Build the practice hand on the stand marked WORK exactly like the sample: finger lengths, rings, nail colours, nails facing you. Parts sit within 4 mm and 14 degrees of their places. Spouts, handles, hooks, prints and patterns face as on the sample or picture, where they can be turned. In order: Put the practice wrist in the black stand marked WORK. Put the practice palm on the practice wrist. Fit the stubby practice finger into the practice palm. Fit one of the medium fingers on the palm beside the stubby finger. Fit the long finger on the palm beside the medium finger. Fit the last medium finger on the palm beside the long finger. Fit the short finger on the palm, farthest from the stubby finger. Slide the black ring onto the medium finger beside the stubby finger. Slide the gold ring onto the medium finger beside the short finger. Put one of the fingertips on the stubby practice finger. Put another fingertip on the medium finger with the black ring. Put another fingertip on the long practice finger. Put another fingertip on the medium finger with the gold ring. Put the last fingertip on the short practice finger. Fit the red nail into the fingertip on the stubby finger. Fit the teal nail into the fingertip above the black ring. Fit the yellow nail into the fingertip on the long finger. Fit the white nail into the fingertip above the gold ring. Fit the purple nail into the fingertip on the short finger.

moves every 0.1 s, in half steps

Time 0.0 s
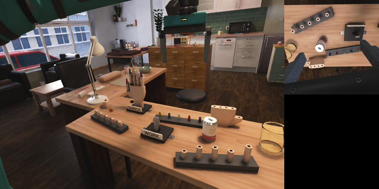C522 R530525373500600500406500535110

R497498499
E510497
E535488
E568478
E596468
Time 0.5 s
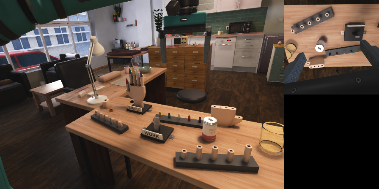C522 R530525373500600500406500535110

E608465
E600467
E572476
hold
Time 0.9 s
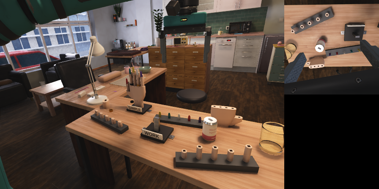C522 R530525373500600500406500535110

hold
hold
hold
hold
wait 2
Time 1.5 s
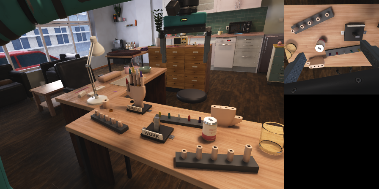C522 R530525373500600500406500535110

E490509
E466532
E432562
E400591
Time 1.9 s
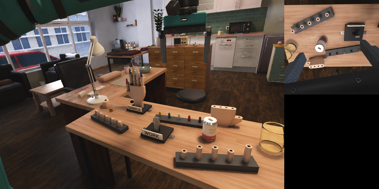C522 R530525373500600500406500535110

E380609
E378611
E394596
E426567
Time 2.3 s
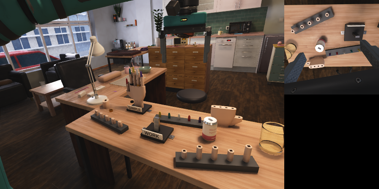C522 R530525373500600500406500535110

hold
hold
hold
hold
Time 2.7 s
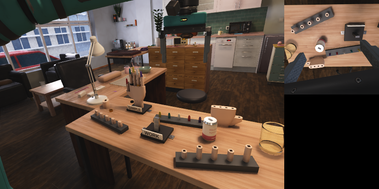C522 R530525373500600500406500535110

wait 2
R496496500
R488500509
R477504519
R458514541500498500500
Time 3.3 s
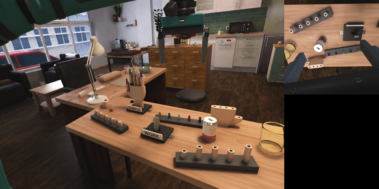C522 R528526375500600500406500535110

R440520563
R423526580500494500500
R414530591500492500500
R409534596502490499500
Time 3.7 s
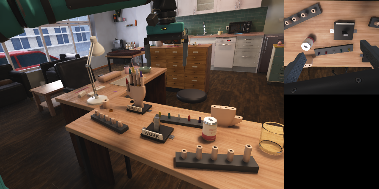C522 R516531388500600499405500532110

R408534600502488499500
R407534600502488499500
R407536600500488500460
R406536600501488502460
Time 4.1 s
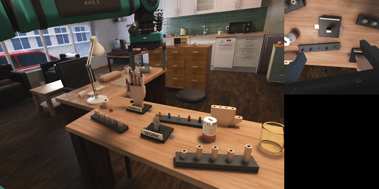C522 R501537405501600499403501525098

R407536600502488501460
R406534600502488501470
R407534600502486500500
R407534600500486500500
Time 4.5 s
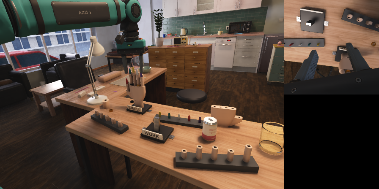C522 R486543422501600500402501518057

R408536602500488500500
R408536601500488502500
R407534602502488502500
R407534600502488502500
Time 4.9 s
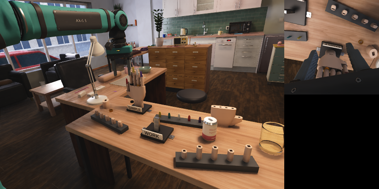C522 R471549439500600499401500511057

R408536600502488500500
R408536600502488500500
R407536601502488500500
R409538601500488502500
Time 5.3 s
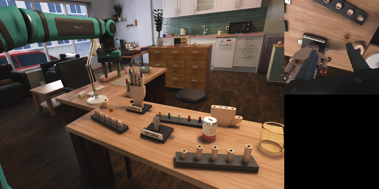C522 R457556455501600500400501505057

R411542599500490502500
R419546589500492502500
R430550578
R453546551
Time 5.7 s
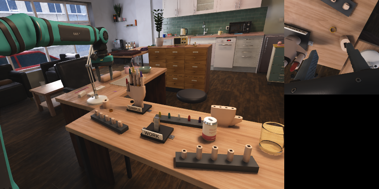C522 R444564470500600499400500500057

R472540528
R490524510
R496510502502500500500
hold
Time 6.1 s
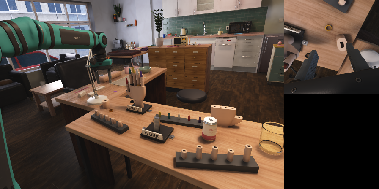C522 R441568472500600500400500500057

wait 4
R500496496
hold
hold
R498506502
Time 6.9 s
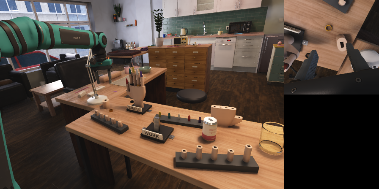C522 R441568472500600500400500500057

R494518510
R488542522
R480562534500498500500
R476584544
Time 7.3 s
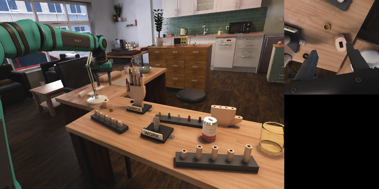C522 R440574475500600500400500500057

R472594552
R472596548
R476590542
R484570528
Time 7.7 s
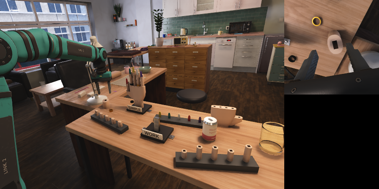C522 R436589483500600499400500499057

R490550516
R496526504
hold
hold
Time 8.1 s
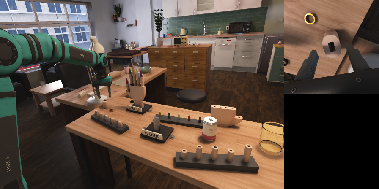C522 R434596485500600500400500499057

hold
R500504500
R500512500
R500526500
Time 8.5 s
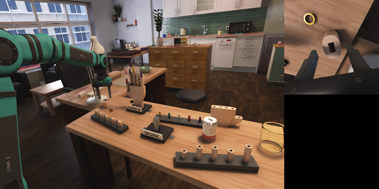C522 R434597486500600500400500499057

R500536500
R500538498
R500534498
R500526498
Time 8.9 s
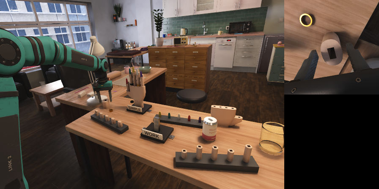C522 R435604486500600500400500499057

R500518498
R500510498
hold
R500500498
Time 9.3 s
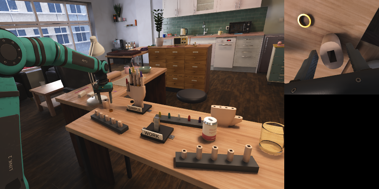C522 R435606486500600500400500499057

R500498498500500500476
hold
hold
hold
R500496498
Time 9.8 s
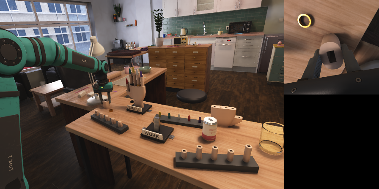C522 R435606486500600500400500499039

R500486498500500500492
R500474496
R508460488
R520452476500498500500
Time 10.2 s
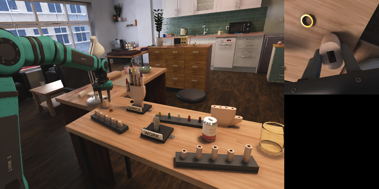C522 R435602485500600500400500499038

R542448452502492500500
R563452431500484500500
R580458412500474500500
R588466404500466500500
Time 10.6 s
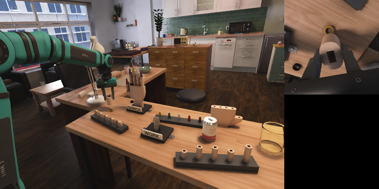C522 R445595474500600500401500489038

R590470401500462500500
R590472399500460500500
R591474399498460498500
R591476399499460498500
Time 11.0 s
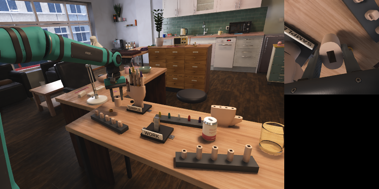C522 R460591458500600500406500467038

R591476399499460497500
R590476399500460500500
R591474400500460500500
R590474400498460499500
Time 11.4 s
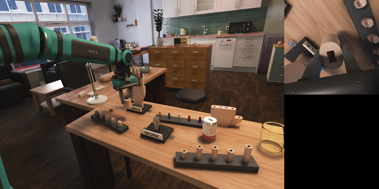C522 R475587441500600501416500446038

R590476400498458499500
R590474399498458499500
R589474400498458499500
R591476399498460499500
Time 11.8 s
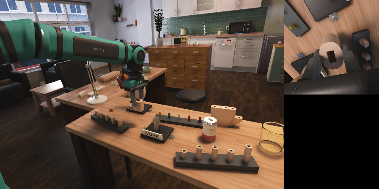C522 R491583425500600500431500428038

R590478400499464499500
R587480402499468499500
R577486414499478498500
R563494431499486498500
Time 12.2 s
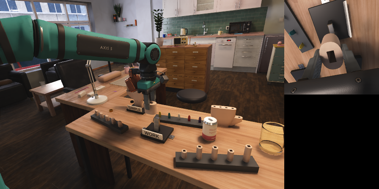C522 R504581410500600500444500417038

R541504454
R523510473
R508508487
hold
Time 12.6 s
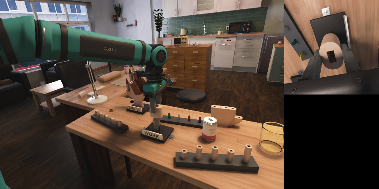C522 R509582405500600500446500416038

R499500498
hold
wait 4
R496496501
hold
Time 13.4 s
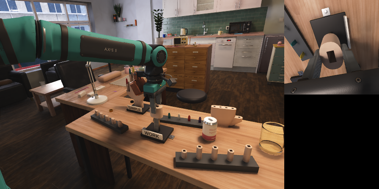C522 R509582405500600500445500416038

hold
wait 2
R497500499
R497504499
R497508499502500499500
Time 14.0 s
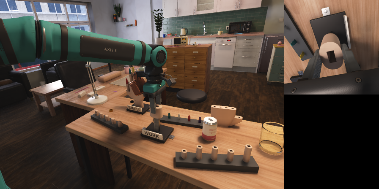C522 R509583405500600500445500416038

R499510498
R499512498
R499512498
R497512499
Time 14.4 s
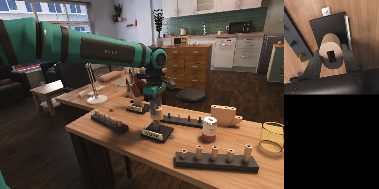C522 R509585405501600500445501416038

R497512499
R497510499
R497512499
R497512499
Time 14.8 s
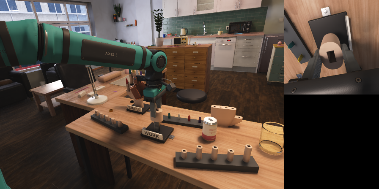C522 R509587405501600500445500416038

R497512499
R499512498
R499510498
R499512498
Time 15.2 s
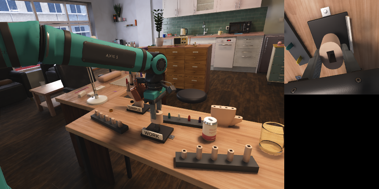C522 R509590405501600500445501416038

R497510499
R497512499
R497510499
R497512499
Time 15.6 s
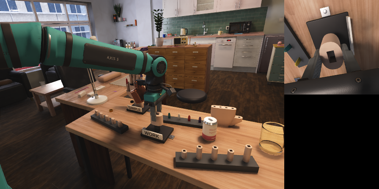C522 R509592405501600500445500416038

R497510499
R497512499
R499512498
R499512498
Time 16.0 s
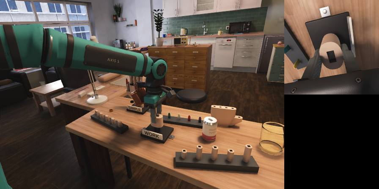C522 R509595405501600500445501416038

R499512498
R497510499
R497510499
R497510499
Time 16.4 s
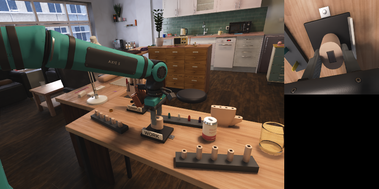C522 R509597405501600500445500416038

R497512499
R497512499
R499512498
R499512498
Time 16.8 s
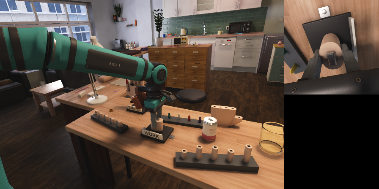C522 R509600405501600500445501416038

R499512498
R497512499
R497510499
R497508499
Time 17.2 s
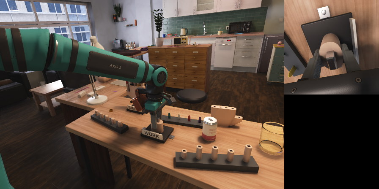C522 R509602405501600500445501416038

hold
hold
hold
R497498499
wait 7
R497498499500500500520
hold
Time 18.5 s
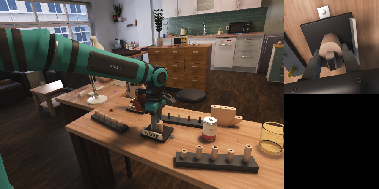C522 R509602405501600500445500416041

hold
R499496498
R499494498
R499486498
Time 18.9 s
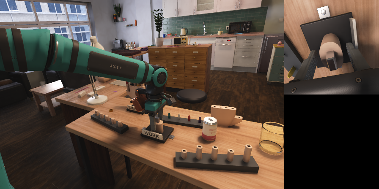C522 R509602405500600500446500416058

R499470498
R499442498
R497414499500502500494
R497388499
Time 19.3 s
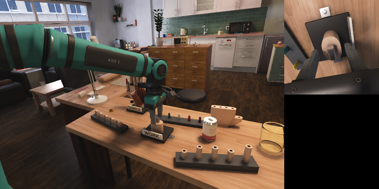C522 R509593405500600500445500416052

R503376501
R520376501500498500500
R541390504
R574418506500496500500
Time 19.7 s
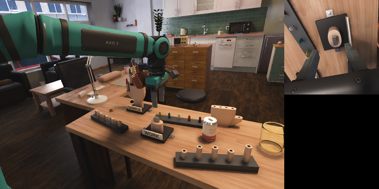C522 R513573406500600500446500416052

R599450509500496500500
R619482511500494500500
R627504514500492500500
R631518513500492500500
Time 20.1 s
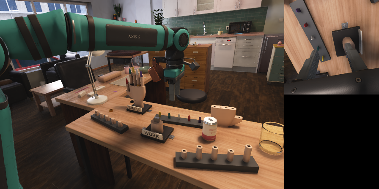C522 R532570408500600500449500414052

R629524512499492498500
R630526511499492498500
R630526513499492498500
R629526513
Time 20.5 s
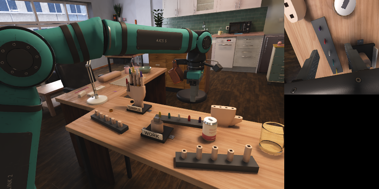C522 R554575410500600500453500412052

R628528512500494500500
R627528513500492500500
R626530512501492497500
R614532511501494497500
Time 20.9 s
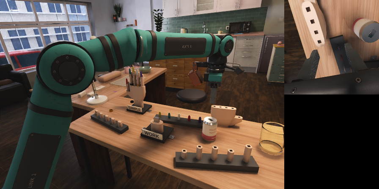C522 R575580413500600500456500410052

R594532509
R563528505
R534524501
R513514500
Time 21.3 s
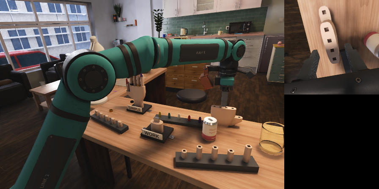C522 R586585414500600500457500410052

hold
hold
hold
hold
R496504500
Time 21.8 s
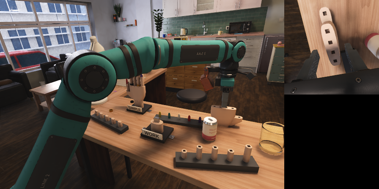C522 R586586414500600500457500410052

R496512500
R496530500
R497542499
R497548499
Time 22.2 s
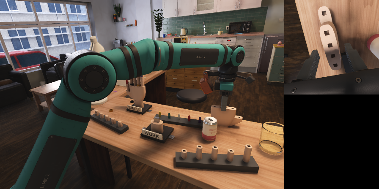C522 R586591414500600500457500410052

R497544499
R497532499
R497522499
hold
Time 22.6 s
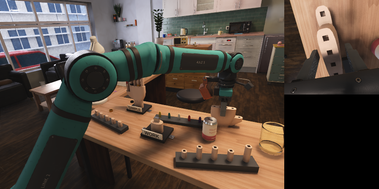C522 R586597414500600500457500410052

hold
R497498499
R497498499500500500474
hold
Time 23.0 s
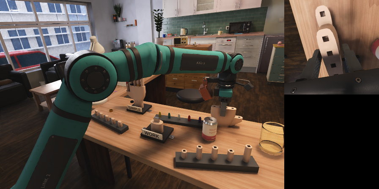C522 R586598414500600500457500410032

hold
hold
R497490499
R497478499500500500494
R497456499500502500500
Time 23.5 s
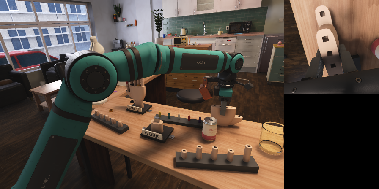C522 R586597414500600500457500410030

R497432499500506500500
R497414499500514500500
R496412497500528500500
R495420498500540500500
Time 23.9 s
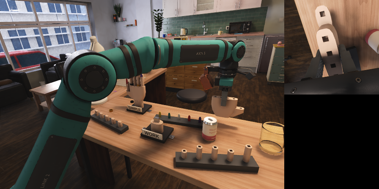C522 R586584414500600500448500415030

R492432498500546500500
R486444497500548500500
R480452497500550500500
R476458497500550497500
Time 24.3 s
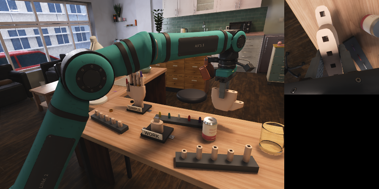C522 R584575414500600500427500432030

R472462497500550497500
R467466495500550500500
R465468494500550500500
R461474494500550500500
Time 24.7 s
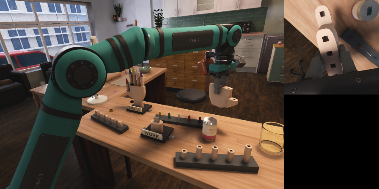C522 R579570413500600500410500456030

R460478494500550500500
R459482495500548500500
R457484495500548500500
R456488494500550500500
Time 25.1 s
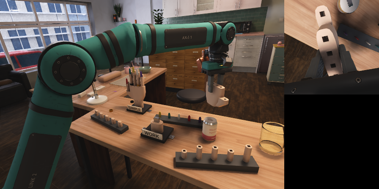C522 R573568413500600500402500483030

R454490494500550500500
R454492494500550500500
R454494495500550500500
R454496494500550500500
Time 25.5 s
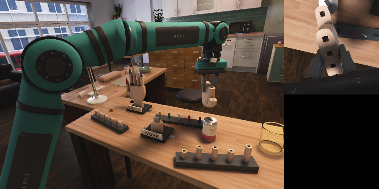C522 R566568412500600500401500512030

R453496494500550500500
R454498493500548498500
R455498494500550498500
R456498494500550500500
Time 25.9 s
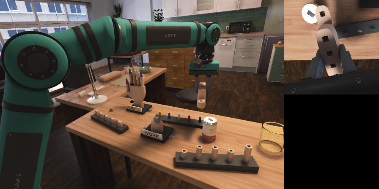C522 R558568411500600500408500539030

R455498494500550500500
R455498495500548500500
R453498494500548500500
R453496495500550500500
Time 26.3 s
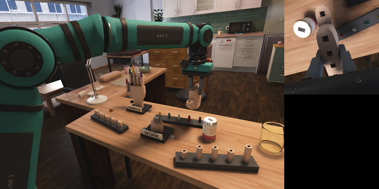C522 R551568410500600500423500563030

R455498494500550500500
R455498494500550500500
R456498494500550500500
R455498494500550500500
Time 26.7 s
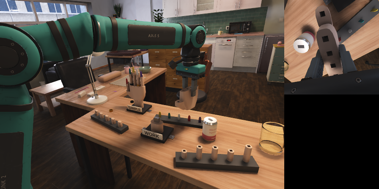C522 R544569409500600500444500583030

R455498494500550500500
R454498495500550500500
R455498495500550500500
R454498495500548500500
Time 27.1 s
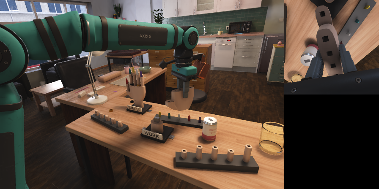C522 R537569409500600500470500595030

R455498495500548500500
R454498494500550500500
R455498493500550500500
R454496494500550500500
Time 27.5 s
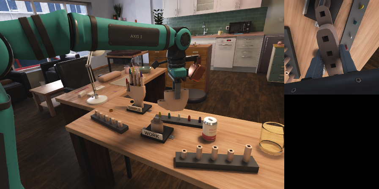C522 R530570408500600500498500600030

R454498494500550500500
R456498495500550500500
R455500494500550500500
R452500494500548500500
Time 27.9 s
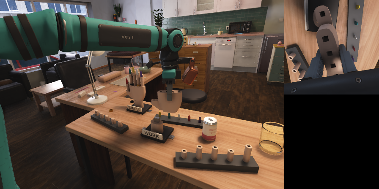C522 R523570407500600500527500596030

R447500492500548500500
R439504492500546500500
R431508493500540500500
R435514493500530500500
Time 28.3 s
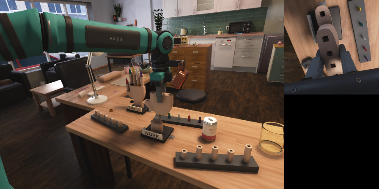C522 R513572406500600500550500587030

R450518493
R471516494500508500500
hold
hold
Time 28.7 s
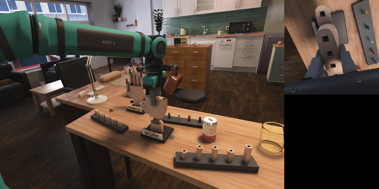C522 R509575405500600500555500584030

hold
R497496499
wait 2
R497500499
R499506498
R499510498
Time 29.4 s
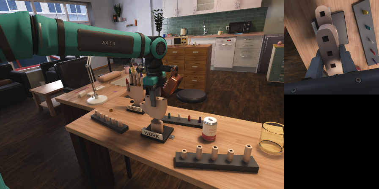C522 R509576406500600500555500584030

R499510498
R497508499
R497508499
R497508499
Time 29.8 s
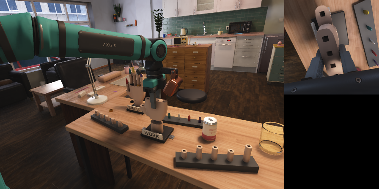C522 R509578406500600500555500584030

R497510499
R497510499
R497510499
R497510499
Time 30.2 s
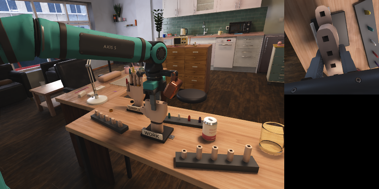C522 R509580406500600500555500584030

R499510498
R499510498
R499508498
hold
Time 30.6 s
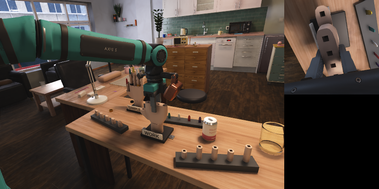C522 R509582405500600500555500584030

hold
R497498499
hold
hold
R497500499500500500522
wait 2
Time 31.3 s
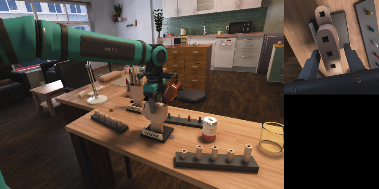C522 R509582406500600500555500584052

hold
R497490499
R497478499
R497454499
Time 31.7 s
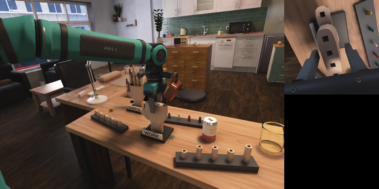C522 R509581406500600500555500584052

R499426498500498500500
R502410489500494500482
R509406473500488500500
R519426448500484500500
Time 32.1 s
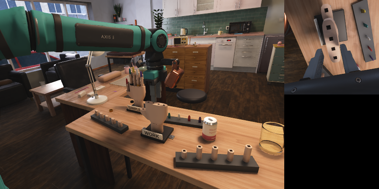C522 R510567403500600500551500586034

R530454418500478500500
R540488398500476500500
R545516385500474500500
R546536381500474500500
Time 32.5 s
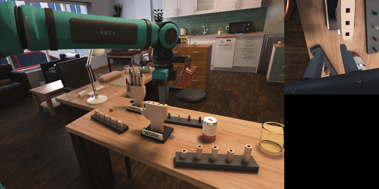C522 R517565387500600500539500592034

R545546381499472498500
R544554385499472498500
R543562389499472498500
R537574403499476498500
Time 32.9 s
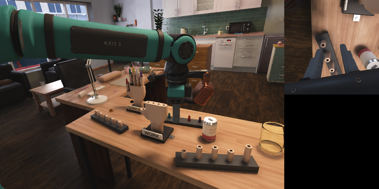C522 R524575369500600501524499597034

R529584422498484499500
R519580448498490499500
R508564472
R502542487
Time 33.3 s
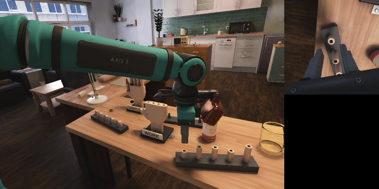C522 R528588360500600500518500598034

hold
hold
hold
hold
R500508500
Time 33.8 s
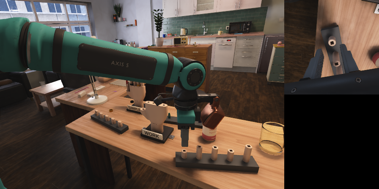C522 R528589360500600500518500598034

R500520500
R500542500
R498556500
R498562500
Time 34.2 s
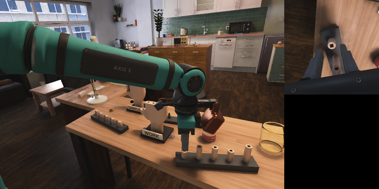C522 R528595360500600500518500598034

R498560498
R498546498
R498532498
R498516498
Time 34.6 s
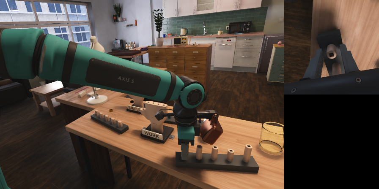C522 R528604360500600500518500598034

hold
hold
hold
R498498500500500500475
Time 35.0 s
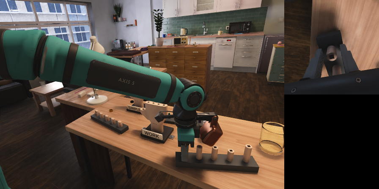C522 R528605360500600500518500598034

hold
hold
hold
R498492498
R498480498
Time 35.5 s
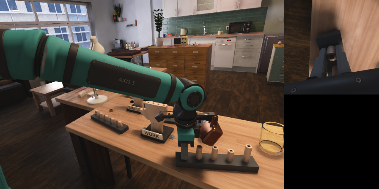C522 R528605360500600499518501598018

R498460500
R496436503
R486416515500504500500
R476400535500508500500
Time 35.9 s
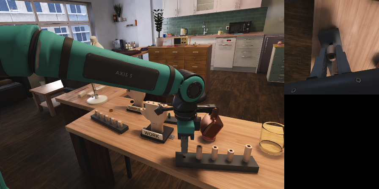C522 R528597361500600500519500598018

R462394558500512500500
R451396577500516500500
R444404588502518500500
R439412593502518500500
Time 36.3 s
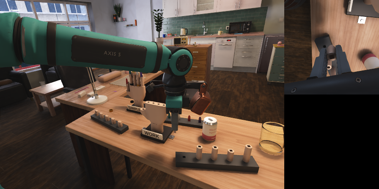C522 R521580372501600499527501596018

R437416596502518501500
R436418599501518502500
R436418599501520502500
R436420600501520502500
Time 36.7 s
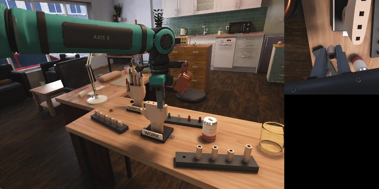C522 R511567388500600499537501593018

R435422601502520499500
R435428602502518499500
R437450597500518500500
R443480588501516502500
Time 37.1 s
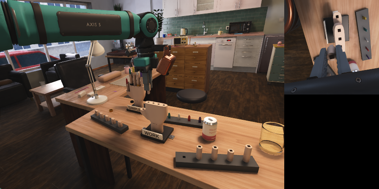C522 R501555405501600499547500589018

R455526569501514502500
R471570546501514502500
R482598524
R490602511502508499500
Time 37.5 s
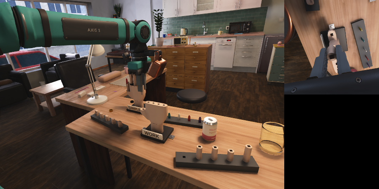C522 R495563415500600499553501585018

R494588502
R496564498
R499540498
hold
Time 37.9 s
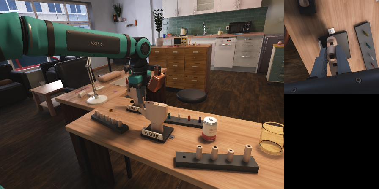C522 R494576415500600500555500584018

R499506498500500500500
hold
hold
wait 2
R497502499
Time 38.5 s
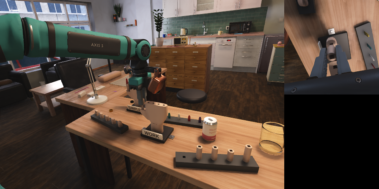C522 R495577415500600500555500584018

R499506498500502500500
R499510498
R499512498
R497512499499500498500
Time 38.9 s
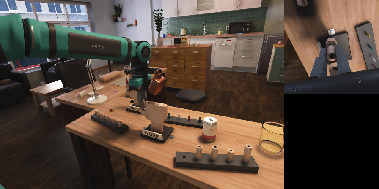C522 R495579415500600500556500583018

R496512501498500494500
R494510502497500492500
R494512502497500492500
R496514501497498495500
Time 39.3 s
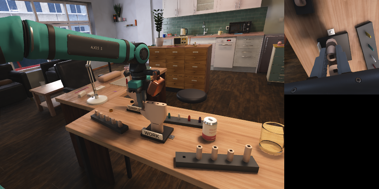C522 R494581415503600498556500583018

R497516499
R497516499
R497518499
R497518499
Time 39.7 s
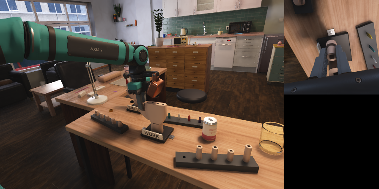C522 R494583415504600497555500584018

R499518498
R499518498
R499522498
R499524498
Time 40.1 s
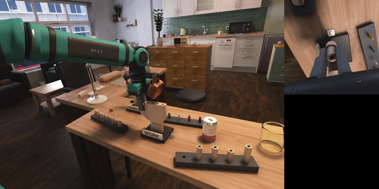C522 R494584415504600498555499584018

hold
hold
hold
R501506497503500505500
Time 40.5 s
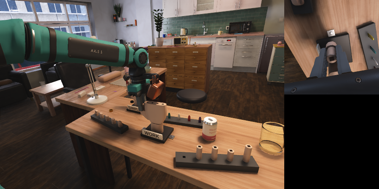C522 R494585415505600497555500584018

R503496498506500508500
R503494498506500508500
hold
hold
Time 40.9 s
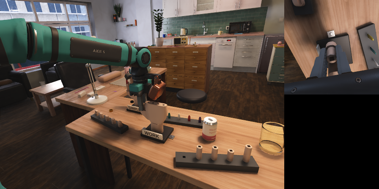C522 R495584415500600500555500584018

hold
R498498497500500500516
hold
hold
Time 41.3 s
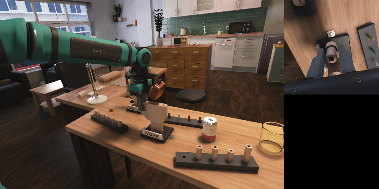C522 R495584415500600500555500584034

hold
R497496499
R497486499
R497472499
R499444498
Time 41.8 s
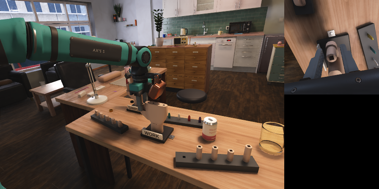C522 R494583415500600500555500584034

R501420497
R509404485500498500500
R521406470500496500500
R540428445500490500500
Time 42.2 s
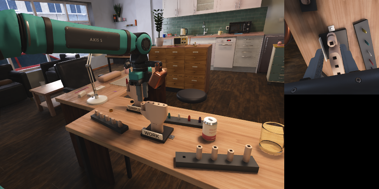C522 R496570413500600500554500584034

R558456424500486500500
R570490409500482500500
R576512401500480500500
R576526398500478500500
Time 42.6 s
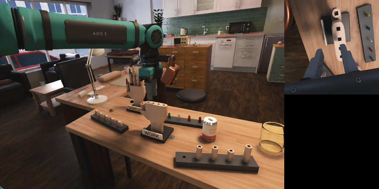C522 R507565400500600500546500589034

R577532396499478498500
R577534398499478498500
R577534398499478498500
R578536399499478498500
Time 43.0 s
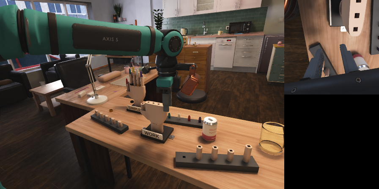C522 R520571383500600501535500594034

R577538398499478498500
R576542400497478499500
R573546403498480499500
R564554414498484499500
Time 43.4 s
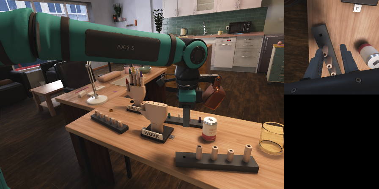C522 R533578367500600500523500597034

R551560430500490500500
R532556456
R516544476
R504526491
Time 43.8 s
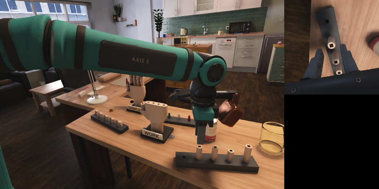C522 R540588358499600500519500598034

hold
hold
hold
hold
R498504500
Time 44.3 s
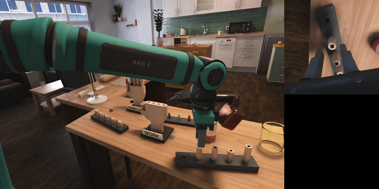C522 R540589358500600500519500598034

R498512500
R498526500
R500538500
R498542500
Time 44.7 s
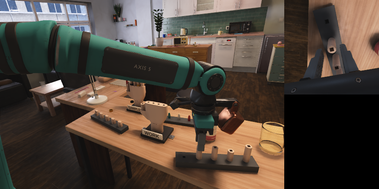C522 R540594358500600500519500598034

R498538500
R498530500
R498520498
hold
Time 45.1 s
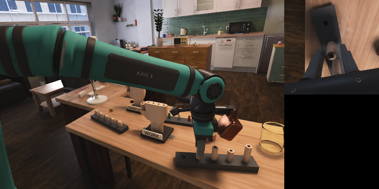C522 R540599358500600500519500598034

R498504498
hold
R498498498500502500475
hold
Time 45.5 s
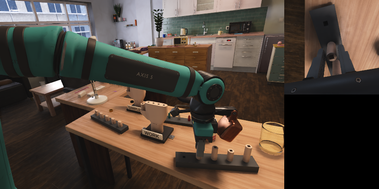C522 R540600358500600500519500598018

hold
hold
R498496500
R498486500
R498474500
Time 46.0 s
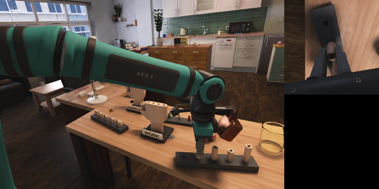C522 R540599358500600500520500598018

R498452498
R498432498
R496406501500504498500
R493388507500508498500
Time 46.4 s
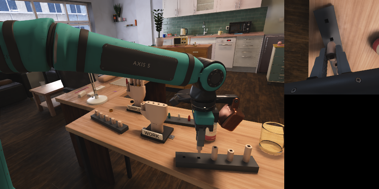C522 R540588358500600500521500598018

R480380522500514500500
R468384540500518500500
R451400561500520500500
R438418579500520500500
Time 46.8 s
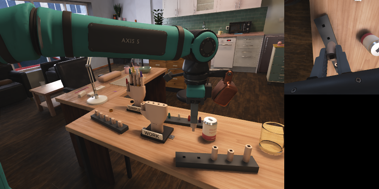C522 R535570365501600500530500595018

R429438590500520500500
R423454597501520502500
R422466601501522502500
R420470603501522502500
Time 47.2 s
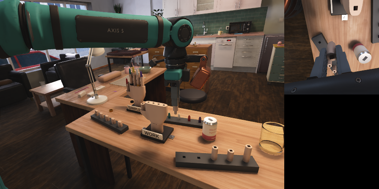C522 R523563381500600499541501591018

R421470604502522499500
R419472605502520499500
R419474605503520501500
R421480601501518502500
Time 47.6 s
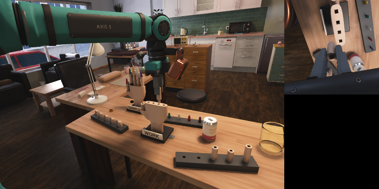C522 R510558399500600500552500586018

R431492587501514502500
R443504571
R463516546
R478522524
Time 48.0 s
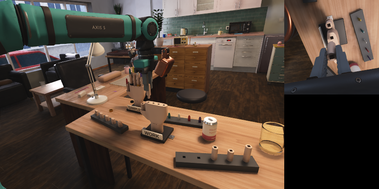C522 R501559410500600499556500583018

R491516508
R497508502
hold
hold
hold
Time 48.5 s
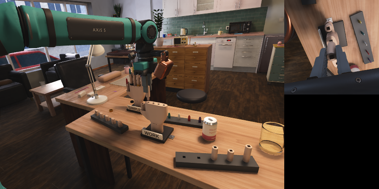C522 R501561411500600500556500583018

hold
R498502497
R498506497501500497500
R498510497
R496510498
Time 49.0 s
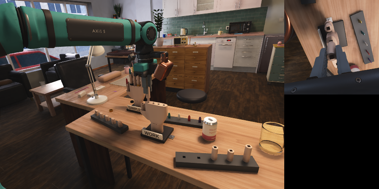C522 R501563411501600500556500583018

R496512501499500498500
R494510502
R494510502497500495500
R492508503496500493500
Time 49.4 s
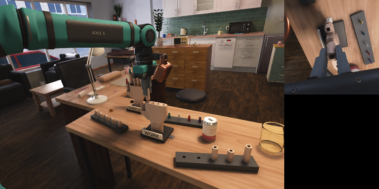C522 R501565411502600499556500583018

R491510504496500493500
R492512503
R496514501
R497516499
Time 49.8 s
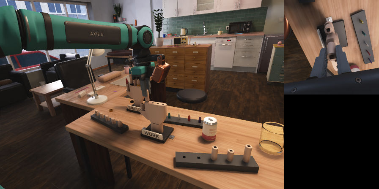C522 R500566411505600497556500583018

R497516499
R497518499
R499518498
R499518498
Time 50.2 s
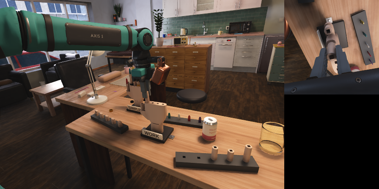C522 R500568411504600497556500583018

R499520498
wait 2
R501514497
R502510496502500503500
R506506494503500505500
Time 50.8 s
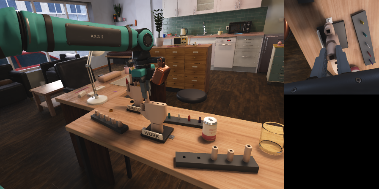C522 R500568411504600498556500583018

R507502493504500507500
R506500494503500505500
R504500495
hold
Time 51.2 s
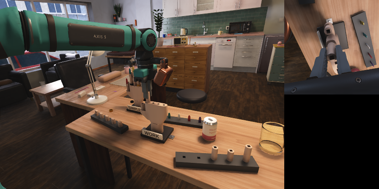C522 R501568411500600500556500583018

hold
hold
R499498498500500500500
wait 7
R497498499500500500516
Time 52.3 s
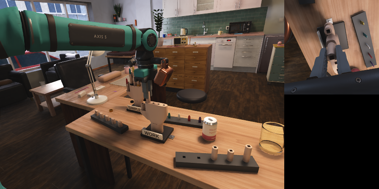C522 R501568411500600500556500583018

R499498498
R499500498
hold
hold
R496488498
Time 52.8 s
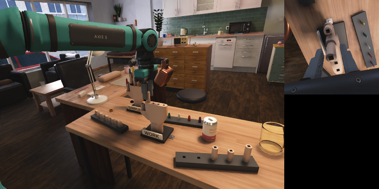C522 R501568411500600500556500583034

R496474498
R499446498
R499420498
R509408489499498498500
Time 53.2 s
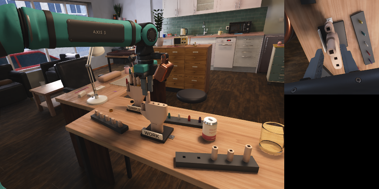C522 R501562411500600500556500583034

R523410477499496498500
R549436458500492500500
R571466441500488500500
R588500429500486500500
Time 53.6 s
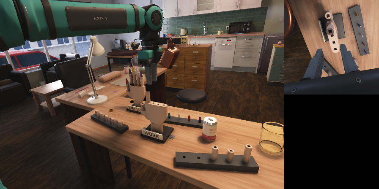C522 R508550405500600500553500585034

R595524422500484500500
R597540420500484500500
R596546418500482500500
R596550420499482498500
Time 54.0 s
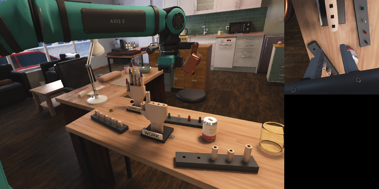C522 R524556393499600500544500590034

R596550419499484498500
R595550420499484498500
R596550421499484498500
R595550420499484498500
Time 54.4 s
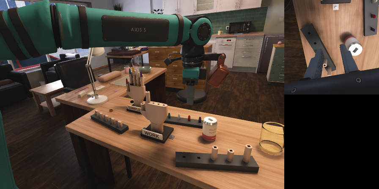C522 R540564380500600500536500593034

R596550420499484498500
R596550419500484500500
R596550420500484500500
R597550420499484498500
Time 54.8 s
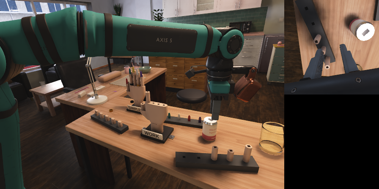C522 R557573367499600500527500596034

R594550422499484498500
R587550426500488498500
R577550435500492498500
R556544454
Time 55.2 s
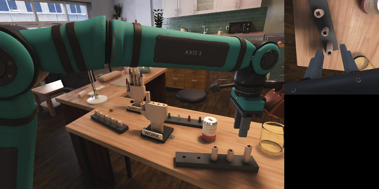C522 R572582355500600500520500598034

R531536471
R514522487
hold
R499502496500500500500
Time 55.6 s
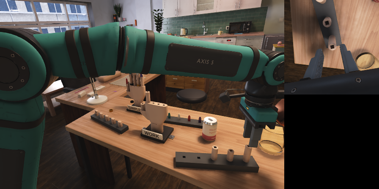C522 R576587351500600500519500598034

R498498498
hold
hold
hold
R498502500
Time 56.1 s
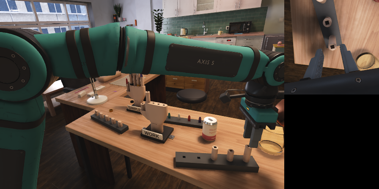C522 R576587351500600500519500598034

R498510500
R498526500
R498536500
R500540500
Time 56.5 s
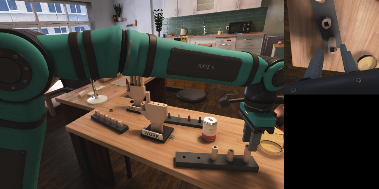C522 R576592351500600500519500598034

R500536500
R498528500
R498520500
hold
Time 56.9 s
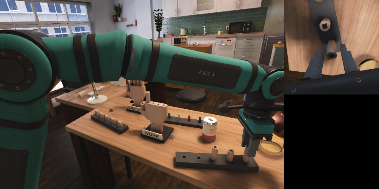C522 R576597351500600500519500598034

R498502498
hold
R498498498500500500475
hold
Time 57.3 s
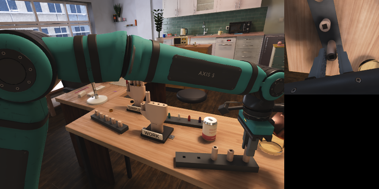C522 R576597351500600500519500598018

hold
hold
R498490498
R498480498
R498460498
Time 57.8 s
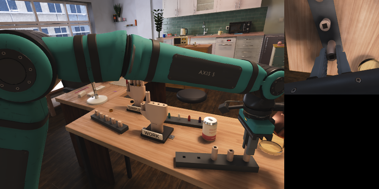C522 R576596351500600500519500598018

R496436501
R485414509500504500500
R466398525500506500500
R443398542500510500500
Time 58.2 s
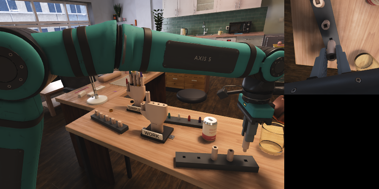C522 R574583354500600500521500598018

R422408559500514500500
R407426572500516500500
R398440579500518500500
R393450581500518500500
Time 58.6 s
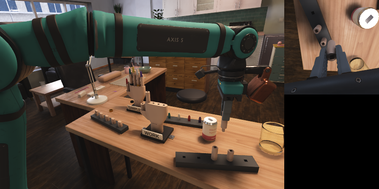C522 R559571365500600499530500595018

R393454582500518500500
R392456582502518499500
R391456581503518501500
R391456583501518502500
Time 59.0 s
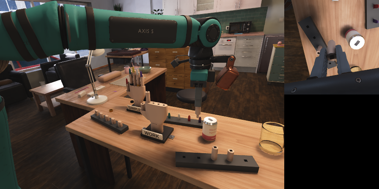C522 R542564379500600500540500592018

R391456582501518502500
R391458584500518500500
R391458583500518500500
R392460582502516499500
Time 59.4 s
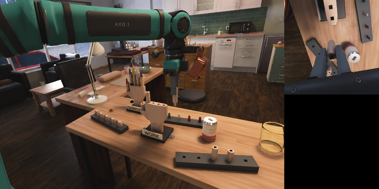C522 R524557393501600499549500587018

R393466584501514502500
R401480576501512502500
R416500562501508502500
R442518543
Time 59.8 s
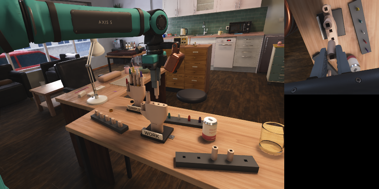C522 R509555405500600499554501584018

R467526523
R485524510
R494516502
hold
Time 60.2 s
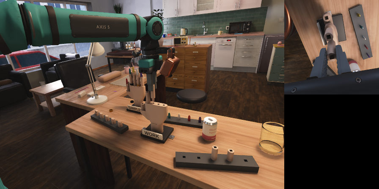C522 R506559407500600500555500584018

hold
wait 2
R497502499500502500500
R497506499
R497508499
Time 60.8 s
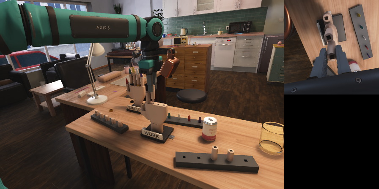C522 R506560407500600500555500583018

R496510498
R496510498
R498510497
R499510498
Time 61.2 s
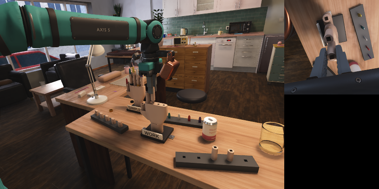C522 R506562407500600500555500583018

R497512499
R497514499
R497514499
R497516499
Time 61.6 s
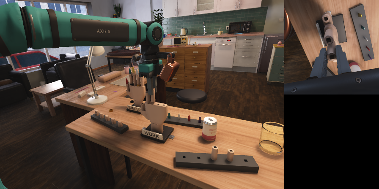C522 R506563407500600500555500583018

R497516499
R497518499
R497518499
R497518499
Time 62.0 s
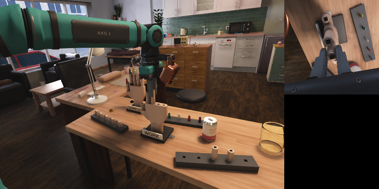C522 R506565407500600500555500583018

R497518499
R497518499
hold
R497510499
R497506499500500500500
R497500499
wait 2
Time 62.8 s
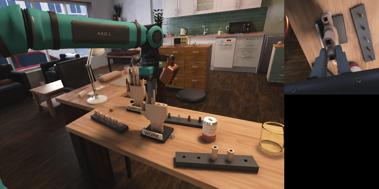C522 R506566407500600500555500583018

R497496499
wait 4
R498496497500500500516
hold
hold
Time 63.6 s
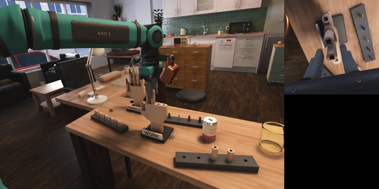C522 R506565407500600500555500583034

R497498499
R497492499
R497482499
R497458499
R499428498
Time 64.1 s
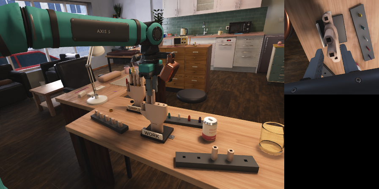C522 R506562407500600500555500583034

R504410492500498500500
R514410481500494500500
R531436460500490500500
R550474441500486500500
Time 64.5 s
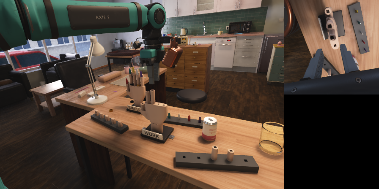C522 R509549404500600500552500585034

R564512425500482500500
R572542415500480500500
R574560412499480498500
R575568411499480498500
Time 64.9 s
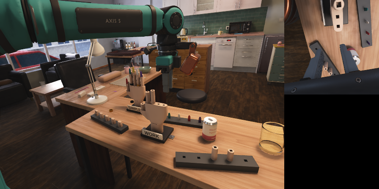C522 R521556390500600500543500590034

R574572410499480498500
R574574411500478500500
R573574411500478500500
R573574412499478498500
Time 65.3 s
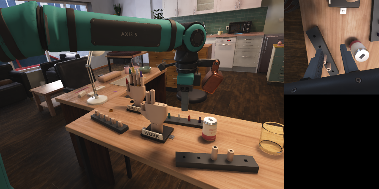C522 R534568376499600500531500595034

R573574411499480498500
R573576412499480498500
R570572418499482498500
R564572426500486498500
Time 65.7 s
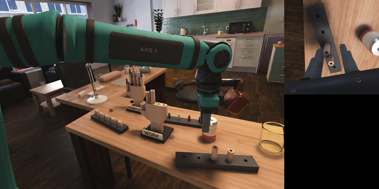C522 R546581362500600500520500598034

R549562442
R529550462500496500500
R512532479
hold
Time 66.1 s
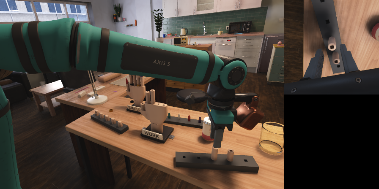C522 R552589356499600500518500598034

hold
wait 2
R500504500
R500510500
R500526502
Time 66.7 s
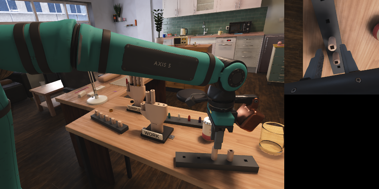C522 R552591356500600500518500598034

R498536502500502498500
R498540500
R498536498
R498526498500500500500
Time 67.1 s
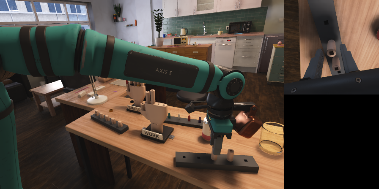C522 R552597356500600500519500598034

R498518498
R498510498
hold
hold
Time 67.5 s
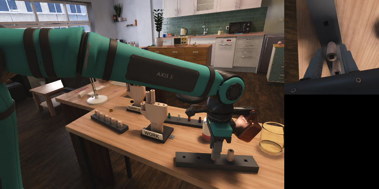C522 R552600356500600500518500598034

R498498500500500500475
hold
hold
hold
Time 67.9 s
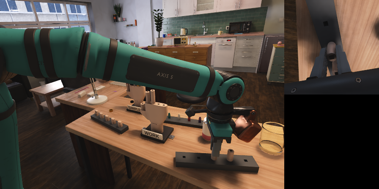C522 R552600356500600500518500598018

R498494498
R498486498
R498472498
R498450498
R496426501500502500500
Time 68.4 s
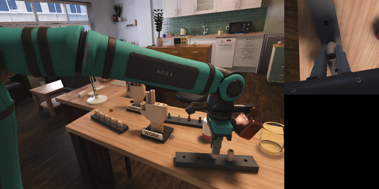C522 R552597356500600500518500598018

R490402510500506500500
R478386523500512500500
R460388543500518500500
R444398561500520500500
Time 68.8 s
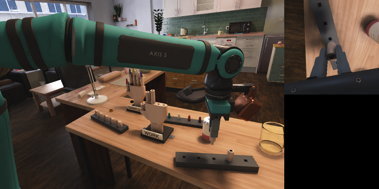C522 R550580359500600500524500597018

R429416579500522500500
R419432589500522500500
R415444596500524500500
R412452599502524499500
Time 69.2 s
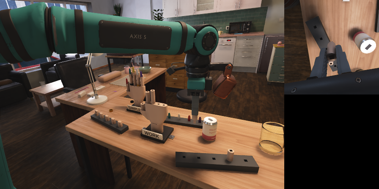C522 R537568373500600499536501593018

R412456600502524499500
R412456599503522501500
R412460599501522502500
R413464598501520502500
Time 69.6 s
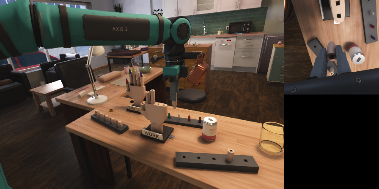C522 R524561390500600500548500588018

R420478587501516502500
R433492572
R456508546
R476518525500502500500
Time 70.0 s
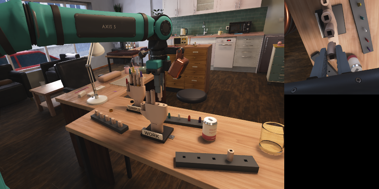C522 R512559402500600499554501584018

R489516509
hold
hold
hold
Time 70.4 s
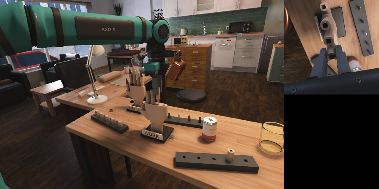C522 R511562404500600499555501584018

hold
R497500499502502499500
R497504499
R497508499502504499500
R497510499
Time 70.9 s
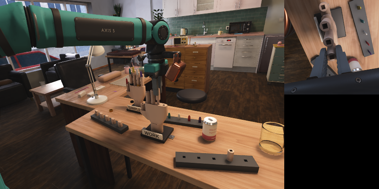C522 R511563404500600500556500583018

R500510500
R499510498
R499510498
R497510499
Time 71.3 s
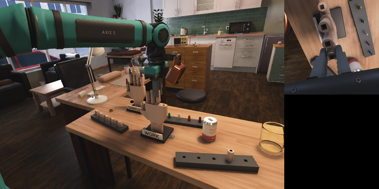C522 R511565404500600500556500583018

R497512499
R497514499
R497516499
R497516499
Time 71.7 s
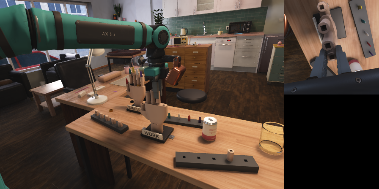C522 R511566404500600500556500583018

R497518499
R499518498
R499518498
R499518498
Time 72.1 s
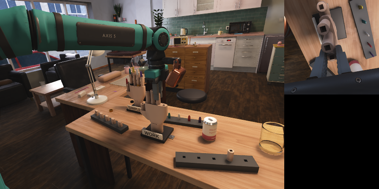C522 R511568404500600500556499583018

R497520499
hold
R497514499
R497510499
R497504499
R497500499
hold
hold
R497496499
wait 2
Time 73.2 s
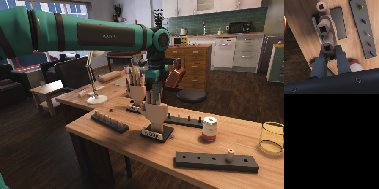C522 R511568404500600500556500583018

hold
hold
R496498498500500500516
hold
R497500499
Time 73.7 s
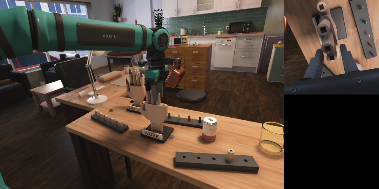C522 R511568404500600500556500583034

hold
R499492498
R499478498
R499454498
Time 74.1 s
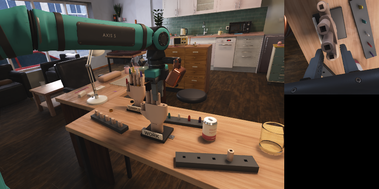C522 R511567404500600500556500583034

R499424498500498500500
R506408491500496500500
R517410479500494500500
R538438460500490500500
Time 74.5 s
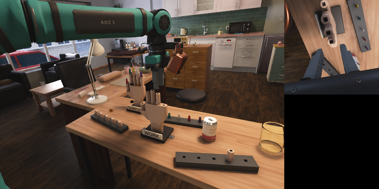C522 R513553402500600500554500584034

R559478440500486500500
R575516424500482500500
R583544417500480500500
R585562415500480500500
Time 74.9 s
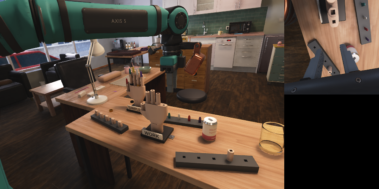C522 R526556390500600500546500589034

R585568414500480500500
R584572413500478500500
R584572415499478498500
R583572415499478498500
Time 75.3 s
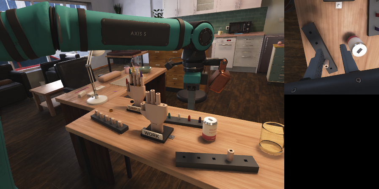C522 R540568377499600500534500594034

R585572416499480498500
R585572415499480498500
R584574415499480498500
R579572419499482498500
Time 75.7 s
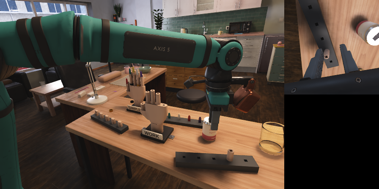C522 R554581363500600500523500597034

R572570428500486498500
R557562442
R537550462
R516532478
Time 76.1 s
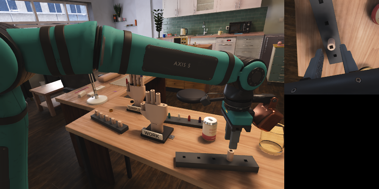C522 R564591354500600500519500598034

R504516491
hold
R498498500500498500500
hold
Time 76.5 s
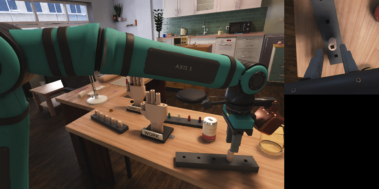C522 R564592353500600500518500598034

hold
R498498498
hold
R498504498
R498510500500502500500
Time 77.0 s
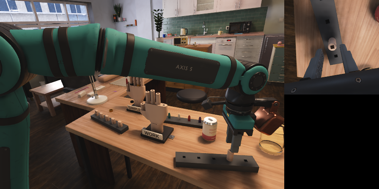C522 R564593353500600500518500598034

R498524500
R500536500
R500540500
R500536500
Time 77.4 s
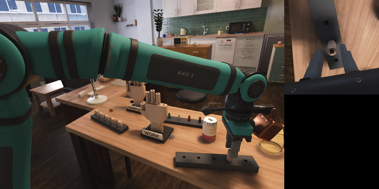C522 R564599354500600500519500598034

R498528500
R498520498
hold
R498502498
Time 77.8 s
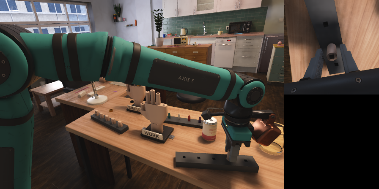C522 R564602353500600500519500598034

hold
R498498500500500500475
hold
hold
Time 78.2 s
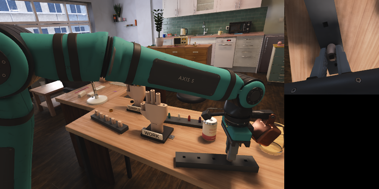C522 R564603354500600500519500598018

hold
R498496498
R498486498
R498472498
R496448501
R491430506500502500500
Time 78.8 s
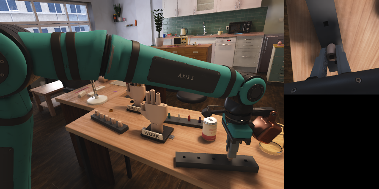C522 R564599354500600500519500598018

R474412523500506500500
R453404542500512500500
R433408563500518498500
R420418575500520500500
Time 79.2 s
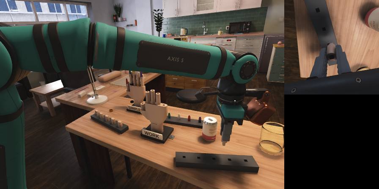C522 R558585359500600500524500597018

R413430582500522500500
R410438586500522500500
R406442587500524500500
R406444588501524502500
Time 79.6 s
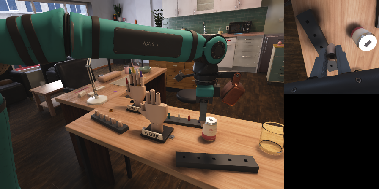C522 R544574373501600499536501593018

R406444589501524502500
R407444588503522501500
R407446589502522499500
R407452586502520499500
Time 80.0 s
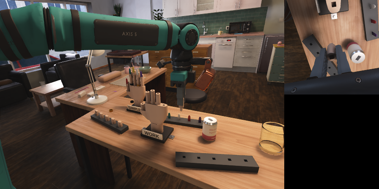C522 R529566388500600500548500587018

R417466578500516500500
R433482563
R456502542501504502500
R475514521
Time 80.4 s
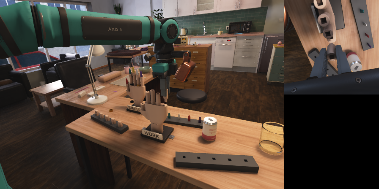C522 R518562400500600499554500584018

R488514508
hold
hold
hold
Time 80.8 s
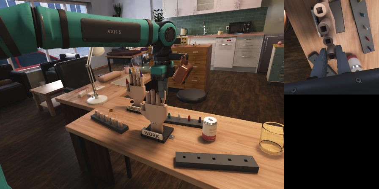C522 R517564401500600500555500584018

hold
R498500497
R498504497500502500500
R498508497
R497510499
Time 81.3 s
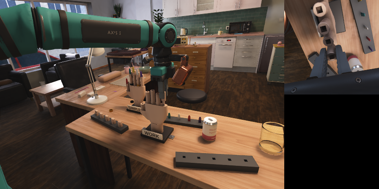C522 R517565400500600500555500583018

R497510499501500502500
R501510497502500503500
R502510496503500505500
R504508495503500505500
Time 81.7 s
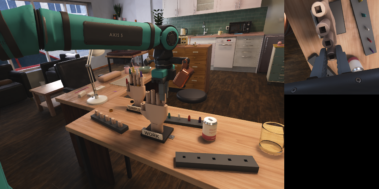C522 R517567400498600501555500583018

R504510495503500505500
R504512495503500505500
R501514494
R499516496
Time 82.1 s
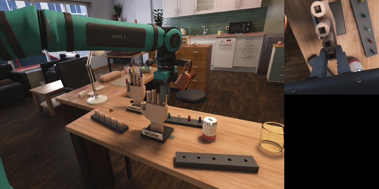C522 R518569400495600503555500583018

R499518498
R497518499
R497518499
R497518499
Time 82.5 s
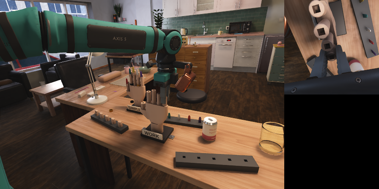C522 R518570400495600503555500583018

R497520499
R497520499
hold
R497514499499500498500
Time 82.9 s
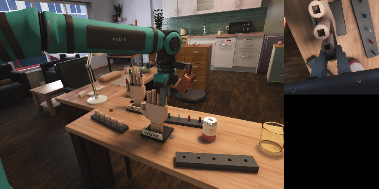C522 R518571400495600503555500583018

R496510501498500497500
R494506502497500495500
R492502503496500493500
R491498501
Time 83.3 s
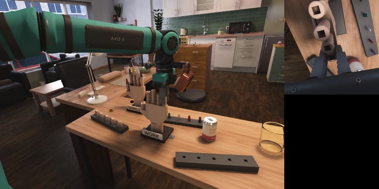C522 R517571400498600501555500583018

hold
R494498499499500498500
hold
hold
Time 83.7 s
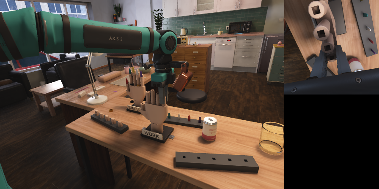C522 R517571400500600500555500583018

hold
R497500499500500500516
hold
R497500499
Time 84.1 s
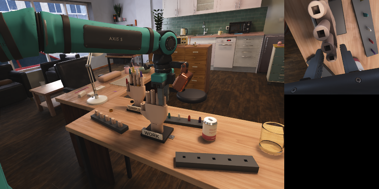C522 R517571400500600500555500583034

hold
R497492499
R497482499
R497464499
R497434499
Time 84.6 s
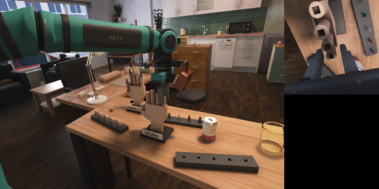C522 R517569401500600500555500583034

R493408504
R487392523499500498500
R476392547498498497500
R464410576498496497500
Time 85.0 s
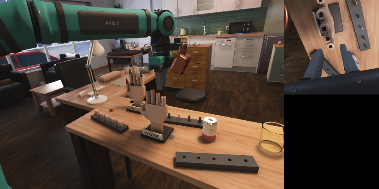C522 R515554404500600500555500584034

R454432597497494495500
R449456612497494495500
R445472618496492493500
R444482622497492495500
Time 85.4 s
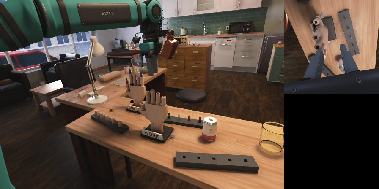C522 R508545421504600497552501585034

R444486623499492494500
R442486623499494494500
R442488624499492494500
R441486623496492493500
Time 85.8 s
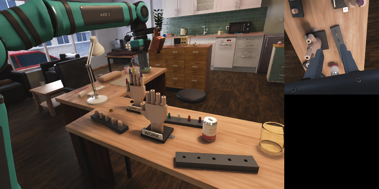C522 R499543441507600496548500587034

R443488623496492493500
R442488624497494495500
R443488625499494494500
R444488623499492494500
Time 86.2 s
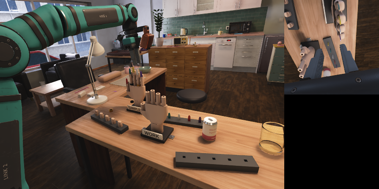C522 R490541462511599494545501589034

R443490623498492492500
R444498623496492493500
R445512619497492495500
R451538608497492495500
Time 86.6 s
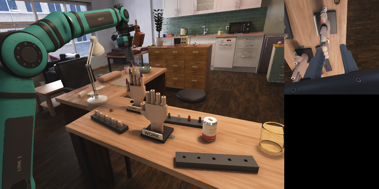C522 R481541483516598492541501591034

R459564590499492494500
R470594563499494494500
R482614536499494492500
R493628514497494493500
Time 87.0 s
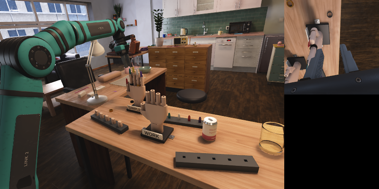C522 R476554495520598492537500593034

R497632503497492493500
R501634497498492494500
R501634497500492494500
R501634497500494494500
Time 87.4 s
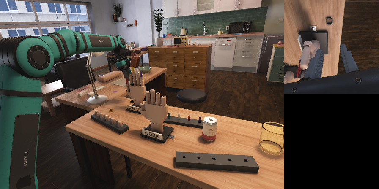C522 R475577496524597491533500594034

R501632497
R499624498
R499610498499498498500
R499582496
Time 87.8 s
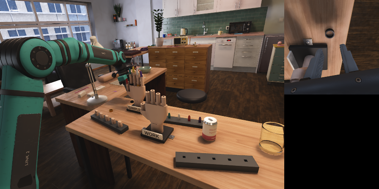C522 R476598496526596491531500595034

R499556498
R499528498
hold
hold
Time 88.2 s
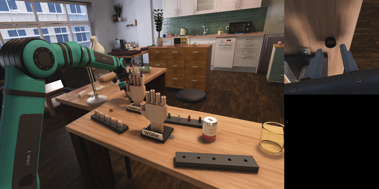C522 R476606496527596491531500595034

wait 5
R501498497
hold
hold
hold
R497502499
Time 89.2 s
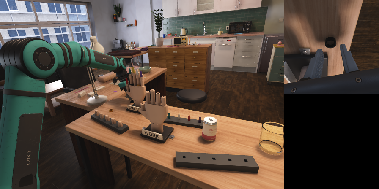C522 R476606496527596491531500595034

R497510499
R496520499
R496526499
R497524499
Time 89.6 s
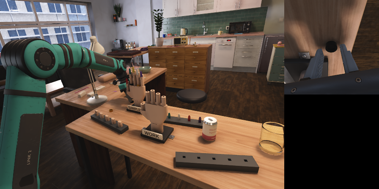C522 R475609496527596491531500595034

R497518499
hold
hold
R499500498
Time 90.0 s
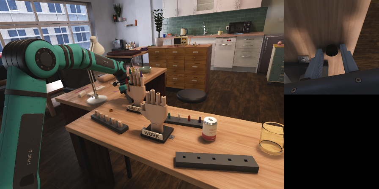C522 R475611496527596491531500595034

R499498498500500500480
hold
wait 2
R499496498
R499486498
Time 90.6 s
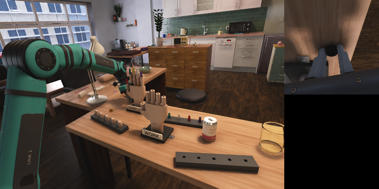C522 R475611496527596491531500595023

R499470498
R499446498
R500420500
R500392500502502499500
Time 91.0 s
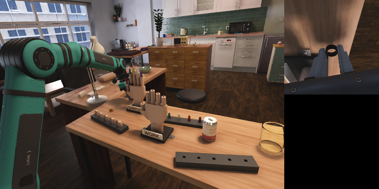C522 R475604496527596491531500595023

R500372500504504499500
R500360500508504498500
R500354500509506497500
R498352501509506497500
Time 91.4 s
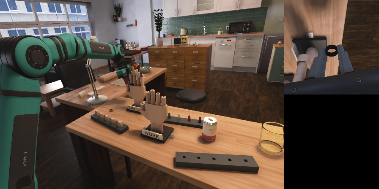C522 R475583496527596494533497594023

R500354500511508496500
R501354496511508496500
R504356483511508496500
R512366459511508496500
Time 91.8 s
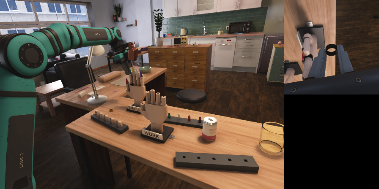C522 R476559495529596498537490592023

R518382432511508496500
R527406404513508495500
R533426384513508494500
R536448373511508495500
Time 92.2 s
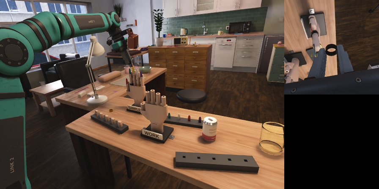C522 R480542482532595504541483590023

R536462367510508493500
R536470364510508493500
R538472362510508493500
R538470361511508495500
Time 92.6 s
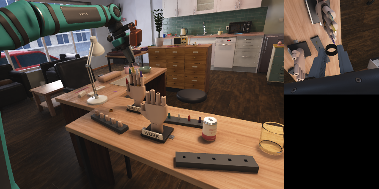C522 R486537460535593508544476587023

R537472362511508495500
R537470363511508494500
R536472365510508493500
R536476363510508492500
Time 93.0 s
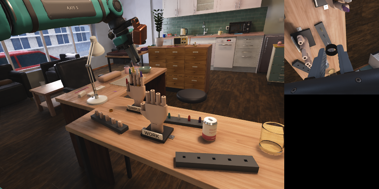C522 R492533438538592513547469583023

R538486364509508492500
R536510370509508492500
R531538384509506492500
R522576414507506493500
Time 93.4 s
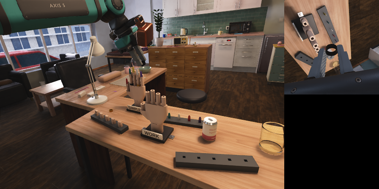C522 R499533417542589516549463579023

R513604445
R506612472503504498500
R501604487502502499500
R498580494
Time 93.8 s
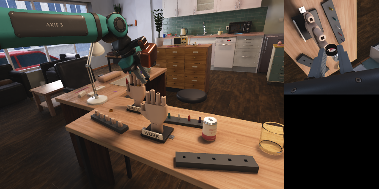C522 R501551410544588517550460577023

R498556497
R496530498
hold
R497502499
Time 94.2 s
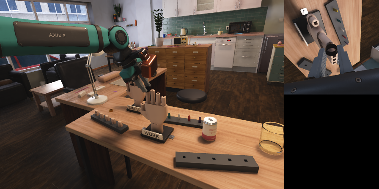C522 R501558410544588517550460577023

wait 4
R497498499
R497502499500502500500
R497504499
R497506499
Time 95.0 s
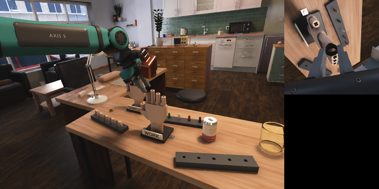C522 R500559410544588517550460576023

R499506498
R499506498
R500504500492500506500
R501502502483500511500
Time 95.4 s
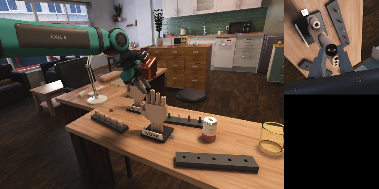C522 R500560410544588516551460577023

R502500503475500517500
R502498503470500520500
R501500502467500522500
R498500501467500522500
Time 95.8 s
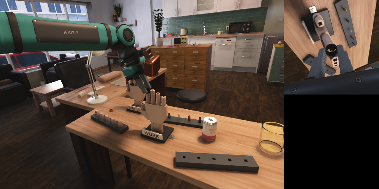C522 R501561411535594502554478581023

R498504501470500520500
R497506499475500517500
R498508497482500512500
R498512497487500509500
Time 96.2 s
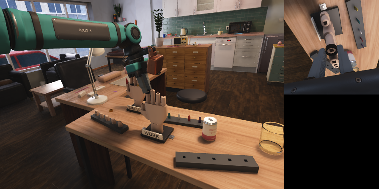C522 R501562411525596488555496583023

R498512497
R498512497
R499512498
R499512498
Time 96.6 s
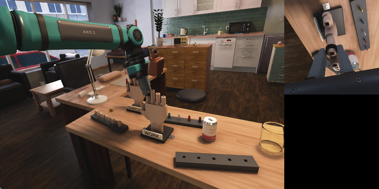C522 R501564411523596485555500583023

R497512499
R497512499
R496512498
R498512497
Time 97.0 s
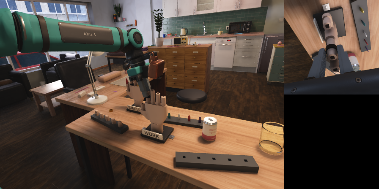C522 R501567411523596484555500583023

R499512498500498500500
R499512498
R499512498
R499512498
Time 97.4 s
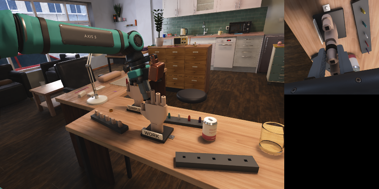C522 R501569411523596485555500584023

R498512497
R497514499
R497514499
R497512499
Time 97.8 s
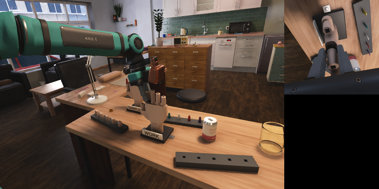C522 R501572410523596485555501584023

hold
hold
hold
R499500498500500500517
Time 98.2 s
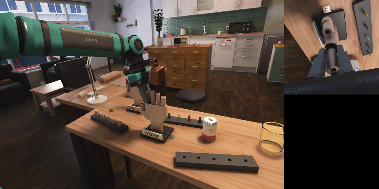C522 R501573410523596485555500584023

hold
R499498498
hold
R497492499
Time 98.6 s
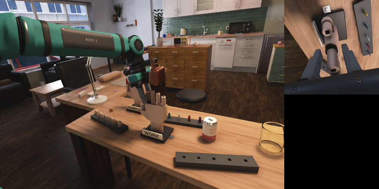C522 R501573410523596485555501584040

R497482499
R497462499
R499432498
R499404498
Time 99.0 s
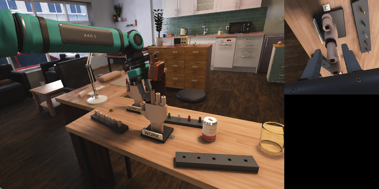C522 R501566410523596485554500584040

R497382499
R492378503
R483392514
R470420527
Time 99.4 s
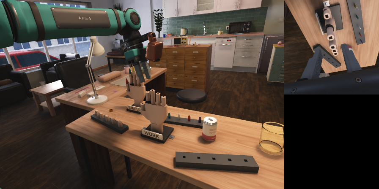C522 R500548412523596485555500584040

R452464548501500502500
R438506562503500505500
R428544573505500508500
R423568576507500510500
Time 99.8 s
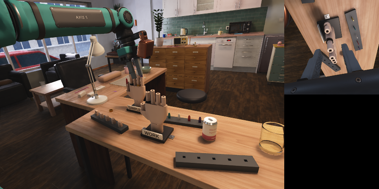C522 R490549422520597486555500584040

R422580577507502510500
R422584575507502510500
R422586575508502512500
R423586575508500512500
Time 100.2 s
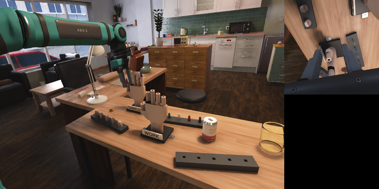C522 R478563435515598489555501583040

R424586577509500511500
R424586577509500511500
R424586577509502511500
R424586577508502512500
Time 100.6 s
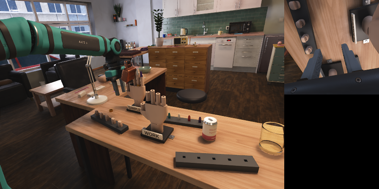C522 R465578448509599494556500583040

R424586577508502512500
R423586576508500512500
R423586576508500512500
R428586573507500510500
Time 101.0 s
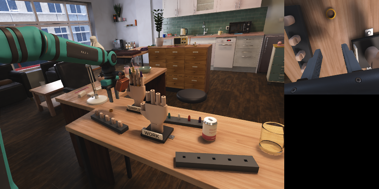C522 R453592461503600497556501583040

R436582565
R447574553505502504500
R465556534
R481538518
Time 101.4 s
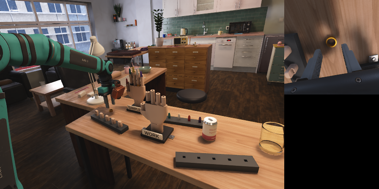C522 R445604469501600499557500582040

R492520506501500502500
hold
hold
hold
R499504498
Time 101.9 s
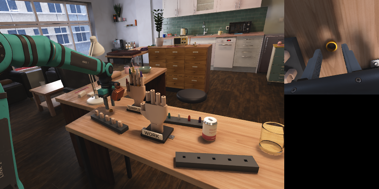C522 R444606470500600500556500583040

R499512498
R499522498
R499526498
R499524498
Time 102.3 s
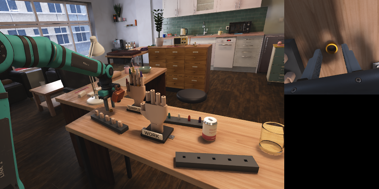C522 R444609470500600500556500583040

R499520498
R501512497
hold
hold
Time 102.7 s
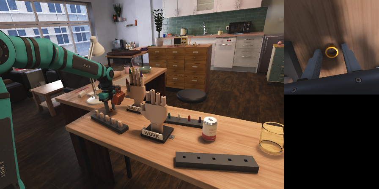C522 R444612469500600500556500583040

hold
R500496500500500500473
hold
hold
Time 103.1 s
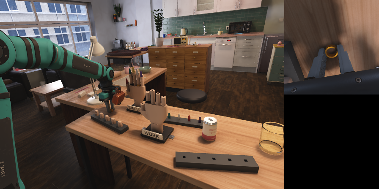C522 R444612470500600500556500583023

R499498498
R499492498
R499480498
R502460496
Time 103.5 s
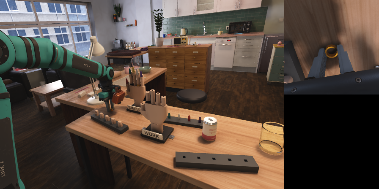C522 R444611470500600500556500583023

R508440490
R522422475503500498500
R542412455505500497500
R562408435508500494500
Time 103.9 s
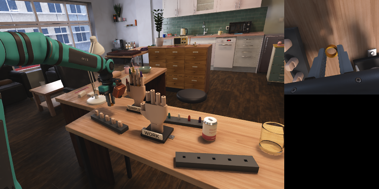C522 R448598465501600501556498583023

R575412422512500492500
R583420416513500491500
R584426414515500490500
R586428412515500490500
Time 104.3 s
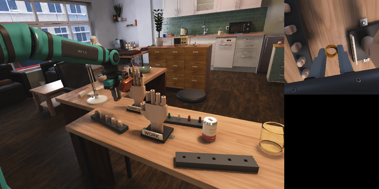C522 R462586452505599509556489582023

R586428412514500488500
R587428411514500488500
R586428413514500488500
R587428411515500490500
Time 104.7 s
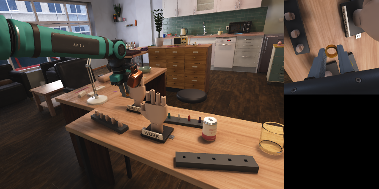C522 R476574438511598517555479581023

R586428413515500490500
R587428412514500488500
R586426413515500487500
R586428413515502487500
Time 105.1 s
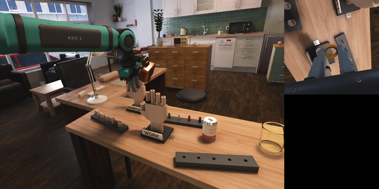C522 R491562423516595526553469579023

R586428413515502490500
R586438413513500491500
R584450413510500490500
R572476424
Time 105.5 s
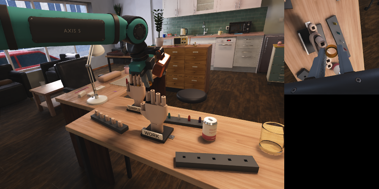C522 R505553409521592533552461576023

R553506442
R531530464
R515538483
R504530492502500499500
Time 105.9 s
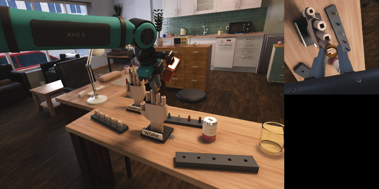C522 R511557404522592534551460576023

hold
hold
R497500499500500500500
R497498499
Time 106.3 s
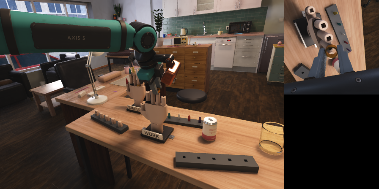C522 R511559403522591534551459575023

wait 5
R496496498
hold
hold
R497500499
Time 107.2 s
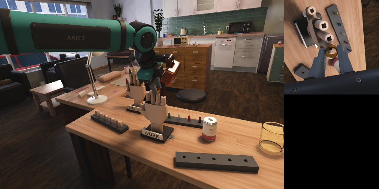C522 R511559403522591534551459576023

R499504498499498498500
R499508498499496498500
R499510498
R499510498
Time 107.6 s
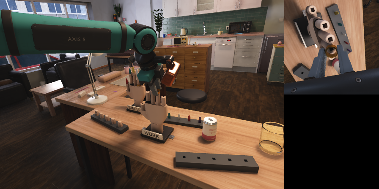C522 R511560403522591534550460577023

R499508498
R497506499495500503500
R498502501487500509500
R499500503478500514500
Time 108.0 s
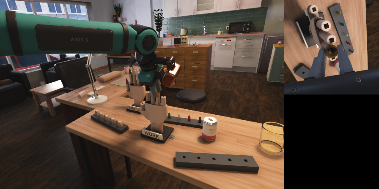C522 R511562403520593530551464578023

R502498503472500519500
R501498502466500522500
R500500500467500522500
R497502499468500521500
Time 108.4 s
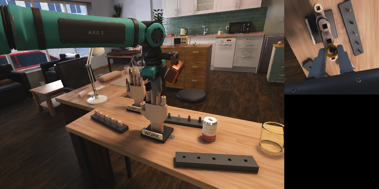C522 R511562404508599513554485583023

R496504498473500517500
R496508498478500514500
R496510498485500510500
R496512498490500507500
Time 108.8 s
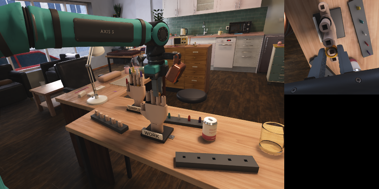C522 R511564404501600501555499584023

R496512498
R496510498
R499512498
R499512498
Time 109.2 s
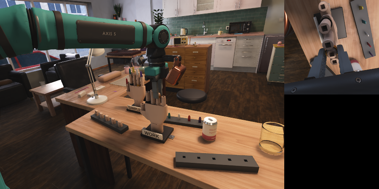C522 R511566404500600499555501584023

R499512498
R496512498
R497512499
R497512499
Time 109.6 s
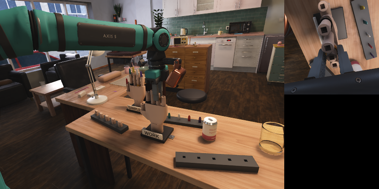C522 R511569404500600499555501584023

R497512499
R497512499
R497512499
R497512499
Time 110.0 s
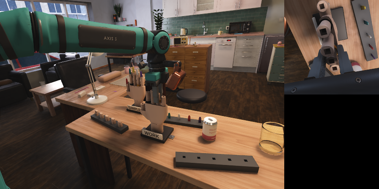C522 R511571404500600499555501584023

R496512498
R498512497
R499510498
R499508498
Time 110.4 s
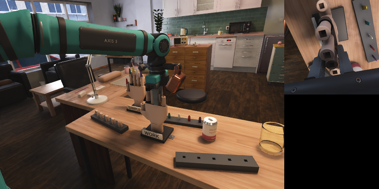C522 R511573404500600500555501584023

R497504499
hold
hold
hold
R497498499500500500517
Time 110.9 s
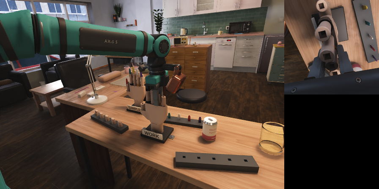C522 R511574404500600500555501584023

hold
hold
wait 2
R499484498
R499470498
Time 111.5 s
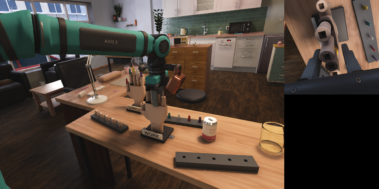C522 R511574404500600499555501584040

R497438499
R497408499500500500494
R494382499
R493370500
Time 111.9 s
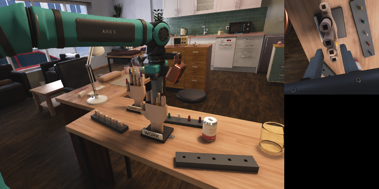C522 R511561404500600499555501584034

R477384505
R459412510
R431460519
R409504526500502500500
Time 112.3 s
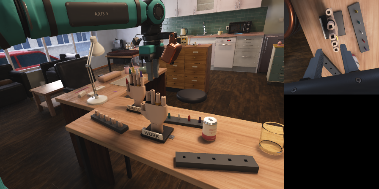C522 R506546405500600499555501584034

R395544530
R391568534500504500500
R390582532500504500500
R391586532502504499500
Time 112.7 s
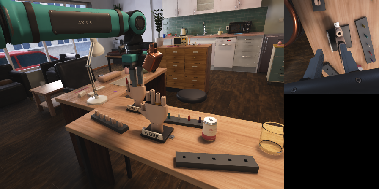C522 R489555411500600499556501583034

R395592530502504499500
R400596528
R411606526501504502500
R423614522501504502500
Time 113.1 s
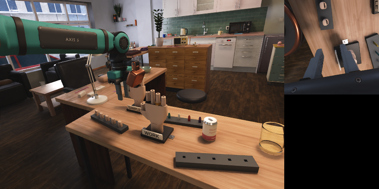C522 R473571416500600499558500582034

R443618516
R463614510
R481594504
R490568500
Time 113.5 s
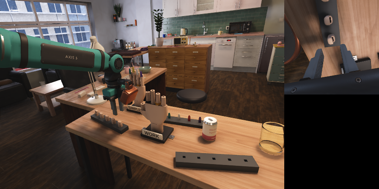C522 R465590418500600499559500581034

R496538498
hold
hold
hold
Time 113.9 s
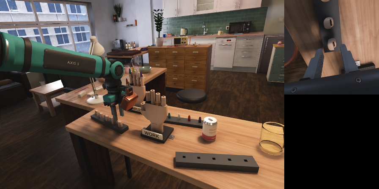C522 R465595418500600500559500581034

hold
R499504498
R500514500
R500528500
R500542500500498500500
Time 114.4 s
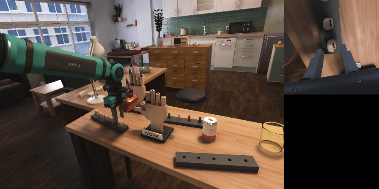C522 R465598418500600500559500581034

R499544498
R499540498
R499530498
R499522498
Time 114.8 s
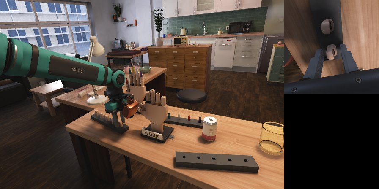C522 R465605418500600500558501581034

hold
R499504498
hold
R499498498500500500475
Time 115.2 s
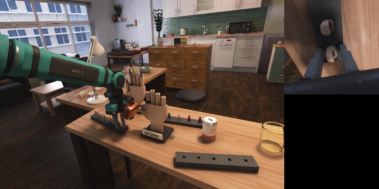C522 R465606418500600500558500581034

hold
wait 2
R499496498
R499486498
R499472498
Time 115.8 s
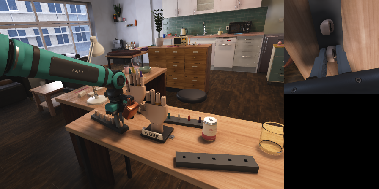C522 R465606418500600500558501581019

R499450498500496500500
R499434498500488500500
R499432498500476500500
R497440499500464500500
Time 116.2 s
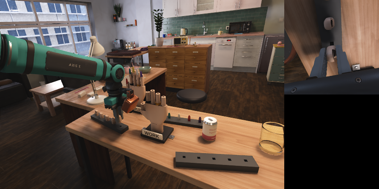C522 R465597418500600500553501585019

R498452501500456500500
R497460499500452500500
R499464498502450499500
R499466498500450500500
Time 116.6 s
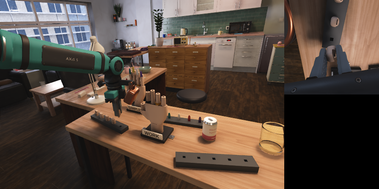C522 R465590418500600500530500595019

R499468498500450500500
R500470500500450500500
R500470498500450500500
R498468498500452500500
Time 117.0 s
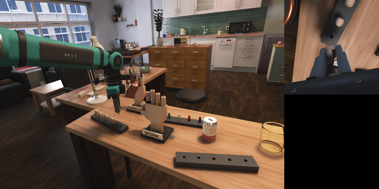C522 R465585418500600499501501600019

R498468498500452500500
R498468500502452500500
R498470500502450500500
R498470498500450500500
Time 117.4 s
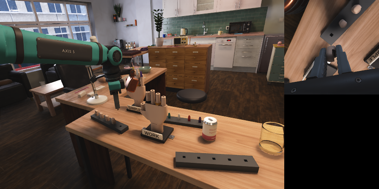C522 R465580418500600500474500596019

R501470498500450500500
R501468498500450500500
R501468498500450500500
R501468498500450500500
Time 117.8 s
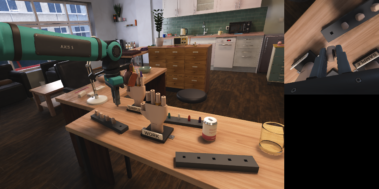C522 R465576418500600500447500585019

R503470499500452500500
R506470499500452500500
R507470498500452500500
R508470497500450500500
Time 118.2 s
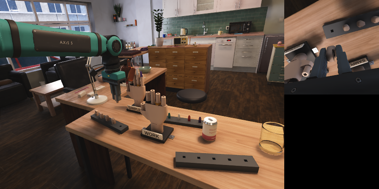C522 R466571418500600500426500567019

R510472496500450500500
R513474497500450500500
R517476496500450500500
R519478496500450500500
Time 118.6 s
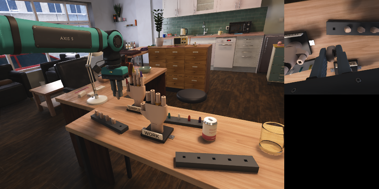C522 R468567418500600500410500543019

R522480496500450500500
R524482495500452500500
R524488495500452500500
R525492494500450500500
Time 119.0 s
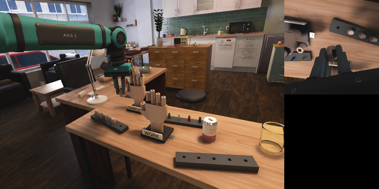C522 R472564418500600500401500516019

R526496496500450500500
R528498496500450500500
R528500496500452500500
R526502495500450500500
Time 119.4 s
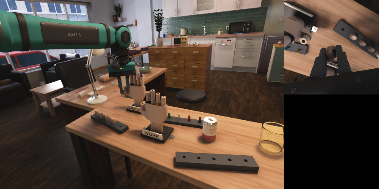C522 R477564417500600500401500487019

R527502495500450500500
R527502495500450500500
R526502495500452500500
R525504494500452500500
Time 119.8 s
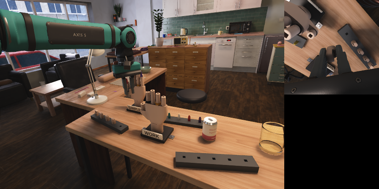C522 R482565416500600500408500460019

R527504494500450500500
R527506496500450500500
R528506496500450500500
R531508495500452500500
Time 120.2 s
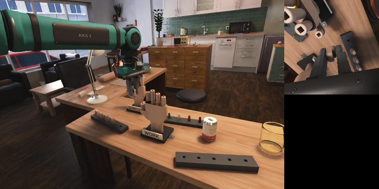C522 R486566416500600500424500436019

R536510494500454500500
R542516494500458500500
R537522493500470500500
R526524494500482500500
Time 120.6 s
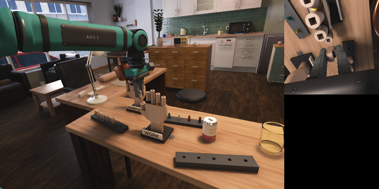C522 R493569415499600500441499419019

R512518496
hold
hold
hold
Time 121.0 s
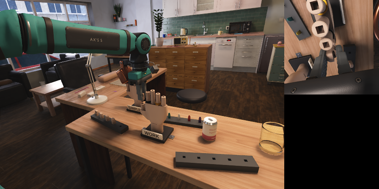C522 R495571415499600500444499417019

hold
R497500499
R497504499502500499500
R497508499
R497508499
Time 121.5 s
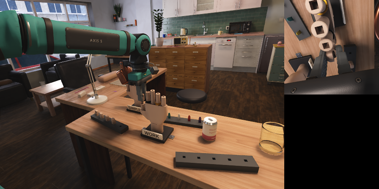C522 R494573415500600500444500417019

R496510498499500498500
R494510499498500497500
R493510500497500495500
R494510502496500493500
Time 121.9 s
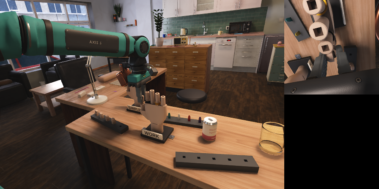C522 R494574415502600499444500417019

R494512502
R496512501497498495500
R496512498
R496512498
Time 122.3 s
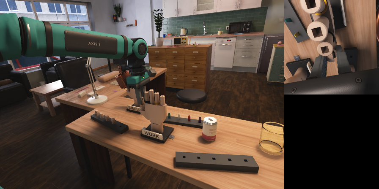C522 R494576415504600497445500417019

R498514497
R499514498
R499516498
R499520498
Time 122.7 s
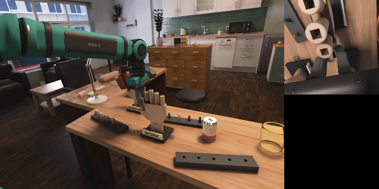C522 R494578415505600497445500417019

R499522498
R499520498
hold
hold
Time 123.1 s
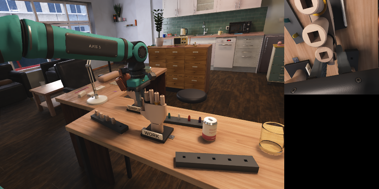C522 R494579415504600497445500417019

hold
hold
R502500496505500504500
R504494495507500507500
R504492495507500507500
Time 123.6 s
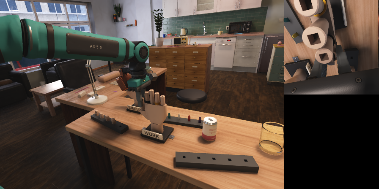C522 R494579415502600499445500417019

R502494496
hold
hold
R499498498500502500515
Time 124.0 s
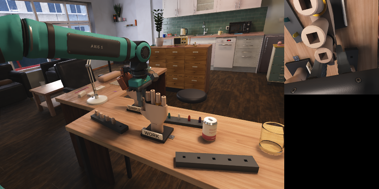C522 R494579415501600500445501417019

hold
hold
R497496499500500500500
R497494499
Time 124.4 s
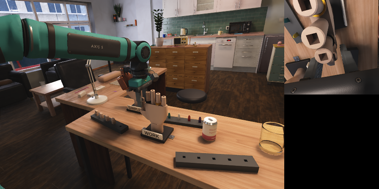C522 R494579415500600500444501417034

R497484499
R499468498
R499434498
R496406498
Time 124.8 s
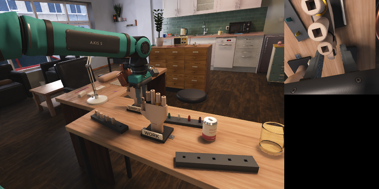C522 R495573415500600500444501417034

R488390501
R477396506
R459432511500502500500
R439476517500504500500
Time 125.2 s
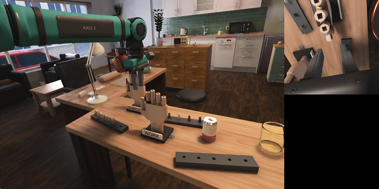C522 R491558416500600500444501417034

R419528523498506501500
R409566526498510501500
R403590529500510500500
R404600527500512500500
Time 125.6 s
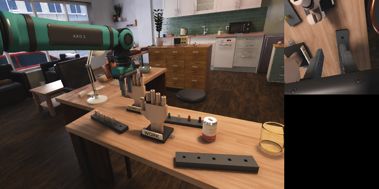C522 R476569420501600500440500420034

R405604526500512500500
R406604525501512502500
R412600524501510502500
R423594520501508502500
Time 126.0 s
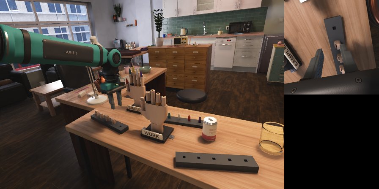C522 R461586425500600499435500424034

R444576514
R465556509
R484530503
hold
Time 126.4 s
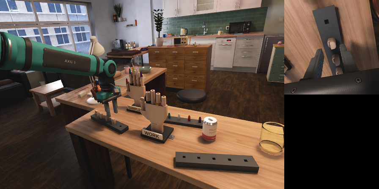C522 R456595426500600499434500425034

hold
R499498499
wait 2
R499504499
R500514497
R500530497500502500500
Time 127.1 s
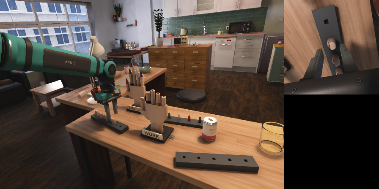C522 R456596426500600500434500425034

R500542497
R499544499
R499540499
R499530499
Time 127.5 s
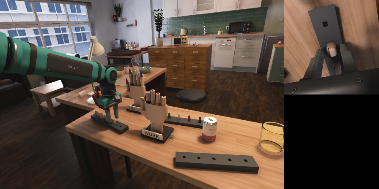C522 R456603426500600500433500426034

R499522499
R499512499
hold
hold
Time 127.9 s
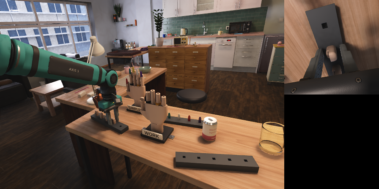C522 R456606426500600500433500426034

R499498499500500500476
hold
hold
hold
R500496500
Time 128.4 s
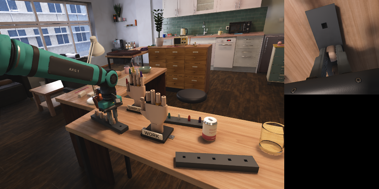C522 R456606426500600499433499426019

R500486500
R499472499
R499448499501504499500
R499430499501510499500
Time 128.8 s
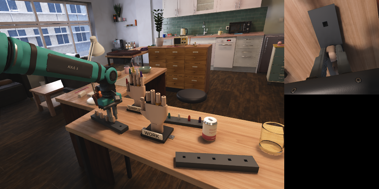C522 R456602426500600500432500427019

R500424497500522500500
R501428499500536500500
R501442499500544500500
R501450499500548500500
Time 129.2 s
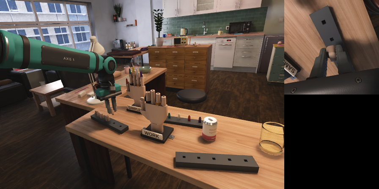C522 R456590426500600500419500441019

R502458497500550500500
R505460496500550500500
R507462495500550500500
R510462494500550500500
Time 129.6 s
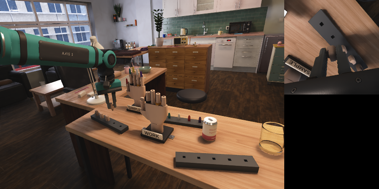C522 R457584426500600500406500466019

R511462494500550500500
R513464493501550498500
R514466493499548498500
R517466493500548498500
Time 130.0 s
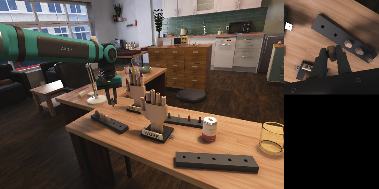C522 R459579425500600500400500494019

R519468492500550500500
R520470490500550500500
R522470491500550500500
R523470491500550500500
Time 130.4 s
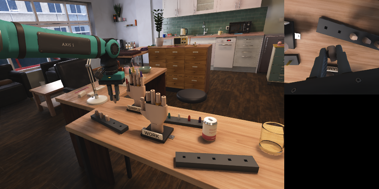C522 R463574424500600500403500523019

R522472489500550500500
R524472489500550500500
R524474489499548498500
R526474491499548498500
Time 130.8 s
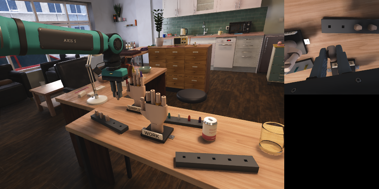C522 R467570422500600500413500549019

R528476488499550498500
R528476488500550500500
R528478487500550500500
R527480488500550500500
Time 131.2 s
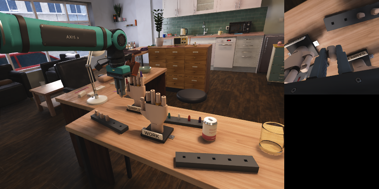C522 R472566421500600500431500572019

R528480489499550499500
R529480488499550499500
R530480488500548500500
R529480485500548500500
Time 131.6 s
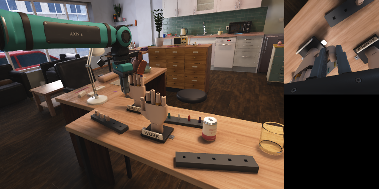C522 R477563419500600499454500589019

R528480486501548498500
R528480489501550498500
R529480488501550498500
R529480488500550500500
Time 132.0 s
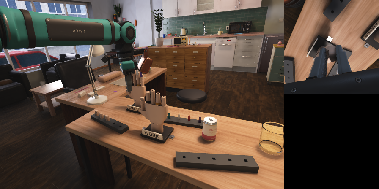C522 R482560417500600500481500598019

R529480488498550500500
R530480489498550500500
R529482488500550500500
R530482486500550500500
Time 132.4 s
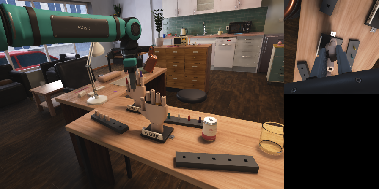C522 R487558415500600499509501600019

R529482486500550500500
R530480486500550498500
R532480487500548498500
R537480485499548498500
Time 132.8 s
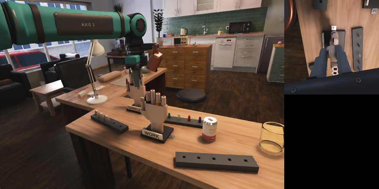C522 R492555413500600499537500593019

R547484483500542500500
R552490479500534500500
R543502482500522500500
R525512488
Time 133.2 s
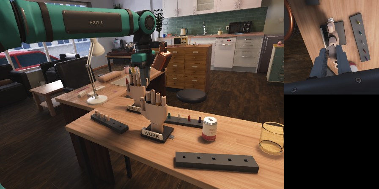C522 R500554411500600500554501584019

R508514495
hold
hold
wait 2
R497500499500502500500
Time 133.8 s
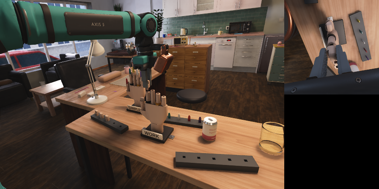C522 R501556410500600499554501584019

R497504499503504501500
R497508499
R498510497
R496510498500502500500
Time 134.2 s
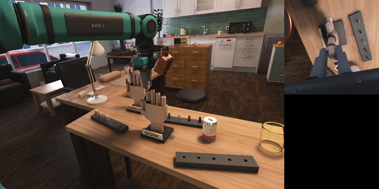C522 R501557410500600500556500583019

R493510500498502497500
R492508503497500495500
R491508504495500493500
R491508504
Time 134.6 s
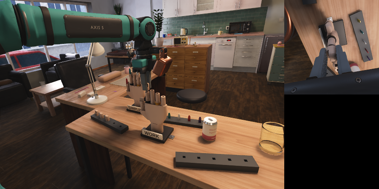C522 R500559411502600499556500583019

R491510504497500495500
R492510503
R496512501
R497514499
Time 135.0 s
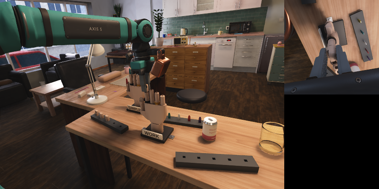C522 R500561412504600497556500583019

R497514499
R497512499
R499512498
R501508497501500502500
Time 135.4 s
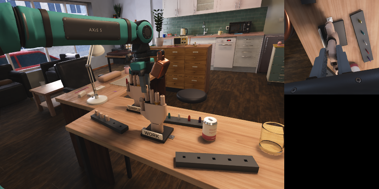C522 R499562412504600497556500583019

R504504495503500505500
R506502494504500507500
R507498493506500506500
R506498494505500504500
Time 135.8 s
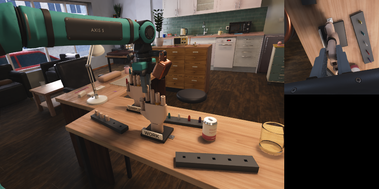C522 R500562411501600499556500583019

R504498495
hold
hold
hold
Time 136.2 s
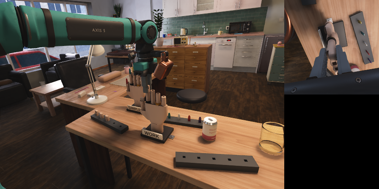C522 R501562411500600501556500583019

R499498498500500500515
hold
hold
hold
R497494499
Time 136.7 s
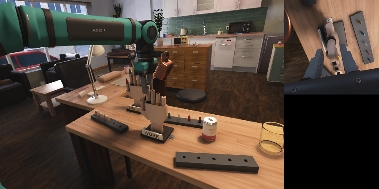C522 R501562410499600501556500583034

R497484499
R497466499
R496436498
R493416500
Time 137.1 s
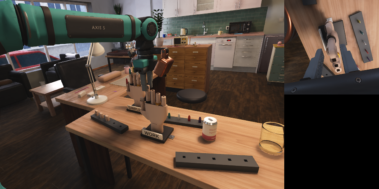C522 R501557411499600501556500583034

R482412505
R467430512
R444468524
R425508532500502500500
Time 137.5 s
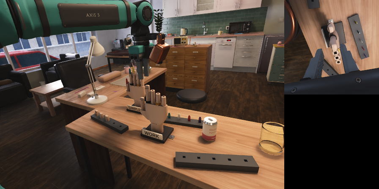C522 R497546412500600501556500583034

R412546538500506500500
R406570540500508500500
R405584539500508500500
R405588538500508500500
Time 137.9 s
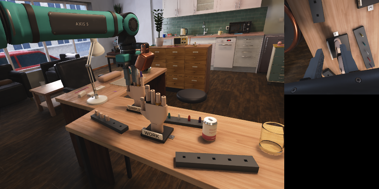C522 R483556419500600500559500581034

R404590538500508500500
R406592538500508500500
R406590539500508500500
R407590537500508500500
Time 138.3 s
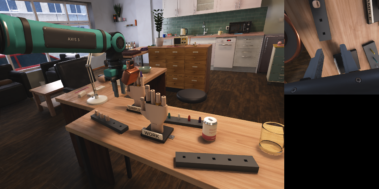C522 R467571426500600500563500578034

R408590538500508500500
R411590537500506500500
R419588534501506502500
R431578527
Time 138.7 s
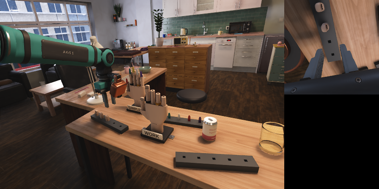C522 R453586432501600499566500576034

R452562518
R473542508
R489522502
hold
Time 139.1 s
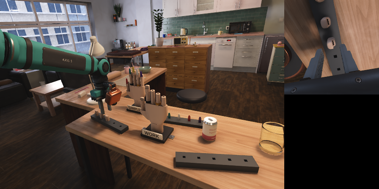C522 R447595434500600500566500575034

hold
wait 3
R500500500
hold
hold
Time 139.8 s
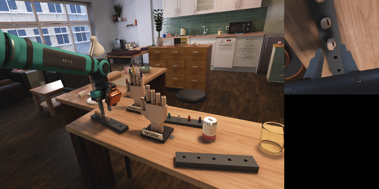C522 R447596435500600500566500575034

hold
R500504497
R500512497
R499528499
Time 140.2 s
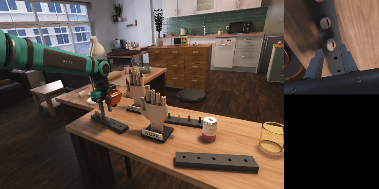C522 R447597434500600500566500575034

R499540499
R499544499
R499540499
R499532499
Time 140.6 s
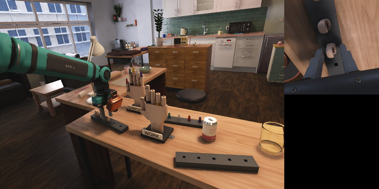C522 R447604435500600500566500575034

R499522499
hold
hold
hold
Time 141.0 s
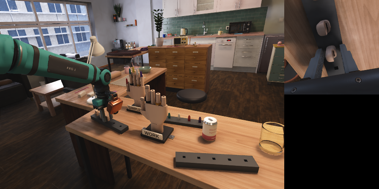C522 R447606435500600500566500575034

R499498499500500500476
hold
hold
hold
hold
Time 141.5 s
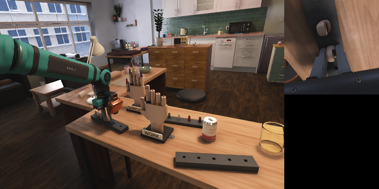C522 R447606435500600500566500575019

R500486497
R500472497
R499448499500496500500
R499428499500492500500
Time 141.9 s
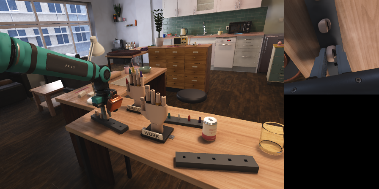C522 R447602434500600500566500575019

R500416500500480500500
R502416499500468500500
R503426497500458500500
R505436496500452500500
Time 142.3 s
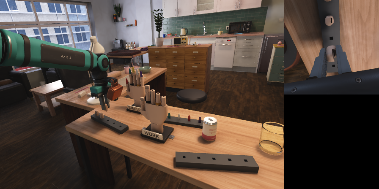C522 R447589434500600500551500586019

R507446493500450500500
R511452494500450500500
R514458492500452500500
R516460492500452500500
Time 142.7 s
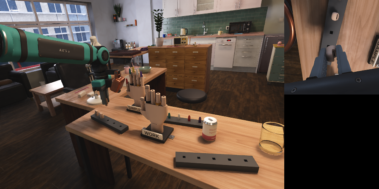C522 R449581434500600500525500597019

R518460491500452500500
R520460489500452500500
R522462487500452500500
R523462486500450500500
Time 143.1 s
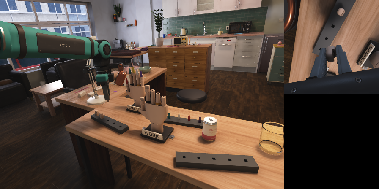C522 R452575432500600499497501600019

R524466486500450500500
R527466486500450500500
R528468486500452500500
R530470486500452500500
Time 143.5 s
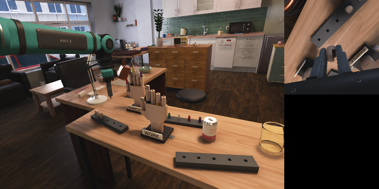C522 R457570430500600499469500595019

R530472484500452500500
R531472484500452500500
R531472483501452498500
R532474483501452498500
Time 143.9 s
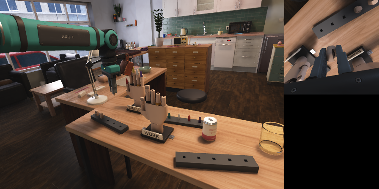C522 R462565427500600499444500583019

R532474482500450500500
R532474483500450500500
R533476483500450500500
R534476483500452500500
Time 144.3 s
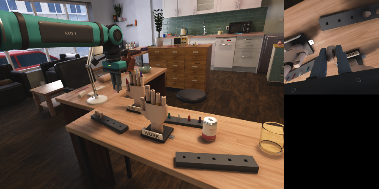C522 R468562425500600500423500564019

R532476482500452500500
R534476482500452500500
R532476483500450500500
R534476483500450500500
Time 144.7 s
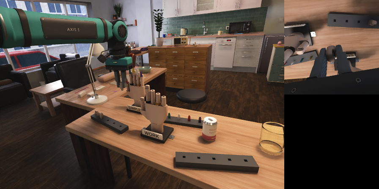C522 R473558422500600500408500540019

R534474484500452500500
R532474483500452500500
R532476482500452500500
R533476482500450500500
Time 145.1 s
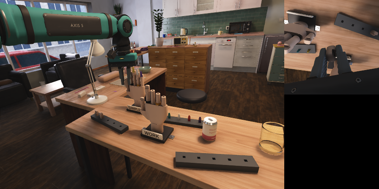C522 R479554420500600500401500513019

R534476482500450500500
R533476483500452500500
R532476483500452500500
R533476484500452500500
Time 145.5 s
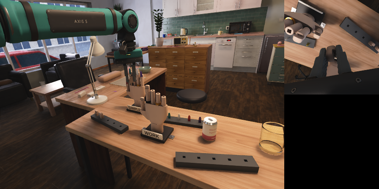C522 R485551417500600500401500485019

R532476482500450500500
R534476482500450500500
R532476481500452500500
R534476482500452500500
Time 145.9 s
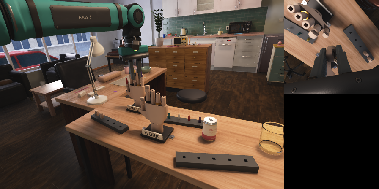C522 R491547414499600500409499458019

R533478484500452500500
R533478483500450500500
R536482482498452499500
R539484479498452499500
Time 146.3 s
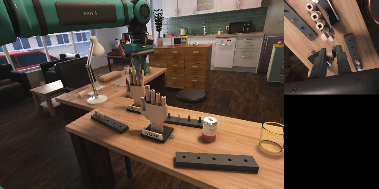C522 R497544412500600500425499434019

R546490475500454500500
R551502471500456500500
R546526476500466500500
R533546483500478500500
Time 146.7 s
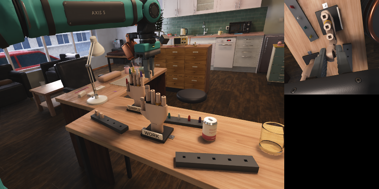C522 R505546408499600499442499419019

R516552491499488498500
R504544495
R499526496502498499500
hold
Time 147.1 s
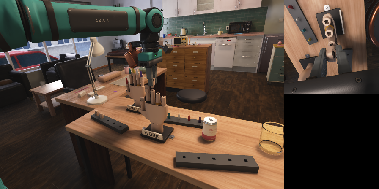C522 R506553407500600499445499417019

hold
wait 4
R496496501
hold
hold
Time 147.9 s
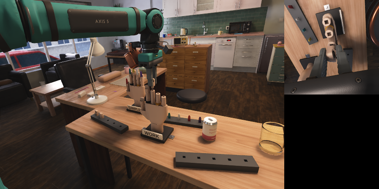C522 R506553407500600500445500417019

hold
hold
R497500499
R496504498
R496508498
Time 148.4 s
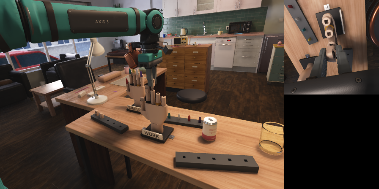C522 R506554407500600500445500417019

R496510498
R497510499
R497512499
R497512499
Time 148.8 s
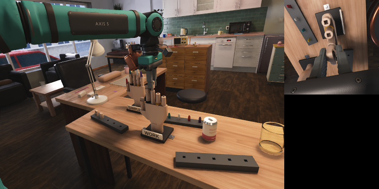C522 R506556407500600500445500417019

R497512499
R497512499
R497512499
R499512498
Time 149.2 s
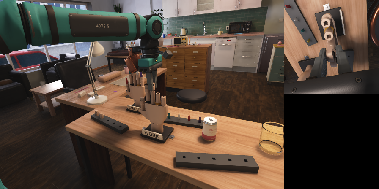C522 R506558407500600500445500417019

R499514498
R499512498
R497510499
R497508499
R497504499
R497500499
hold
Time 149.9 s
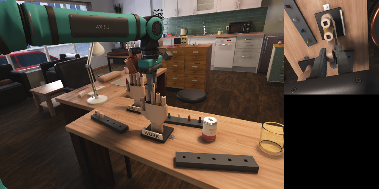C522 R506559407500600500445500417019

hold
R497500499500500500515
R497496499
R497486499
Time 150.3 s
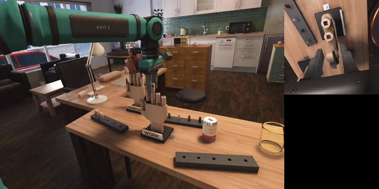C522 R506559407500600500445499417034

R496468498
R496440498
R496414501
R483410507
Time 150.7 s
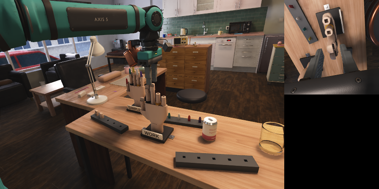C522 R506549407500600500445500417034

R465424516499502498500
R438462529
R417500541500504500500
R403538549500504500500
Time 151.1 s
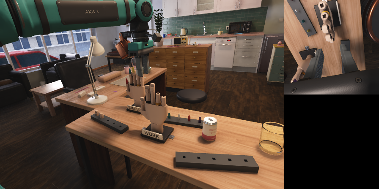C522 R496544412500600499444500417034

R398562550500506500500
R396574550500506500500
R396580551501506502500
R396582550501506502500
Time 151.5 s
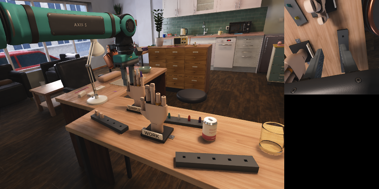C522 R480556421500600499441499419034

R398582550503506500500
R397582549503506500500
R397582550501506502500
R397582549501508502500
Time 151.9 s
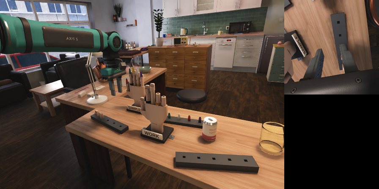C522 R463570429500600499438500422034

R397582550
R399582550500506500500
R400582548500506500500
R408582545501506502500
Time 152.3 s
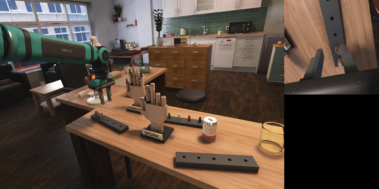C522 R446584438501600499435499424034

R420576539
R444562527
R466546516
R484526506
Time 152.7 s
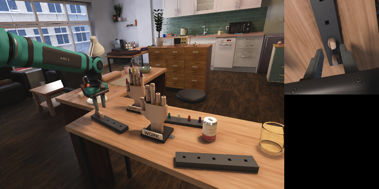C522 R437594443500600499434499425034

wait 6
R502498499
hold
hold
hold
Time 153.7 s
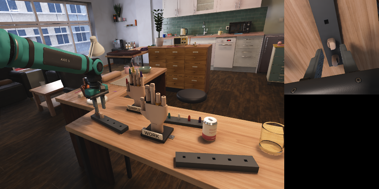C522 R437596443500600500434499425034

R500504497
R500514497
R500528497500502500500
R499540498
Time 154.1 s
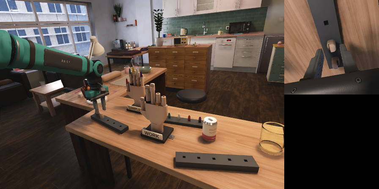C522 R437599442500600500434499425034

R499542498
R499540499
R500530497
R501522499
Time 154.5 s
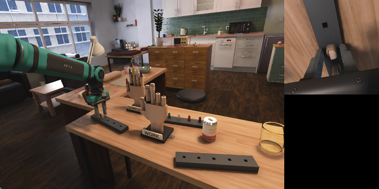C522 R437605442500600499434499425034

hold
hold
R499500499
R499498499500500500476
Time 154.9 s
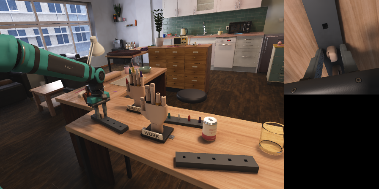C522 R437606443500600500434499425034

hold
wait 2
R499496499
R499486499
R500472497
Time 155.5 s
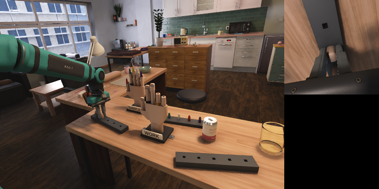C522 R437606443500600499434499425019

R502448496501502499500
R506426495501506499500
R519412488500518500500
R533412483500532500500
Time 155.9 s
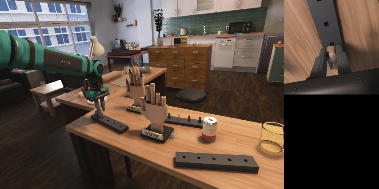C522 R438596442500600500431500428019

R542422477500542500500
R542438476499546499500
R539450478498548499500
R538458478498550499500
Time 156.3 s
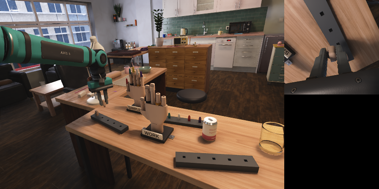C522 R445585438500600500415500447019

R537460478500550500500
R539462478500550500500
R538462477501548498500
R540464478501548498500
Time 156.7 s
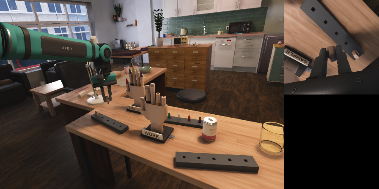C522 R452579435499600500404499473019

R540464476501548498500
R540466476500550500500
R541464477500550500500
R539464478500550500500
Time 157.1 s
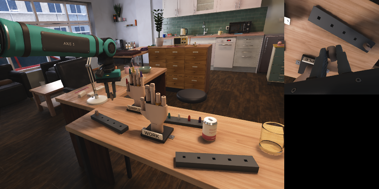C522 R458573432500600500400500501019

R540466478498548498500
R540466477498548498500
R541466475500548498500
R540466477500548500500
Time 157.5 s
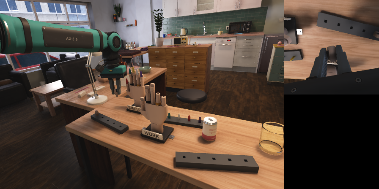C522 R465568428500600499404500529019

R539464478500550500500
R541464478500550500500
R540466477499550498500
R539466476499548498500
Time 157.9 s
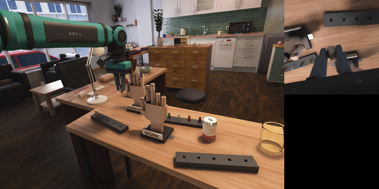C522 R472562425500600500416500555019

R540464476499548498500
R540464477500548500500
R538464477500548500500
R540466477500550500500
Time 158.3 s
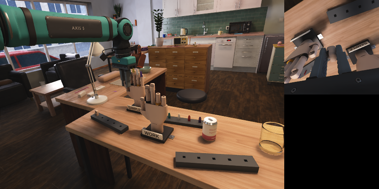C522 R479557421500600500435500576019

R538466477498550499500
R540466477498550499500
R538466477499548497500
R540464476501548498500
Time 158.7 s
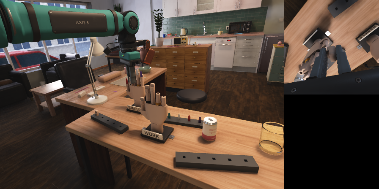C522 R486552418500600499459500591019

R539464476501548498500
R539464476500548500500
R538464476498550499500
R538466478498550500500
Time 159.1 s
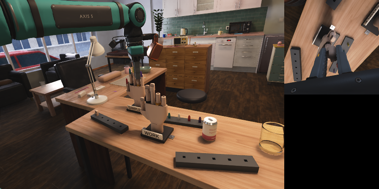C522 R492546414500600500485500599019

R540466478500550500500
R542468477500548500500
R542468476500548500500
R542472475500548498500
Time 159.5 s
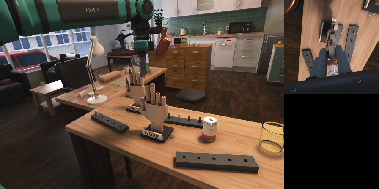C522 R499541410500600500514500599019

R545480474500548498500
R547492472500548498500
R546518472500548500500
R542546474500546500500
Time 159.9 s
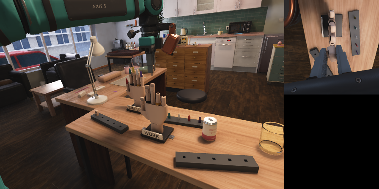C522 R507540406500600500540500591019

R529570481498536501500
R515580490499524498500
R504570495
R498552497
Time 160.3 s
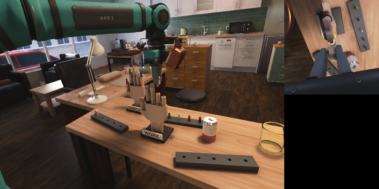C522 R511552404500600499555501583019

R496528498
hold
hold
hold
hold
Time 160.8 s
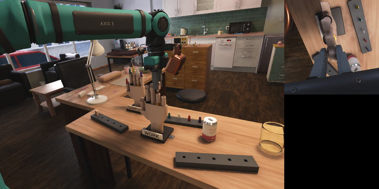C522 R511556404500600499555500583019

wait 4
R497500499500502500500
R496504501501502502500
R496508501503502501500
R496510501
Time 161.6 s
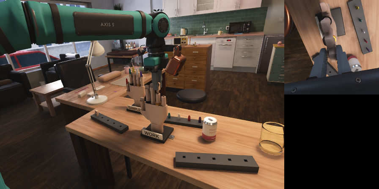C522 R511557404500600500556500583019

R497510499
R497510499
R499510498500498500500
R497510499
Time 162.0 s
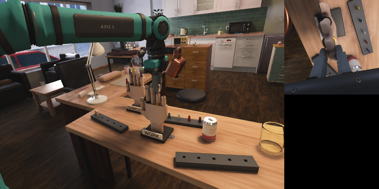C522 R511559404500600500556500583019

R497512499500496500500
R497512499
R497514499
R497514499
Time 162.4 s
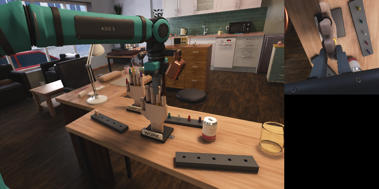C522 R511561404500600500555500584019

R497512499
hold
R497508499
R497504499
R497502499
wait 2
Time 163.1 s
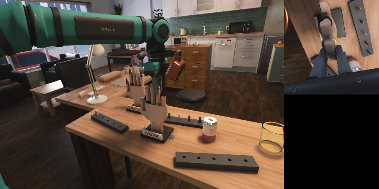C522 R511561404500600500555500584019

R497500499500500500515
R497496499
R497486499
R496466498
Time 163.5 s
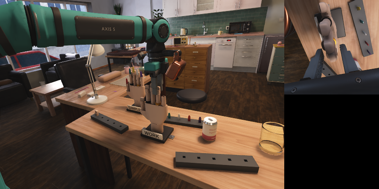C522 R511561404500600500555500584034

R496436498502496499500
R497406499502488499500
R492392503500476500500
R485396507500464500500
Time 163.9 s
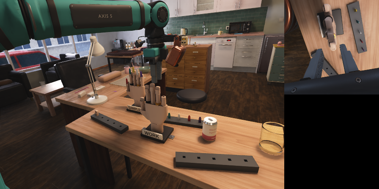C522 R511546404500600500548500588034

R471420514500456500500
R459446521500452500500
R449474524500450500500
R446494527500450500500
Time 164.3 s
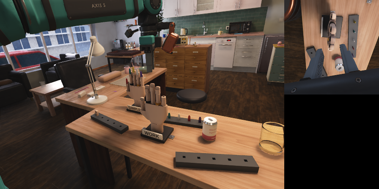C522 R505538408500600500522500597034

R445510527501450502500
R446518527500450502500
R449526526500450502500
R449528526500450500500
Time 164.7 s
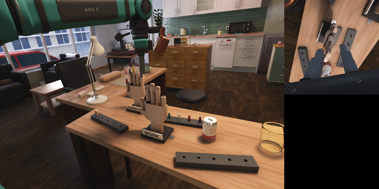C522 R496542412499600500494500600034

R451530525500450500500
R451530525500450500500
R451530524502450500500
R451530525502450500500
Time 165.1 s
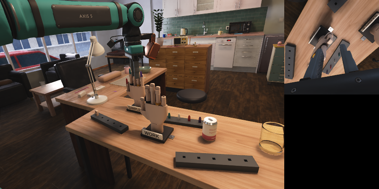C522 R489547417499600499465500594034

R452532524502450501500
R453532524500450500500
R453532523500450500500
R451530524500450500500
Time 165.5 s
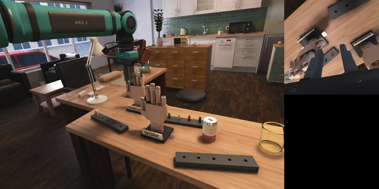C522 R481553421499600499440500580034

R451530525500450500500
R452532525502452501500
R453532524501452501500
R453532522501450501500
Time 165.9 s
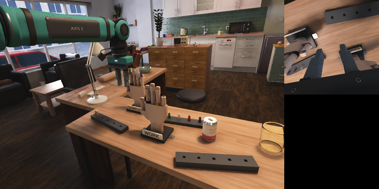C522 R473558425499600499420500560034

R452532523500450500500
R453532523500450500500
R453532526502450499500
R452532524503450501500
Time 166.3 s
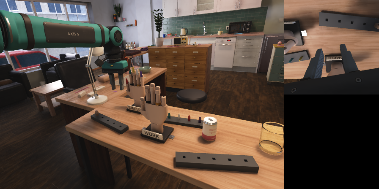C522 R466564429500600499406500535034

R452532524503450501500
R453530524501450502500
R453532524500450500500
R454532524500450500500
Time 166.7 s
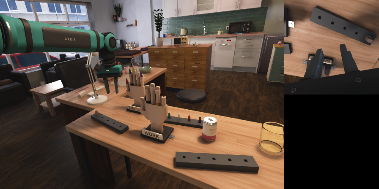C522 R458570434500600499400500506034

R452532525500452500500
R453532523500452500500
R453532524500450500500
R453530525502450502500
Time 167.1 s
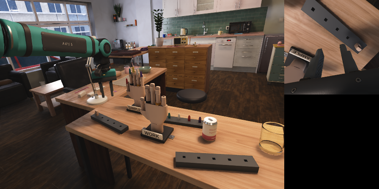C522 R450575438501600499402500478034

R453532524502450502500
R454532525501450502500
R454532524500450500500
R452532526500450500500
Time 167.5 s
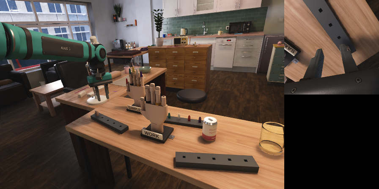C522 R443581442500600499413500451034

R449536526500450500500
R443542529502452501500
R435550533502458501500
R432556535502466501500
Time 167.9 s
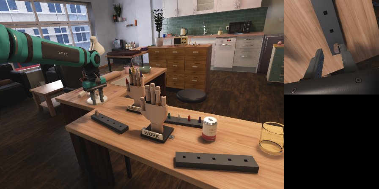C522 R434588448500600499428500430034

R447554527500478500500
R466544517
R484526506
hold
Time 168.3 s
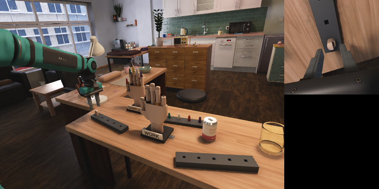C522 R428596451501600499434500425034

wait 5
R501498499
hold
hold
R501504499
R501512499500498500500
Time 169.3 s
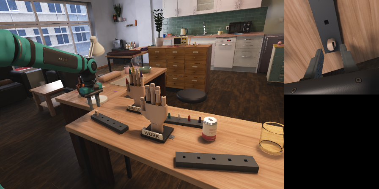C522 R428596451500600499434500425034

R500528497
R500540497500496500500
R500542497
R500538497
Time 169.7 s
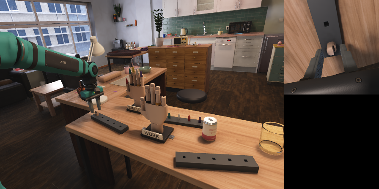C522 R428602451500600499435500424034

R499530498
R499522498
hold
hold
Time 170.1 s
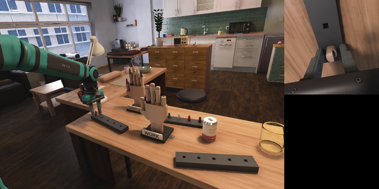C522 R428606451500600499435500424034

hold
R502498499501500502476
hold
hold
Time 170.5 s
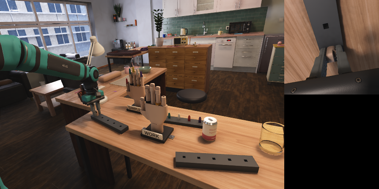C522 R428606451500600500435500424019

R499498498
R499496498
R499488498
R500474497
R502450496
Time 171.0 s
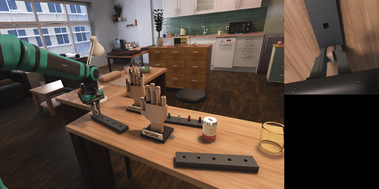C522 R428605451500600500435499424019

R506430495
R524410485
R546398474
R568398460500498500500
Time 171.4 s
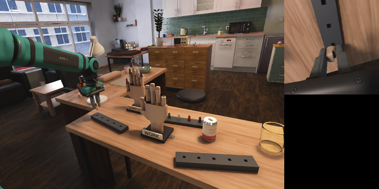C522 R431592449500600500435500424019

R583404450
R592414445499496498500
R599420443499496498500
R601424440499494498500
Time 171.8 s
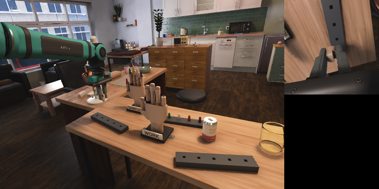C522 R446578441499600500437500423019

R603426439
R603426440499494498500
R601426440
R601426441499494498500
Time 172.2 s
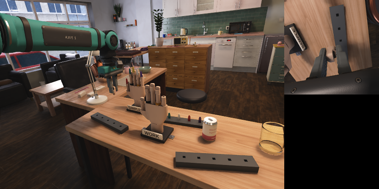C522 R463565431499600500439499421019

R600426440
R602426440499496498500
R603426440499496498500
R603426441500494500500
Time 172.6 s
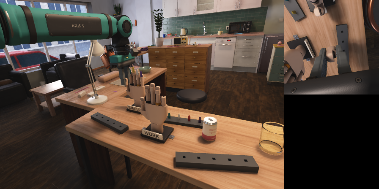C522 R480553421499600500441499419019

R601426441
R600426440499494498500
R601428438499496498500
R604434440499496498500
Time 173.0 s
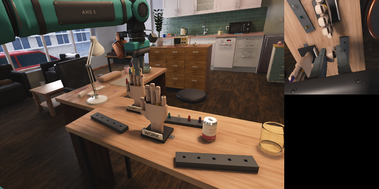C522 R497542412499600500444500417019

R604446439499496498500
R593476444499496498500
R577512453
R550558467
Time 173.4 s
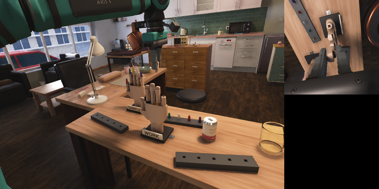C522 R513536403499600500445500416019

R530590480
R512602490
R504594495
R499572498
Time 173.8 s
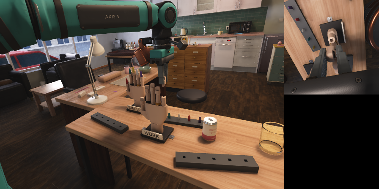C522 R517552400500600499445499416019

R497550499
R497526499
R496512498
hold
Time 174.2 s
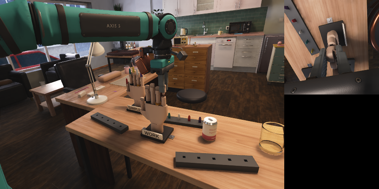C522 R517559400500600499445499416019

hold
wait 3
R496496501
hold
hold
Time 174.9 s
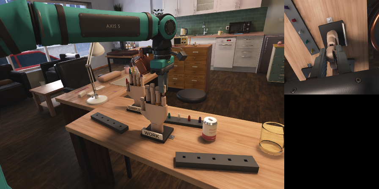C522 R517559400500600500445500416019

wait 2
R497500499
R499504498500498500500
R499508498
R498510497
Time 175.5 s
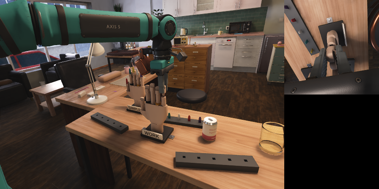C522 R517559400500600499446499416019

R498510497
R496510498
R497512499
R497512499
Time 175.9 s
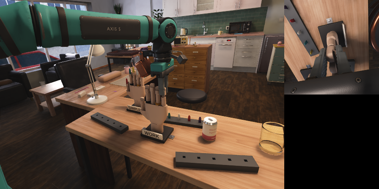C522 R517562400500600500446499416019

R497512499
R497512499
R497512499
R497514499
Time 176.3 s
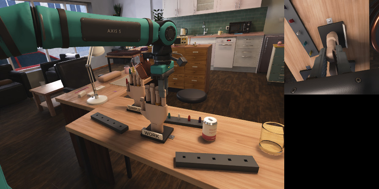C522 R517564400500600499446499416019

hold
R497512499
R497508499
R497504499
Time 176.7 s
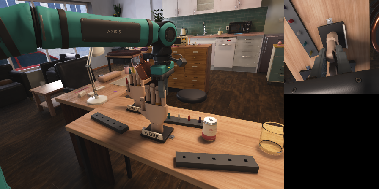C522 R517564400500600499446500416019

R497500499
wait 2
R497500499499500498515
R497496499
R497488499
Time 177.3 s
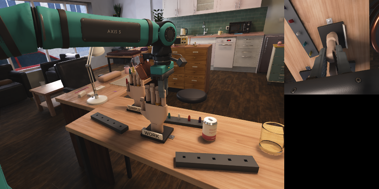C522 R517564400500600499446499416019

R496474498
R498444497
R499420498
R508412505
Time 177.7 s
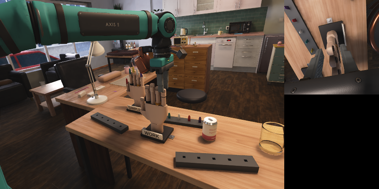C522 R517555400500600499446499416034

R520424513500498500484
R540458525500496500500
R557496533500494500500
R571538541500492500500
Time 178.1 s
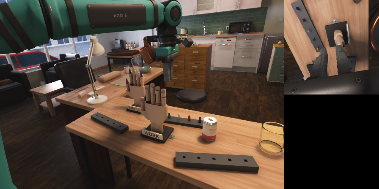C522 R524549404500600499448499415018

R578566546500490500500
R580582548500490500500
R580590546500490500500
R575596543502490499500
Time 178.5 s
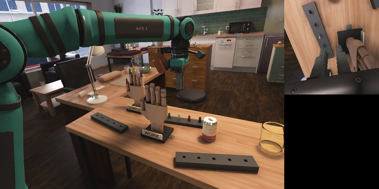C522 R537563412500600499453499412018

R569600540502488499500
R559608535502488499500
R548612529502490499500
R534614519
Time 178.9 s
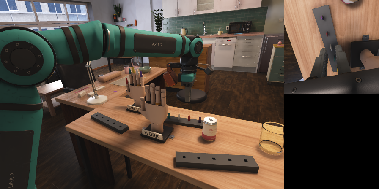C522 R547581418500600499458499409018

R518604511500496500500
R506582504
R500556500
R499530498
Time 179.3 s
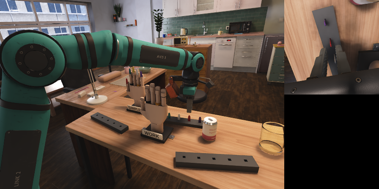C522 R549595419500600499460499409018

hold
hold
hold
hold
R498506501502498499500
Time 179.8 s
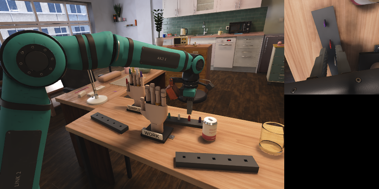C522 R549596419500600499460499409018

R497514503
R497528503500496500500
R497534503500496500500
R498534501
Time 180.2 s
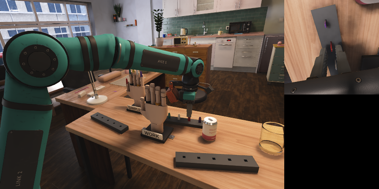C522 R549601420500600500461499408018

R497526499
hold
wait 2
R497498499500500500482
hold
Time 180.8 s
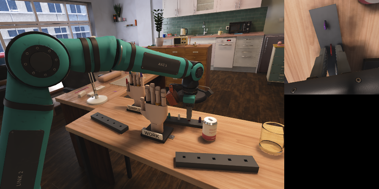C522 R549604420500600500462499408018

hold
hold
hold
hold
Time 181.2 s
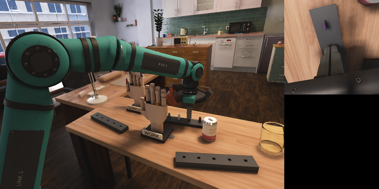C522 R549604420500600500462499408001

R500494500
R498484501
R497472499
R497450499
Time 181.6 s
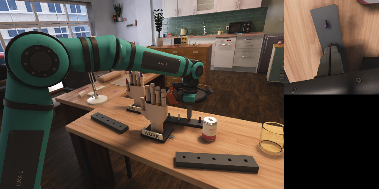C522 R549602420500600500462499408001

R497428499
R496402500
R488382498
R475370497500502500500
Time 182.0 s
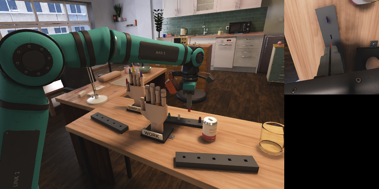C522 R548586420500600500462500408001

R458370493502504499500
R439376493501508497500
R422384490502508499500
R408394490502510499500
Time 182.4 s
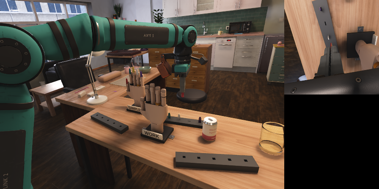C522 R539566419500600500458501409001

R399404486502510499500
R394410486502512499500
R391414487502512499500
R389414485502512499500
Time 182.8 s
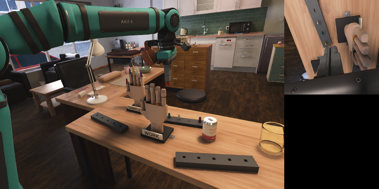C522 R522552417501600501452502412001

R388418485502510499500
R385424486502510499500
R386436487502510499500
R397466487502508499500
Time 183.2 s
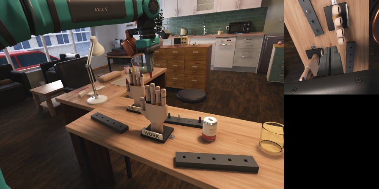C522 R503540415502600502447503415001

R414504487503506501500
R440552491
R463588495501502502500
R482600498
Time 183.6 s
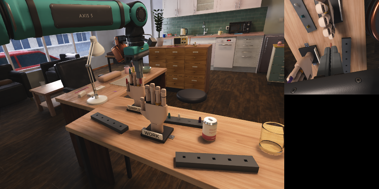C522 R494549413502600503445504416001

R492594498
R496570498
R498548497
R498526497
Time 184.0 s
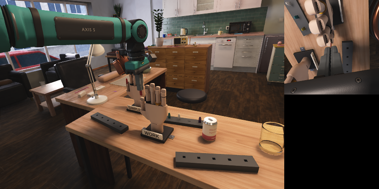C522 R494561413502600503445503416001

hold
R497502499
hold
hold
R499500498
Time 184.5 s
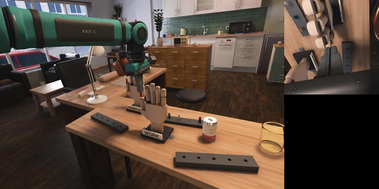C522 R493562413502600503445503416001

R499504498
R499510498
R497512499
R498512501
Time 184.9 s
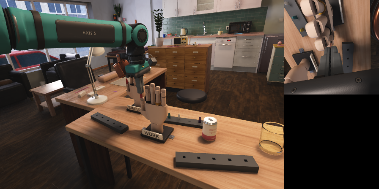C522 R494564413502600503445504416001

R498510501
R498510501
R500510500
R500508500
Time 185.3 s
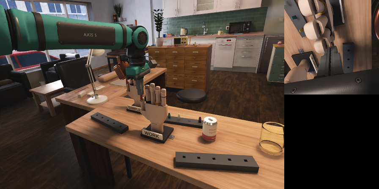C522 R494566414502600503445503416001

R500506500
R498506501498500501500
R497506502496500501500
R495508503492500498500
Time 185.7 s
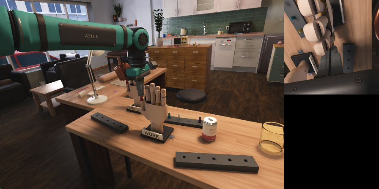C522 R494567414502600502445502416001

R492508503491500497500
R491510501492500495500
R493512500
R494514499496500498500
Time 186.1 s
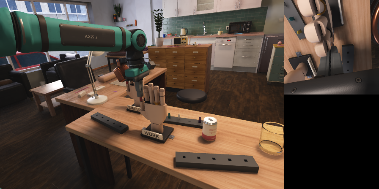C522 R493568414504600498445500416001

R497516499
R499518498
R499518498
R499516498
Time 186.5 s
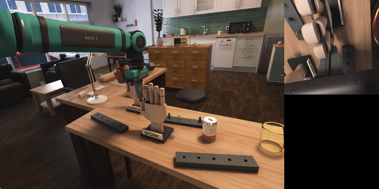C522 R493570414504600497445499416001

R499516498
hold
hold
hold
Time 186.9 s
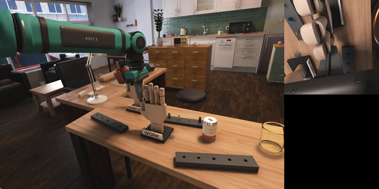C522 R493570414504600497445499416001

hold
R504502495503500505500
R507496493505500508500
R507494493505500508500
hold
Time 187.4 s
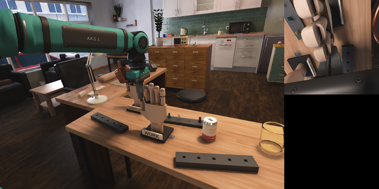C522 R493570414501600499446499416001

hold
hold
hold
R499498498502500499517
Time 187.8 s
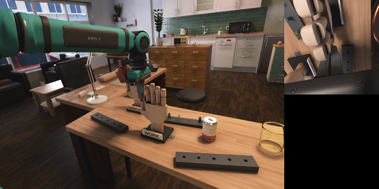C522 R494570414500600499446499416003

hold
hold
R497498499500500500500
R497492499
R497478499
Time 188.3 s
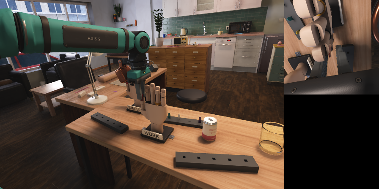C522 R494570414500600500446500416018

R499452498
R499418498
R503394501500500500494
R512380507
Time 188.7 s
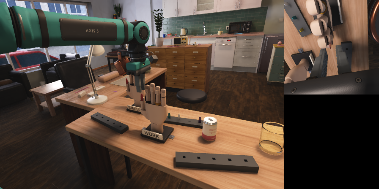C522 R494559414500600500446500416018

R533396517498498497500
R557430530497494495500
R583476539495490492500
R601518547494488490500
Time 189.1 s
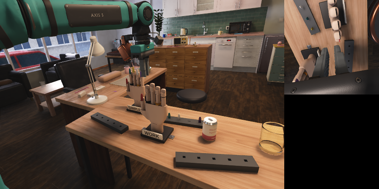C522 R502546418502600499448500415012

R609552551494486490500
R606574549494484490500
R593594544493484488500
R575610535495486487500
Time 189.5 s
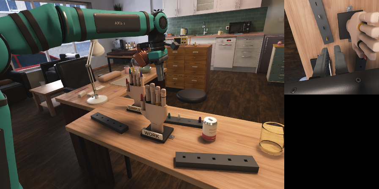C522 R520557426508600495455499411012

R550624524496488488500
R528634513
R511636504
R503632501
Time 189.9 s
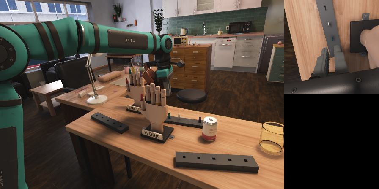C522 R527578429513599494460499408012

R499612498
R497582499
R497550497
hold
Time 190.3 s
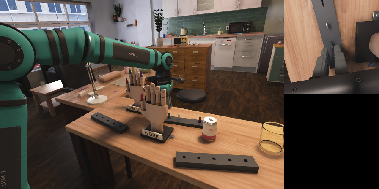C522 R527595429513599494460499408012

hold
hold
R497498499
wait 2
R497506499500498500500
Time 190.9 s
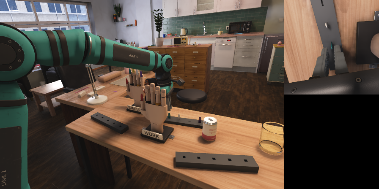C522 R527596429513599494460500408012

R498516501500494500500
R498528501500492500500
R498536501
R497534499500496500500
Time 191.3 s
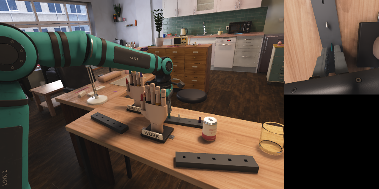C522 R527600429513599494463500407012

R497526499
R497514499
hold
R497500499
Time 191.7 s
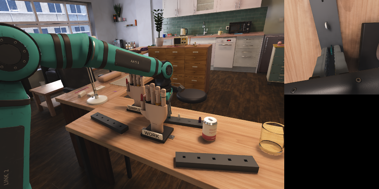C522 R527604429513599494464499407012

R497498499500500500488
hold
hold
hold
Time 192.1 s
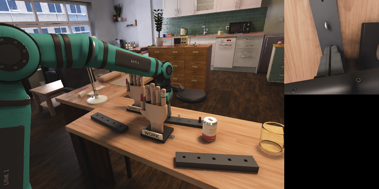C522 R527604429513599494464499407001

R497494499
R497486499
R497474499
R497454499
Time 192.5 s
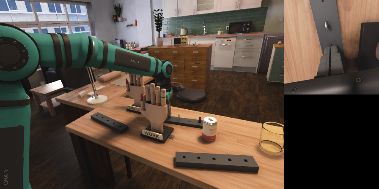C522 R527602429513599494464499407001

R497432499
R497406499
R495384498
R487372490502504499500
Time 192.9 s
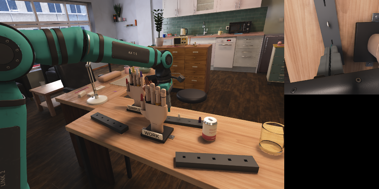C522 R527589429513599494464499407001

R476368483502506499500
R466372475502510499500
R457376470502512499500
R449380463502514499500
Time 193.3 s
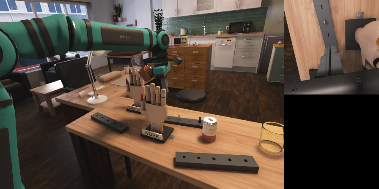C522 R522569426513599495459501409001

R442384458504516498500
R436388453503516496500
R433392451503516496500
R433398450502514499500
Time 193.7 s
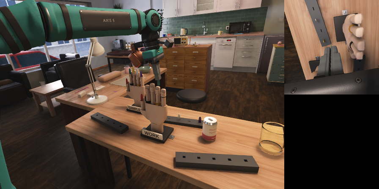C522 R513550419514599495451503413001

R432408448502512499500
R438434453500510500500
R447464459
R463504471500504500500
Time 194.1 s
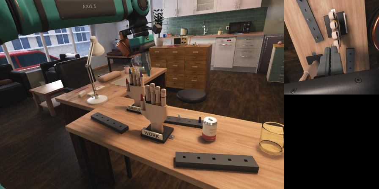C522 R502538411514599495446504416001

R478534483
R487544491
R495540496
R496524498
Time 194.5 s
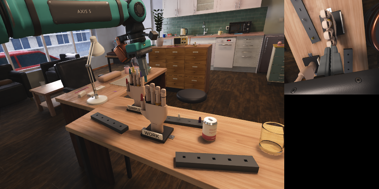C522 R500544409514599495446504416001

hold
hold
hold
R499498498
R499502498500504500500
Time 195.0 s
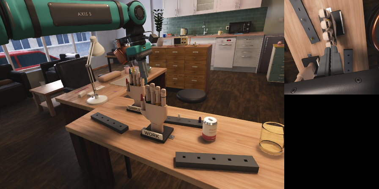C522 R500546409514599495446504416001

R499508498500506500500
R499512498502508499500
R499512498502506499500
R500512500
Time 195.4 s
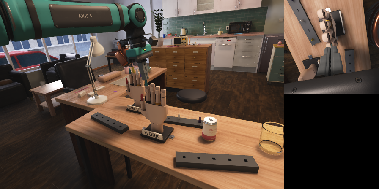C522 R500548409514599495442504418001

R498510501500502500500
R500510503
R498510501
R500508500
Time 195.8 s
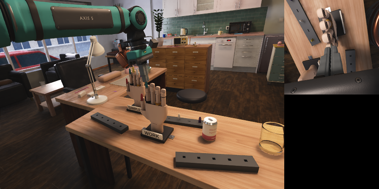C522 R500550410514599495442504419001

R500506500
R500506500498500501500
R498506501497500502500
R496508498495498503500
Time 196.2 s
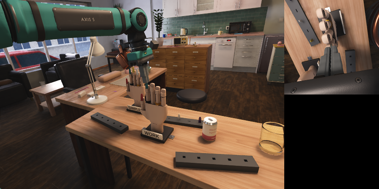C522 R500551410513599494442502419001

R498510497495496503500
R498512497497494502500
R499514496
R498514497
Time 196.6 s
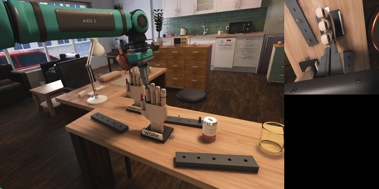C522 R500553410512599492444500417001

R499514498
R499510498
hold
R499506498
R499504498
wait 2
R499502498500500500517
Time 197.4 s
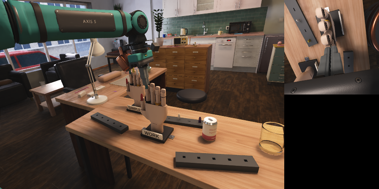C522 R500553410512599492444500417001

R499498498
R499490498
R498474497
R497450499
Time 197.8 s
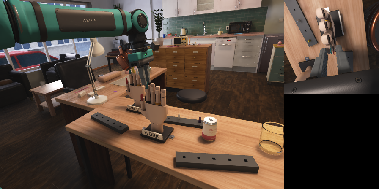C522 R500552409512599492444500417018

R499430503
R506430513
R514448524500498500494
R525488544500494500500
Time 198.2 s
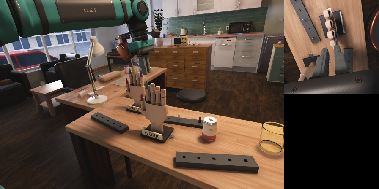C522 R502542412512599492445500417012

R533526557500492500500
R541560569500488500500
R544580572500486500500
R541594571500484500500
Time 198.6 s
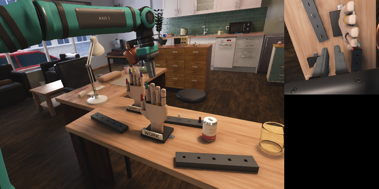C522 R509551423512599493450500413012

R539602565500484500500
R530610554500484500500
R525618543500484500500
R516622528
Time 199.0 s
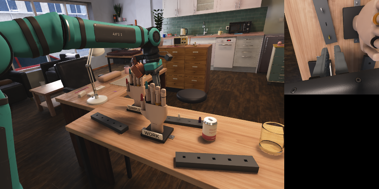C522 R514570432512599493458499409012

R509626518502492499500
R503618507
R499608503
R497582499
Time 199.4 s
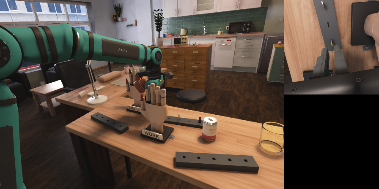C522 R516590434512599494461500408012

R497556499
R497528499
R497512499
hold
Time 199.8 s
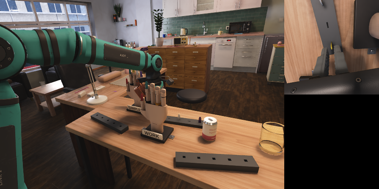C522 R515596434513599495461500408012

hold
hold
R498504501
R498514501
R498528501
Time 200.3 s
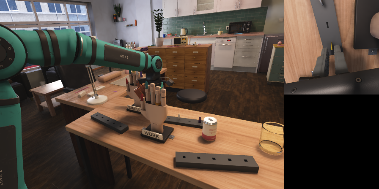C522 R515597434513599495461500408012

R498536501
R498534501
R497526499
R497514499
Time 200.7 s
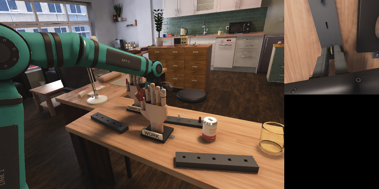C522 R515603434513599494461500408012

hold
R497500499
R497498499499500498488
hold
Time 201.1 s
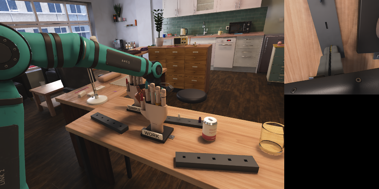C522 R515604434513599494461500408001

hold
hold
R497494499
R497486499
R497472499
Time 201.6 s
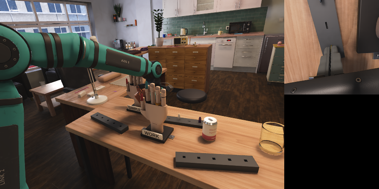C522 R515603434513599494461500408001

R497448499
R498424501
R497396499
R497374499
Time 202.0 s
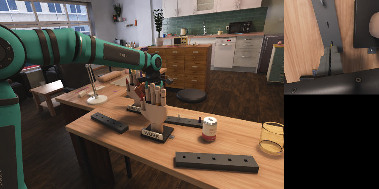C522 R515593435513599494461500408001

R496362491500502500500
R492358482500504500500
R486362467502508499500
R482366453502512499500
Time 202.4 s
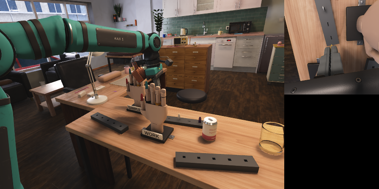C522 R515571432513599494459500409001

R476372438504516498500
R473378429504518498500
R468386420504518498500
R466392416502516499500
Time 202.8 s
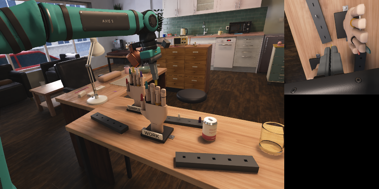C522 R511550422513599495451503413001

R468408415502514499500
R471428421502512499500
R475468438
R482502457
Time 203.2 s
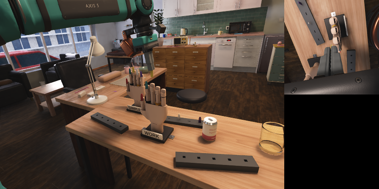C522 R506538409514599496445504417001

R489528476
R495532489
R497522495
hold
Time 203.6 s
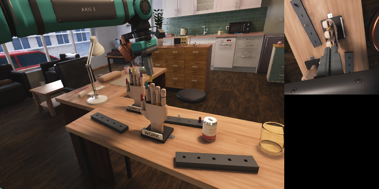C522 R505543406513599495444504417001

hold
hold
R497500499
R497504499500504500500
R497508499502506499500
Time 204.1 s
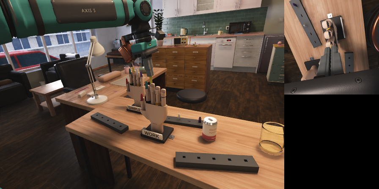C522 R505544406513599495444504417001

R499510498502506499500
R500510500502504499500
R500512500
R500512503
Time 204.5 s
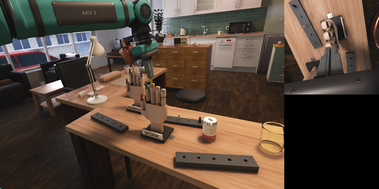C522 R505546406514599496442505419001

R498510501
R498508501
R498506501
R498506501498500501500
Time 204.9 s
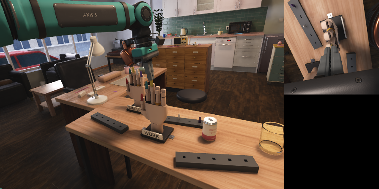C522 R506548406514599496441505419001

R498506501497500502500
R499508498495498504500
R498510497495496504500
R498510497
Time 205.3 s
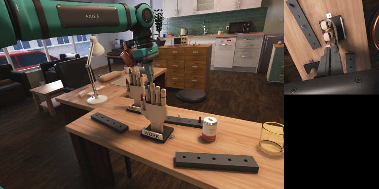C522 R506549406512599493442502419001

R498512497498496501500
R498514497
R498514497
hold
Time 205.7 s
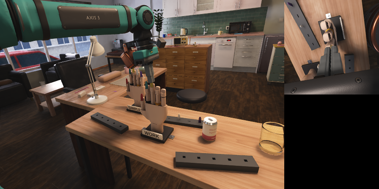C522 R506550406512599493443501418001

hold
R497506499
R497504499
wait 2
R499502498500500500517
R499498498
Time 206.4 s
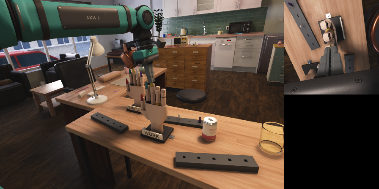C522 R506550406512599493443501418004

R498488497
R498470497
R496446498
R501430502501498502500
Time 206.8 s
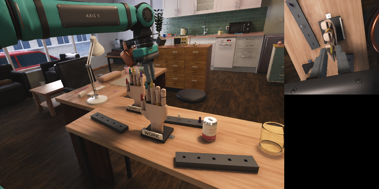C522 R506547406512599493443501418018

R513436508502498503500
R530460516505496507494
R550504527507494510500
R565544536508492516500
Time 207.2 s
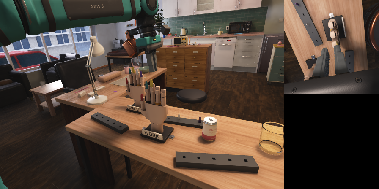C522 R510540409509599495445501416012

R574574540510490519500
R576592541511488521500
R575600541514486522500
R573604540513486522500
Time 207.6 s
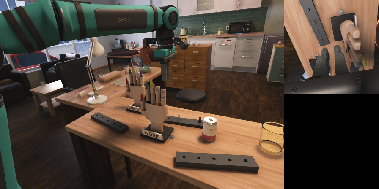C522 R522554416497600501451500413012

R568606539513488523500
R565610536512488523500
R554614531512488523500
R544618525511488521500
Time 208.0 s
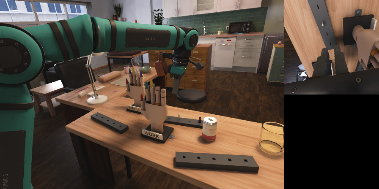C522 R534572422483598507457500410012

R529618519508490516500
R518612511505494511500
R508590503
R502562499
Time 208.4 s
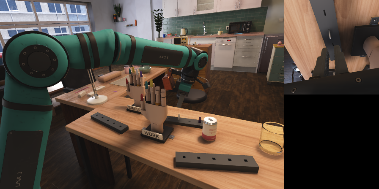C522 R538591424475596510461499408012

R497532499
hold
hold
hold
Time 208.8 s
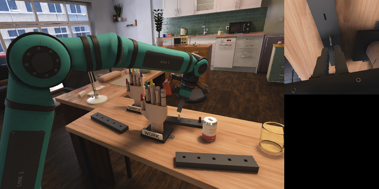C522 R538596424475596510461500408012

hold
R497506499
R497516499
R497528499500502500500
R497536499
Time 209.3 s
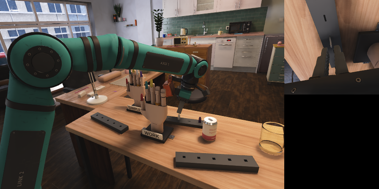C522 R538598424475596510461499408012

R497532499
R498526501
R497514499
hold
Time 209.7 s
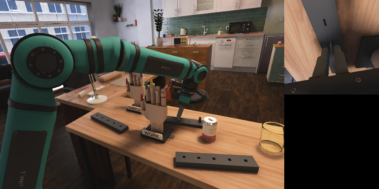C522 R538603425475596510460499408012

hold
hold
R499496498500500500488
hold
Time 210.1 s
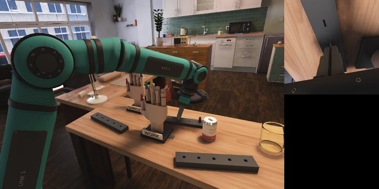C522 R538603424475596510460499408001

hold
R498498501
R498492501
R497480499
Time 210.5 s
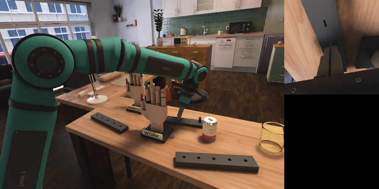C522 R538603425475596510460499408001

R497458499
R497434499
R497408499
R497384499
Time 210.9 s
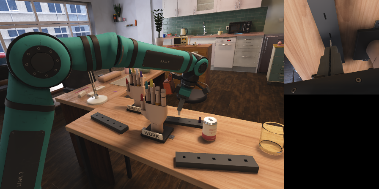C522 R538593425475596510460499408001

R491366495502502499500
R484358489502504499500
R474360481502506499500
R460366470502510499500
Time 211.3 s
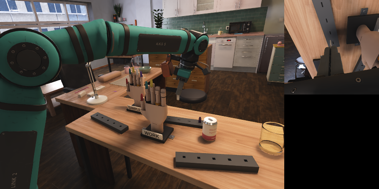C522 R536570423476596512458500409001

R446374459502514499500
R434382449502516499500
R424390442504516498500
R420398438504516498500
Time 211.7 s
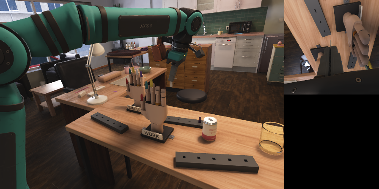C522 R525551415477596515450502413001

R417410434503514498500
R420426435502512499500
R430454444502510499500
R447492458
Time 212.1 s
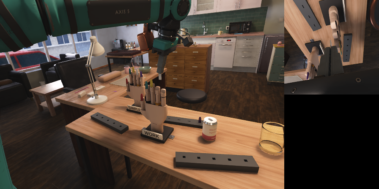C522 R513540405480596518445504417001

R466520474
R483534485
R491528494
hold
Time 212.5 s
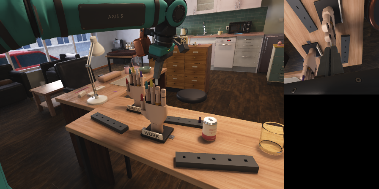C522 R510545402480596518444504417001

R496504498
hold
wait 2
R497502499
R497508499
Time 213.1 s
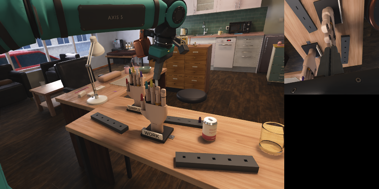C522 R510546402480596518444504417001

R499512498
R499512498
R500510500
R498510501
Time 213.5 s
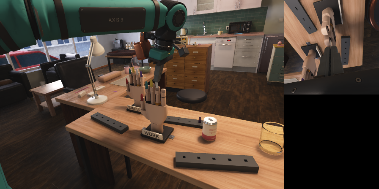C522 R510548402479596518444504417001

R499510503500498500500
R498508501
R498508501
R498506501
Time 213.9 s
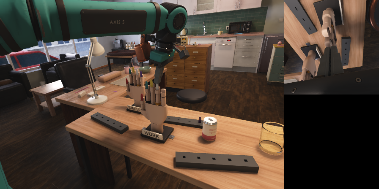C522 R511550403479596518445504417001

R498506501498500501500
R499506498497500502500
R499508498495498503500
R498510497495498503500
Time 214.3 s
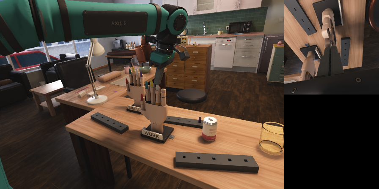C522 R511551403478596516445502417001

R497512499
R497514499
R497516499
hold
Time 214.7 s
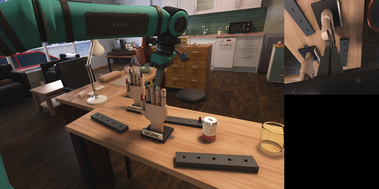C522 R511553403477596515445500416001

hold
hold
R498504501
hold
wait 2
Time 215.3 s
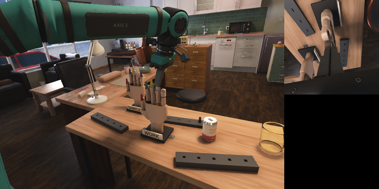C522 R511553403477596515445500416001

R497502499499500498517
R497498499
R497488499
R498472497
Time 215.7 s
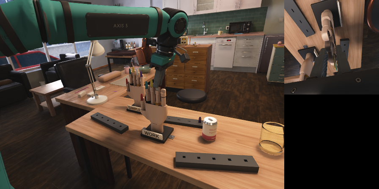C522 R511553403477596514445500416018

R502454499
R506442501
R522454505
R540480510499498498500
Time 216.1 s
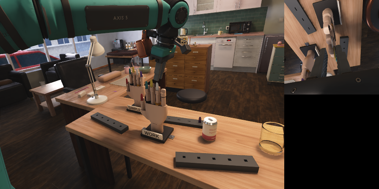C522 R512545403478596514445500416018

R565522515497496495500
R580554520495492492500
R588578519492490488500
R591590521493490485500
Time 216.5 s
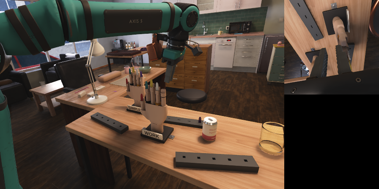C522 R524552406480597511448499414018

R591594520492490484500
R593596520492490482500
R591596520490490483500
R591596521490490482500
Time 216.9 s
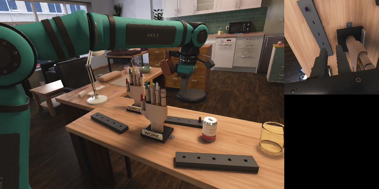C522 R540568410489599506453500412018

R590598520492490484500
R588598518494490483500
R578596517495492485500
R564590514497494488500
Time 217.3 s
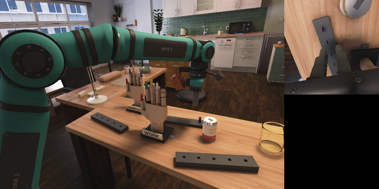C522 R555585413497600501458499409018

R542572509
R521552504498498496500
R507528501
R500512500
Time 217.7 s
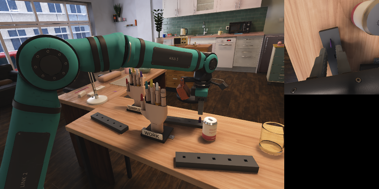C522 R561596414500600499460499408018

hold
hold
hold
R497504499
R498514501
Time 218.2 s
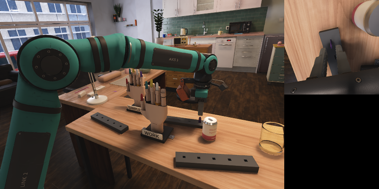C522 R561596414500600499460499408018

R498528501500498500500
R498536501
R497532499
R497526499
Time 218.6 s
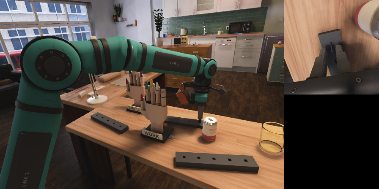C522 R561602415500600499461499408018

hold
R497506499
hold
R497496499500500500482
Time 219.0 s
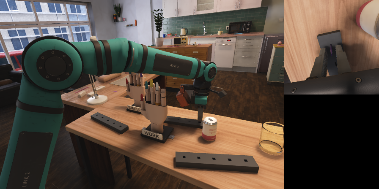C522 R560604415500600499461499408018

R497496499
hold
hold
R497496499
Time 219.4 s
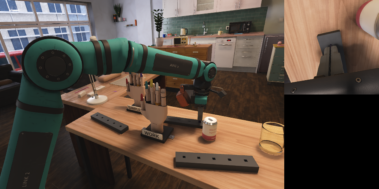C522 R560604415500600499461499408001

R497486499
R497470499
R496444500
R490420498
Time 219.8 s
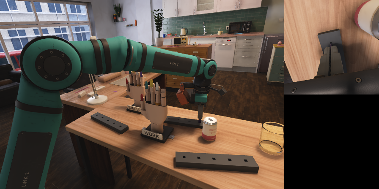C522 R560600415500600499461499408001

R474398490502502499500
R456382484502506499500
R435378476502508499500
R421380474502510499500
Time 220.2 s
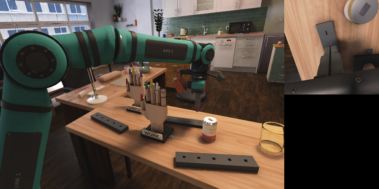C522 R555583413500600500458500409001

R412384470502512499500
R408388469504512498500
R405390467502512499500
R406392466502512499500
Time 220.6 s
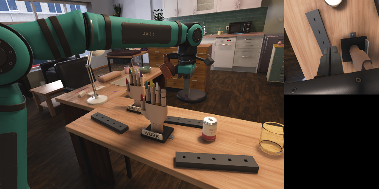C522 R540565408501600502453502412001

R405392467502512499500
R405396466502512499500
R406408467502510499500
R413428469502508499500
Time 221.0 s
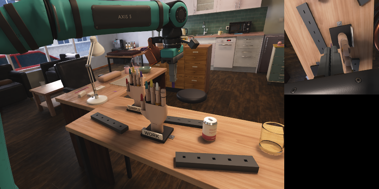C522 R525548402502600502447503415001

R430466475
R450502482
R472526490
R485532495
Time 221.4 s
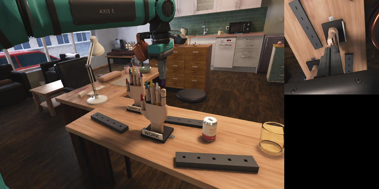C522 R516546399502600503445504416001

R493522497
hold
hold
hold
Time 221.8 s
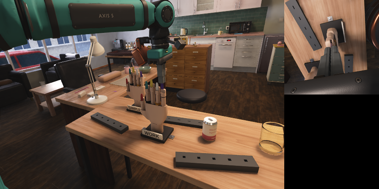C522 R515549399502600503445504416001

hold
R497500499500502500500
R497504499500504500500
R497508499500506500500
R499510498500506500500
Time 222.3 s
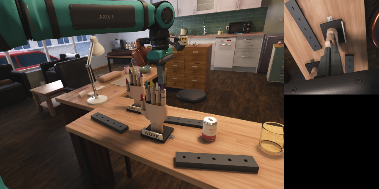C522 R515550399502600503443503418001

R499512498
R500512500
R498510501
R498510501
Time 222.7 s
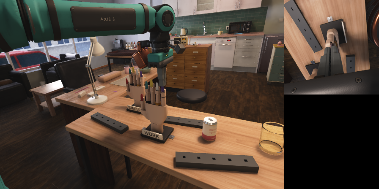C522 R516552399502600503442503419001

R498508501
R498506501
R498506501498500501500
R498506501497498502500
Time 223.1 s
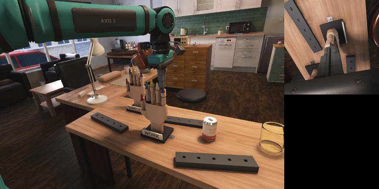C522 R516554399502600502442503418001

R499510498495496503500
R499510498495494503500
R499512498497494502500
R499512498498494501500
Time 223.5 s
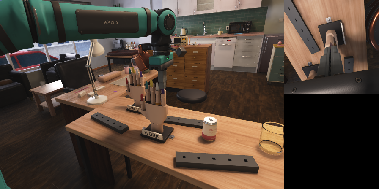C522 R516555399500600500445500417001

R497514499
R497512499
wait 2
R497504499
hold
R499502498
hold
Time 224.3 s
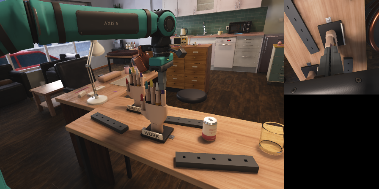C522 R516556399500600499446499416001

hold
R497502499
R497502499500500500517
R497500499
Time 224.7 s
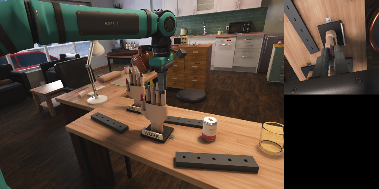C522 R516557399500600499446499416018

R497494499
R497486499
R497472499500500500540
R497454499500500500540
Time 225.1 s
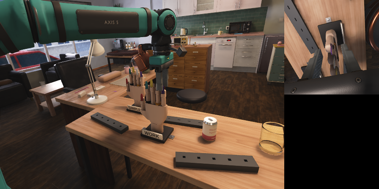C522 R516554399500600499446499416050

R497434499500500500521
R497424499
R497426499
R497440499
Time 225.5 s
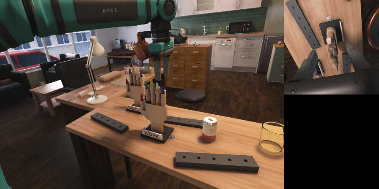C522 R516543399499600499446499416060

R497458499
hold
hold
hold
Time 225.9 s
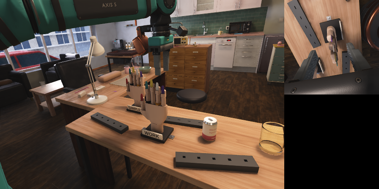C522 R516539400499600499446499416060

hold
hold
hold
hold
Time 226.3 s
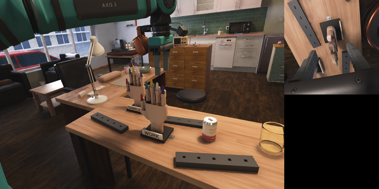C522 R516539400499600499446499416060

hold
hold
hold
hold
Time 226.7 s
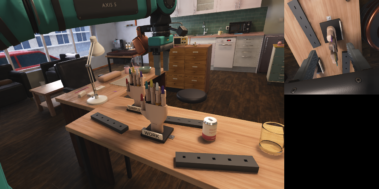C522 R516539400499600499446499416060

done
